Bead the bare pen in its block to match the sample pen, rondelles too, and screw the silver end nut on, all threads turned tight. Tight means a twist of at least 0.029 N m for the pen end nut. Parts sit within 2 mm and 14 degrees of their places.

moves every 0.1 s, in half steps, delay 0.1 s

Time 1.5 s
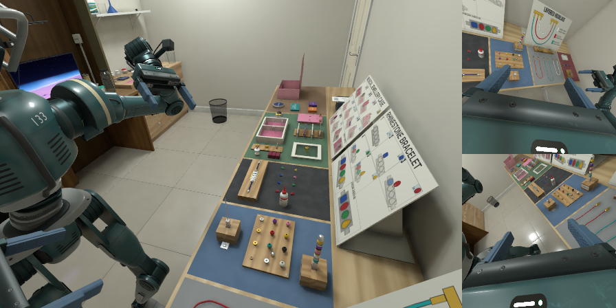C533 R437578305546549574575522438110e358604250 L463552390552552433440467428110e434580477

hold
B500501499
B500504497
B500507495
B501511492
B501515490
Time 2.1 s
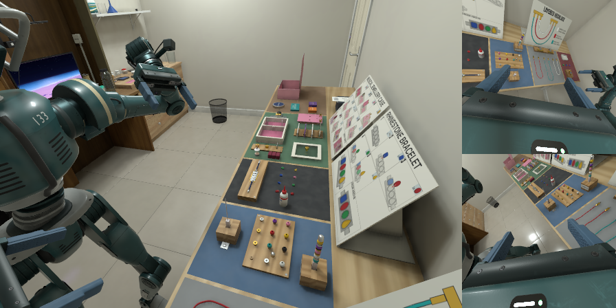C533 R437578305547549573575522437110e358604252 L464552391552552432439467428110e436580477

B501519487
B501522485
B501524483
B501527481
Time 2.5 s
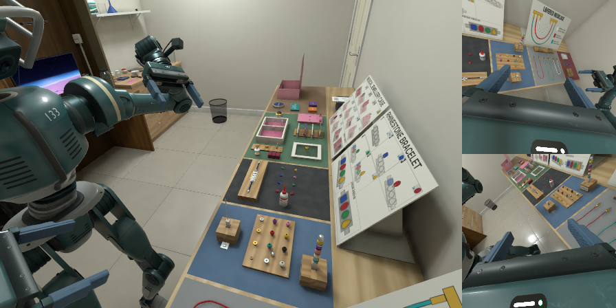C533 R438578309550549571572522434110e357604259 L468552394549552430436467430110e444580481

B502530478
B502532477
B502534476
B502535475
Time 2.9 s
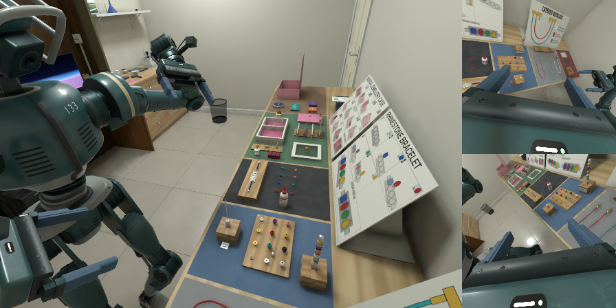C533 R440578316554549568568522430110e356604271 L476552398544552427432467435110e457580487

B502536474
B502537474
B502538474
B502537473
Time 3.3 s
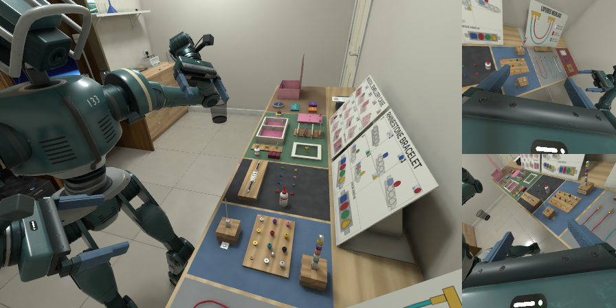C533 R443578323560549563562522425110e355604285 L485552402538552424427467440110e474580493

B502537473
B503537474
B502535476
B502534476
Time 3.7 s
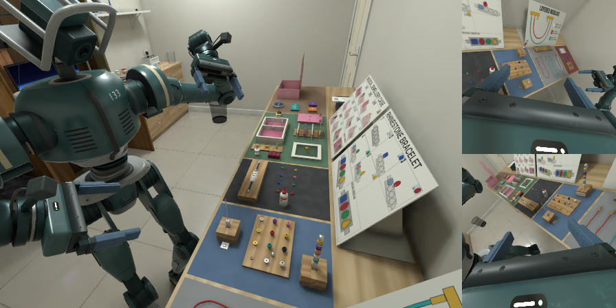C533 R447578331565549558555522420110e356604300 L495552406532552421422467447110e491580497

B502532477
B502530479
B501527480
B501525482
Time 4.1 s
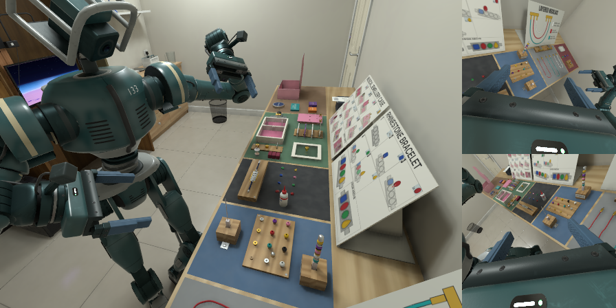C533 R451578337569549553550522416110e358604313 L505552409526552419419467452110e507580500

B501522484
B501519487
B501516489
B501512491
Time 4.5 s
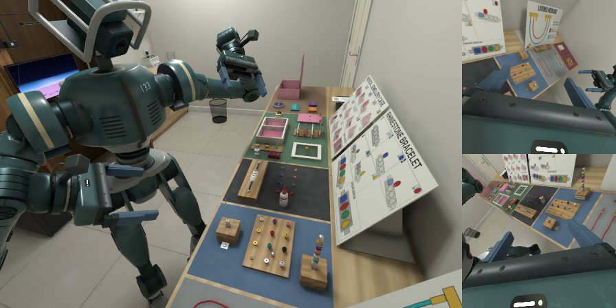C533 R453578342571550550545522414110e360604322 L511552411522552418416467457110e518580501

B500508494
B500505497
hold
hold
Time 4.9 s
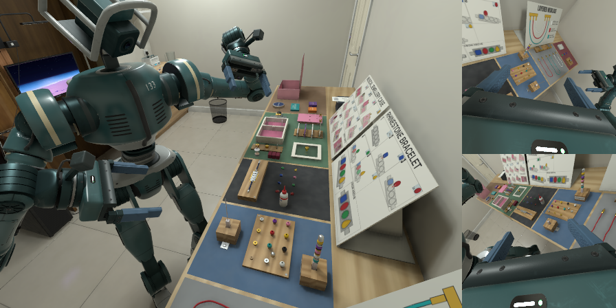C533 R454578343572549549544522413110e361604326 L513552411520552417416467458110e522580501

hold
hold
hold
L501516493504502500500
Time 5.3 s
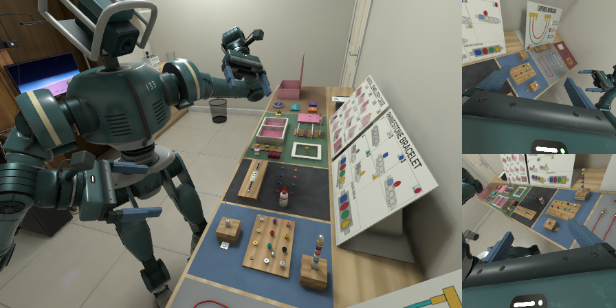C533 R454578343572549549544522413110e361604326 L513552411520552417416467458110e522580501

L503536483508502498500
L506560471514504497500
L506578462521506497500e504494498
L504584454523508498500e513496476
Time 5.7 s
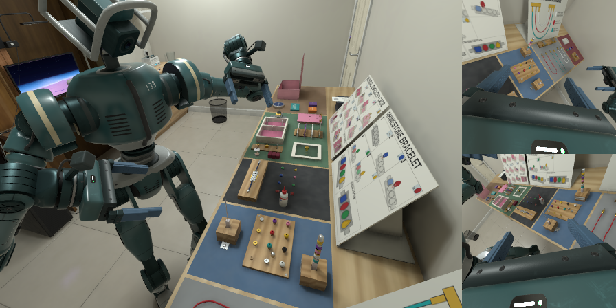C533 R455578343572549549544522413110e361604326 L514562406519559422414471458110e522580502

L501584446525508497500e524510448
L495580440527508496500e529526414
L487576433529508495500
L477568429531510496500
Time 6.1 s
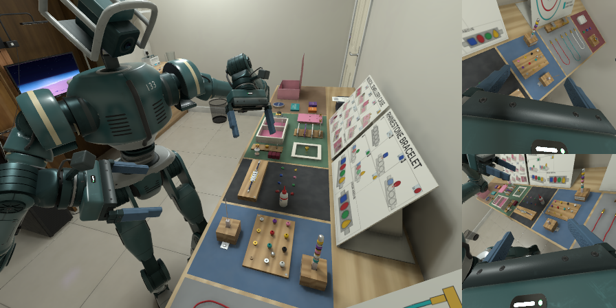C533 R455578343572550548543522413110e361604326 L514580394516573434411482458110e526582490

L464560426533510495500
L456554432532510493500e507500377
L453550445529510495500e505478404
L465540466521506497500e505470442
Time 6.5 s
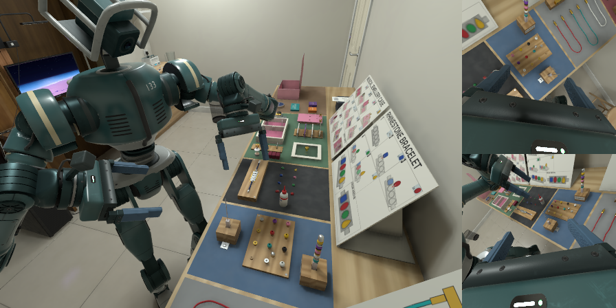C533 R455578343572550548543522413110e361604326 L506594378515587453407496463110e529586462

L478532482513504498500e503476470
L489518492507502501500e503484488
Le501496497
L500500500
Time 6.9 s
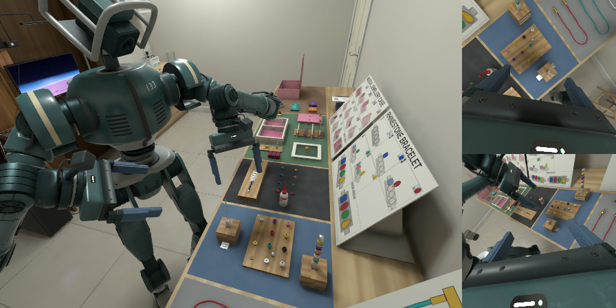C533 R455578343572549549544522413110e361604326 L501600374515591461406500465110e530581453

hold
L502502499500500500460
L507510492500498500460
L514524484500496500460
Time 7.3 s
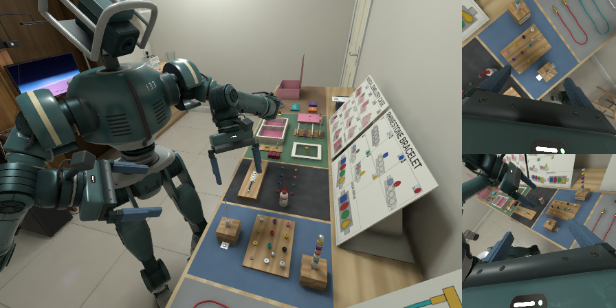C533 R455578343572549549544522413110e361604326 L502600374515591461406500465103e530581453

L524542471500494500460
L536556460500492500460
L542566453500492500460
L544572449497492499460
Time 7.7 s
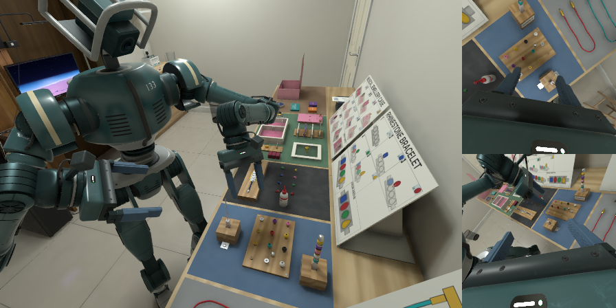C533 R455578343572549549544522413110e361604326 L508610367517591462408500460067e529585452

L543574450497492499463
L541576451
L534576459499498498500
L525574470
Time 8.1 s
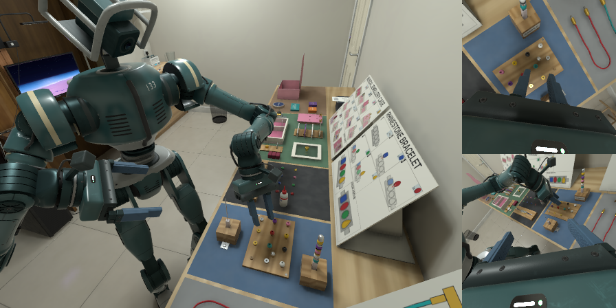C533 R455578343572549548543522413110e361604326 L517627356518591462410500456031e526591449

L517558480
L507540492
L504520498
hold
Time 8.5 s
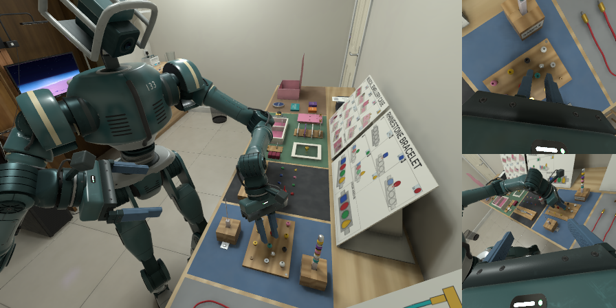C533 R455578343572549549544522413110e361604326 L520639352519591462410500456025e523595447

hold
L500500500
L500502500
L500512500
L500522500
L500530500
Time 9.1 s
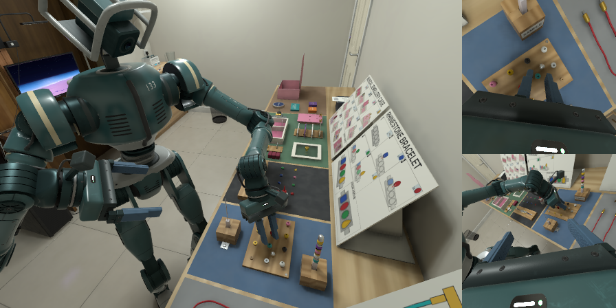C533 R455578343572549549544522413110e361604326 L521640352519591462410500456025e523596447

L497530499
L498524501
L500516500
hold
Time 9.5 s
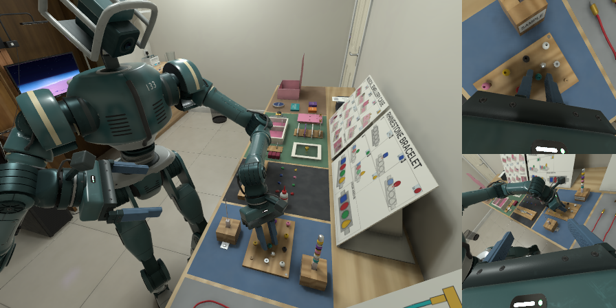C533 R455578343572549549544522413110e361604326 L520646352519591462410500456025e521598448

hold
L500500500501500502484
L500500500
hold
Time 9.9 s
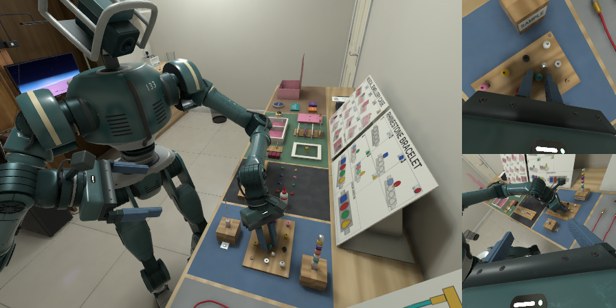C533 R455578343572549549544522413110e361604326 L520647353519591462410500456020e521598448

hold
hold
hold
L500484500
L498464501
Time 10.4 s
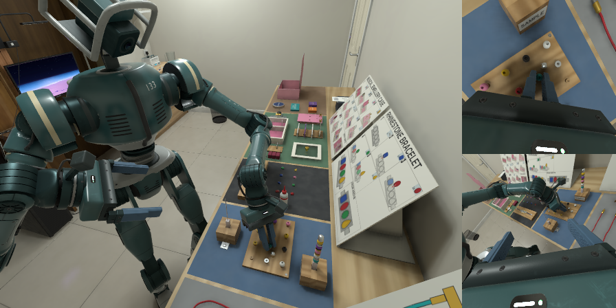C533 R455578343572549549544522413110e361604326 L520647352518591463410500456013e521598447

L493438504500502500500
L484422508500506500500
L470412512500508500500
L456412519500508500500
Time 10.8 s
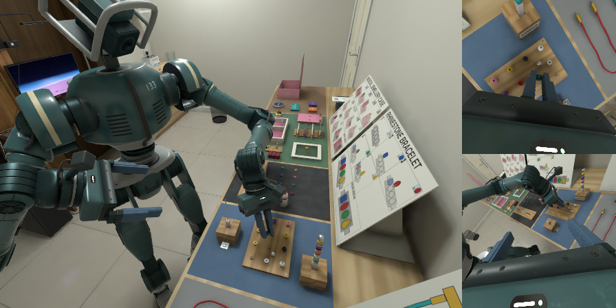C533 R455578343572549549544522413110e361604326 L518632354518591461409500458013e524594447

L441418524500508500500
L432426529502508499500
L427442529503508501500
L429456528501508502500
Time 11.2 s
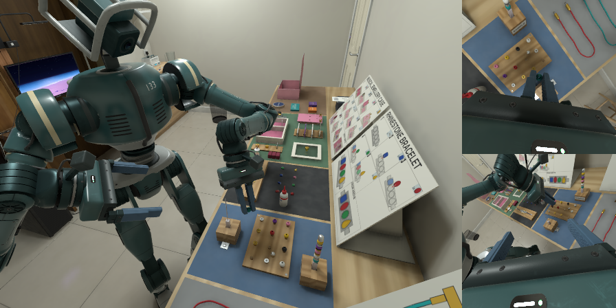C533 R455578343572549549544522413110e361604326 L504614359516590460407500464013e526589446

L443472524
L460488517500502500500
L479498508
hold
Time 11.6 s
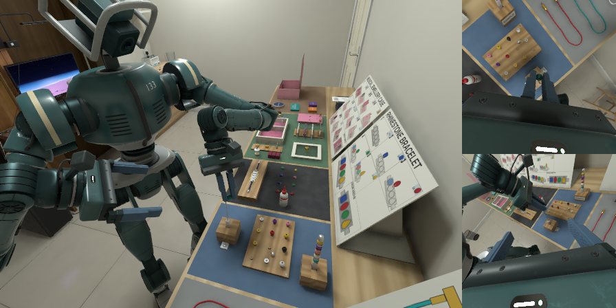C533 R455578343572549549544522413110e361604326 L493609364514590460406500467013e526587443

hold
hold
L498500501
L495500504
L495500507
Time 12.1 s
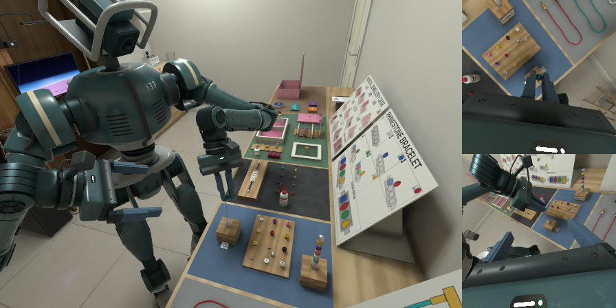C533 R455578343572549549544522413110e361604326 L493609364514590460406500467013e525587443

L495502507
L495502507
L495502507
L496504506
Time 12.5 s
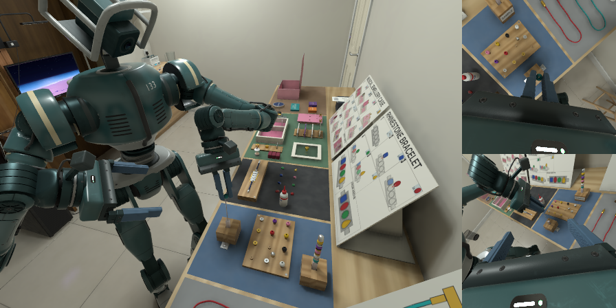C533 R455578343572549549544522413110e361604326 L491610366514590460406500467013e525588444

L495506504
L497508504
L498510501
L500510500
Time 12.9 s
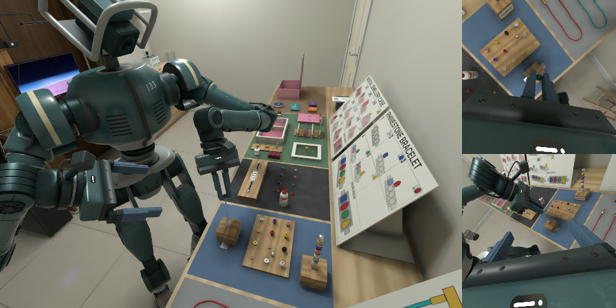C533 R455578343572549549544522413110e361604326 L491611367514590460406500467013e525589444

L500508500
L500506500
L500504500
hold
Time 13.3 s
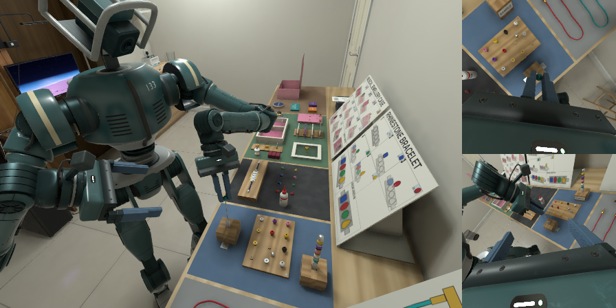C533 R455578343572549549544522413110e361604326 L491613367514590460406500467013e525589445

hold
L500518500
L500538500
L500552500
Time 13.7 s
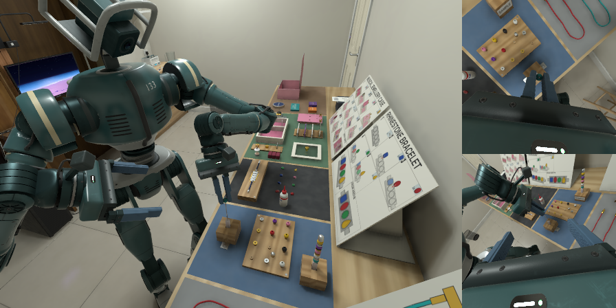C533 R454578343572549549544522413110e361604326 L491616367514591460406500467013e525590445

L500560500
L500560500
L501556502501502502500
L500538500
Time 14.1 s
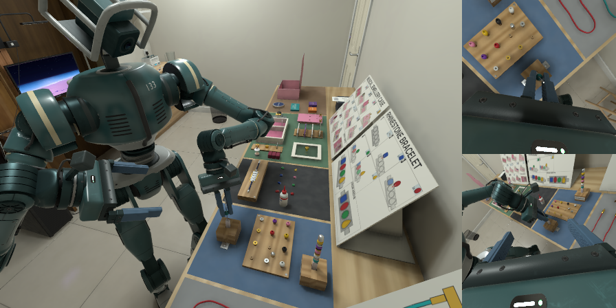C533 R455578343572549549544522413110e361604326 L491629367514591460406500467013e523596449

L500522500500500500510
L500510500
hold
hold
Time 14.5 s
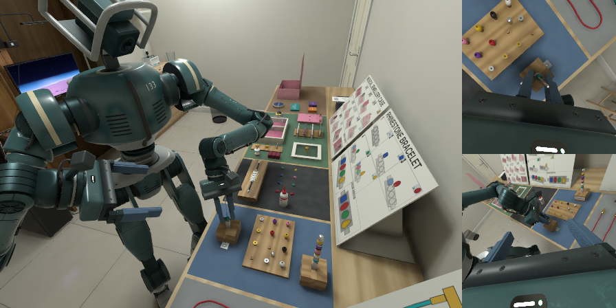C533 R455578343572549549544522413110e361604326 L491633367514591460405500468023e522598451

hold
hold
hold
hold
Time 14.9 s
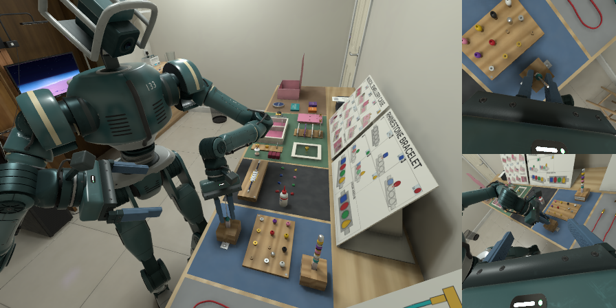C533 R455578343572549549544522413110e361604326 L491633367514591460405500467023e522598451

hold
L500482500
L500460500
L500434500
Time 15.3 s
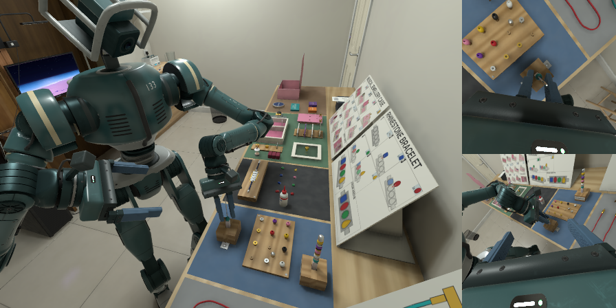C533 R455578343572549549544522413110e361604326 L491630367514591460405500467023e523597451

L500414500
L500400500
L505406502502498499500
L538450515502490499500
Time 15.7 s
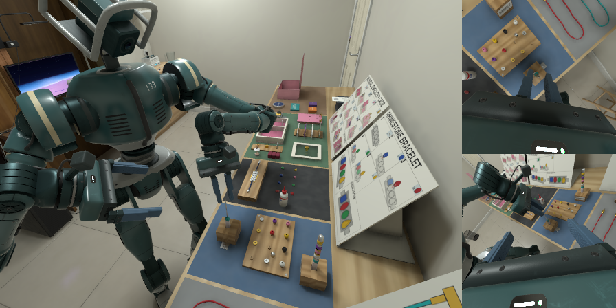C533 R455578343572549549544522413110e361604326 L491611367514591460405500467023e525590446

L570504526501484502500
L580546532501482502500
L572568529503482501500
L563580525503480501500
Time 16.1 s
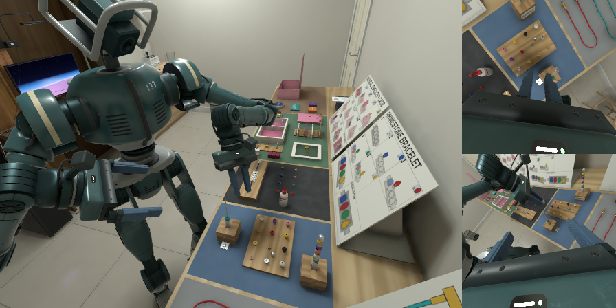C533 R455578343572549549544522413110e361604326 L505613373517591463410500456023e528588454

L555586522503480501500
L540590518503484501500
L528586513500488500500
L517566507500492500500
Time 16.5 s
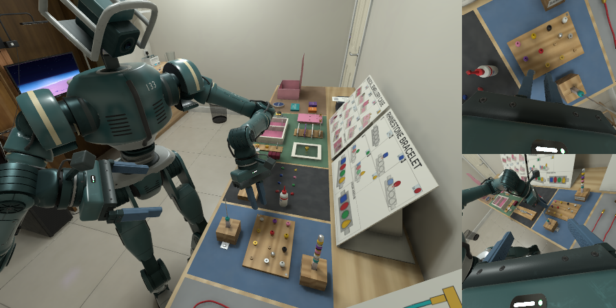C533 R455578343572549549544522413110e361604326 L516633377521592468417500445023e526593465

L505542502
L500522500
L500506500
hold
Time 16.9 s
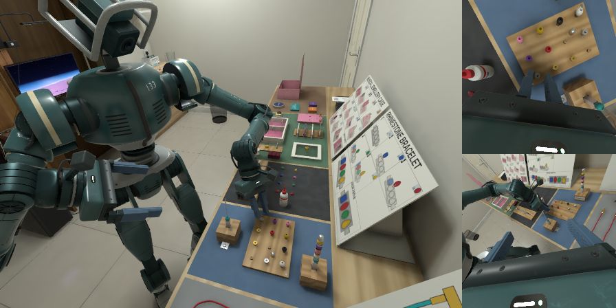C533 R455578343572549549544522413110e361604326 L518641377522592468418500443023e525596467

hold
L500510500
L500520500
L500524500
L500522500e499500503
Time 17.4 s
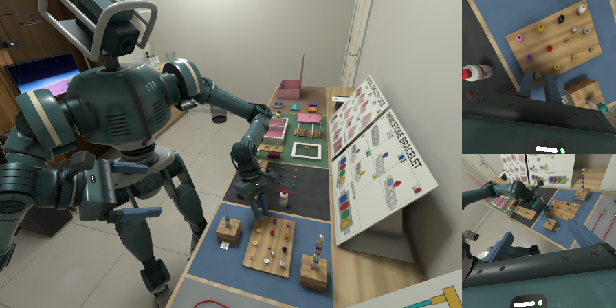C533 R455578343572549549544522413110e361604326 L518643378522592468418500443023e524597468

L500516500
L502512499
hold
hold
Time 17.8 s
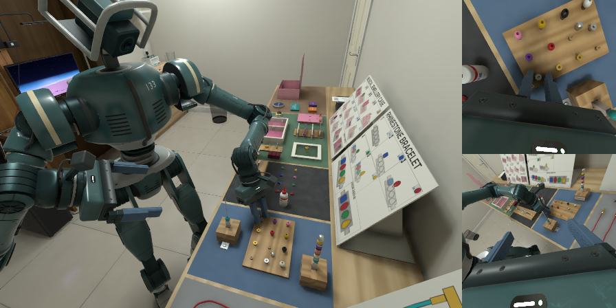C533 R455578343572549549544522413110e361604326 L518647377522592468418500443023e524597468

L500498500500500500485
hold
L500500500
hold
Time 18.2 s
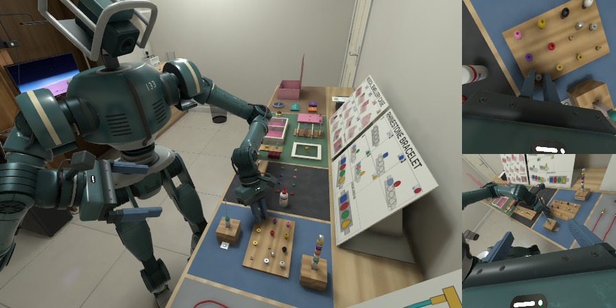C533 R455578343572549549544522413110e361604326 L518647377522592468418500443013e524598468

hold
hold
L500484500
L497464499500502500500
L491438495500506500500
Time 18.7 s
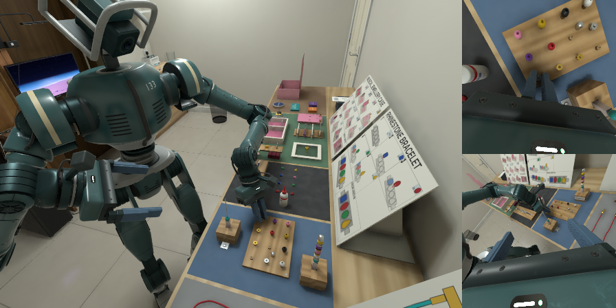C533 R455578343572549549544522413110e361604326 L518646377522592468418500443012e524597468

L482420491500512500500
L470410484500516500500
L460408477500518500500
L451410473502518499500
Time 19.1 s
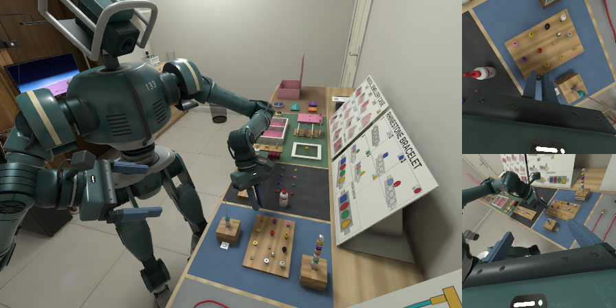C533 R455578343572549549544522413110e361604326 L514629375519592466414500450012e527592464

L446418471502518499500
L437434466500518500500
L434454465500516500500
L446480471500510500500
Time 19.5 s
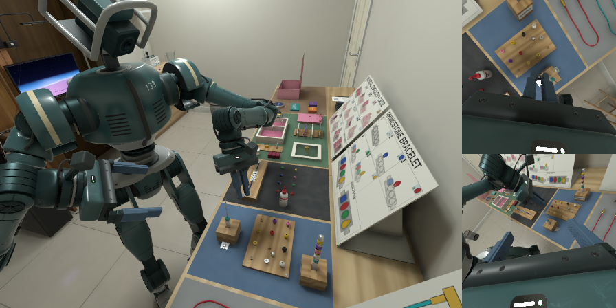C533 R455578343572549549544522413110e361604326 L501611369515592464407500463012e527587450

L466504481500506500500
L484508490
hold
hold
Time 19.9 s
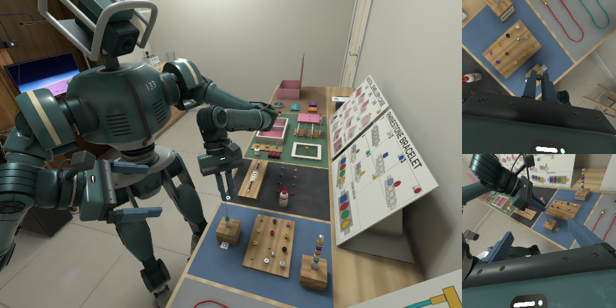C533 R455578343572549549544522413110e361604326 L493609364513592463405501468012e525587442

L500500500
hold
L497500504
L495500507
L493502508
L493504508
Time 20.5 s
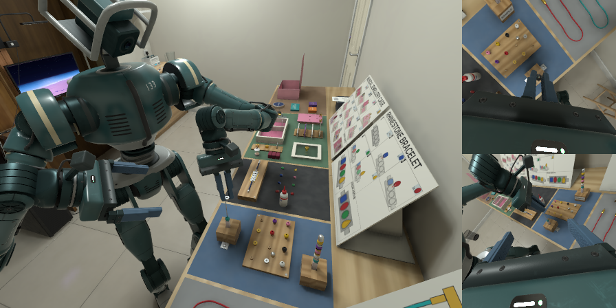C533 R455578343572549549544522413110e361604326 L492609365513592463405500468012e525587442

L495504507
L496506506
L497508504
L498510501
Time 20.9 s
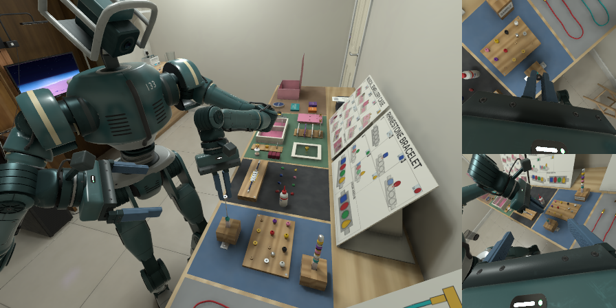C533 R455578343572549549544522413110e361604326 L491610366513592463405501468012e525588443

L500510500
L500510500
L500506500
hold
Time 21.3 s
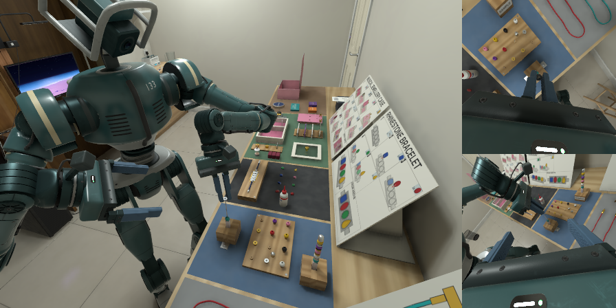C533 R455578343572549549544522413110e361604326 L491613367513592463405500468012e525589444

hold
L500516500
L500532500
L500546500
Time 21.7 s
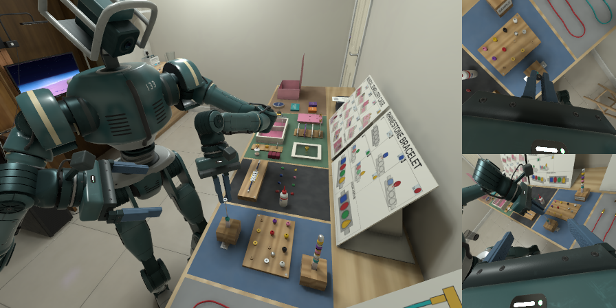C533 R455578343572549549544522413110e361604326 L491614367513592463405501468012e525590444

L500554500498500501500
L498552501
L500544500
L500532500
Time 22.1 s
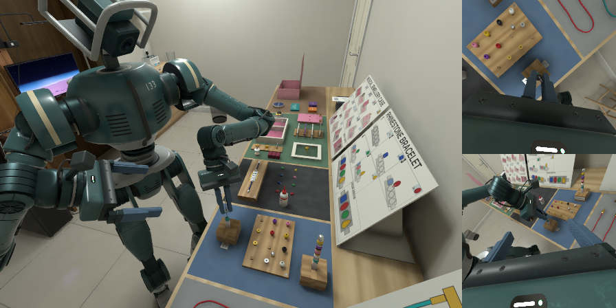C533 R455578343572549549544522413110e361604326 L491625367513592463405500468012e523594448

L500518500500498500513
L500508500
hold
hold
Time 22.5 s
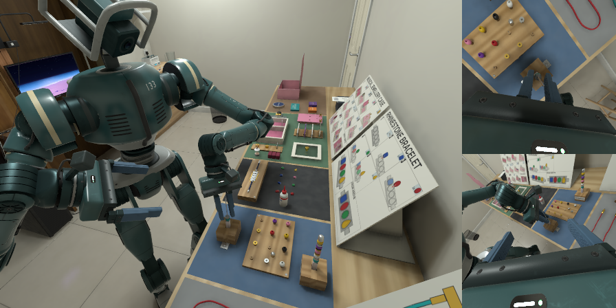C533 R455578343572549549544522413110e361604326 L491630367513592463406500467025e523596449

hold
hold
hold
hold
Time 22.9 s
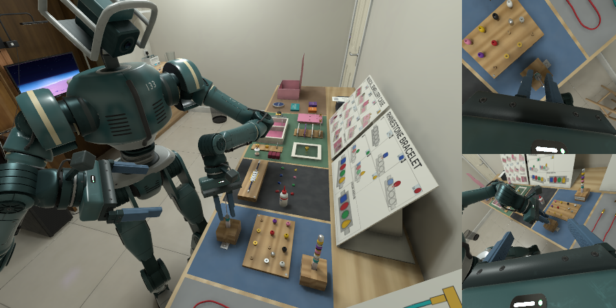C533 R455578343572549549544522413110e361604326 L491630367513592463406500467025e523596449

L500484500
L500464500
L500440500
L502424499
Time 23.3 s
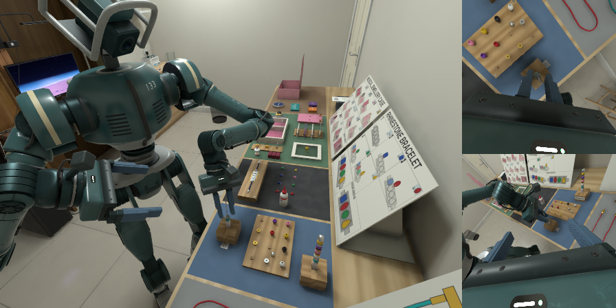C533 R455578343572549549544522413110e361604326 L491626367513592463406500467025e523595448

L506416495
L516426488
L539472470
L561516452497498499500
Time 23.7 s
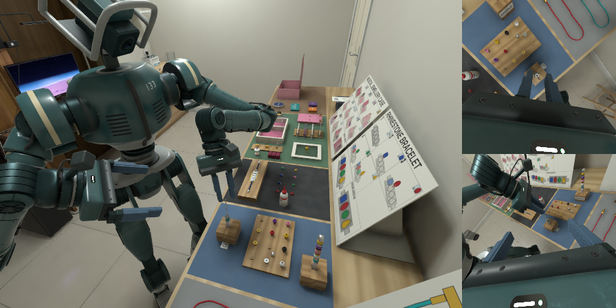C533 R454578343572549549544522413110e361604326 L492609365513592463406500467025e525587443

L569540446497496499500
L569550446497496499500
L568554447495496498500
L567556450495496498500
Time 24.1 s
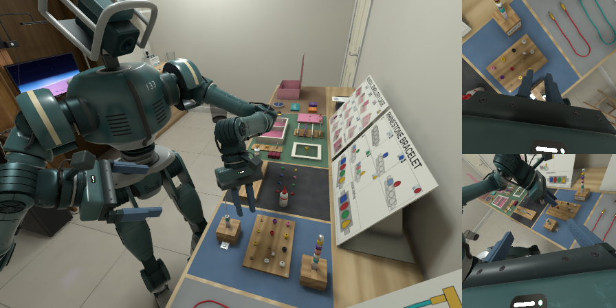C533 R455578343572549548543522413110e361604326 L507616354514591462406500465025e525588442

L565560451496496497500
L560564453496496497500
L552564461496496497500
L542564468
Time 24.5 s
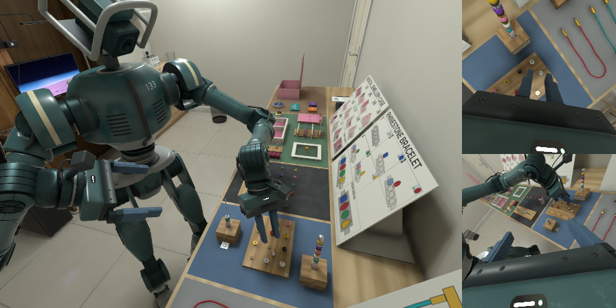C533 R455578343572549548543522413110e361604326 L521629343516590460407500462025e522591438

L526554481497498499500
L514538491
L505520497
hold
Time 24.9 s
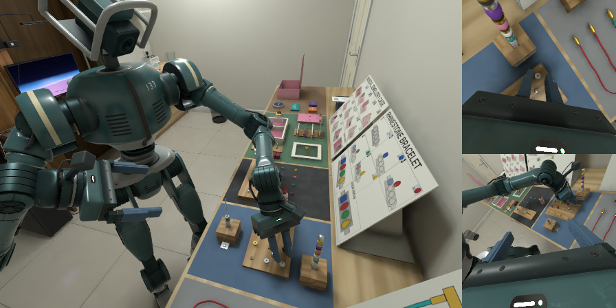C533 R455578343572549548543522413110e361604326 L527640338517590459408499461025e519594436

L500502500
hold
L500502500
L497510499
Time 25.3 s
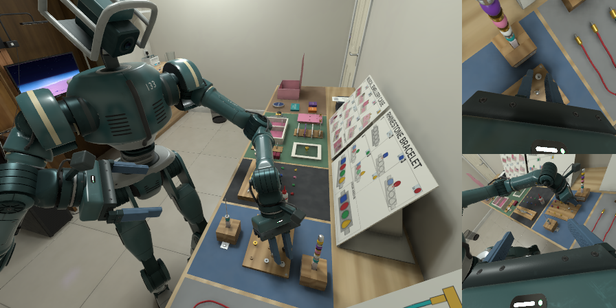C533 R455578343572549549544522413110e361604326 L527641338517590459408500461025e519594436

L497520499
L498524501
L500524500
L499518498
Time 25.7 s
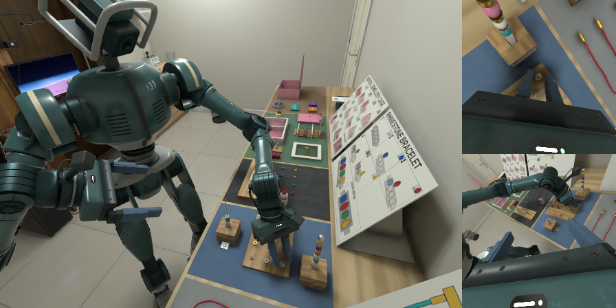C533 R455578343572549549544522413110e361604326 L527645338517590459408500461025e518595436

L498512501
hold
L500502500
L502500499499500498485
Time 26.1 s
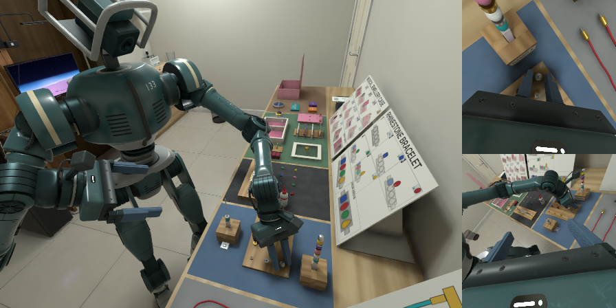C533 R455578343572549549544522413110e361604326 L527647338517590459408500461025e518597436

hold
L500500500500500500500
hold
hold
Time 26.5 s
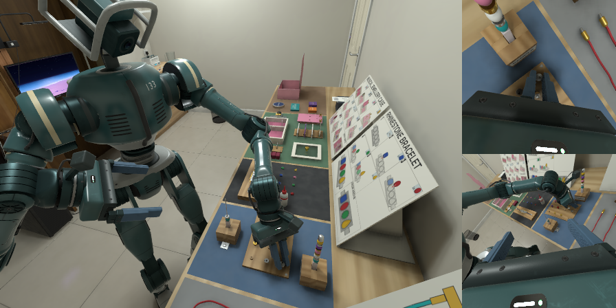C533 R455578343572549549544522413110e361604326 L527647338518589459408500461013e518597436

hold
L500486500500500500496
L496468502
L487448511500502500500
L475434521
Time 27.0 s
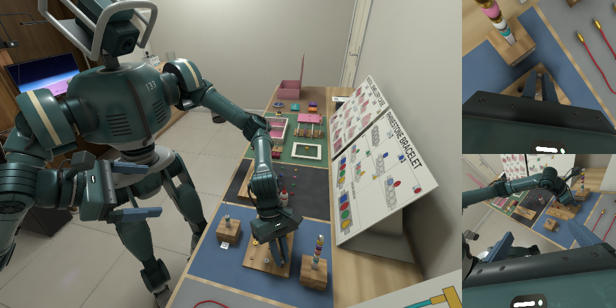C533 R455578343572549549544522413110e361604326 L526642339518589459408500461013e519595436

L459428531501502502500
L448430539501504502500
L440434545500504500500
L437438549502504499500
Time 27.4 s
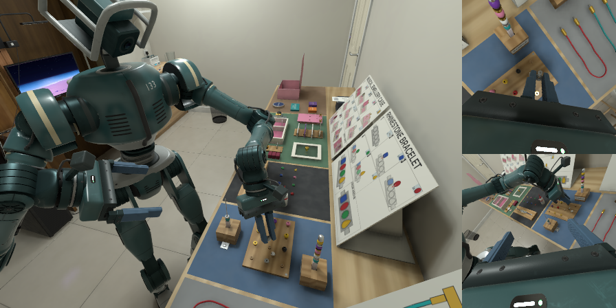C533 R455578343572549549544522413110e361604326 L516627346517589458407500463013e523592441

L435444549503504501500
L435446549501504502500
L437454549501504502500
L440464545503504501500
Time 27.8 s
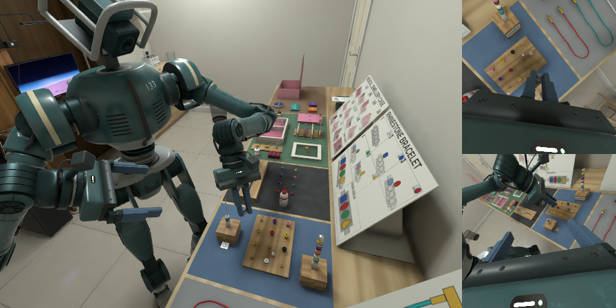C533 R455578343572549549544522413110e361604326 L502614357515589457406500466013e525589444

L454476534
L468488522
L484496512
hold
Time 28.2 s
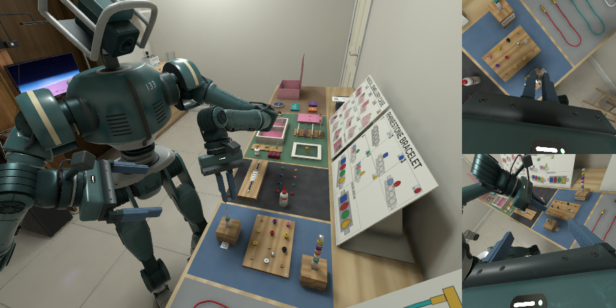C533 R455578343572549549544522413110e361604326 L493609364515590458406500467013e525588444

hold
hold
L498500501
L494500505
L493500508
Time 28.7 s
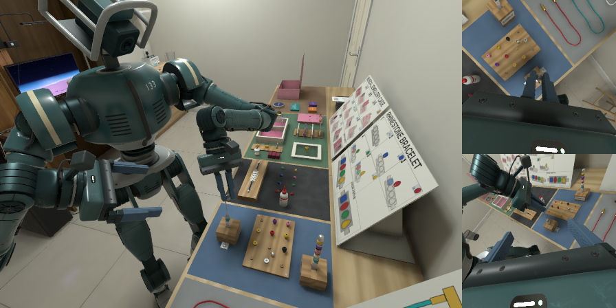C533 R455578343572549549544522413110e361604326 L493609364514590458406500467013e525588444

L493502508
L493504508
L495504507
L497506504
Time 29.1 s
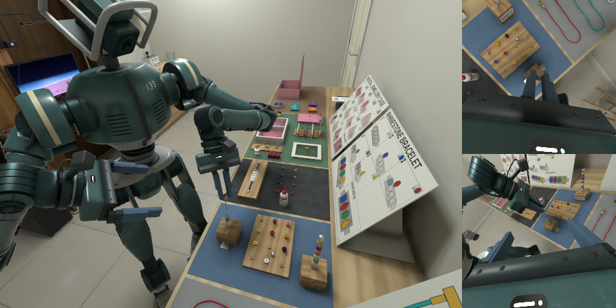C533 R455578343572549549544522413110e361604326 L491610366514590458405500467013e525589445

L499510503
L498512501
L498510501
L500508500
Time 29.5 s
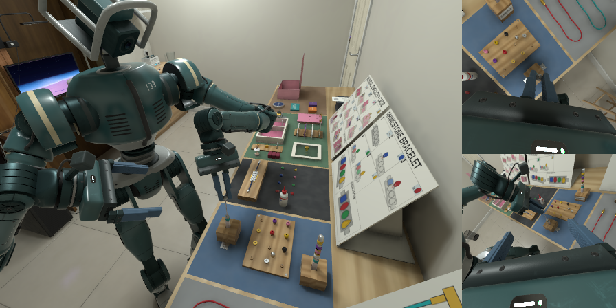C533 R455578343572549549544522413110e361604326 L491612366515590458406500467013e525590445

hold
hold
L500500500
hold
L500508500
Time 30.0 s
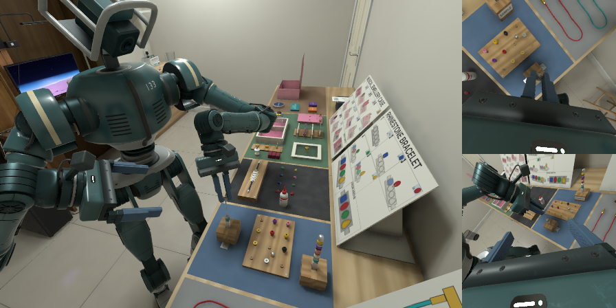C533 R455578343572549549544522413110e361604326 L491613367514590458406500467013e525590446

L500520500
L500536500
L500548500
L500550500
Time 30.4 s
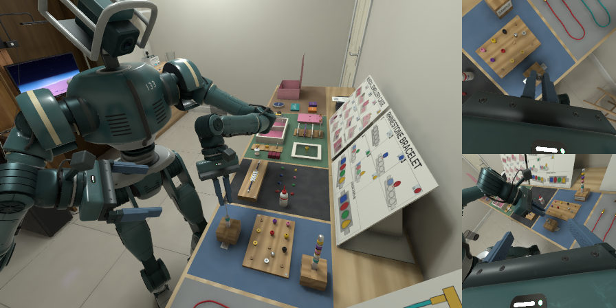C533 R455578343572549549544522413110e361604326 L491617366515590458406500467013e524592447

L498546501
L498534501
L500522500
L500512500498500501510
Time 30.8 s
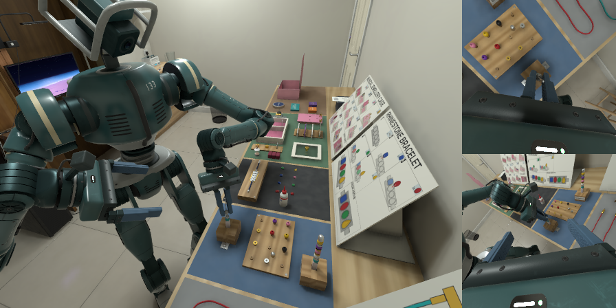C533 R455578343572549549544522413110e361604326 L491627367515590458406500467013e523596450

L500506500
hold
hold
hold
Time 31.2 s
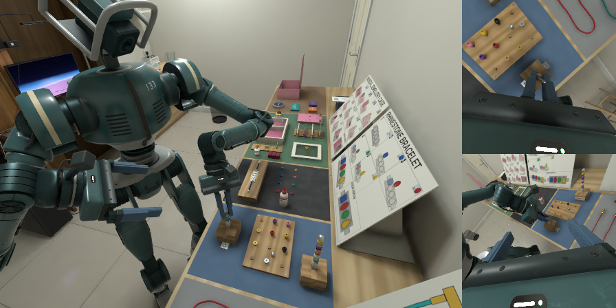C533 R455578343572549549544522413110e361604326 L491629367514589458406500467013e523597451

hold
hold
hold
hold
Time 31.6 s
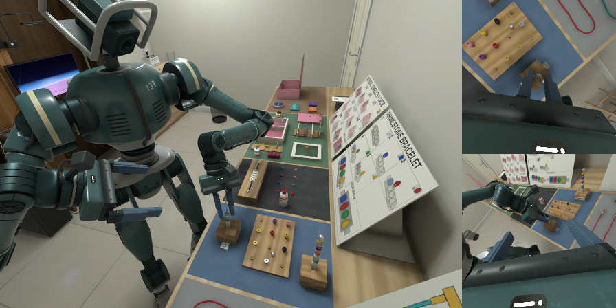C533 R455578343572549549544522413110e361604326 L491629366514589458406500467023e523597451

hold
L500484500
L500464500
L500442500
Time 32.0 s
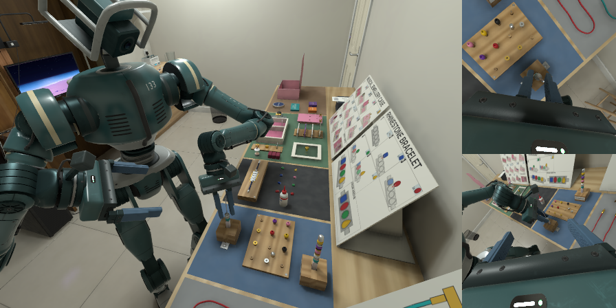C533 R455578343572549549544522413110e361604326 L491627366514589458406500467023e523596451

L502426499
L505416497502504499500
L514422491502508499500
L538468477502514499500
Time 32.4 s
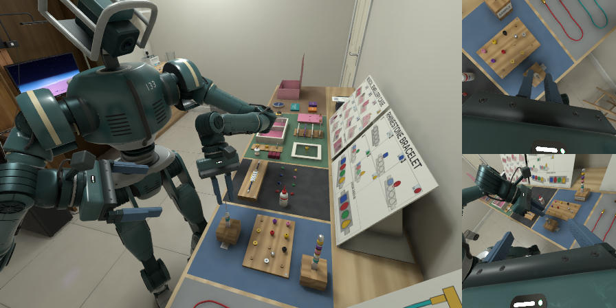C533 R455578343572549549544522413110e361604326 L491612366514589458405500468023e525590446

L561520466503520501500
L565554464503522501500
L554570469503522501500
L540582478502522499500
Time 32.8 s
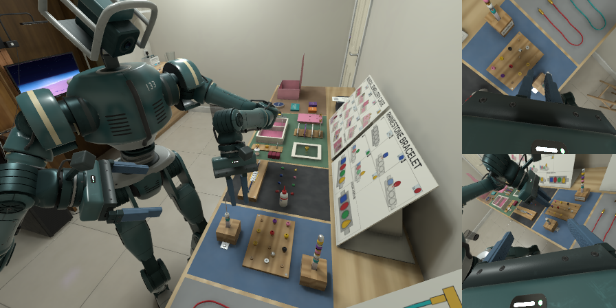C533 R455578343572549549543522413110e361604326 L502613360508590458402500482023e527588448

L530588483500522500500
L519588489500520500500
L511580495502516499500
L504560498
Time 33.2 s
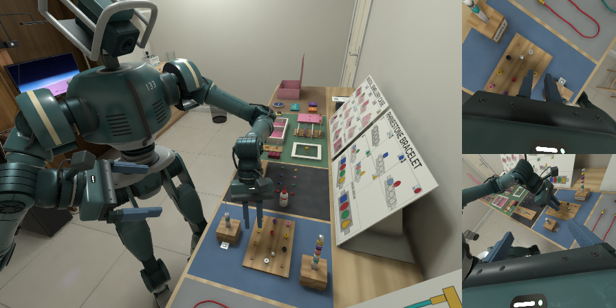C533 R455578343572549548543522413110e361604326 L509631356501591459400500498023e525593451

L502540499
L500520500
hold
hold
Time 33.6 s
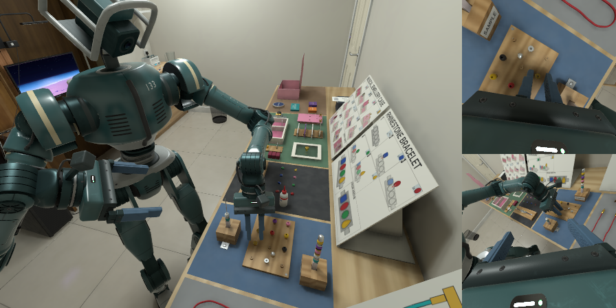C533 R455578343572549549544522413110e361604326 L510641355500591459400500502023e523596452

hold
L500510500
L500520500
L500524500
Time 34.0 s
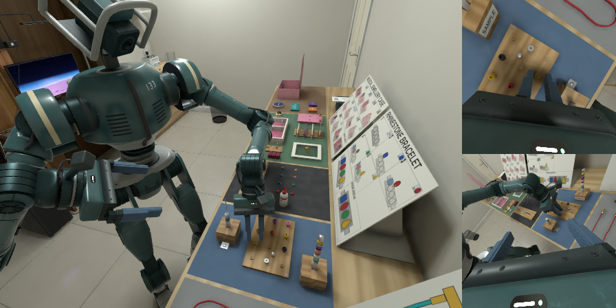C533 R455578343572549549544522413110e361604326 L510642355500591459400500502023e523596452

L500522500
L500518500
L500514500
hold
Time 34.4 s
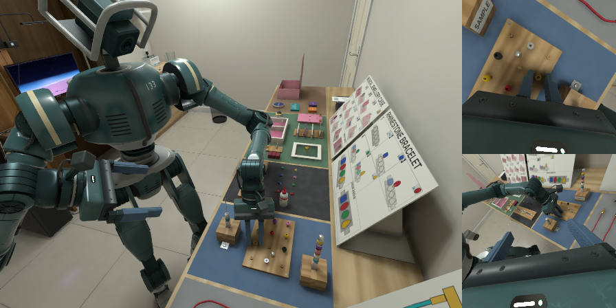C533 R455578343572549549544522413110e361604326 L510647355500591459400500502023e522598452

hold
L500498500498500501485
hold
hold
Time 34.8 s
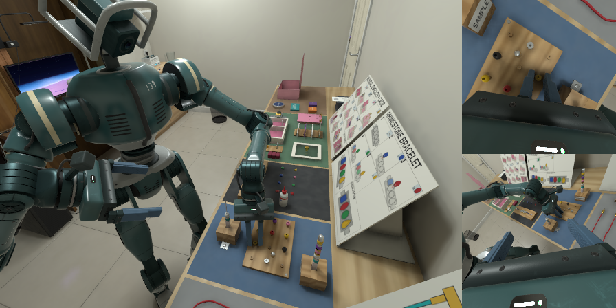C533 R455578343572549549544522413110e361604326 L510647355499591459400500502015e522599452

hold
hold
hold
L500486500
L500468500
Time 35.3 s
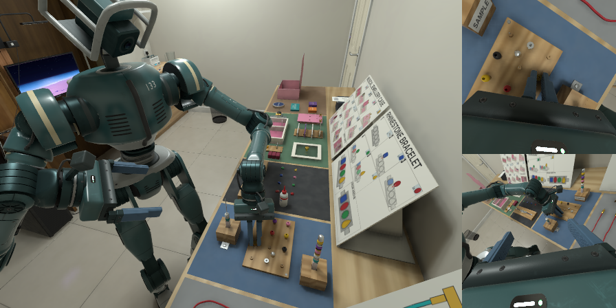C533 R455578343572549549544522413110e361604326 L510647355499591459400500502011e522599452

L498446501502492499500
L495428504502486499500
L489414505500480500500
L482410509501478502500
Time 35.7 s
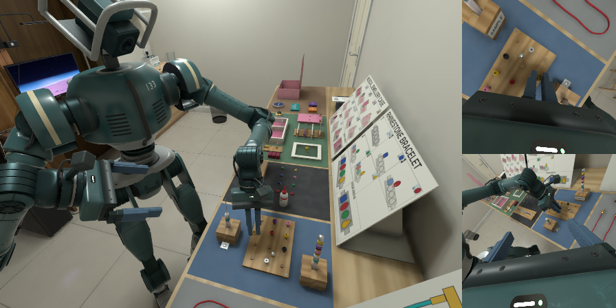C533 R455578343572549549544522413110e361604326 L509633356503591459400500494011e524595451

L471410514501476502500
L460418519502476499500
L452436525502478499500
L447452528500480500500
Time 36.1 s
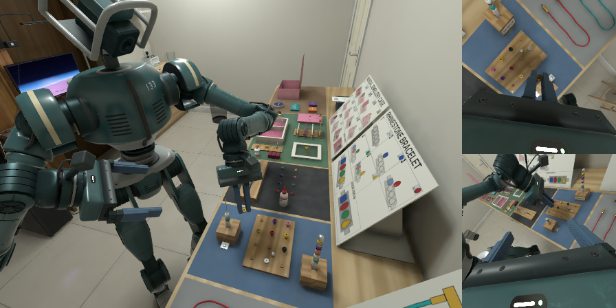C533 R455578343572549549544522413110e361604326 L502614360510591460403500476011e526589447

L453474523500488500500
L468492516500494500500
L484500508
L495502503
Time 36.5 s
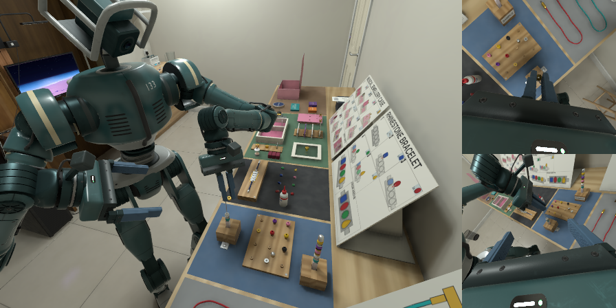C533 R455578343572549549544522413110e361604326 L493609364513591461405500468011e525588443

hold
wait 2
L496500502
L494500505
L493502508
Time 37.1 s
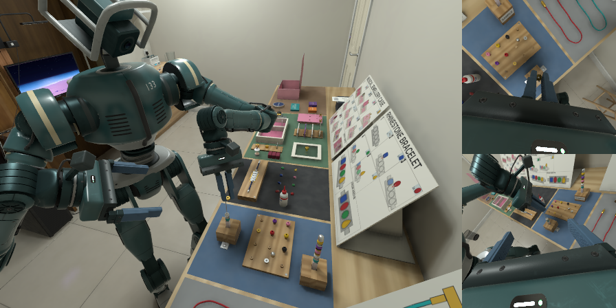C533 R455578343572549549544522413110e361604326 L493610364513591461405500468011e525588443

L493502508503498501500
L494504505
L495506504500500500500
L497510504
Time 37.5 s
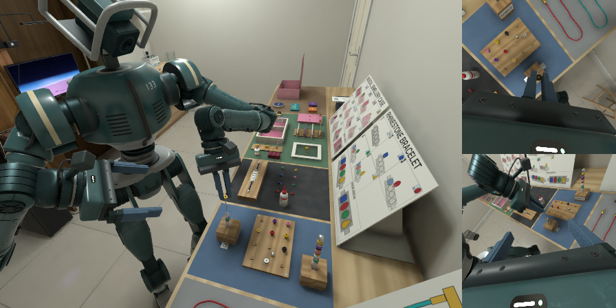C533 R455578343572549549544522413110e361604326 L491610366513591462406500467011e525589443

L500510500
L500510500
L500510500
hold
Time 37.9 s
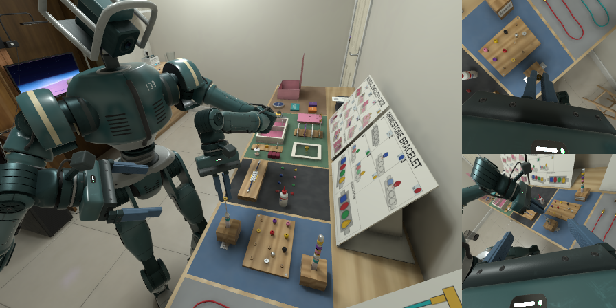C533 R455578343572549549544522413110e361604326 L491612366513591462406500467011e524590444

hold
L500500500
hold
L500504500
L500518500
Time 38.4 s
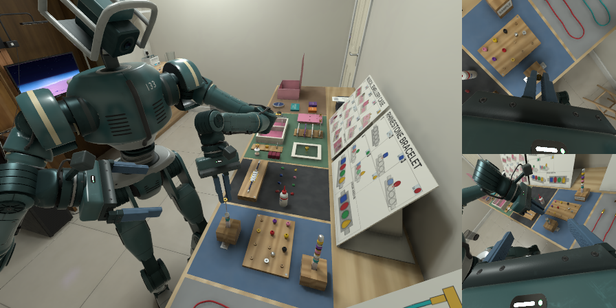C533 R455578343572549549544522413110e361604326 L491613366513591462405500467011e524590444

L500534500
L500546500
L500550500
L498538501
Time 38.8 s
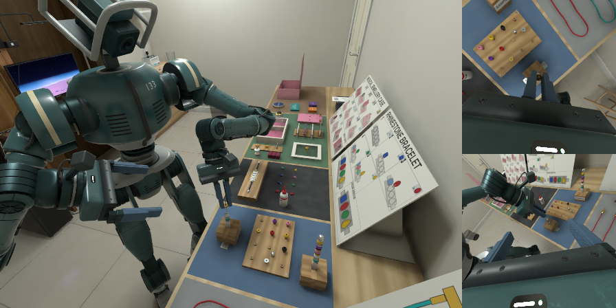C533 R455578343572549549544522413110e361604326 L491620366513591462405500467011e524593446

L498524501500500500514
L501510502
hold
L500500500
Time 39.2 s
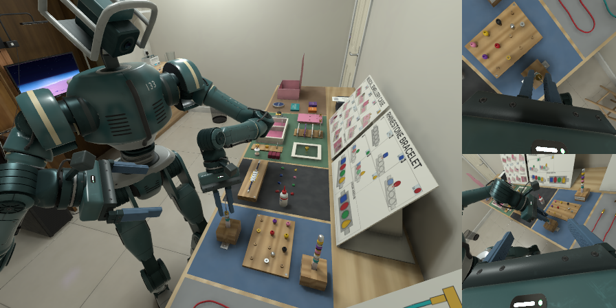C533 R455578343572549549544522413110e361604326 L491626366514591462406500467025e523596448

hold
hold
hold
hold
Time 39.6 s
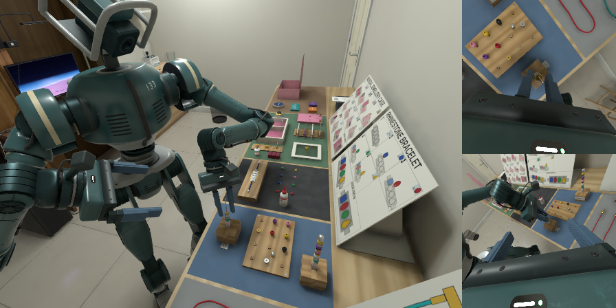C533 R455578343572549549544522413110e361604326 L491626366513591462405500467025e523596448

hold
hold
L500482500
L500462500
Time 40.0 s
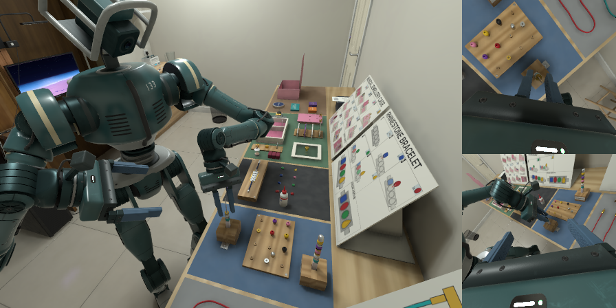C533 R455578343572549549544522413110e361604326 L491626366513591462405500467025e523596448

L500438500
L502420499
L513422500
L530440503500496500500
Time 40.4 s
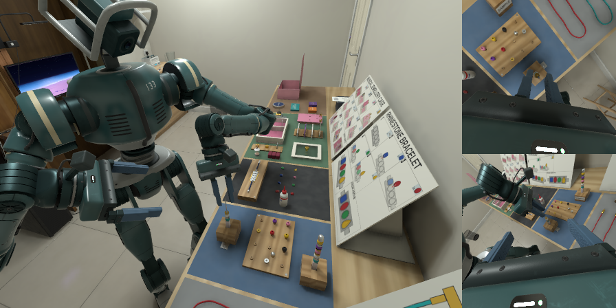C533 R455578343572549549544522413110e361604326 L491613366513591461406500467025e524590444

L558484505500482500500
L580528508500470500500
L587548509500466500500
L584554508500466500500
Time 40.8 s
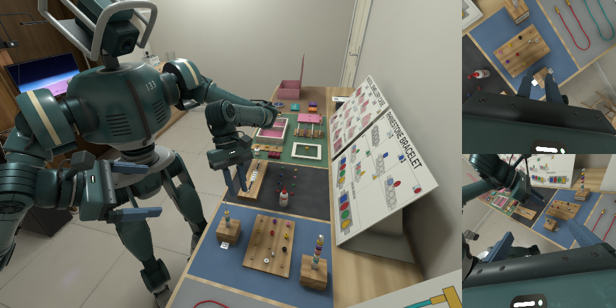C533 R454578343572549549544522413110e361604326 L503608368518591463410500456025e527587448

L582558509500464500500
L578558509499464498500
L575562508499466498500
L572564507500466500500
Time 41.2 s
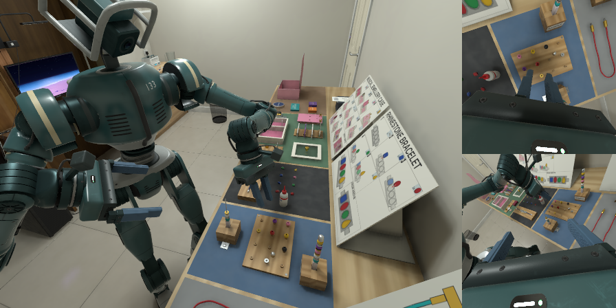C533 R455578343572549549544522413110e361604326 L521621369527591470426500433025e527591456

L566566508500470500500
L552564506499478498500
L531552505499488498500
L514536502
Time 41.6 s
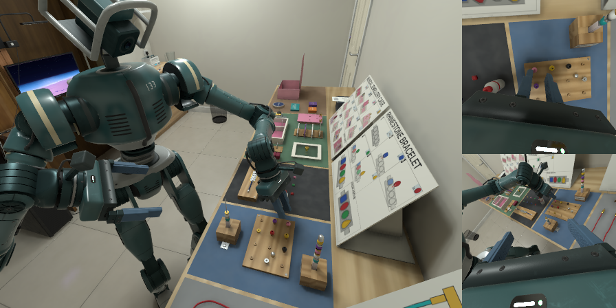C533 R455578343572549549543522413110e361604326 L536636371533591476442500418025e525595458

L506520499
hold
hold
hold
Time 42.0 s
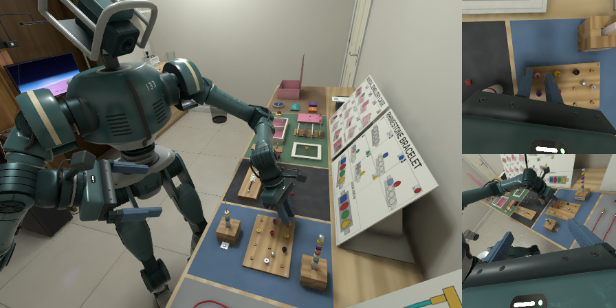C533 R455578343572549549544522413110e361604326 L538641371534591477444500417025e524596459

L500510500
L501520502
L501524502
L500522500
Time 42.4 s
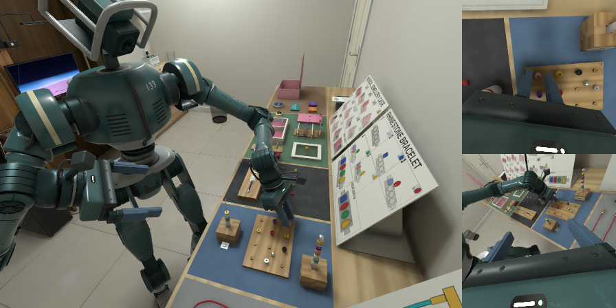C533 R455578343572549549544522413110e361604326 L538644371534591477444500417025e524597459

L499516498
L500512500
hold
hold
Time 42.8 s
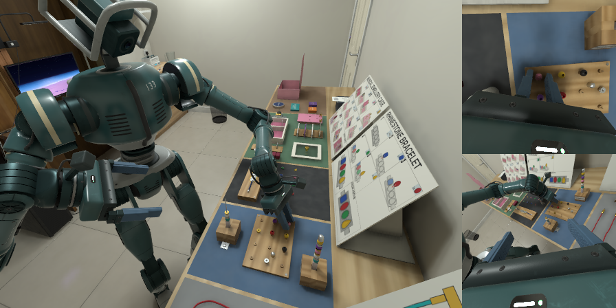C533 R455578343572549549544522413110e361604326 L538647371534591477444500417025e523598459

L500500500500500500484
hold
hold
hold
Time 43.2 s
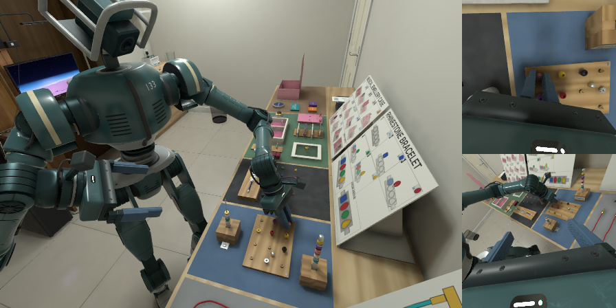C533 R455578343572549549544522413110e361604326 L538647371534591477444500417013e523598459

hold
hold
L500484500
L497466499500502500500
L480448496500510500500
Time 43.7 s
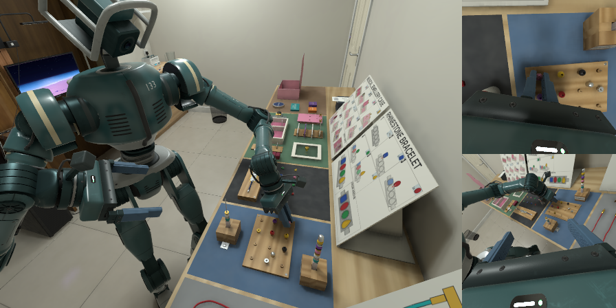C533 R455578343572549549544522413110e361604326 L538645371534591476443500418013e523598459

L463434493500520500500
L445428491500528500500
L432428489500532500500e512474488
L422434487501534502500
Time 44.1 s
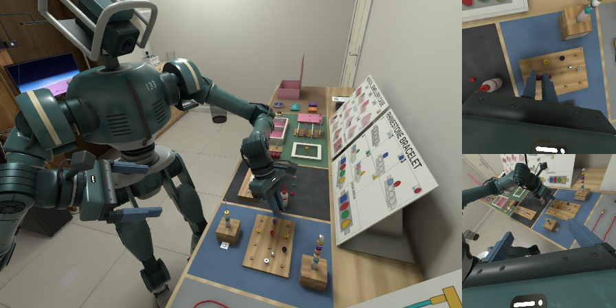C533 R455578343572549549544522413110e361604326 L528630370530591471430500428013e526594459

L418440487501536502500
L415444486500536500500
L415448486500534500500
L417456485501532502500
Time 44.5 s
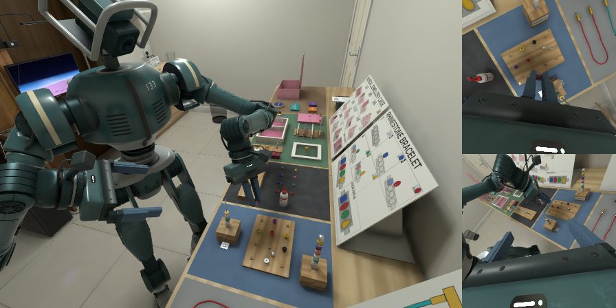C533 R455578343572549549544522413110e361604326 L509616367521591464413500450013e527590453

L424464486501528502500
L442476490500520500500
L462488494500510500500
L480494496500504500500
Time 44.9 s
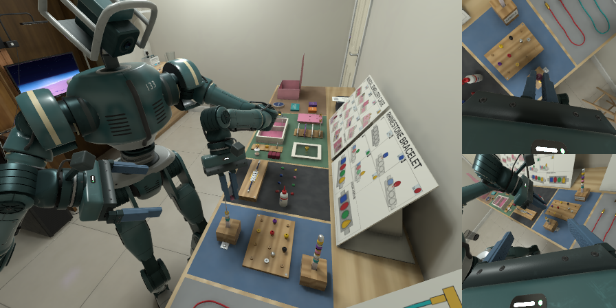C533 R455578343572549549544522413110e361604326 L495610364514591461406500467013e526588444

hold
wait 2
L499502503
L496502506
L495502507
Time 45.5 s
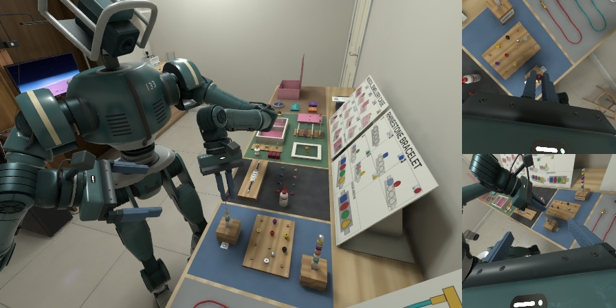C533 R455578343572549549544522413110e361604326 L493609364513591461405500467013e525588443

L495500507
L495500507
L495502507
L494504505
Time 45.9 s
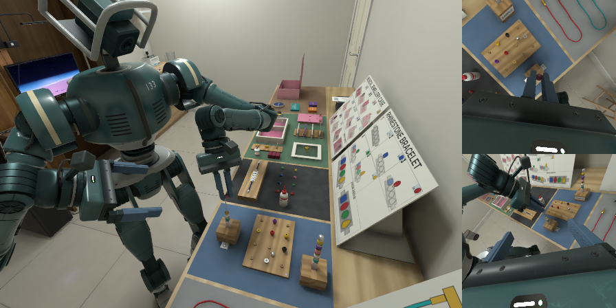C533 R455578343572549549544522413110e361604326 L492609366513591461405500467013e525588443

L495506504
L497508504
L500510500
L500510500
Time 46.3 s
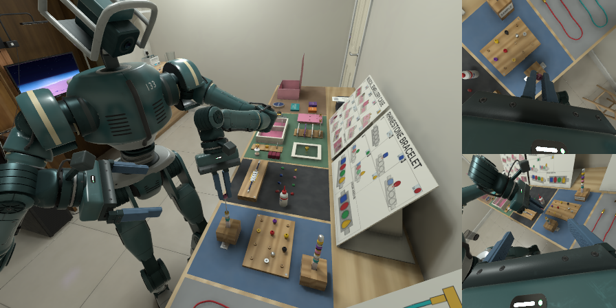C533 R455578343572549549544522413110e361604326 L491611367513591461405500467013e525589444

L500510500
L500506500
hold
hold
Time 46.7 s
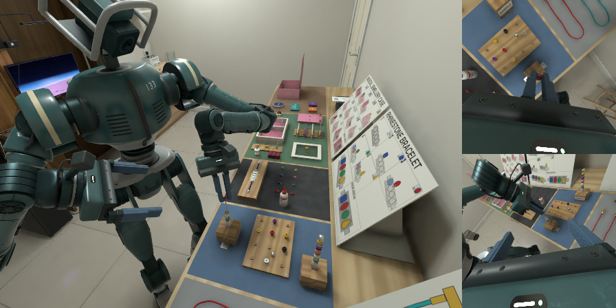C533 R455578343572549549544522413110e361604326 L491613367513591461405500467013e525590445

L500518500
L500534500
L500542500
L500546500
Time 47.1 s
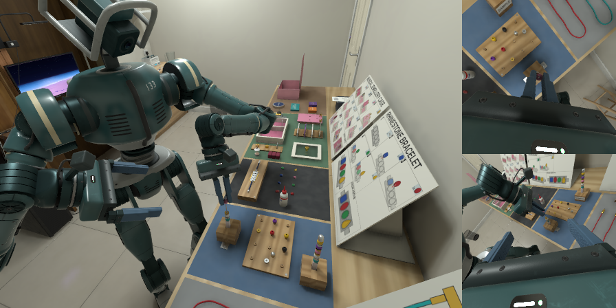C533 R455578343572549549544522413110e361604326 L491616367513591461405500467013e524591446

L498536501
L498522501500500500511
hold
L500502500
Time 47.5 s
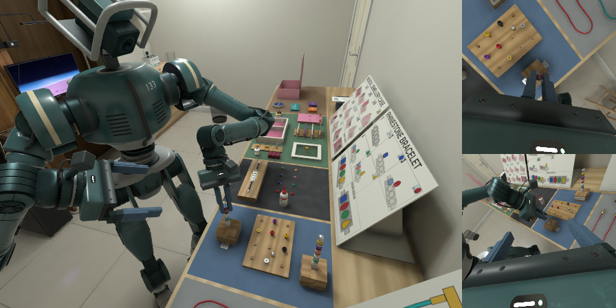C533 R455578343572549549544522413110e361604326 L491624367514591461406500467015e523595448

hold
hold
hold
hold
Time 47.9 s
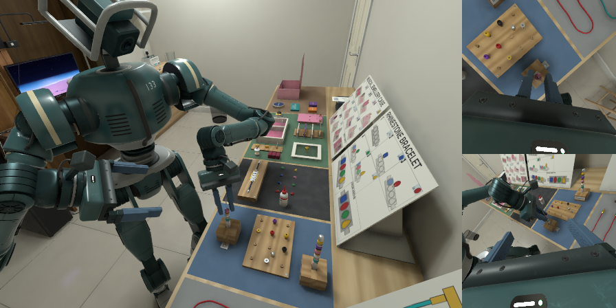C533 R455578343572549549544522413110e361604326 L491624367514591461406500467024e523595448

hold
hold
hold
hold
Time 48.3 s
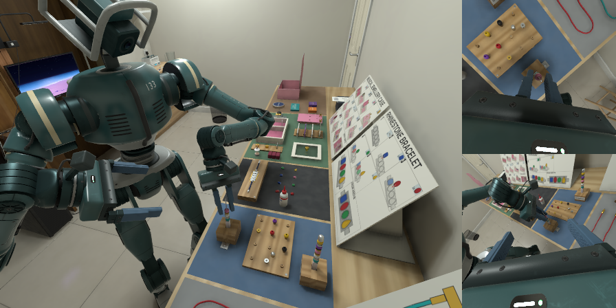C533 R455578343572549549544522413110e361604326 L491624367514591461406500467024e523595448

L500482500
L500458500
L502432499
L506416499
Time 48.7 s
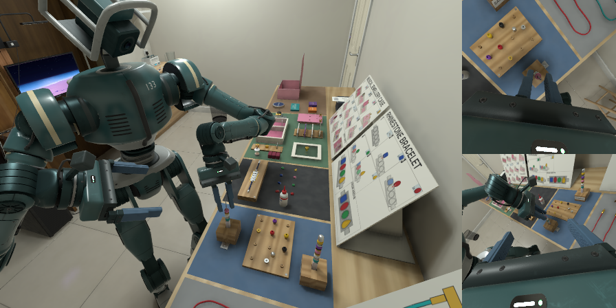C533 R455578343572549549544522413110e361604326 L491620367514591461405500467024e524593447

L524434499500496500500
L547474500501490502500
L560526500503486501500
L562570499502486499500
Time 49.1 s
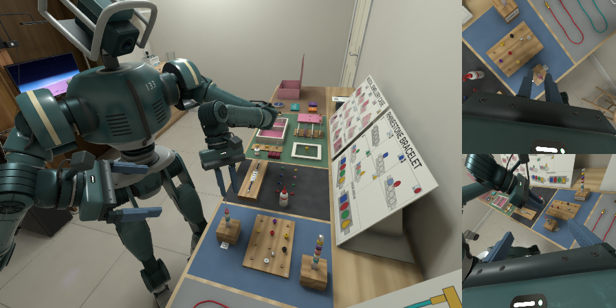C533 R454578343572549549544522413110e361604326 L496607367514591462407500464024e526587445

L557590499500486500500
L551592500500488500500
L545592500500488500500
L536586500500488500500
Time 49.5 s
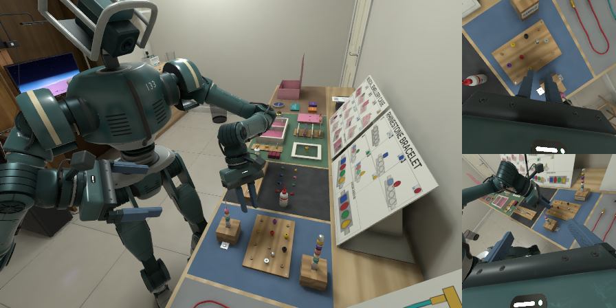C533 R455578343572549549544522413110e361604326 L509625366518592465411500454024e526592454

L521568501
L509546500
L503522501
L500506500
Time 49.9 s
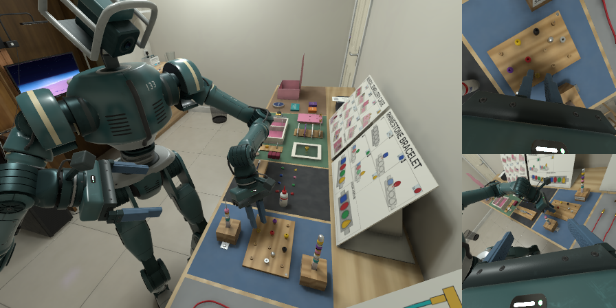C533 R455578343572549549544522413110e361604326 L514640366520592466414500450024e524597457

hold
hold
hold
L500510500
L497520499
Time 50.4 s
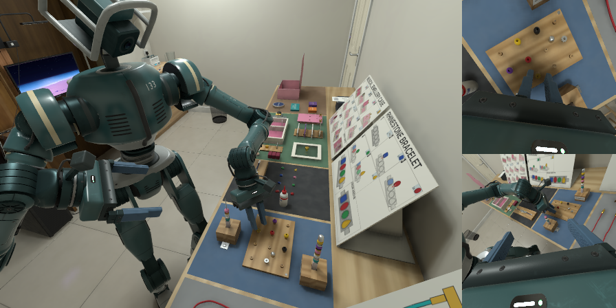C533 R455578343572549549544522413110e361604326 L514641366520592466413500450024e523598457

L497524499
L500522500
L500518500
L500512500
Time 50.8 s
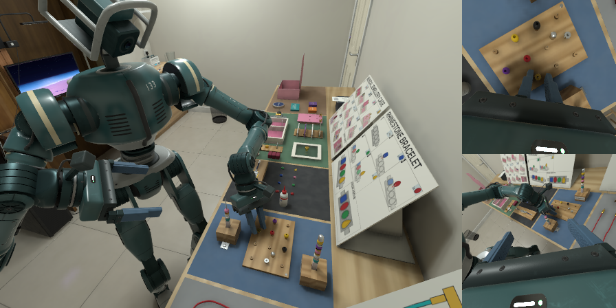C533 R455578343572549549544522413110e361604326 L514646366520592466413500450024e522599458

hold
hold
L500500500500500500485
hold
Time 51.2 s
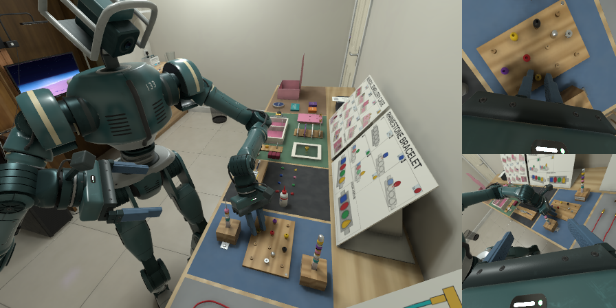C533 R455578343572549549544522413110e361604326 L514647366520592466413500450022e522600458

hold
L500500500
hold
L500500500500500500497
L500500500500500500497
L500500500500500500504
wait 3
L500486500
L500468500
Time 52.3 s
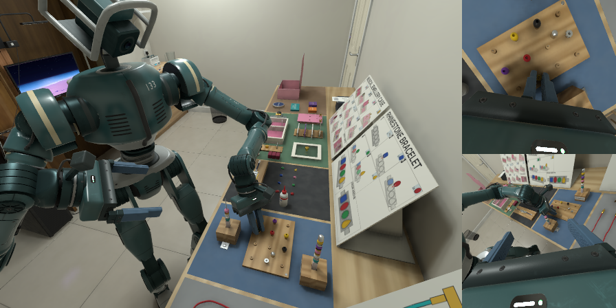C533 R455578343572549549544522413110e361604326 L514647366520592466413500450012e522600458

L493448499500504500500
L484432499500508500500
L476418496500510500500
L466414494501512502500
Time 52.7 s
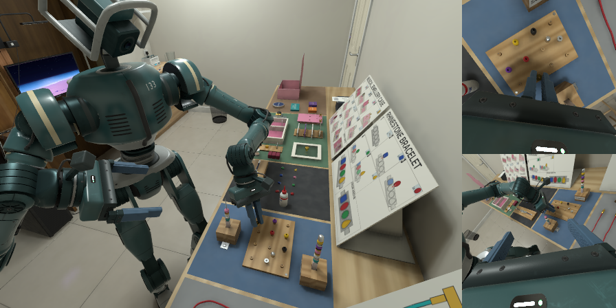C533 R455578343572549549544522413110e361604326 L512636366519592465412500453012e524596457

L457414494501514502500
L451420495502514499500
L448428494500512500500
L448442494500510500500
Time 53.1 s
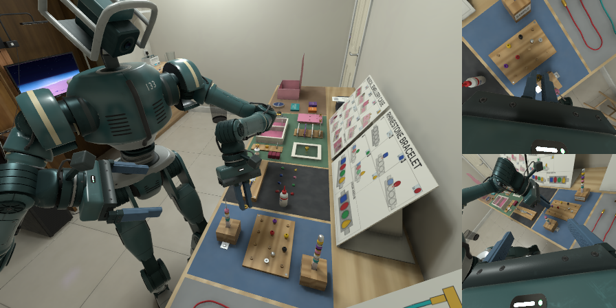C533 R455578343572549549544522413110e361604326 L503617365515592463408500462012e526590450

L455468495500508500500
L467492496
L483500497500502500500
hold
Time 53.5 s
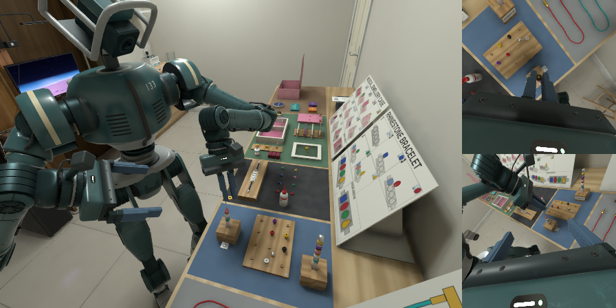C533 R455578343572549549544522413110e361604326 L494609364513592462406500467012e525588442

hold
hold
L497502504
L493502508
L493502508
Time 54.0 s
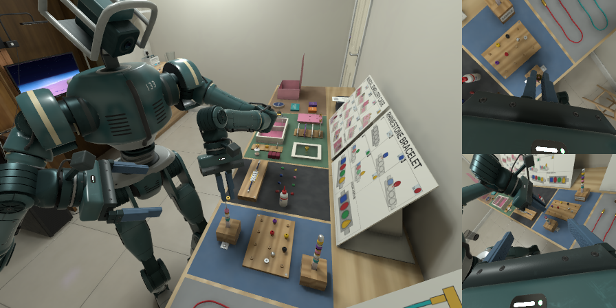C533 R455578343572549549544522413110e361604326 L493610364513592462405500467012e525588442

L495502507
L495504507
L494506505
L497508504
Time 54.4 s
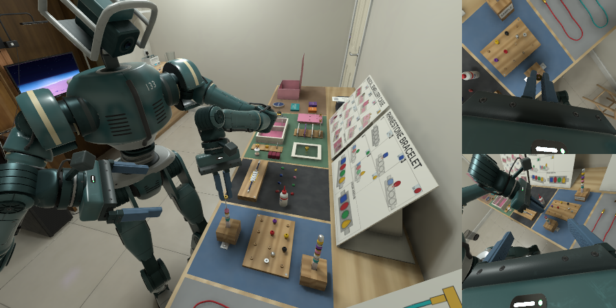C533 R455578343572549549544522413110e361604326 L491610366513592462405500467012e525589443

L498510501
L500512500
L500510500
L500506500
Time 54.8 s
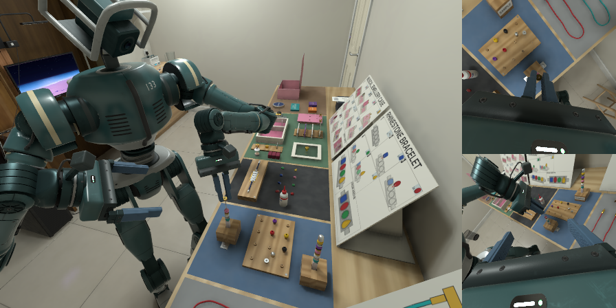C533 R455578343572549549544522413110e361604326 L491612366513592462405500467012e524590444

hold
hold
L500512500
L500524500
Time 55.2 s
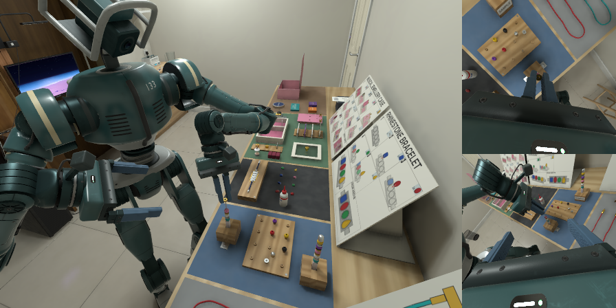C533 R455578343572549549544522413110e361604326 L491613366513592462405500467012e524590444

L500530500
L500532500
L500524500
L500516500501500502513
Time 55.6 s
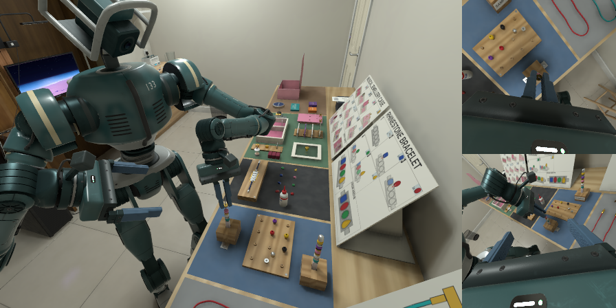C533 R455578343572549549544522413110e361604326 L491619366513592462405500467012e524593446

hold
L500502500500500500500
hold
hold
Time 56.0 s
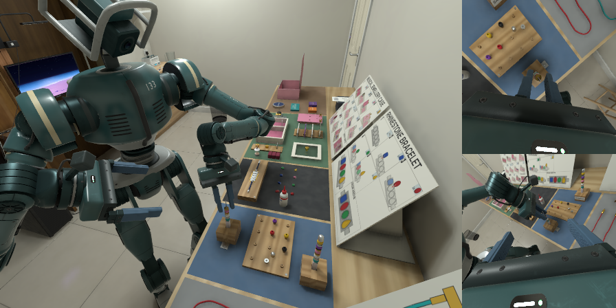C533 R455578343572549549544522413110e361604326 L491621366513592463405500467025e523594446

hold
hold
hold
L500484500
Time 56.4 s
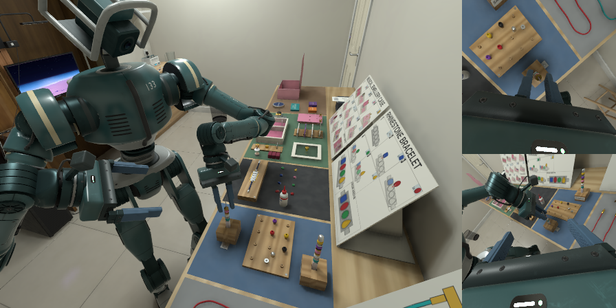C533 R455578343572549549544522413110e361604326 L491621366513592463405500467025e523594446

L500464500
L500440500
L507428501
L535448508500494500500
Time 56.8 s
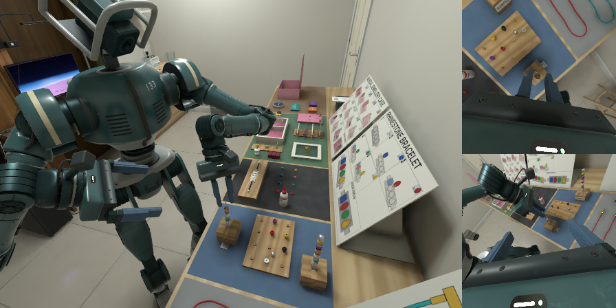C533 R455578343572549549544522413110e361604326 L491614366513592463405500467025e524590444

L567482514500486500500
L585516519500482500500
L585542519500482500500
L579556517500482500500
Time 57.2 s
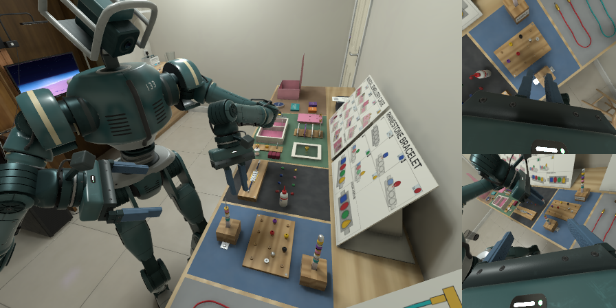C533 R455578343572549549544522413110e361604326 L503609369516592464409500459025e527587450

L574564515500480500500
L565570515500480500500
L558576514499482498500
L546578511499484498500
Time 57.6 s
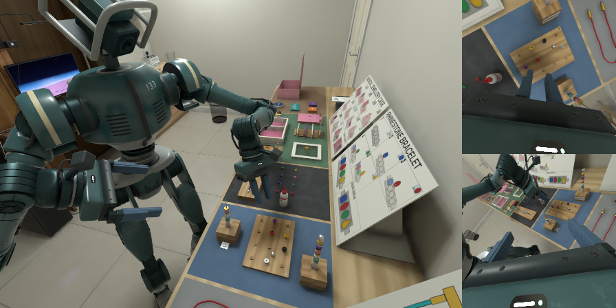C533 R455578343572549549544522413110e361604326 L520622373520592467416499446025e527590461

L530574507500488500500
L518558505500492500500
L505538502
L500518500
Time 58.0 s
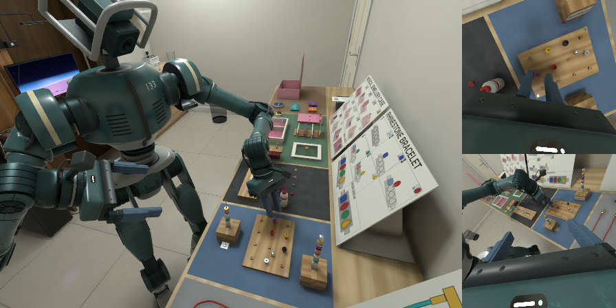C533 R455578343572549549544522413110e361604326 L528638374524592469421500439025e525595466

hold
hold
hold
L502510499
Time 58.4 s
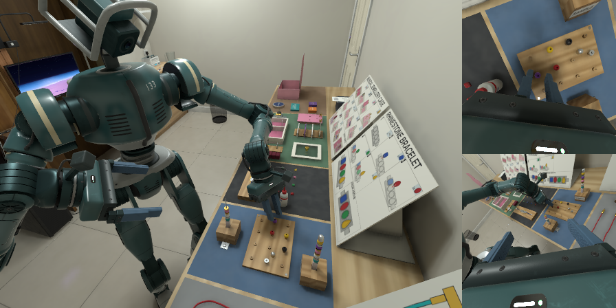C533 R455578343572549549544522413110e361604326 L528641374524592469421500438025e525596466

L502520499
L500524500
L498522501
L498518501
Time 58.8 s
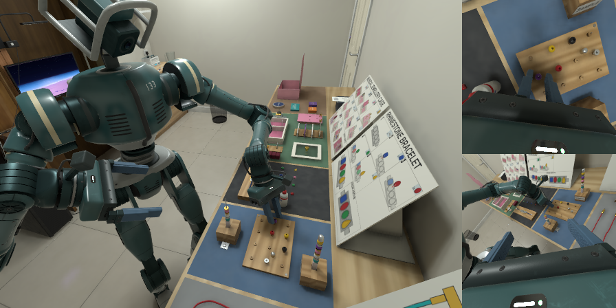C533 R455578343572549549544522413110e361604326 L528645374524592469421500438025e524597466

L500512500
hold
hold
L500500500500500500485
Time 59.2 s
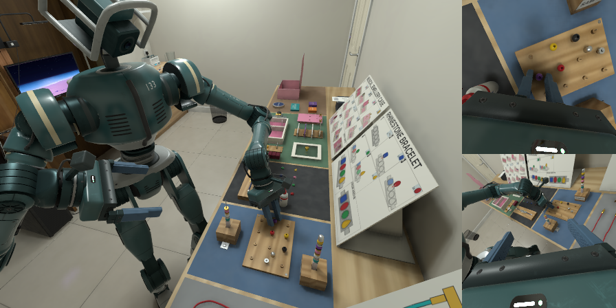C533 R455578343572549549544522413110e361604326 L528647375524592469421500438025e524598466

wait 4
L500500500500500500496
hold
hold
L499482498
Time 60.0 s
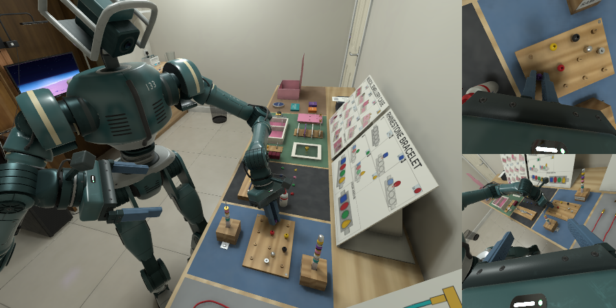C533 R455578343572549549544522413110e361604326 L528647375524592469421500438013e524598466

L496462497500502500500
L481440494500508500500
L463426489502514499500e515472481
L447418483502518499500
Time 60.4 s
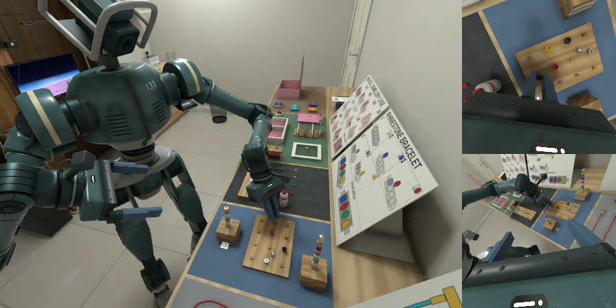C533 R455578343572549549544522413110e361604326 L526639374523592468420500441013e525596465

L434420479500522500500
L424424477500522500500
L422432476500522500500
L421438474500520500500
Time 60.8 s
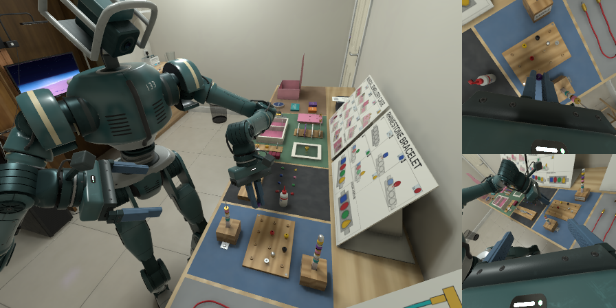C533 R455578343572549549544522413110e361604326 L512621370519592465411500454013e527591457

L424448477501518502500
L440466482501514502500
L460484486500508500500
L479494493
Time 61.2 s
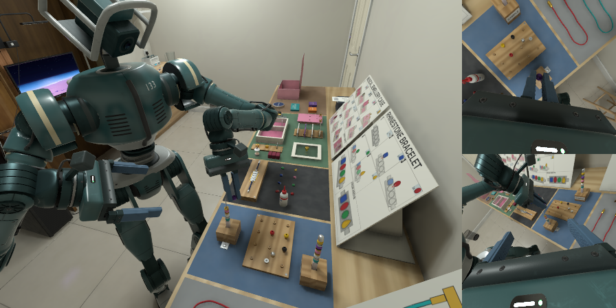C533 R454578343572549549544522413110e361604326 L496610365513592463406500466013e526588444

hold
hold
hold
L499502503
L496500506
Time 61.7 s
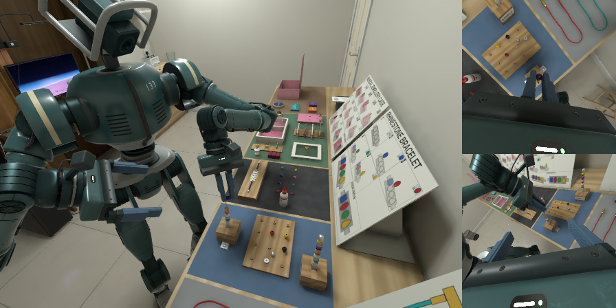C533 R455578343572549549544522413110e361604326 L493609364513592462405500468013e525588442

L495500507
L495502507
L495502509
L495502509
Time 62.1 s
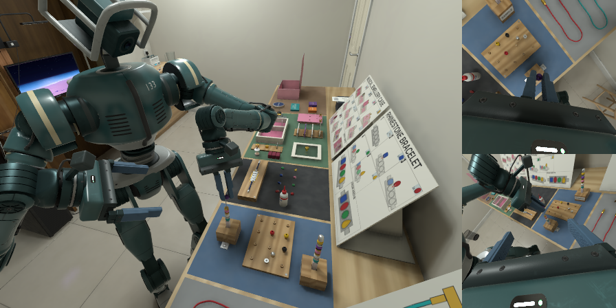C533 R455578343572549549544522413110e361604326 L492609365513592462405500468013e525588442

L495504507
L495506504
L497508504
L499508503
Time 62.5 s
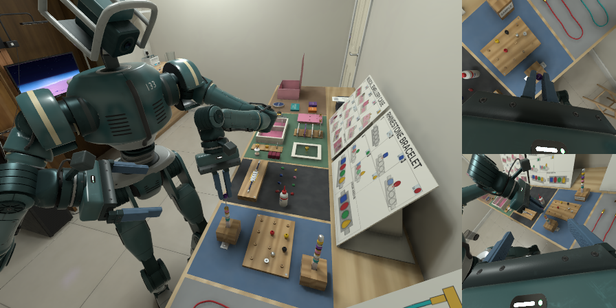C533 R455578343572549549544522413110e361604326 L491610367513592462405500467013e525589443

L500510500
L500510500
L500506500
L500502500
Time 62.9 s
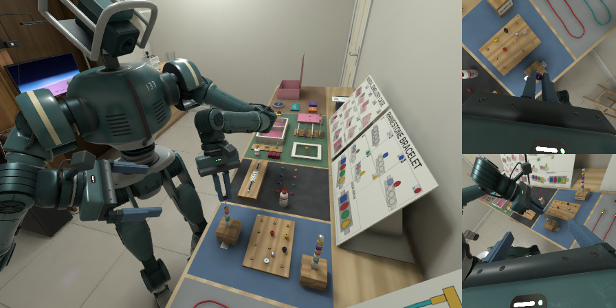C533 R455578343572549549544522413110e361604326 L491612367513592462405500467013e525590444

hold
hold
L500512500
L500524500
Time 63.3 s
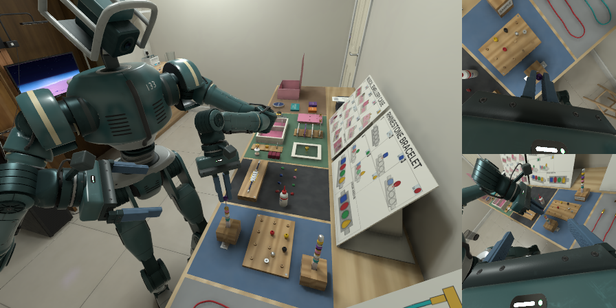C533 R455578343572549549544522413110e361604326 L491613367513592462405500467013e525590444

L500526500
L500524500
L500522500
L500514500500500500510
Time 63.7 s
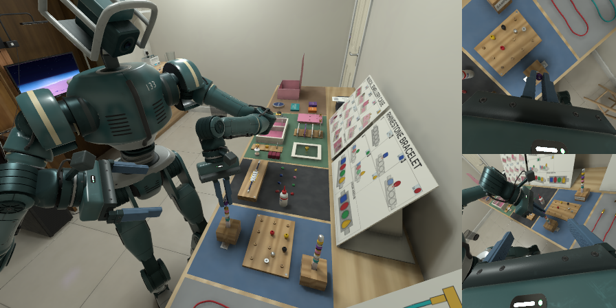C533 R455578343572549549544522413110e361604326 L491618367513592462405500468013e524592446

L500508500
hold
L500500500
hold
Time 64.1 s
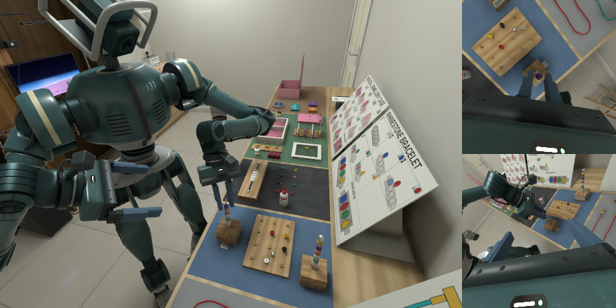C533 R455578343572549549544522413110e361604326 L491620367513592462405500468023e524593447

hold
hold
hold
L500482500
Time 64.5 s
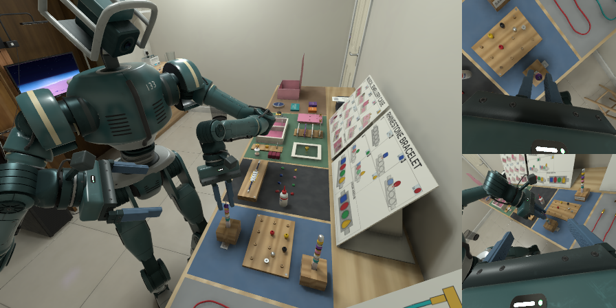C533 R455578343572549549544522413110e361604326 L491620367513592463405500467023e524593447

L502460499
L505440493500502500500
L513438485500504500500
L534480465498514501500
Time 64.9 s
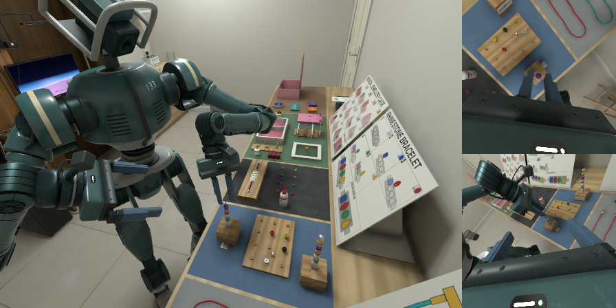C533 R455578343572549549544522413110e361604326 L491612366513592462405500468023e525589444

L556530446498522501500
L564558440497526499500
L561566442496526500500
L557572443496526500500
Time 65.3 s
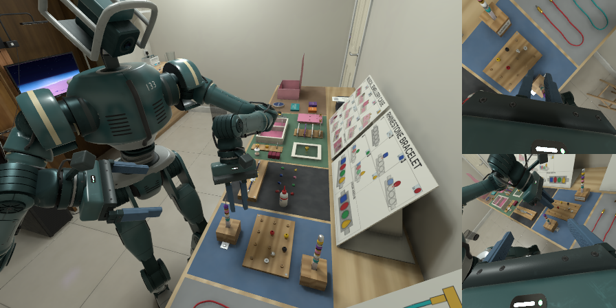C533 R455578343572549549543522413110e361604326 L502615356507591460402500482023e525588444

L552574448497526499500
L547578455496524497500
L540576463495520498500
L524562477497512499500
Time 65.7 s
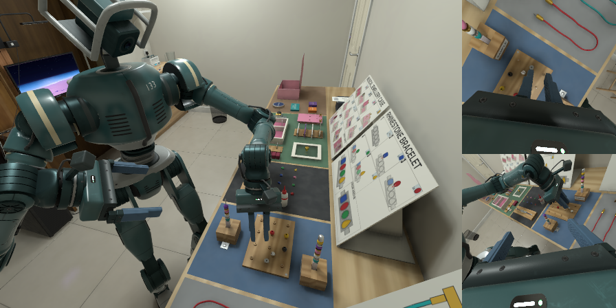C533 R455578343572549548543522413110e361604326 L513631344499591458400500501023e523592442

L511544490
L503524496
hold
hold
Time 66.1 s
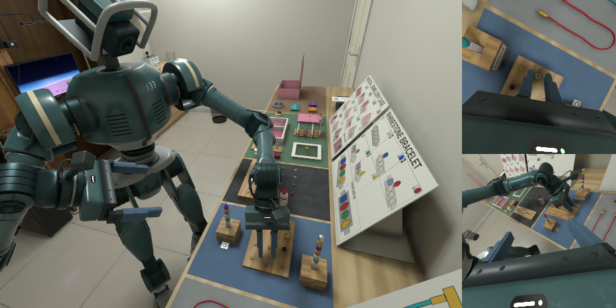C533 R455578343572549548544522413110e361604326 L517641341497590457400500507023e521595440

hold
L500512500
L500522500
L498526501
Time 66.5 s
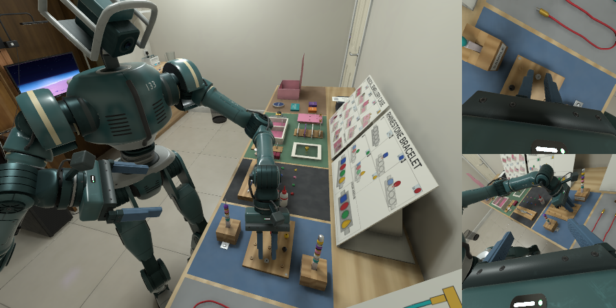C533 R455578343572549549544522413110e361604326 L517643341497590457400500507023e521595440

L498522501
L500516500
L500512500
hold
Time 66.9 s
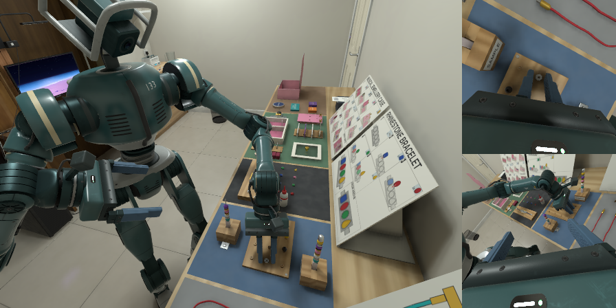C533 R455578343572549549544522413110e361604326 L517647341497590457400500507023e520597440

hold
L499500498500500500485
hold
hold
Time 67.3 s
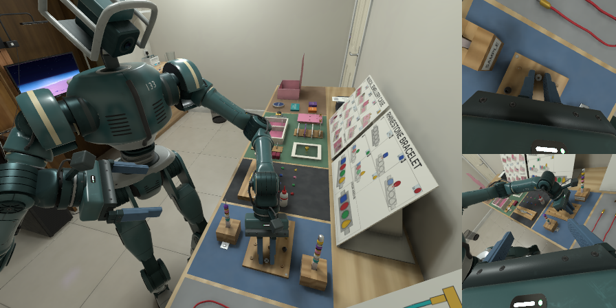C533 R455578343572549549544522413110e361604326 L516647341497590457400500507014e519597440

hold
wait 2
L501482502
L499462503
L490440512500492500500
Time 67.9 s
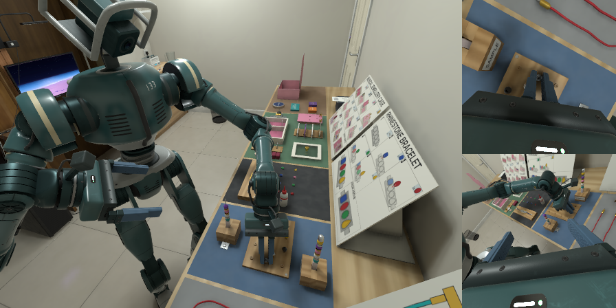C533 R455578343572549549544522413110e361604326 L516646341497590457400500507011e520597440

L479422521500482500500
L467414532500478500500
L458416541501474502500
L450420549501474502500
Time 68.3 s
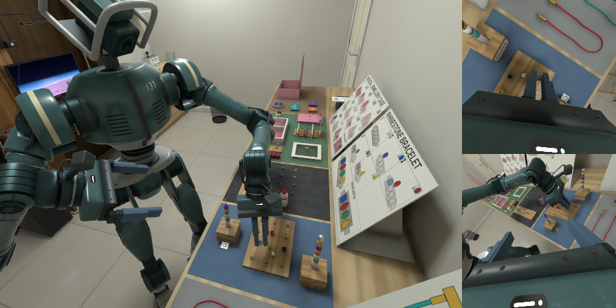C533 R455578343572549549544522413110e361604326 L512630346502590456400500496011e523592443

L447428555503474501500
L443440557502474499500
L444452554500476500500
L455472544501484502500
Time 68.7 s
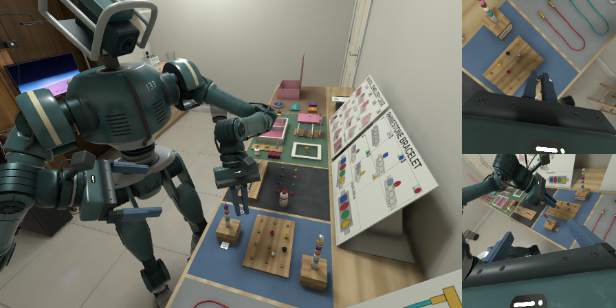C533 R455578343572549549544522413110e361604326 L500614357511590457403500475011e525589445

L468488531503492501500
L483498515
hold
hold
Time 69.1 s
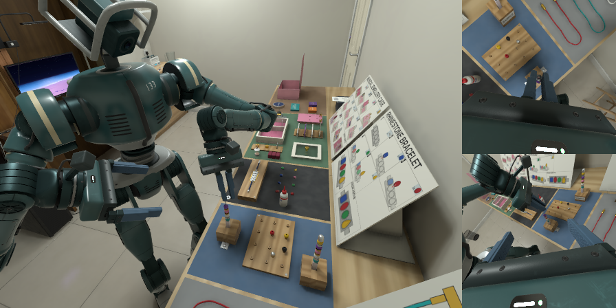C533 R455578343572549549544522413110e361604326 L493609364514590459405500468011e525588444

L500500500
hold
L497500504
L492500506
L490502507
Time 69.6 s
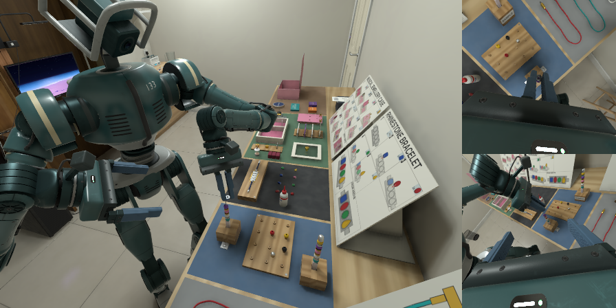C533 R455578343572549549544522413110e361604326 L493610365514590459405500468011e525588444

L492504506
L495506504
L497510504
L498510501
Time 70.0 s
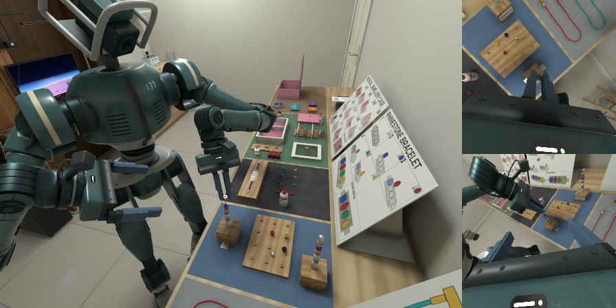C533 R455578343572549549544522413110e361604326 L491611366514590459405500468011e525589444

L500510500
L500510500
L500512500
L500512500
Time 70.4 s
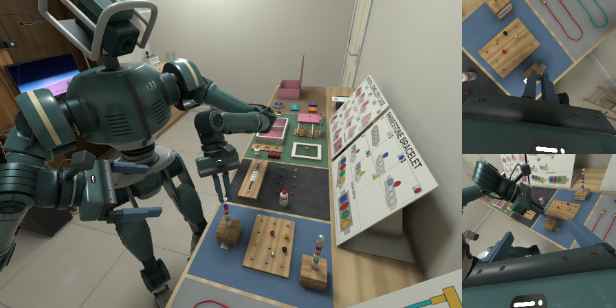C533 R455578343572549549544522413110e361604326 L491613366514590459405500468011e525590445

L500510500
L500510500
L501512502
L501512502
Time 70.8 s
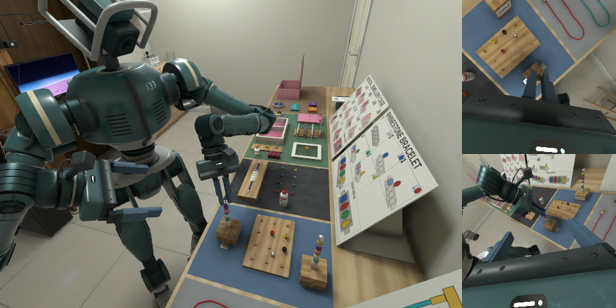C533 R455578343572549549544522413110e361604326 L491615366514590459405500468011e524591446

L500508500500500500514
L499504498
hold
L500500500
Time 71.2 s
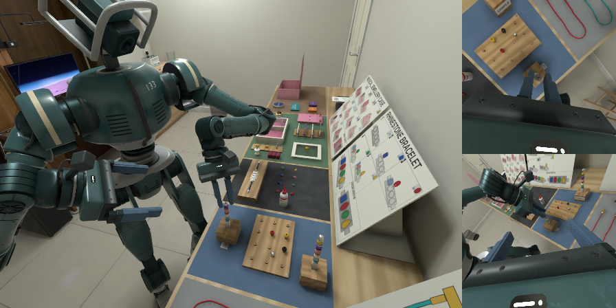C533 R455578343572549549544522413110e361604326 L491617366514590459405500468025e524592447

hold
hold
L500484500
L502464499
L506444499500498500500
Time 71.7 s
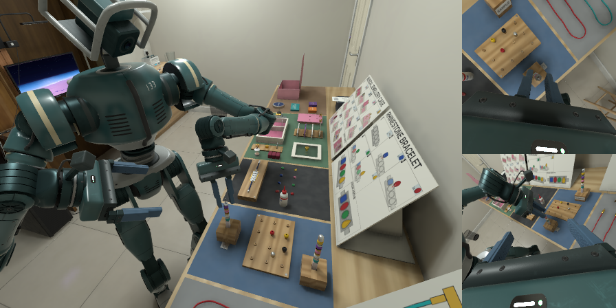C533 R455578343572549549544522413110e361604326 L491616366514590459405500468025e524592446

L519436498500496500500
L550466493500492500500
L579510488501486502500
L588540488501484502500
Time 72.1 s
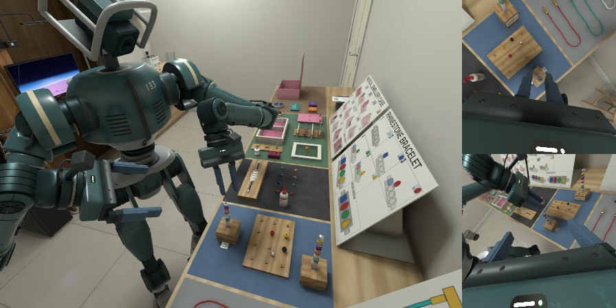C533 R454578343572549549544522413110e361604326 L496605365516590459406500465025e526586445

L583554488500484500500
L579562488500484500500
L575566490500484500500
L571570490499484498500
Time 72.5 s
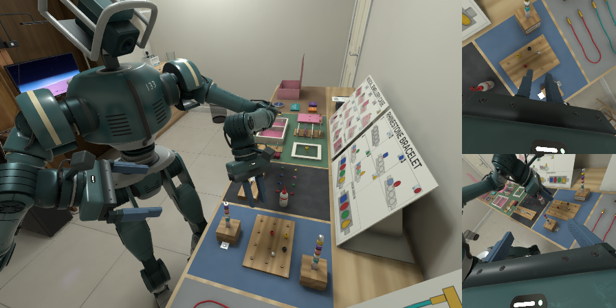C533 R454578343572549549544522413110e361604326 L515616363519591462412499453025e527589452

L567574492499484498500
L558574492500486500500
L546570493500488500500
L527554496
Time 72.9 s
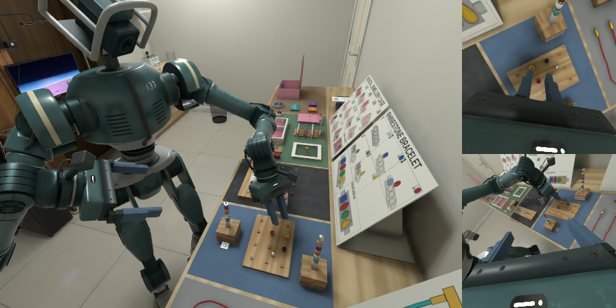C533 R455578343572549548543522413110e361604326 L530632361523591465418499443025e525593454

L513538498
L504520500
hold
hold
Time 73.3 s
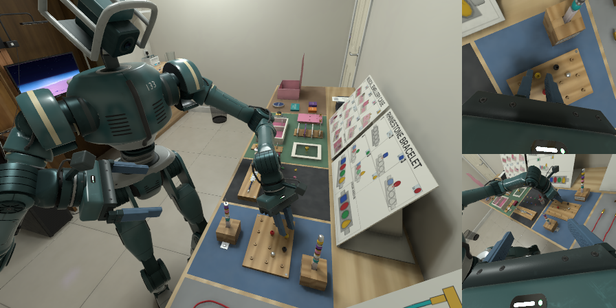C533 R455578343572549549544522413110e361604326 L534641360525591466419500441025e524596454

L500510500
L500520500
L499524498
L499522498
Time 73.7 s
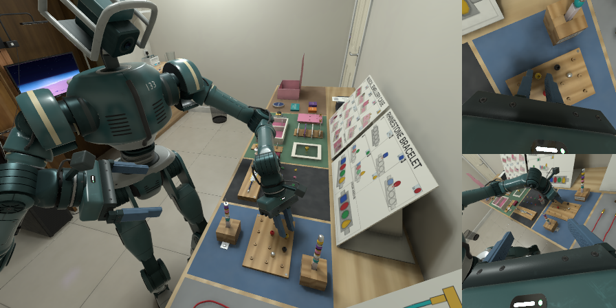C533 R455578343572549549544522413110e361604326 L534643360525591466419500441025e524597454

L500518500
L500512500
L500506500
hold
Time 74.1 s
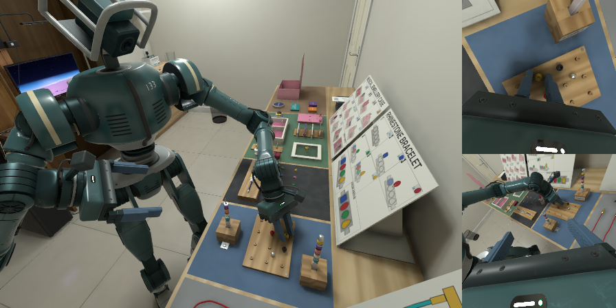C533 R455578343572549549544522413110e361604326 L534647360525591466419500441025e523598454

L501500502500500500484
hold
hold
hold
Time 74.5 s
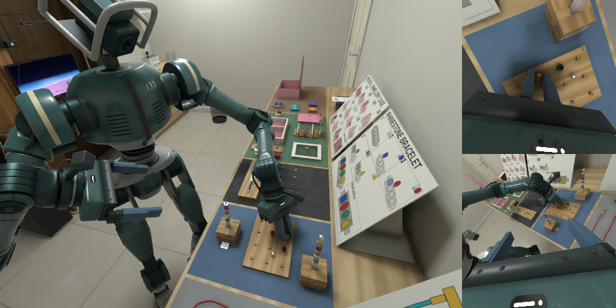C533 R455578343572549549544522413110e361604326 L534647360525591466419500441014e523598454

hold
hold
L500486500
L497468499
L485448501500504500500
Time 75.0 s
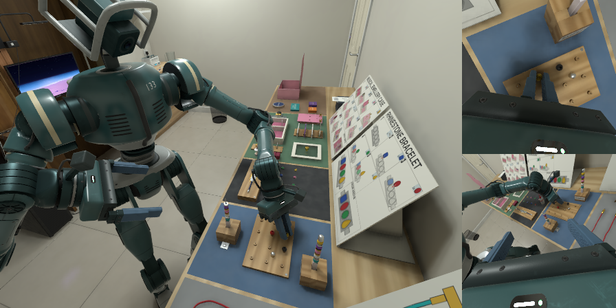C533 R455578343572549549544522413110e361604326 L534645360525591466419500441013e523598454

L468436502500508500500
L451428504502512499500
L437428504502516499500
L429434506500518500500
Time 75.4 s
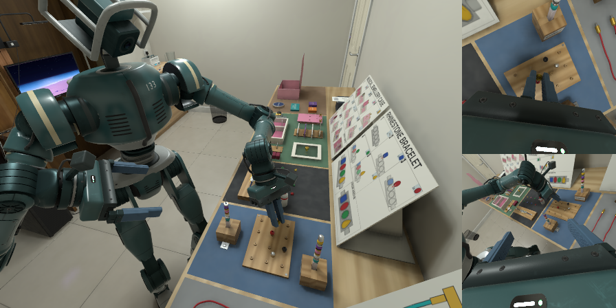C533 R455578343572549549544522413110e361604326 L526630361523590464415500447013e525594454

L423438506501518502500
L420442505501516502500
L420446505500516500500
L423452506500516500500
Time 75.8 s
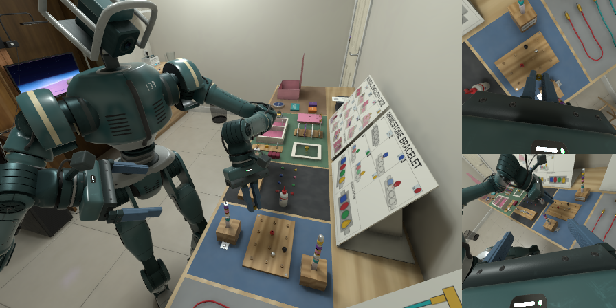C533 R455578343572549549544522413110e361604326 L508617362518590461409500459013e526590450

L427462506501514502500
L444476505501510502500
L463490502
L480498501500502500500
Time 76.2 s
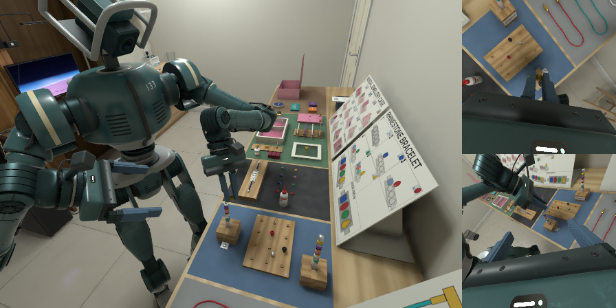C533 R454578343572549549544522413110e361604326 L495609364514591460406500467013e525589444

hold
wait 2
L499500503
L496500506
L495500507
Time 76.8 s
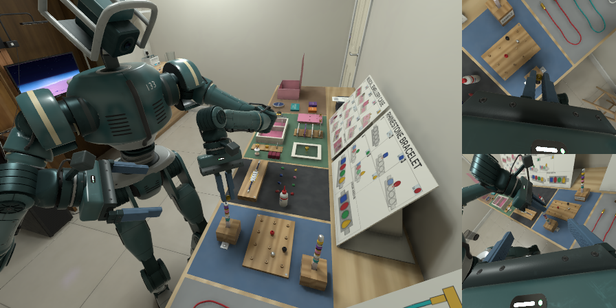C533 R455578343572549549544522413110e361604326 L493609364514591460405500467013e525589443

L495500507
L495502507
L495504507
L495506507
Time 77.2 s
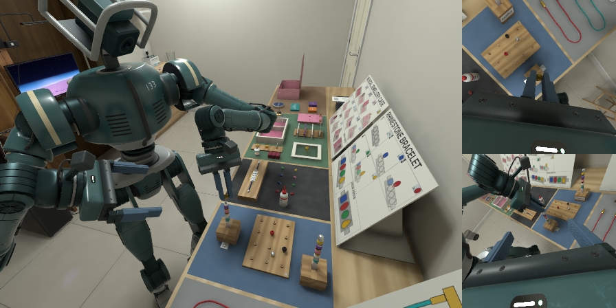C533 R455578343572549549544522413110e361604326 L492609365514590460405500467013e525589443

L495508504
L499510503
L500510500
L500510500
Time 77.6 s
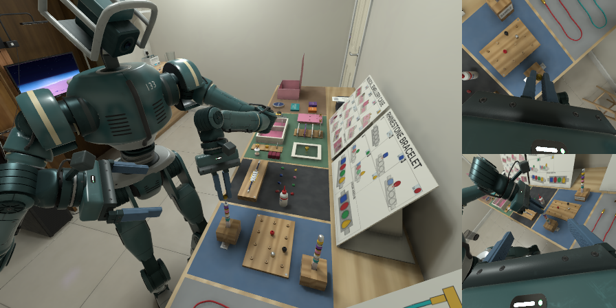C533 R455578343572549549544522413110e361604326 L491611367514591460405500467013e525590444

L500510500
L500510500
L500510500
L500510500
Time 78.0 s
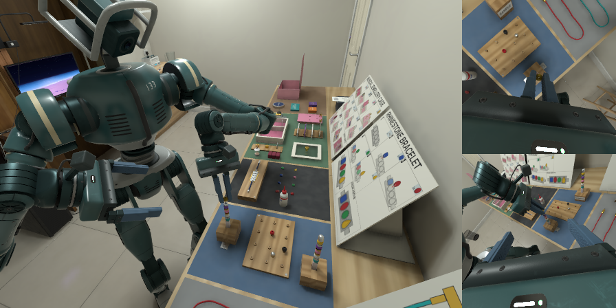C533 R455578343572549549544522413110e361604326 L491613366514591460405500467013e524591445

L500510500
L500508500500500500510
hold
hold
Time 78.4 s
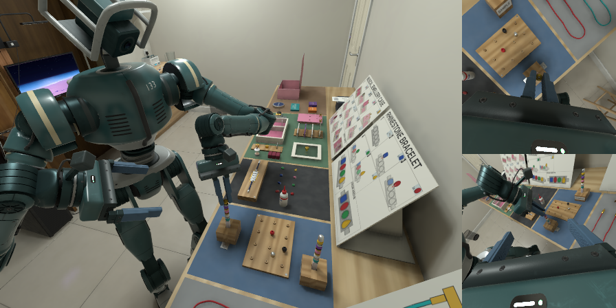C533 R455578343572549549544522413110e361604326 L491615366514591460405500467013e524592446

hold
hold
hold
L500482500
L502462499
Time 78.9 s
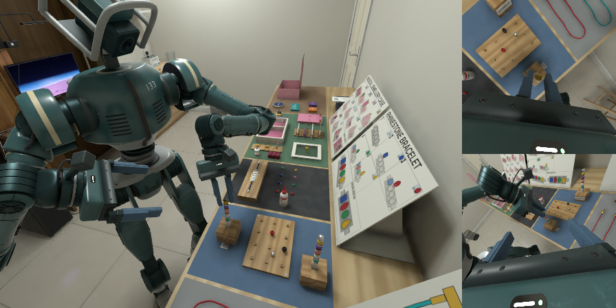C533 R455578343572549549544522413110e361604326 L491616366514591460405500467023e524592446

L512448492504506500500
L525448483512514501500e514448478
L543480470516522501500e514448484
L558520463520526499500e505474488
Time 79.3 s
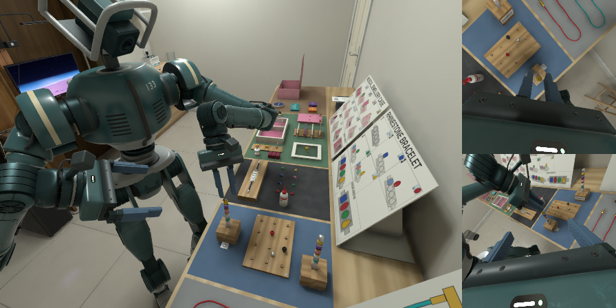C533 R455578343572549549544522413110e361603326 L494605365512592463404501472023e526585442

L559544462521528501500e497492484
L556554464521530501500
L552560466520530499500
L549562467520530499500
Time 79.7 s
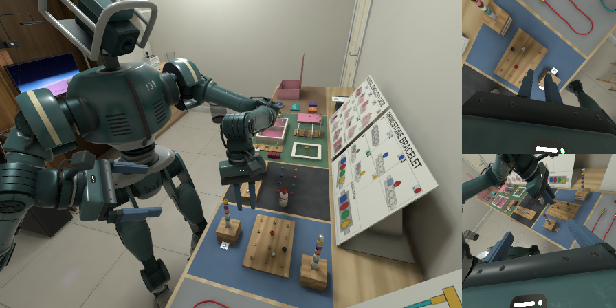C533 R455578343572549548543522413110e361603326 L506613357504597477400503494023e526581438

L548564470520530499500
L544568472520528499500
L537568475520526499500
L532566480517522498500
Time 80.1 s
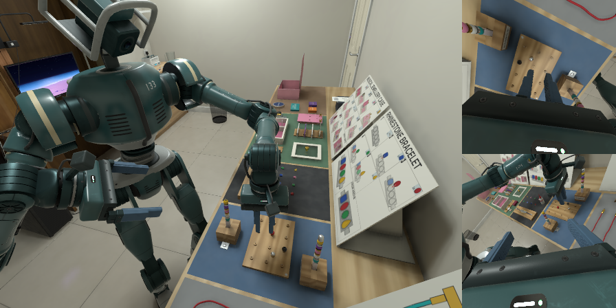C533 R455578343572550548543522413110e361603326 L517628350500600492402501517023e521581429

L522554485508514498500
L510542493
L504524498
hold
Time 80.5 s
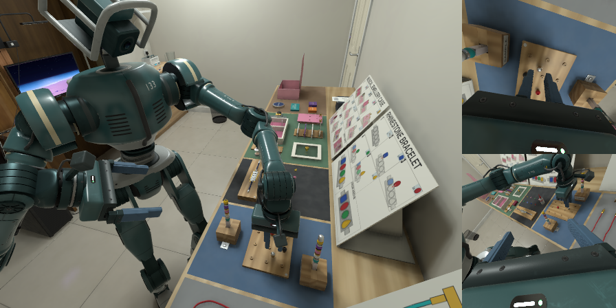C533 R455578343572550548543522413110e361603326 L522640347500600500404500528023e516582421

hold
hold
L498512501500502500500
L498524501
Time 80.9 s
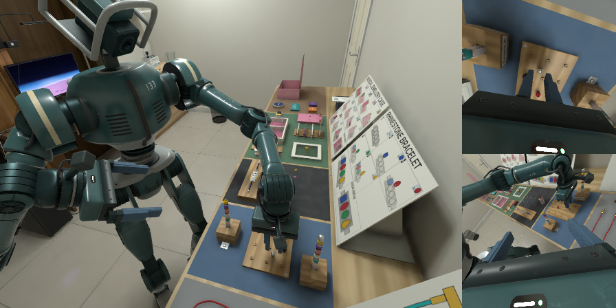C533 R455578343572549549544522413110e361603326 L522641347500600500404500528023e516583422

L498530501500504500500
L498530501
L498524501500502500500
L500514500
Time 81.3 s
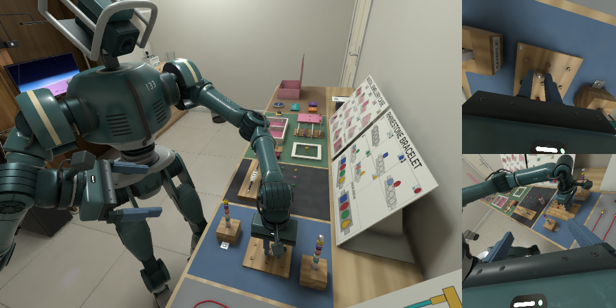C533 R455578343572549549544522413110e361603326 L521647347500600500405500531023e515585422

L500506500
hold
L500500500500500500477
hold
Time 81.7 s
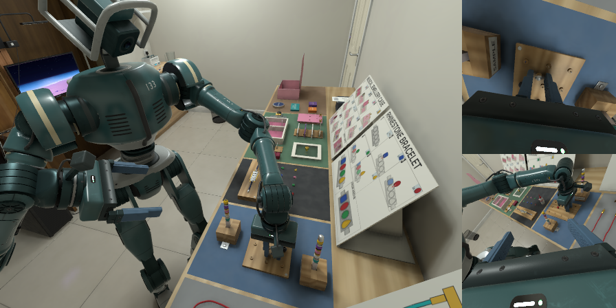C533 R455578343572549549544522413110e361603326 L521649347500600500405500531023e515586421

hold
hold
hold
hold
L500480500
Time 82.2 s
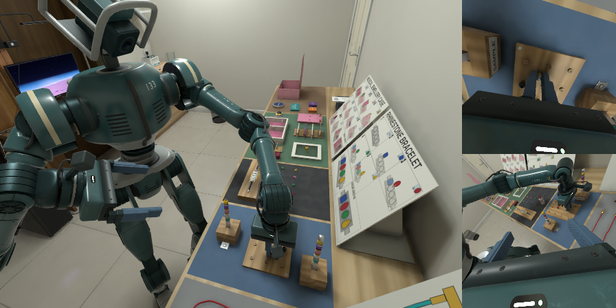C533 R455578343572549549544522413110e361603326 L521649347500600500405500531012e514586421

L498460501
L498448501500490500500
L496446502500478500500
L495448504500470500500
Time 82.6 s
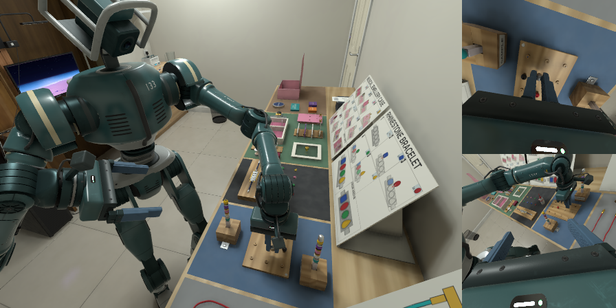C533 R455578343572549549544522413110e361603326 L521640347500600500403500526012e516583422

L494456505503466501500
L494458505503464501500
L493460504500462500500
L492462506500462500500
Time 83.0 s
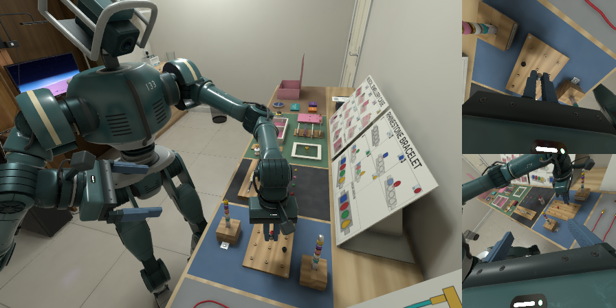C533 R455578343572549549544522413110e361604326 L519629348500600500400500499012e518580423

L490460507500462500500
L488460508500464500500
L486462509500464500500
L485464510500462500500
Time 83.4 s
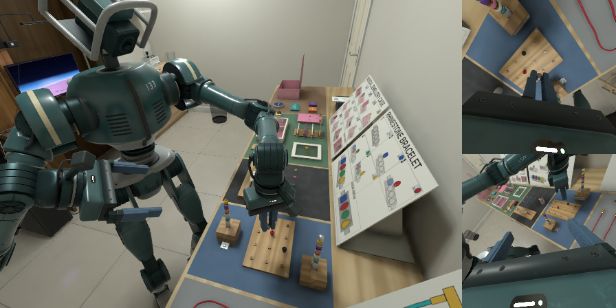C533 R455578343572549549544522413110e361604326 L517620350500600500404500471012e520577424

L483464511500462500500
L481464511500462500500e510478506
L480466514501462502500e514462506
L477470516501462502500e512466507
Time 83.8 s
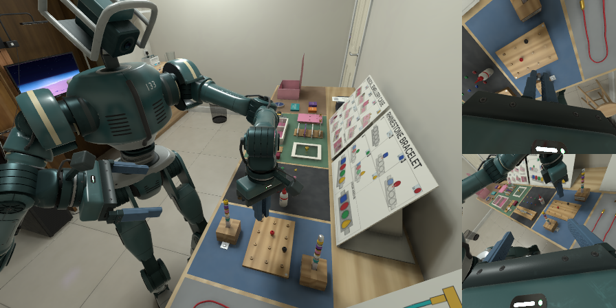C533 R455578343572549549544522413110e361604326 L513612352500600500417500444012e521574425

L475470517500462500500e511470508
L473474518502464499500e509470509
L473476518501464502500e509468509
L471478518501462502500e508480512
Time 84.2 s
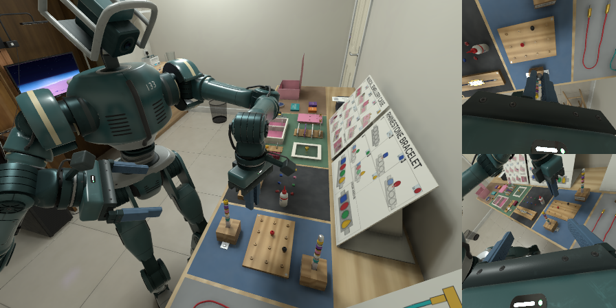C533 R455578343572549549544522413110e361604326 L507606356500600500436500423012e524567427

L468482522500462500500e508478512
L467486523500462500500e507474510
L465490524500464500500e506482508
Re500500500 L456500528501472502500e504500507
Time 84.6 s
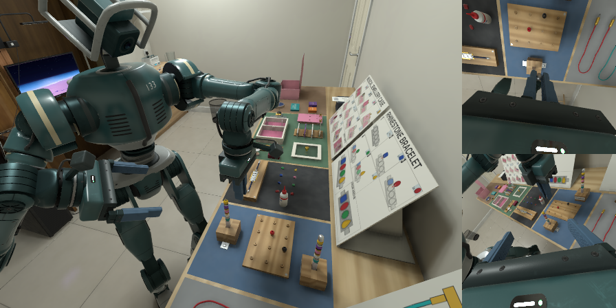C533 R455578343572549549544522413110e361604326 L500602361500600500461500408012e526561430

L450510533501482502500
L461522526
L477530516
L489518505
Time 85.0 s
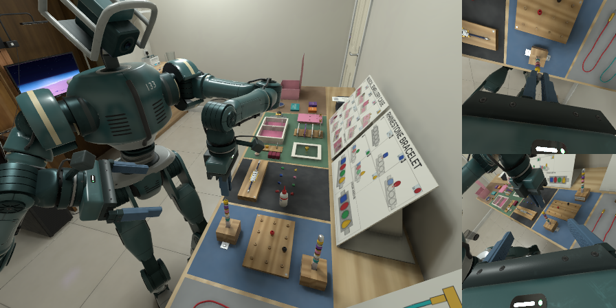C533 R454578343572549549544522413110e361604326 L491606367500600500472500404012e527563432

L498506501
L500500500
hold
L500500500
L500504500
L500508500
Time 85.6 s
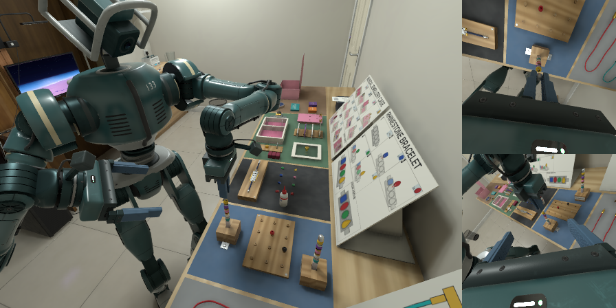C533 R455578343572549549544522413110e361604326 L491607367500600500472500404012e527564432

L501510502500498500500
L501510502
L500510500
L500510500
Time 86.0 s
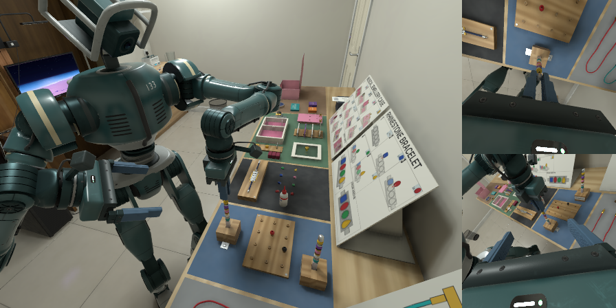C533 R455578343572549549544522413110e361604326 L491609367500600500473500404012e527565432

L500510500
L500508500
L500508500
L500510500
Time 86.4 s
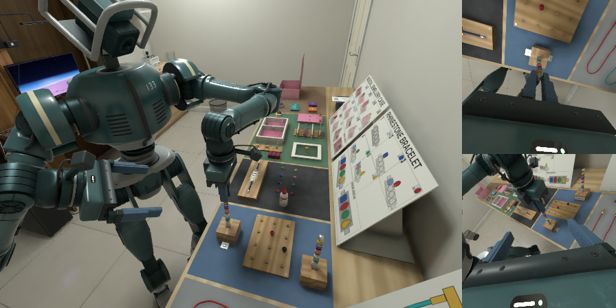C533 R455578343572549549544522413110e361604326 L491611367500600500473500404012e527566433

L502510499
L502510499
L500500500
hold
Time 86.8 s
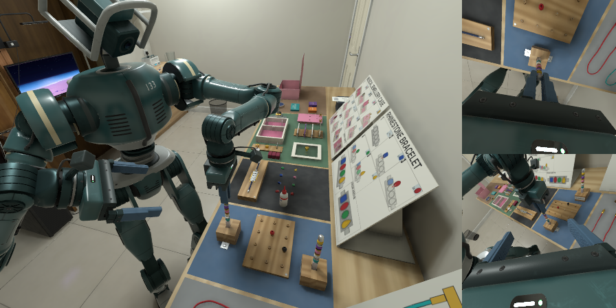C533 R454578343572549549544522413110e361604326 L491612367500600500473500404012e527567433

hold
hold
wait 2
L500500500500546500500
L500500500500592500500
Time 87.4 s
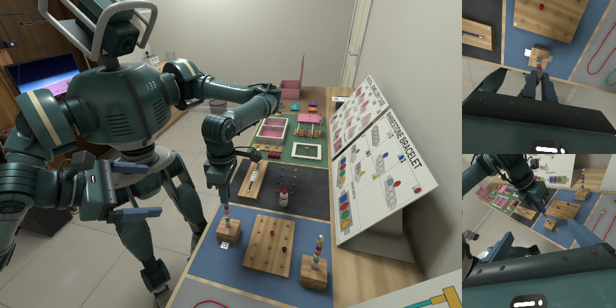C533 R455578343572549549544522413110e361604326 L491612367500600500468500405012e527567433

L500500500500606500500
L500500500500606500500
L500500500502606499500
L500500500502606499500
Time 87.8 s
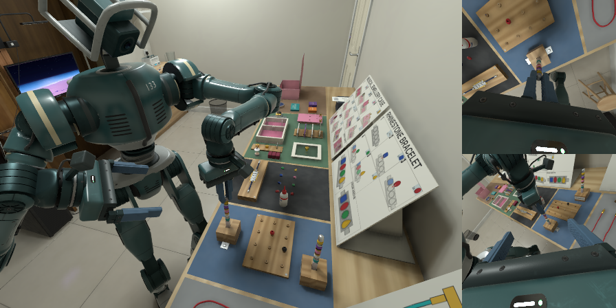C533 R455578343572549549544522413110e361604326 L491612367500600500409500457012e527566433

L500500500500606500500
L501500502500606500500
L501500502500606500500
L502500499501606502500
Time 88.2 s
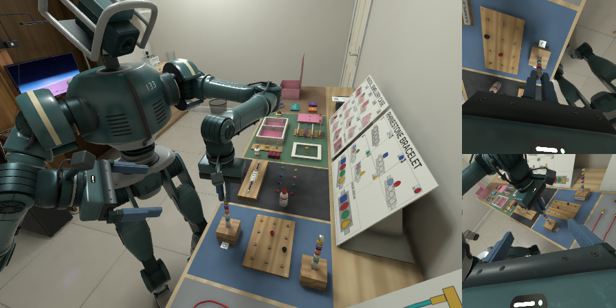C533 R455578343572549549544522413110e361604326 L491612367500600500407500537012e527565432

L500500500501608502500
L500500500500606500500
L500500500500606500500
L500500500501606502500
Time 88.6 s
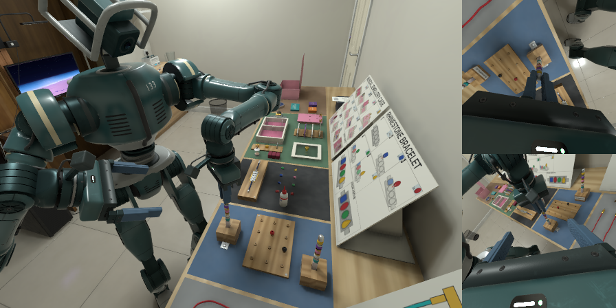C533 R455578343572549549544522413110e361604326 L491612367500600500463500593012e527564432

L500500500501608502500
L500500500500608500500
L500500500500606500500
L500500500500606500500
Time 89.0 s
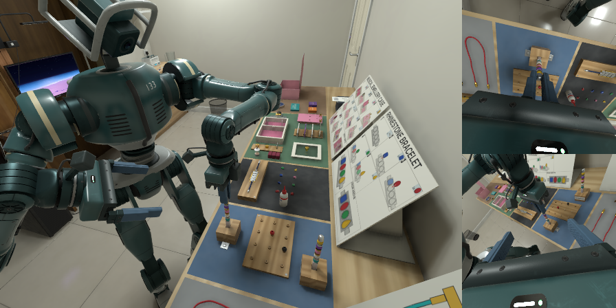C533 R455578343572549549544522413110e361604326 L491612367500600500543500590012e527564433

L501500502500606500500
L501500502502608499500
L500500500502606499500
L500500500500598500500
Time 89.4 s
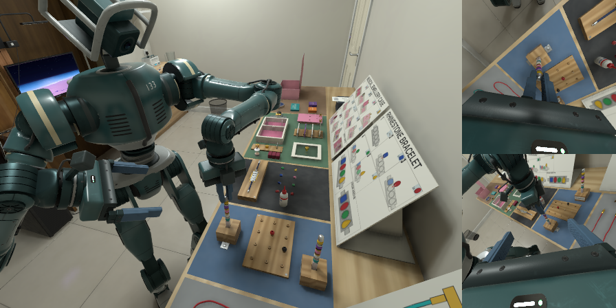C533 R455578343572549549544522413110e361604326 L491613367500600500595500530012e527564433

L500500500500562500500
hold
hold
hold
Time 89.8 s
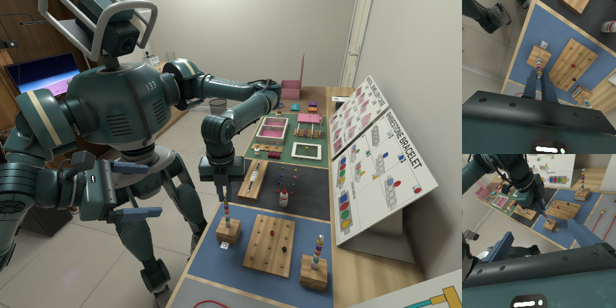C533 R455578343572549549544522413110e361604326 L491613367500600500600500493012e527563433

L500500500500500500510
L500500500500500500508
hold
hold
L500500500500476500500
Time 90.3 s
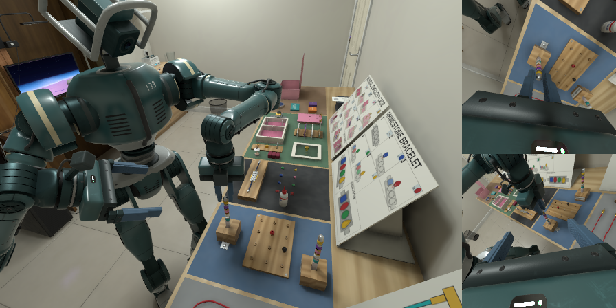C533 R455578343572549549544522413110e361604326 L491613367500600500600500493020e527563433

L500500500500432500500
L500500500500402500500e499498498
L500500500500392500500
L500500500500390500500
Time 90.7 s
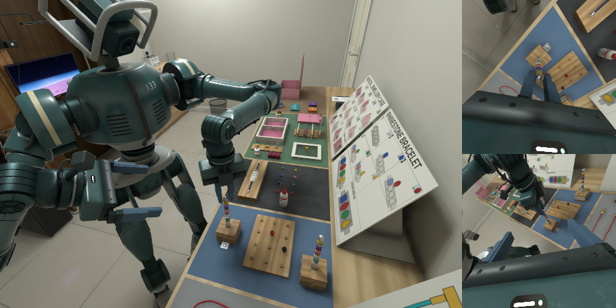C533 R455578343572549549544522413110e361604326 L491613367500600500593500536020e527563433

L500502500500390500500
L502500499500392500500
L500500500500392500500
L500500500500394500500
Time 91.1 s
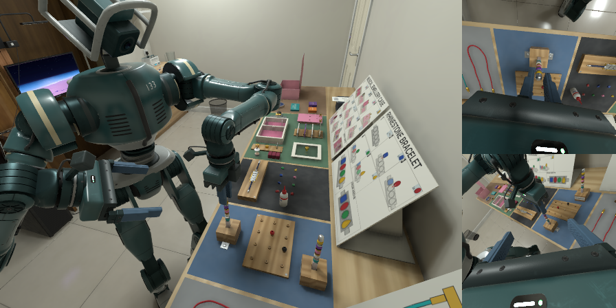C533 R455578343572549549544522413110e361604326 L491613367500600500534500594020e527564433

L500500500500392500500
L500500500502390499500
L500500500502392499500
L500500500499392498500
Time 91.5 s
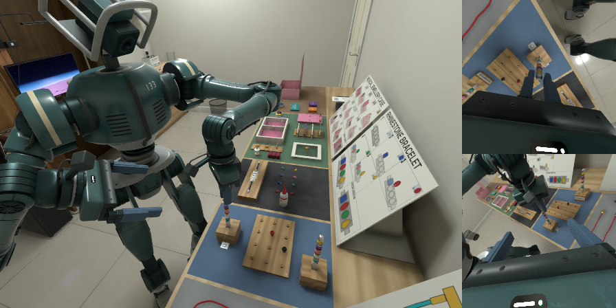C533 R455578343572549549544522413110e361604326 L491613367500600500454499589020e527565432

L498500501499392498500e500498500
L500500500500392500500
L500500500500392500500
L500500500500390500500
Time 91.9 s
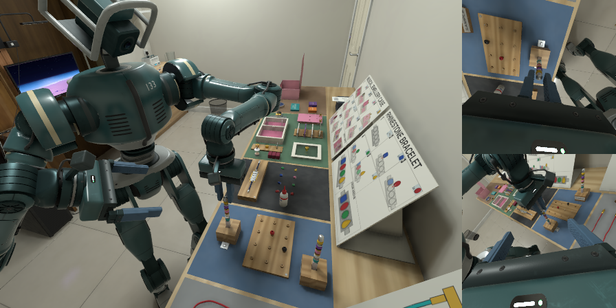C533 R455578343572549549544522413110e361603326 L491613367500600500403500526020e527565432

L500500500499392498500
L500500500499392498500
L500500500500392500500
L500500500500392500500
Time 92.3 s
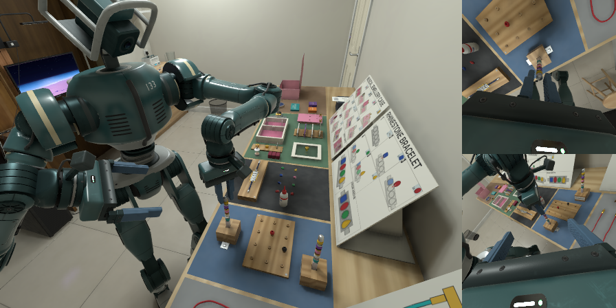C533 R455578343572549549544522413110e361604326 L491613367500600500416500445020e527566433

L500500500502392499500
L500500500502392499500
L500500500500392500500e499500498
L500500500500392500500
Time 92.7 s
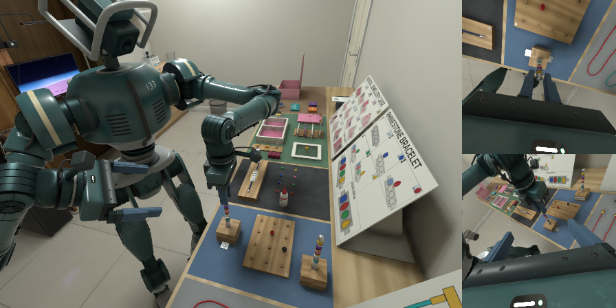C533 R455578343572549549544522413110e361604326 L491613367500600501484501401020e526568432

L500500500500392500500
L500500500500416500500
L500500500500462500500
hold
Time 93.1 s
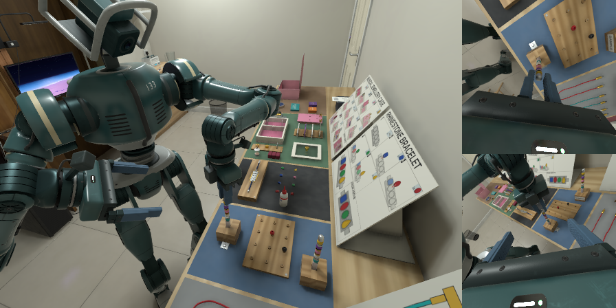C533 R455578343572549549544522413110e361604326 L491613367500600500556500417020e526568432

hold
L500500500500500500480
hold
hold
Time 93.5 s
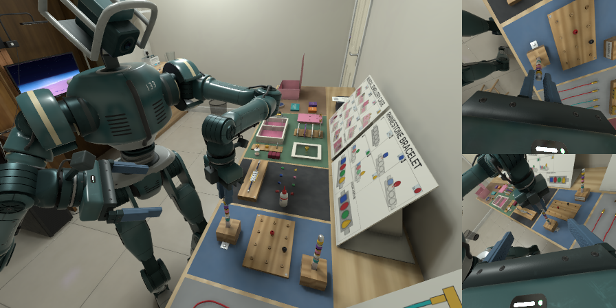C533 R455578343572549549544522413110e361604326 L491613367500600500560500420018e526568432

hold
L500500500500526500500
L500500500500570500500
L500500500500598500500
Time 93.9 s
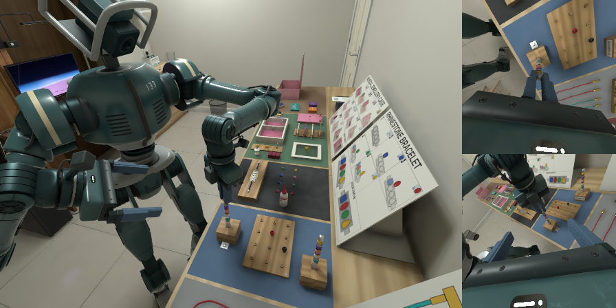C533 R455578343572549549544522413110e361604326 L491613367500600500553500415012e526568432

L500500500500606500500
L500500500500608500500
L500500500500610500500
L500500500500608500500
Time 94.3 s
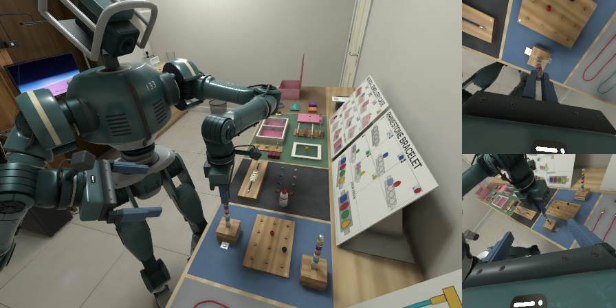C533 R455578343572549549544522413110e361604326 L491613367500600500477500403012e526567432

L501500502500608500500
L501500502500608500500
L500500500500610500500
L500500500500608500500
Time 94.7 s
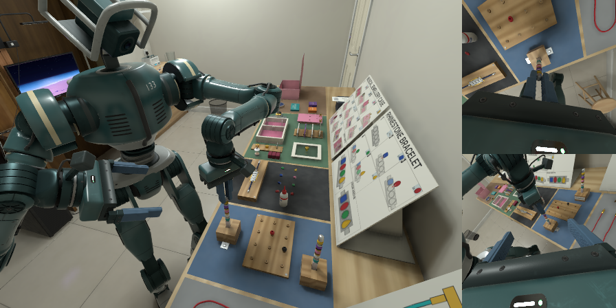C533 R455578343572549549544522413110e361604326 L491613367500600500412500452012e527566433

L500500500500610500500
L500500500500608500500
L500500500500608500500
L500500500500610500500
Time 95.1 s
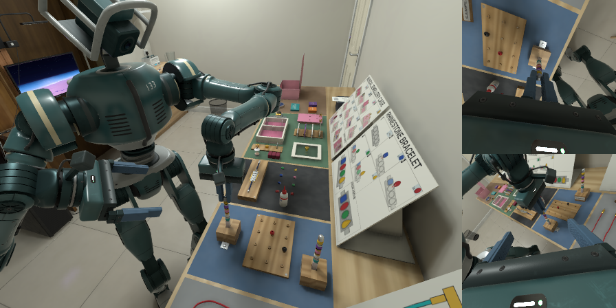C533 R455578343572549549544522413110e361604326 L491613367500600500405500532012e527565433

L503500501500610500500
L503500501500608500500
L500500500500608500500
L500500500502608499500
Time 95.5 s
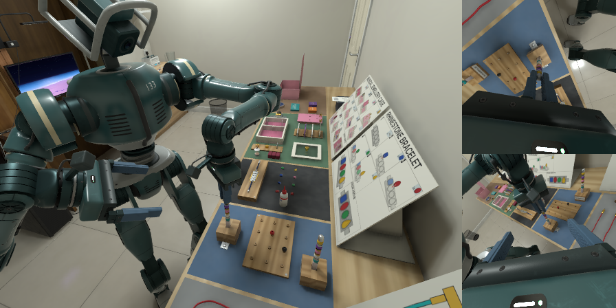C533 R455578343572549549544522413110e361604326 L491613367500600500461500592012e527565433

L500500500502610499500
L500500500500610500500
L500500500501608502500
L500500500501608502500
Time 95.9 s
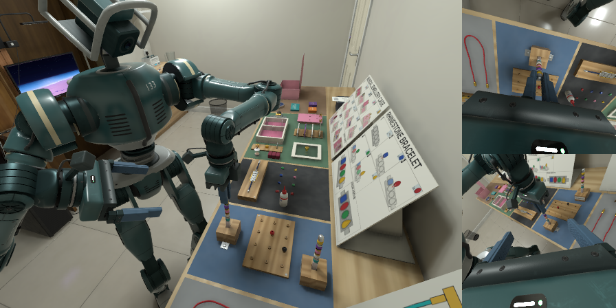C533 R455578343572549549544522413110e361604326 L491613367500600500542500591012e527564433

L500500500500608500500
L500500500500610500500
L500500500500608500500
L500500500500582500500
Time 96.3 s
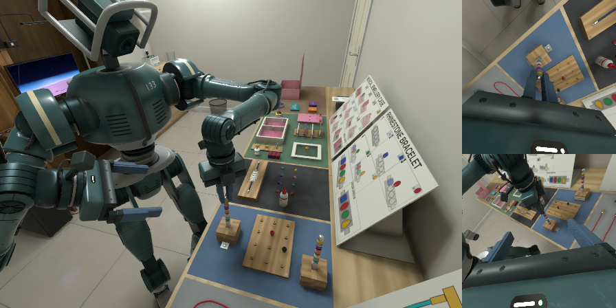C533 R455578343572549549544522413110e361604326 L491613367500600500596500529012e527564433

L500500500500540500500
hold
hold
L501500502500500500510
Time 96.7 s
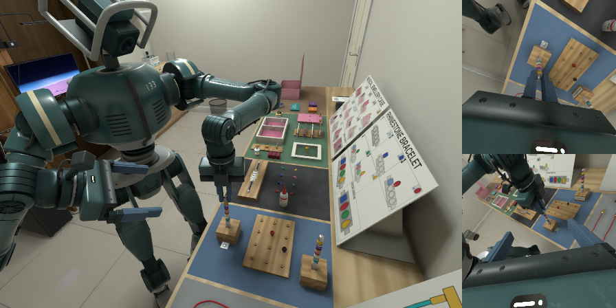C533 R455578343572549549544522413110e361604326 L491613367500600500600500492012e527563433

L501500502500500500509
L500500500
hold
L500500500502492499500e498494496
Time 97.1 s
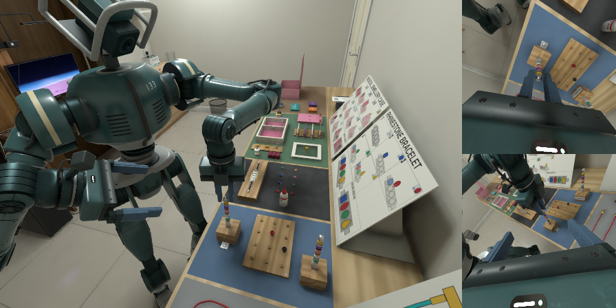C533 R455578343572549549544522413110e361604326 L491613367500600500600500492021e527564433

L500500500502454499500e498494496
L500500500499412498500
L500502500499396498500
L500500500500392500500
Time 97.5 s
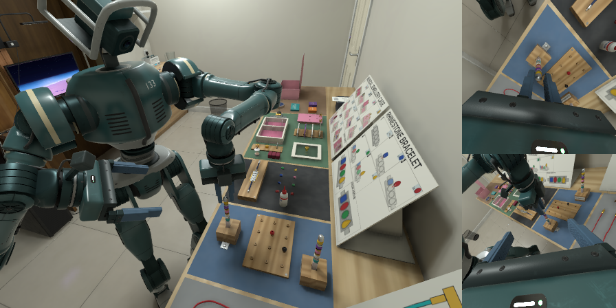C533 R455579343572549549544522413110e360603326 L491613367500600500596500527021e527563433

L500500500500392500500
L500500500500392500500
L500500500500392500500
L500500500500392500500
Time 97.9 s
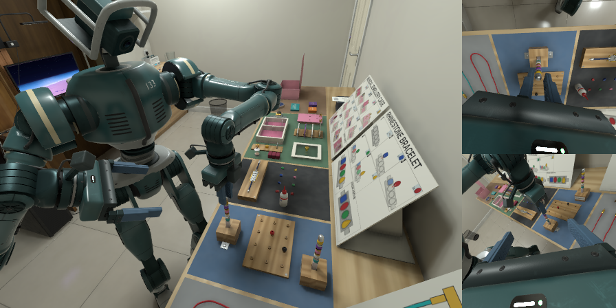C533 R455578343572549549544522413110e360603326 L491613367500600500546500589021e527564433

L500500500500392500500e499500498
L500500500499392498500
L500500500499390498500
L498500501500390500500
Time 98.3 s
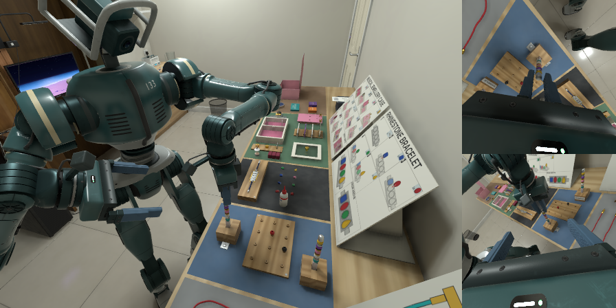C533 R455579343572549549544522413110e361603326 L491613367500600500465500594021e527564433

L500500500500392500500
L500500500500392500500
L500500500500392500500
L500500500499392498500e499500498
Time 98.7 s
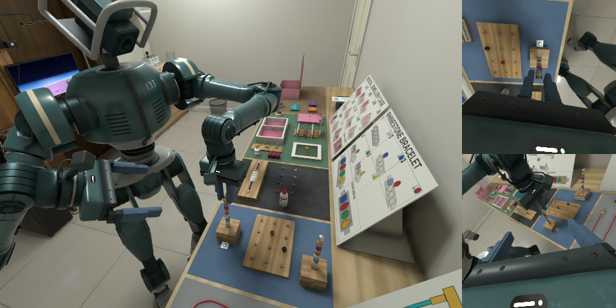C533 R455578343572549549544522413110e361603326 L491613367500600500407500537021e527566433

L500500500499392498500
L500500500500392500500
L500500500500392500500
L500500500500392500500
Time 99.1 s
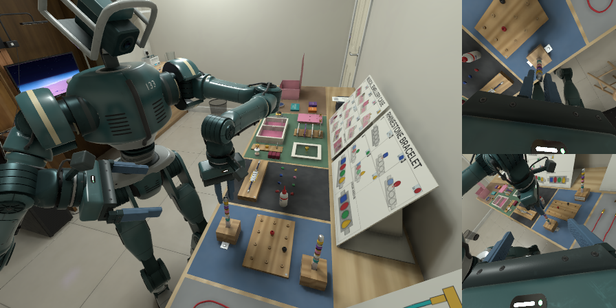C533 R455578343572549549544522413110e361603326 L491613367500600500410500456021e527566433

L500500500500392500500
L500500500502392499500e498500496
L500500500502390499500
L500500500500392500500
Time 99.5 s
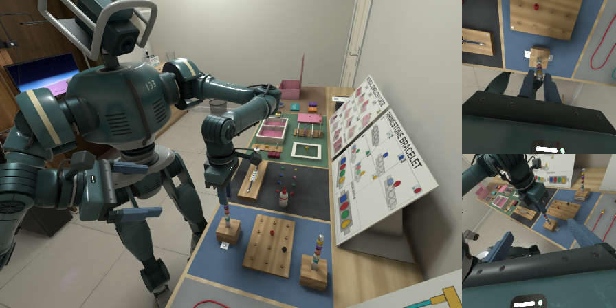C533 R455578343572549549544522413110e361603326 L491613367500600500473500404021e526567432

L500500500500392500500
L500500500500400500500
L499500498500440500500
L500500500500478500500
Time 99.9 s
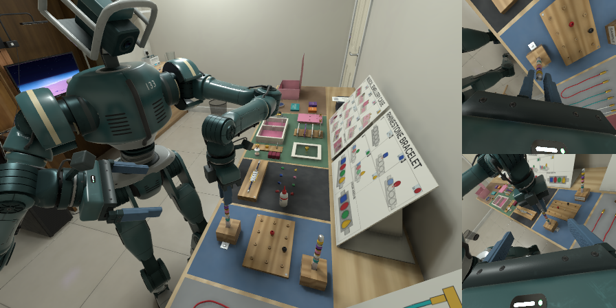C533 R455578343572549549544522413110e361603326 L491613367500600500551500414021e526568432

hold
L500500500500502500480
hold
hold
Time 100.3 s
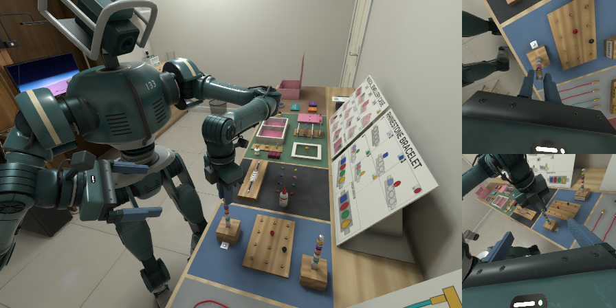C533 R455578343572549549544522413110e361603326 L491613367500600500559500419019e526569432

hold
L500500500500508500500
L500500500500546500500
L500500500500586500500
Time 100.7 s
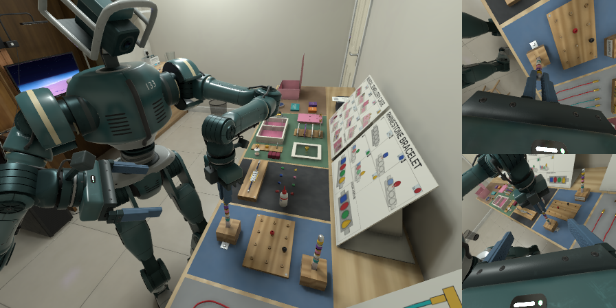C533 R455578343572549549544522413110e361603326 L491613367500600500556500417012e526569432

L500500500500604500500
L500500500500608500500
L500500500500608500500
L501500502500608500500
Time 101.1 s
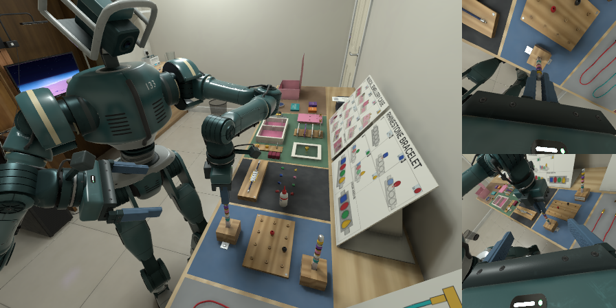C533 R455578343572549549544522413110e361603326 L491613367500600500486500401012e526567432

L501500502500608500500
L500500500500608500500
L500500500500608500500
L500500500500608500500
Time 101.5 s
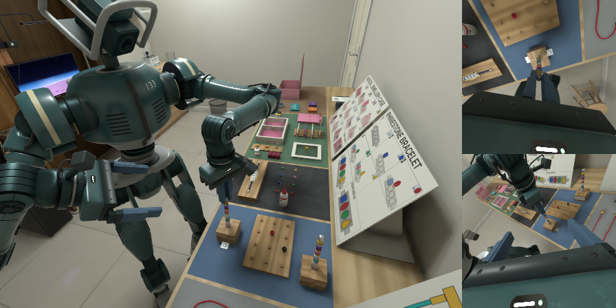C533 R455578343572549549544522413110e361603326 L491613367500600500418500443012e527566433

L501500502500608500500
L501500502500608500500
L500500500500610500500
L502500499500610500500
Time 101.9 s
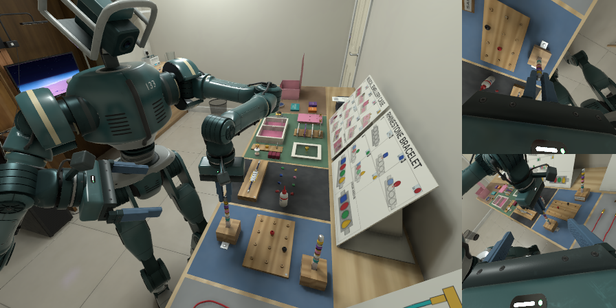C533 R455578343572549549544522413110e361603326 L491613367500600500403500522012e527566433

L502500499500608500500
L500500500500608500500
L500500500500608500500
L500500500500608500500
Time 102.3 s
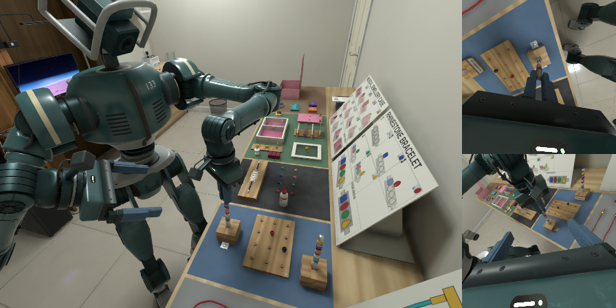C533 R455578343572549549544522413110e361603326 L491613367500600500451500587012e527565433

L500500500500610500500
L500500500500608500500
L500500500500608500500
L500500500501608502500
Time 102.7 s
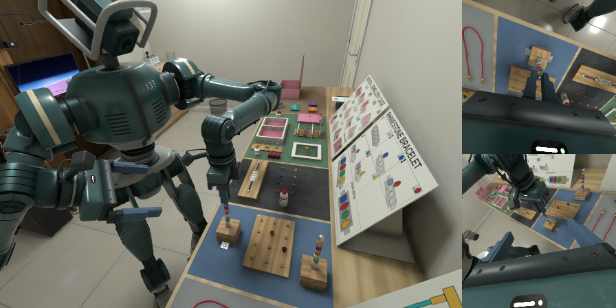C533 R455578343572549549544522413110e361603326 L491613367500600500532500595011e527564433

L500500500501608502500
L500500500500608500500
L500500500500608500500
L500500500500602500500
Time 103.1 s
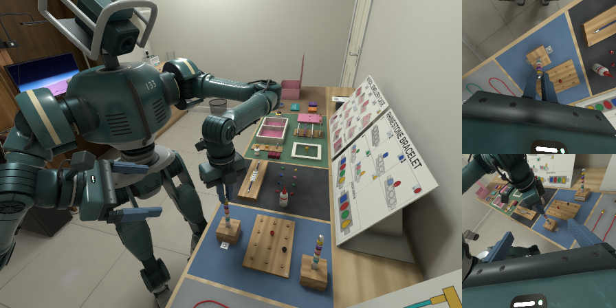C533 R455578343572549549544522413110e361603326 L491613367500600500591500541011e527564433

L500500500500562500500
hold
hold
hold
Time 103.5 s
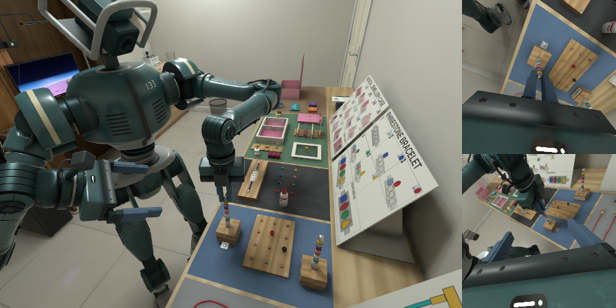C533 R455578343572549549544522413110e361603326 L491613367500600500600500493011e527563433

L500500500500502500519
hold
hold
hold
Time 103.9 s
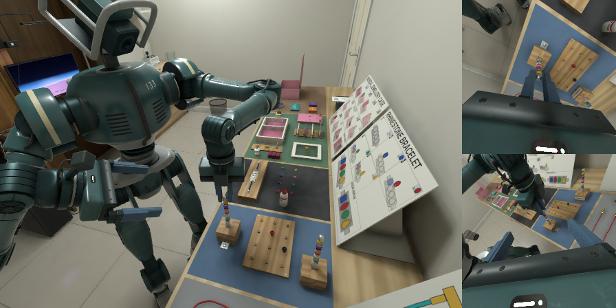C533 R455578343572549549544522413110e361603326 L491613367500600500600500492022e527563433

hold
hold
L500492500499498498500
L500478500497496499500
L500464500491490500500
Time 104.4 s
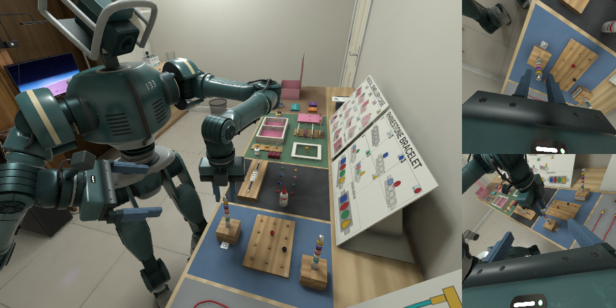C533 R455578343572549549544522413110e361603326 L491612367500600500600500493030e527563433

L501454502484480499500
L497448508479474497500
L494446514476472496500
L492454524479472497500
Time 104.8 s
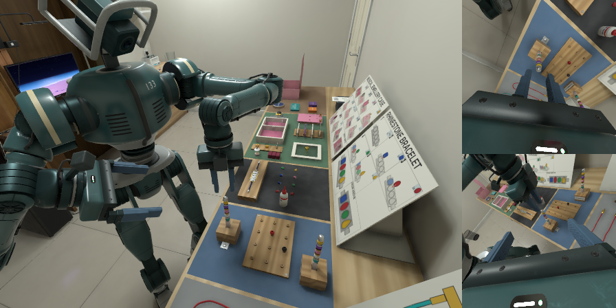C533 R455578343572549549544522413110e361603326 L490602368502599489600499507030e529559437

L489462532479472497500e513478540
L489474532481478498500
L490486525488486499500
L494492516493490499500
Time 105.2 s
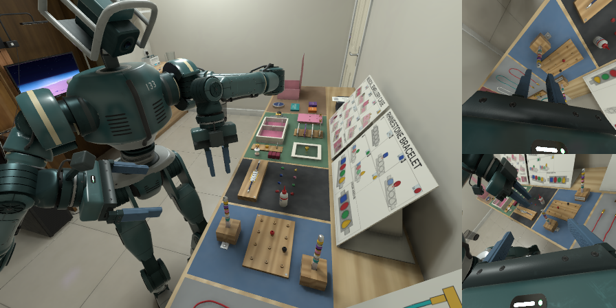C533 R454578343572549549544522413110e361604326 L488594374508596473596499527030e532555445

hold
hold
hold
hold
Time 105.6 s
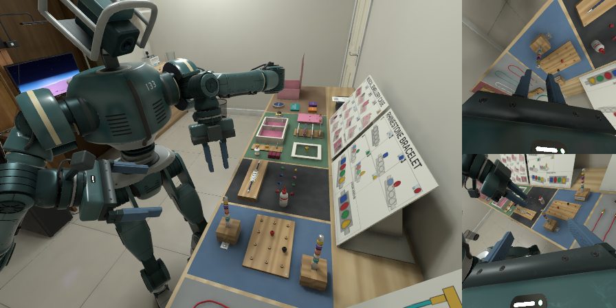C533 R455578343572549549544522413110e361603326 L487593376510595470595500531030e532554447

hold
hold
hold
hold
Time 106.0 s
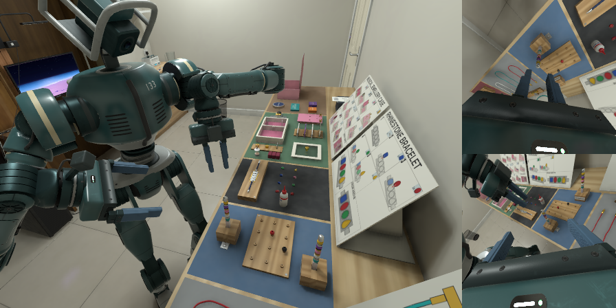C533 R455578343572549549544522413110e361603326 L487593376510595471595500531030e532554447

hold
hold
hold
hold
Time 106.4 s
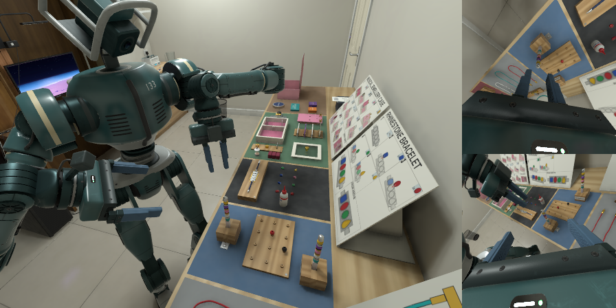C533 R455578343572549549544522413110e361603326 L487593376510595471595500531030e532554447

done
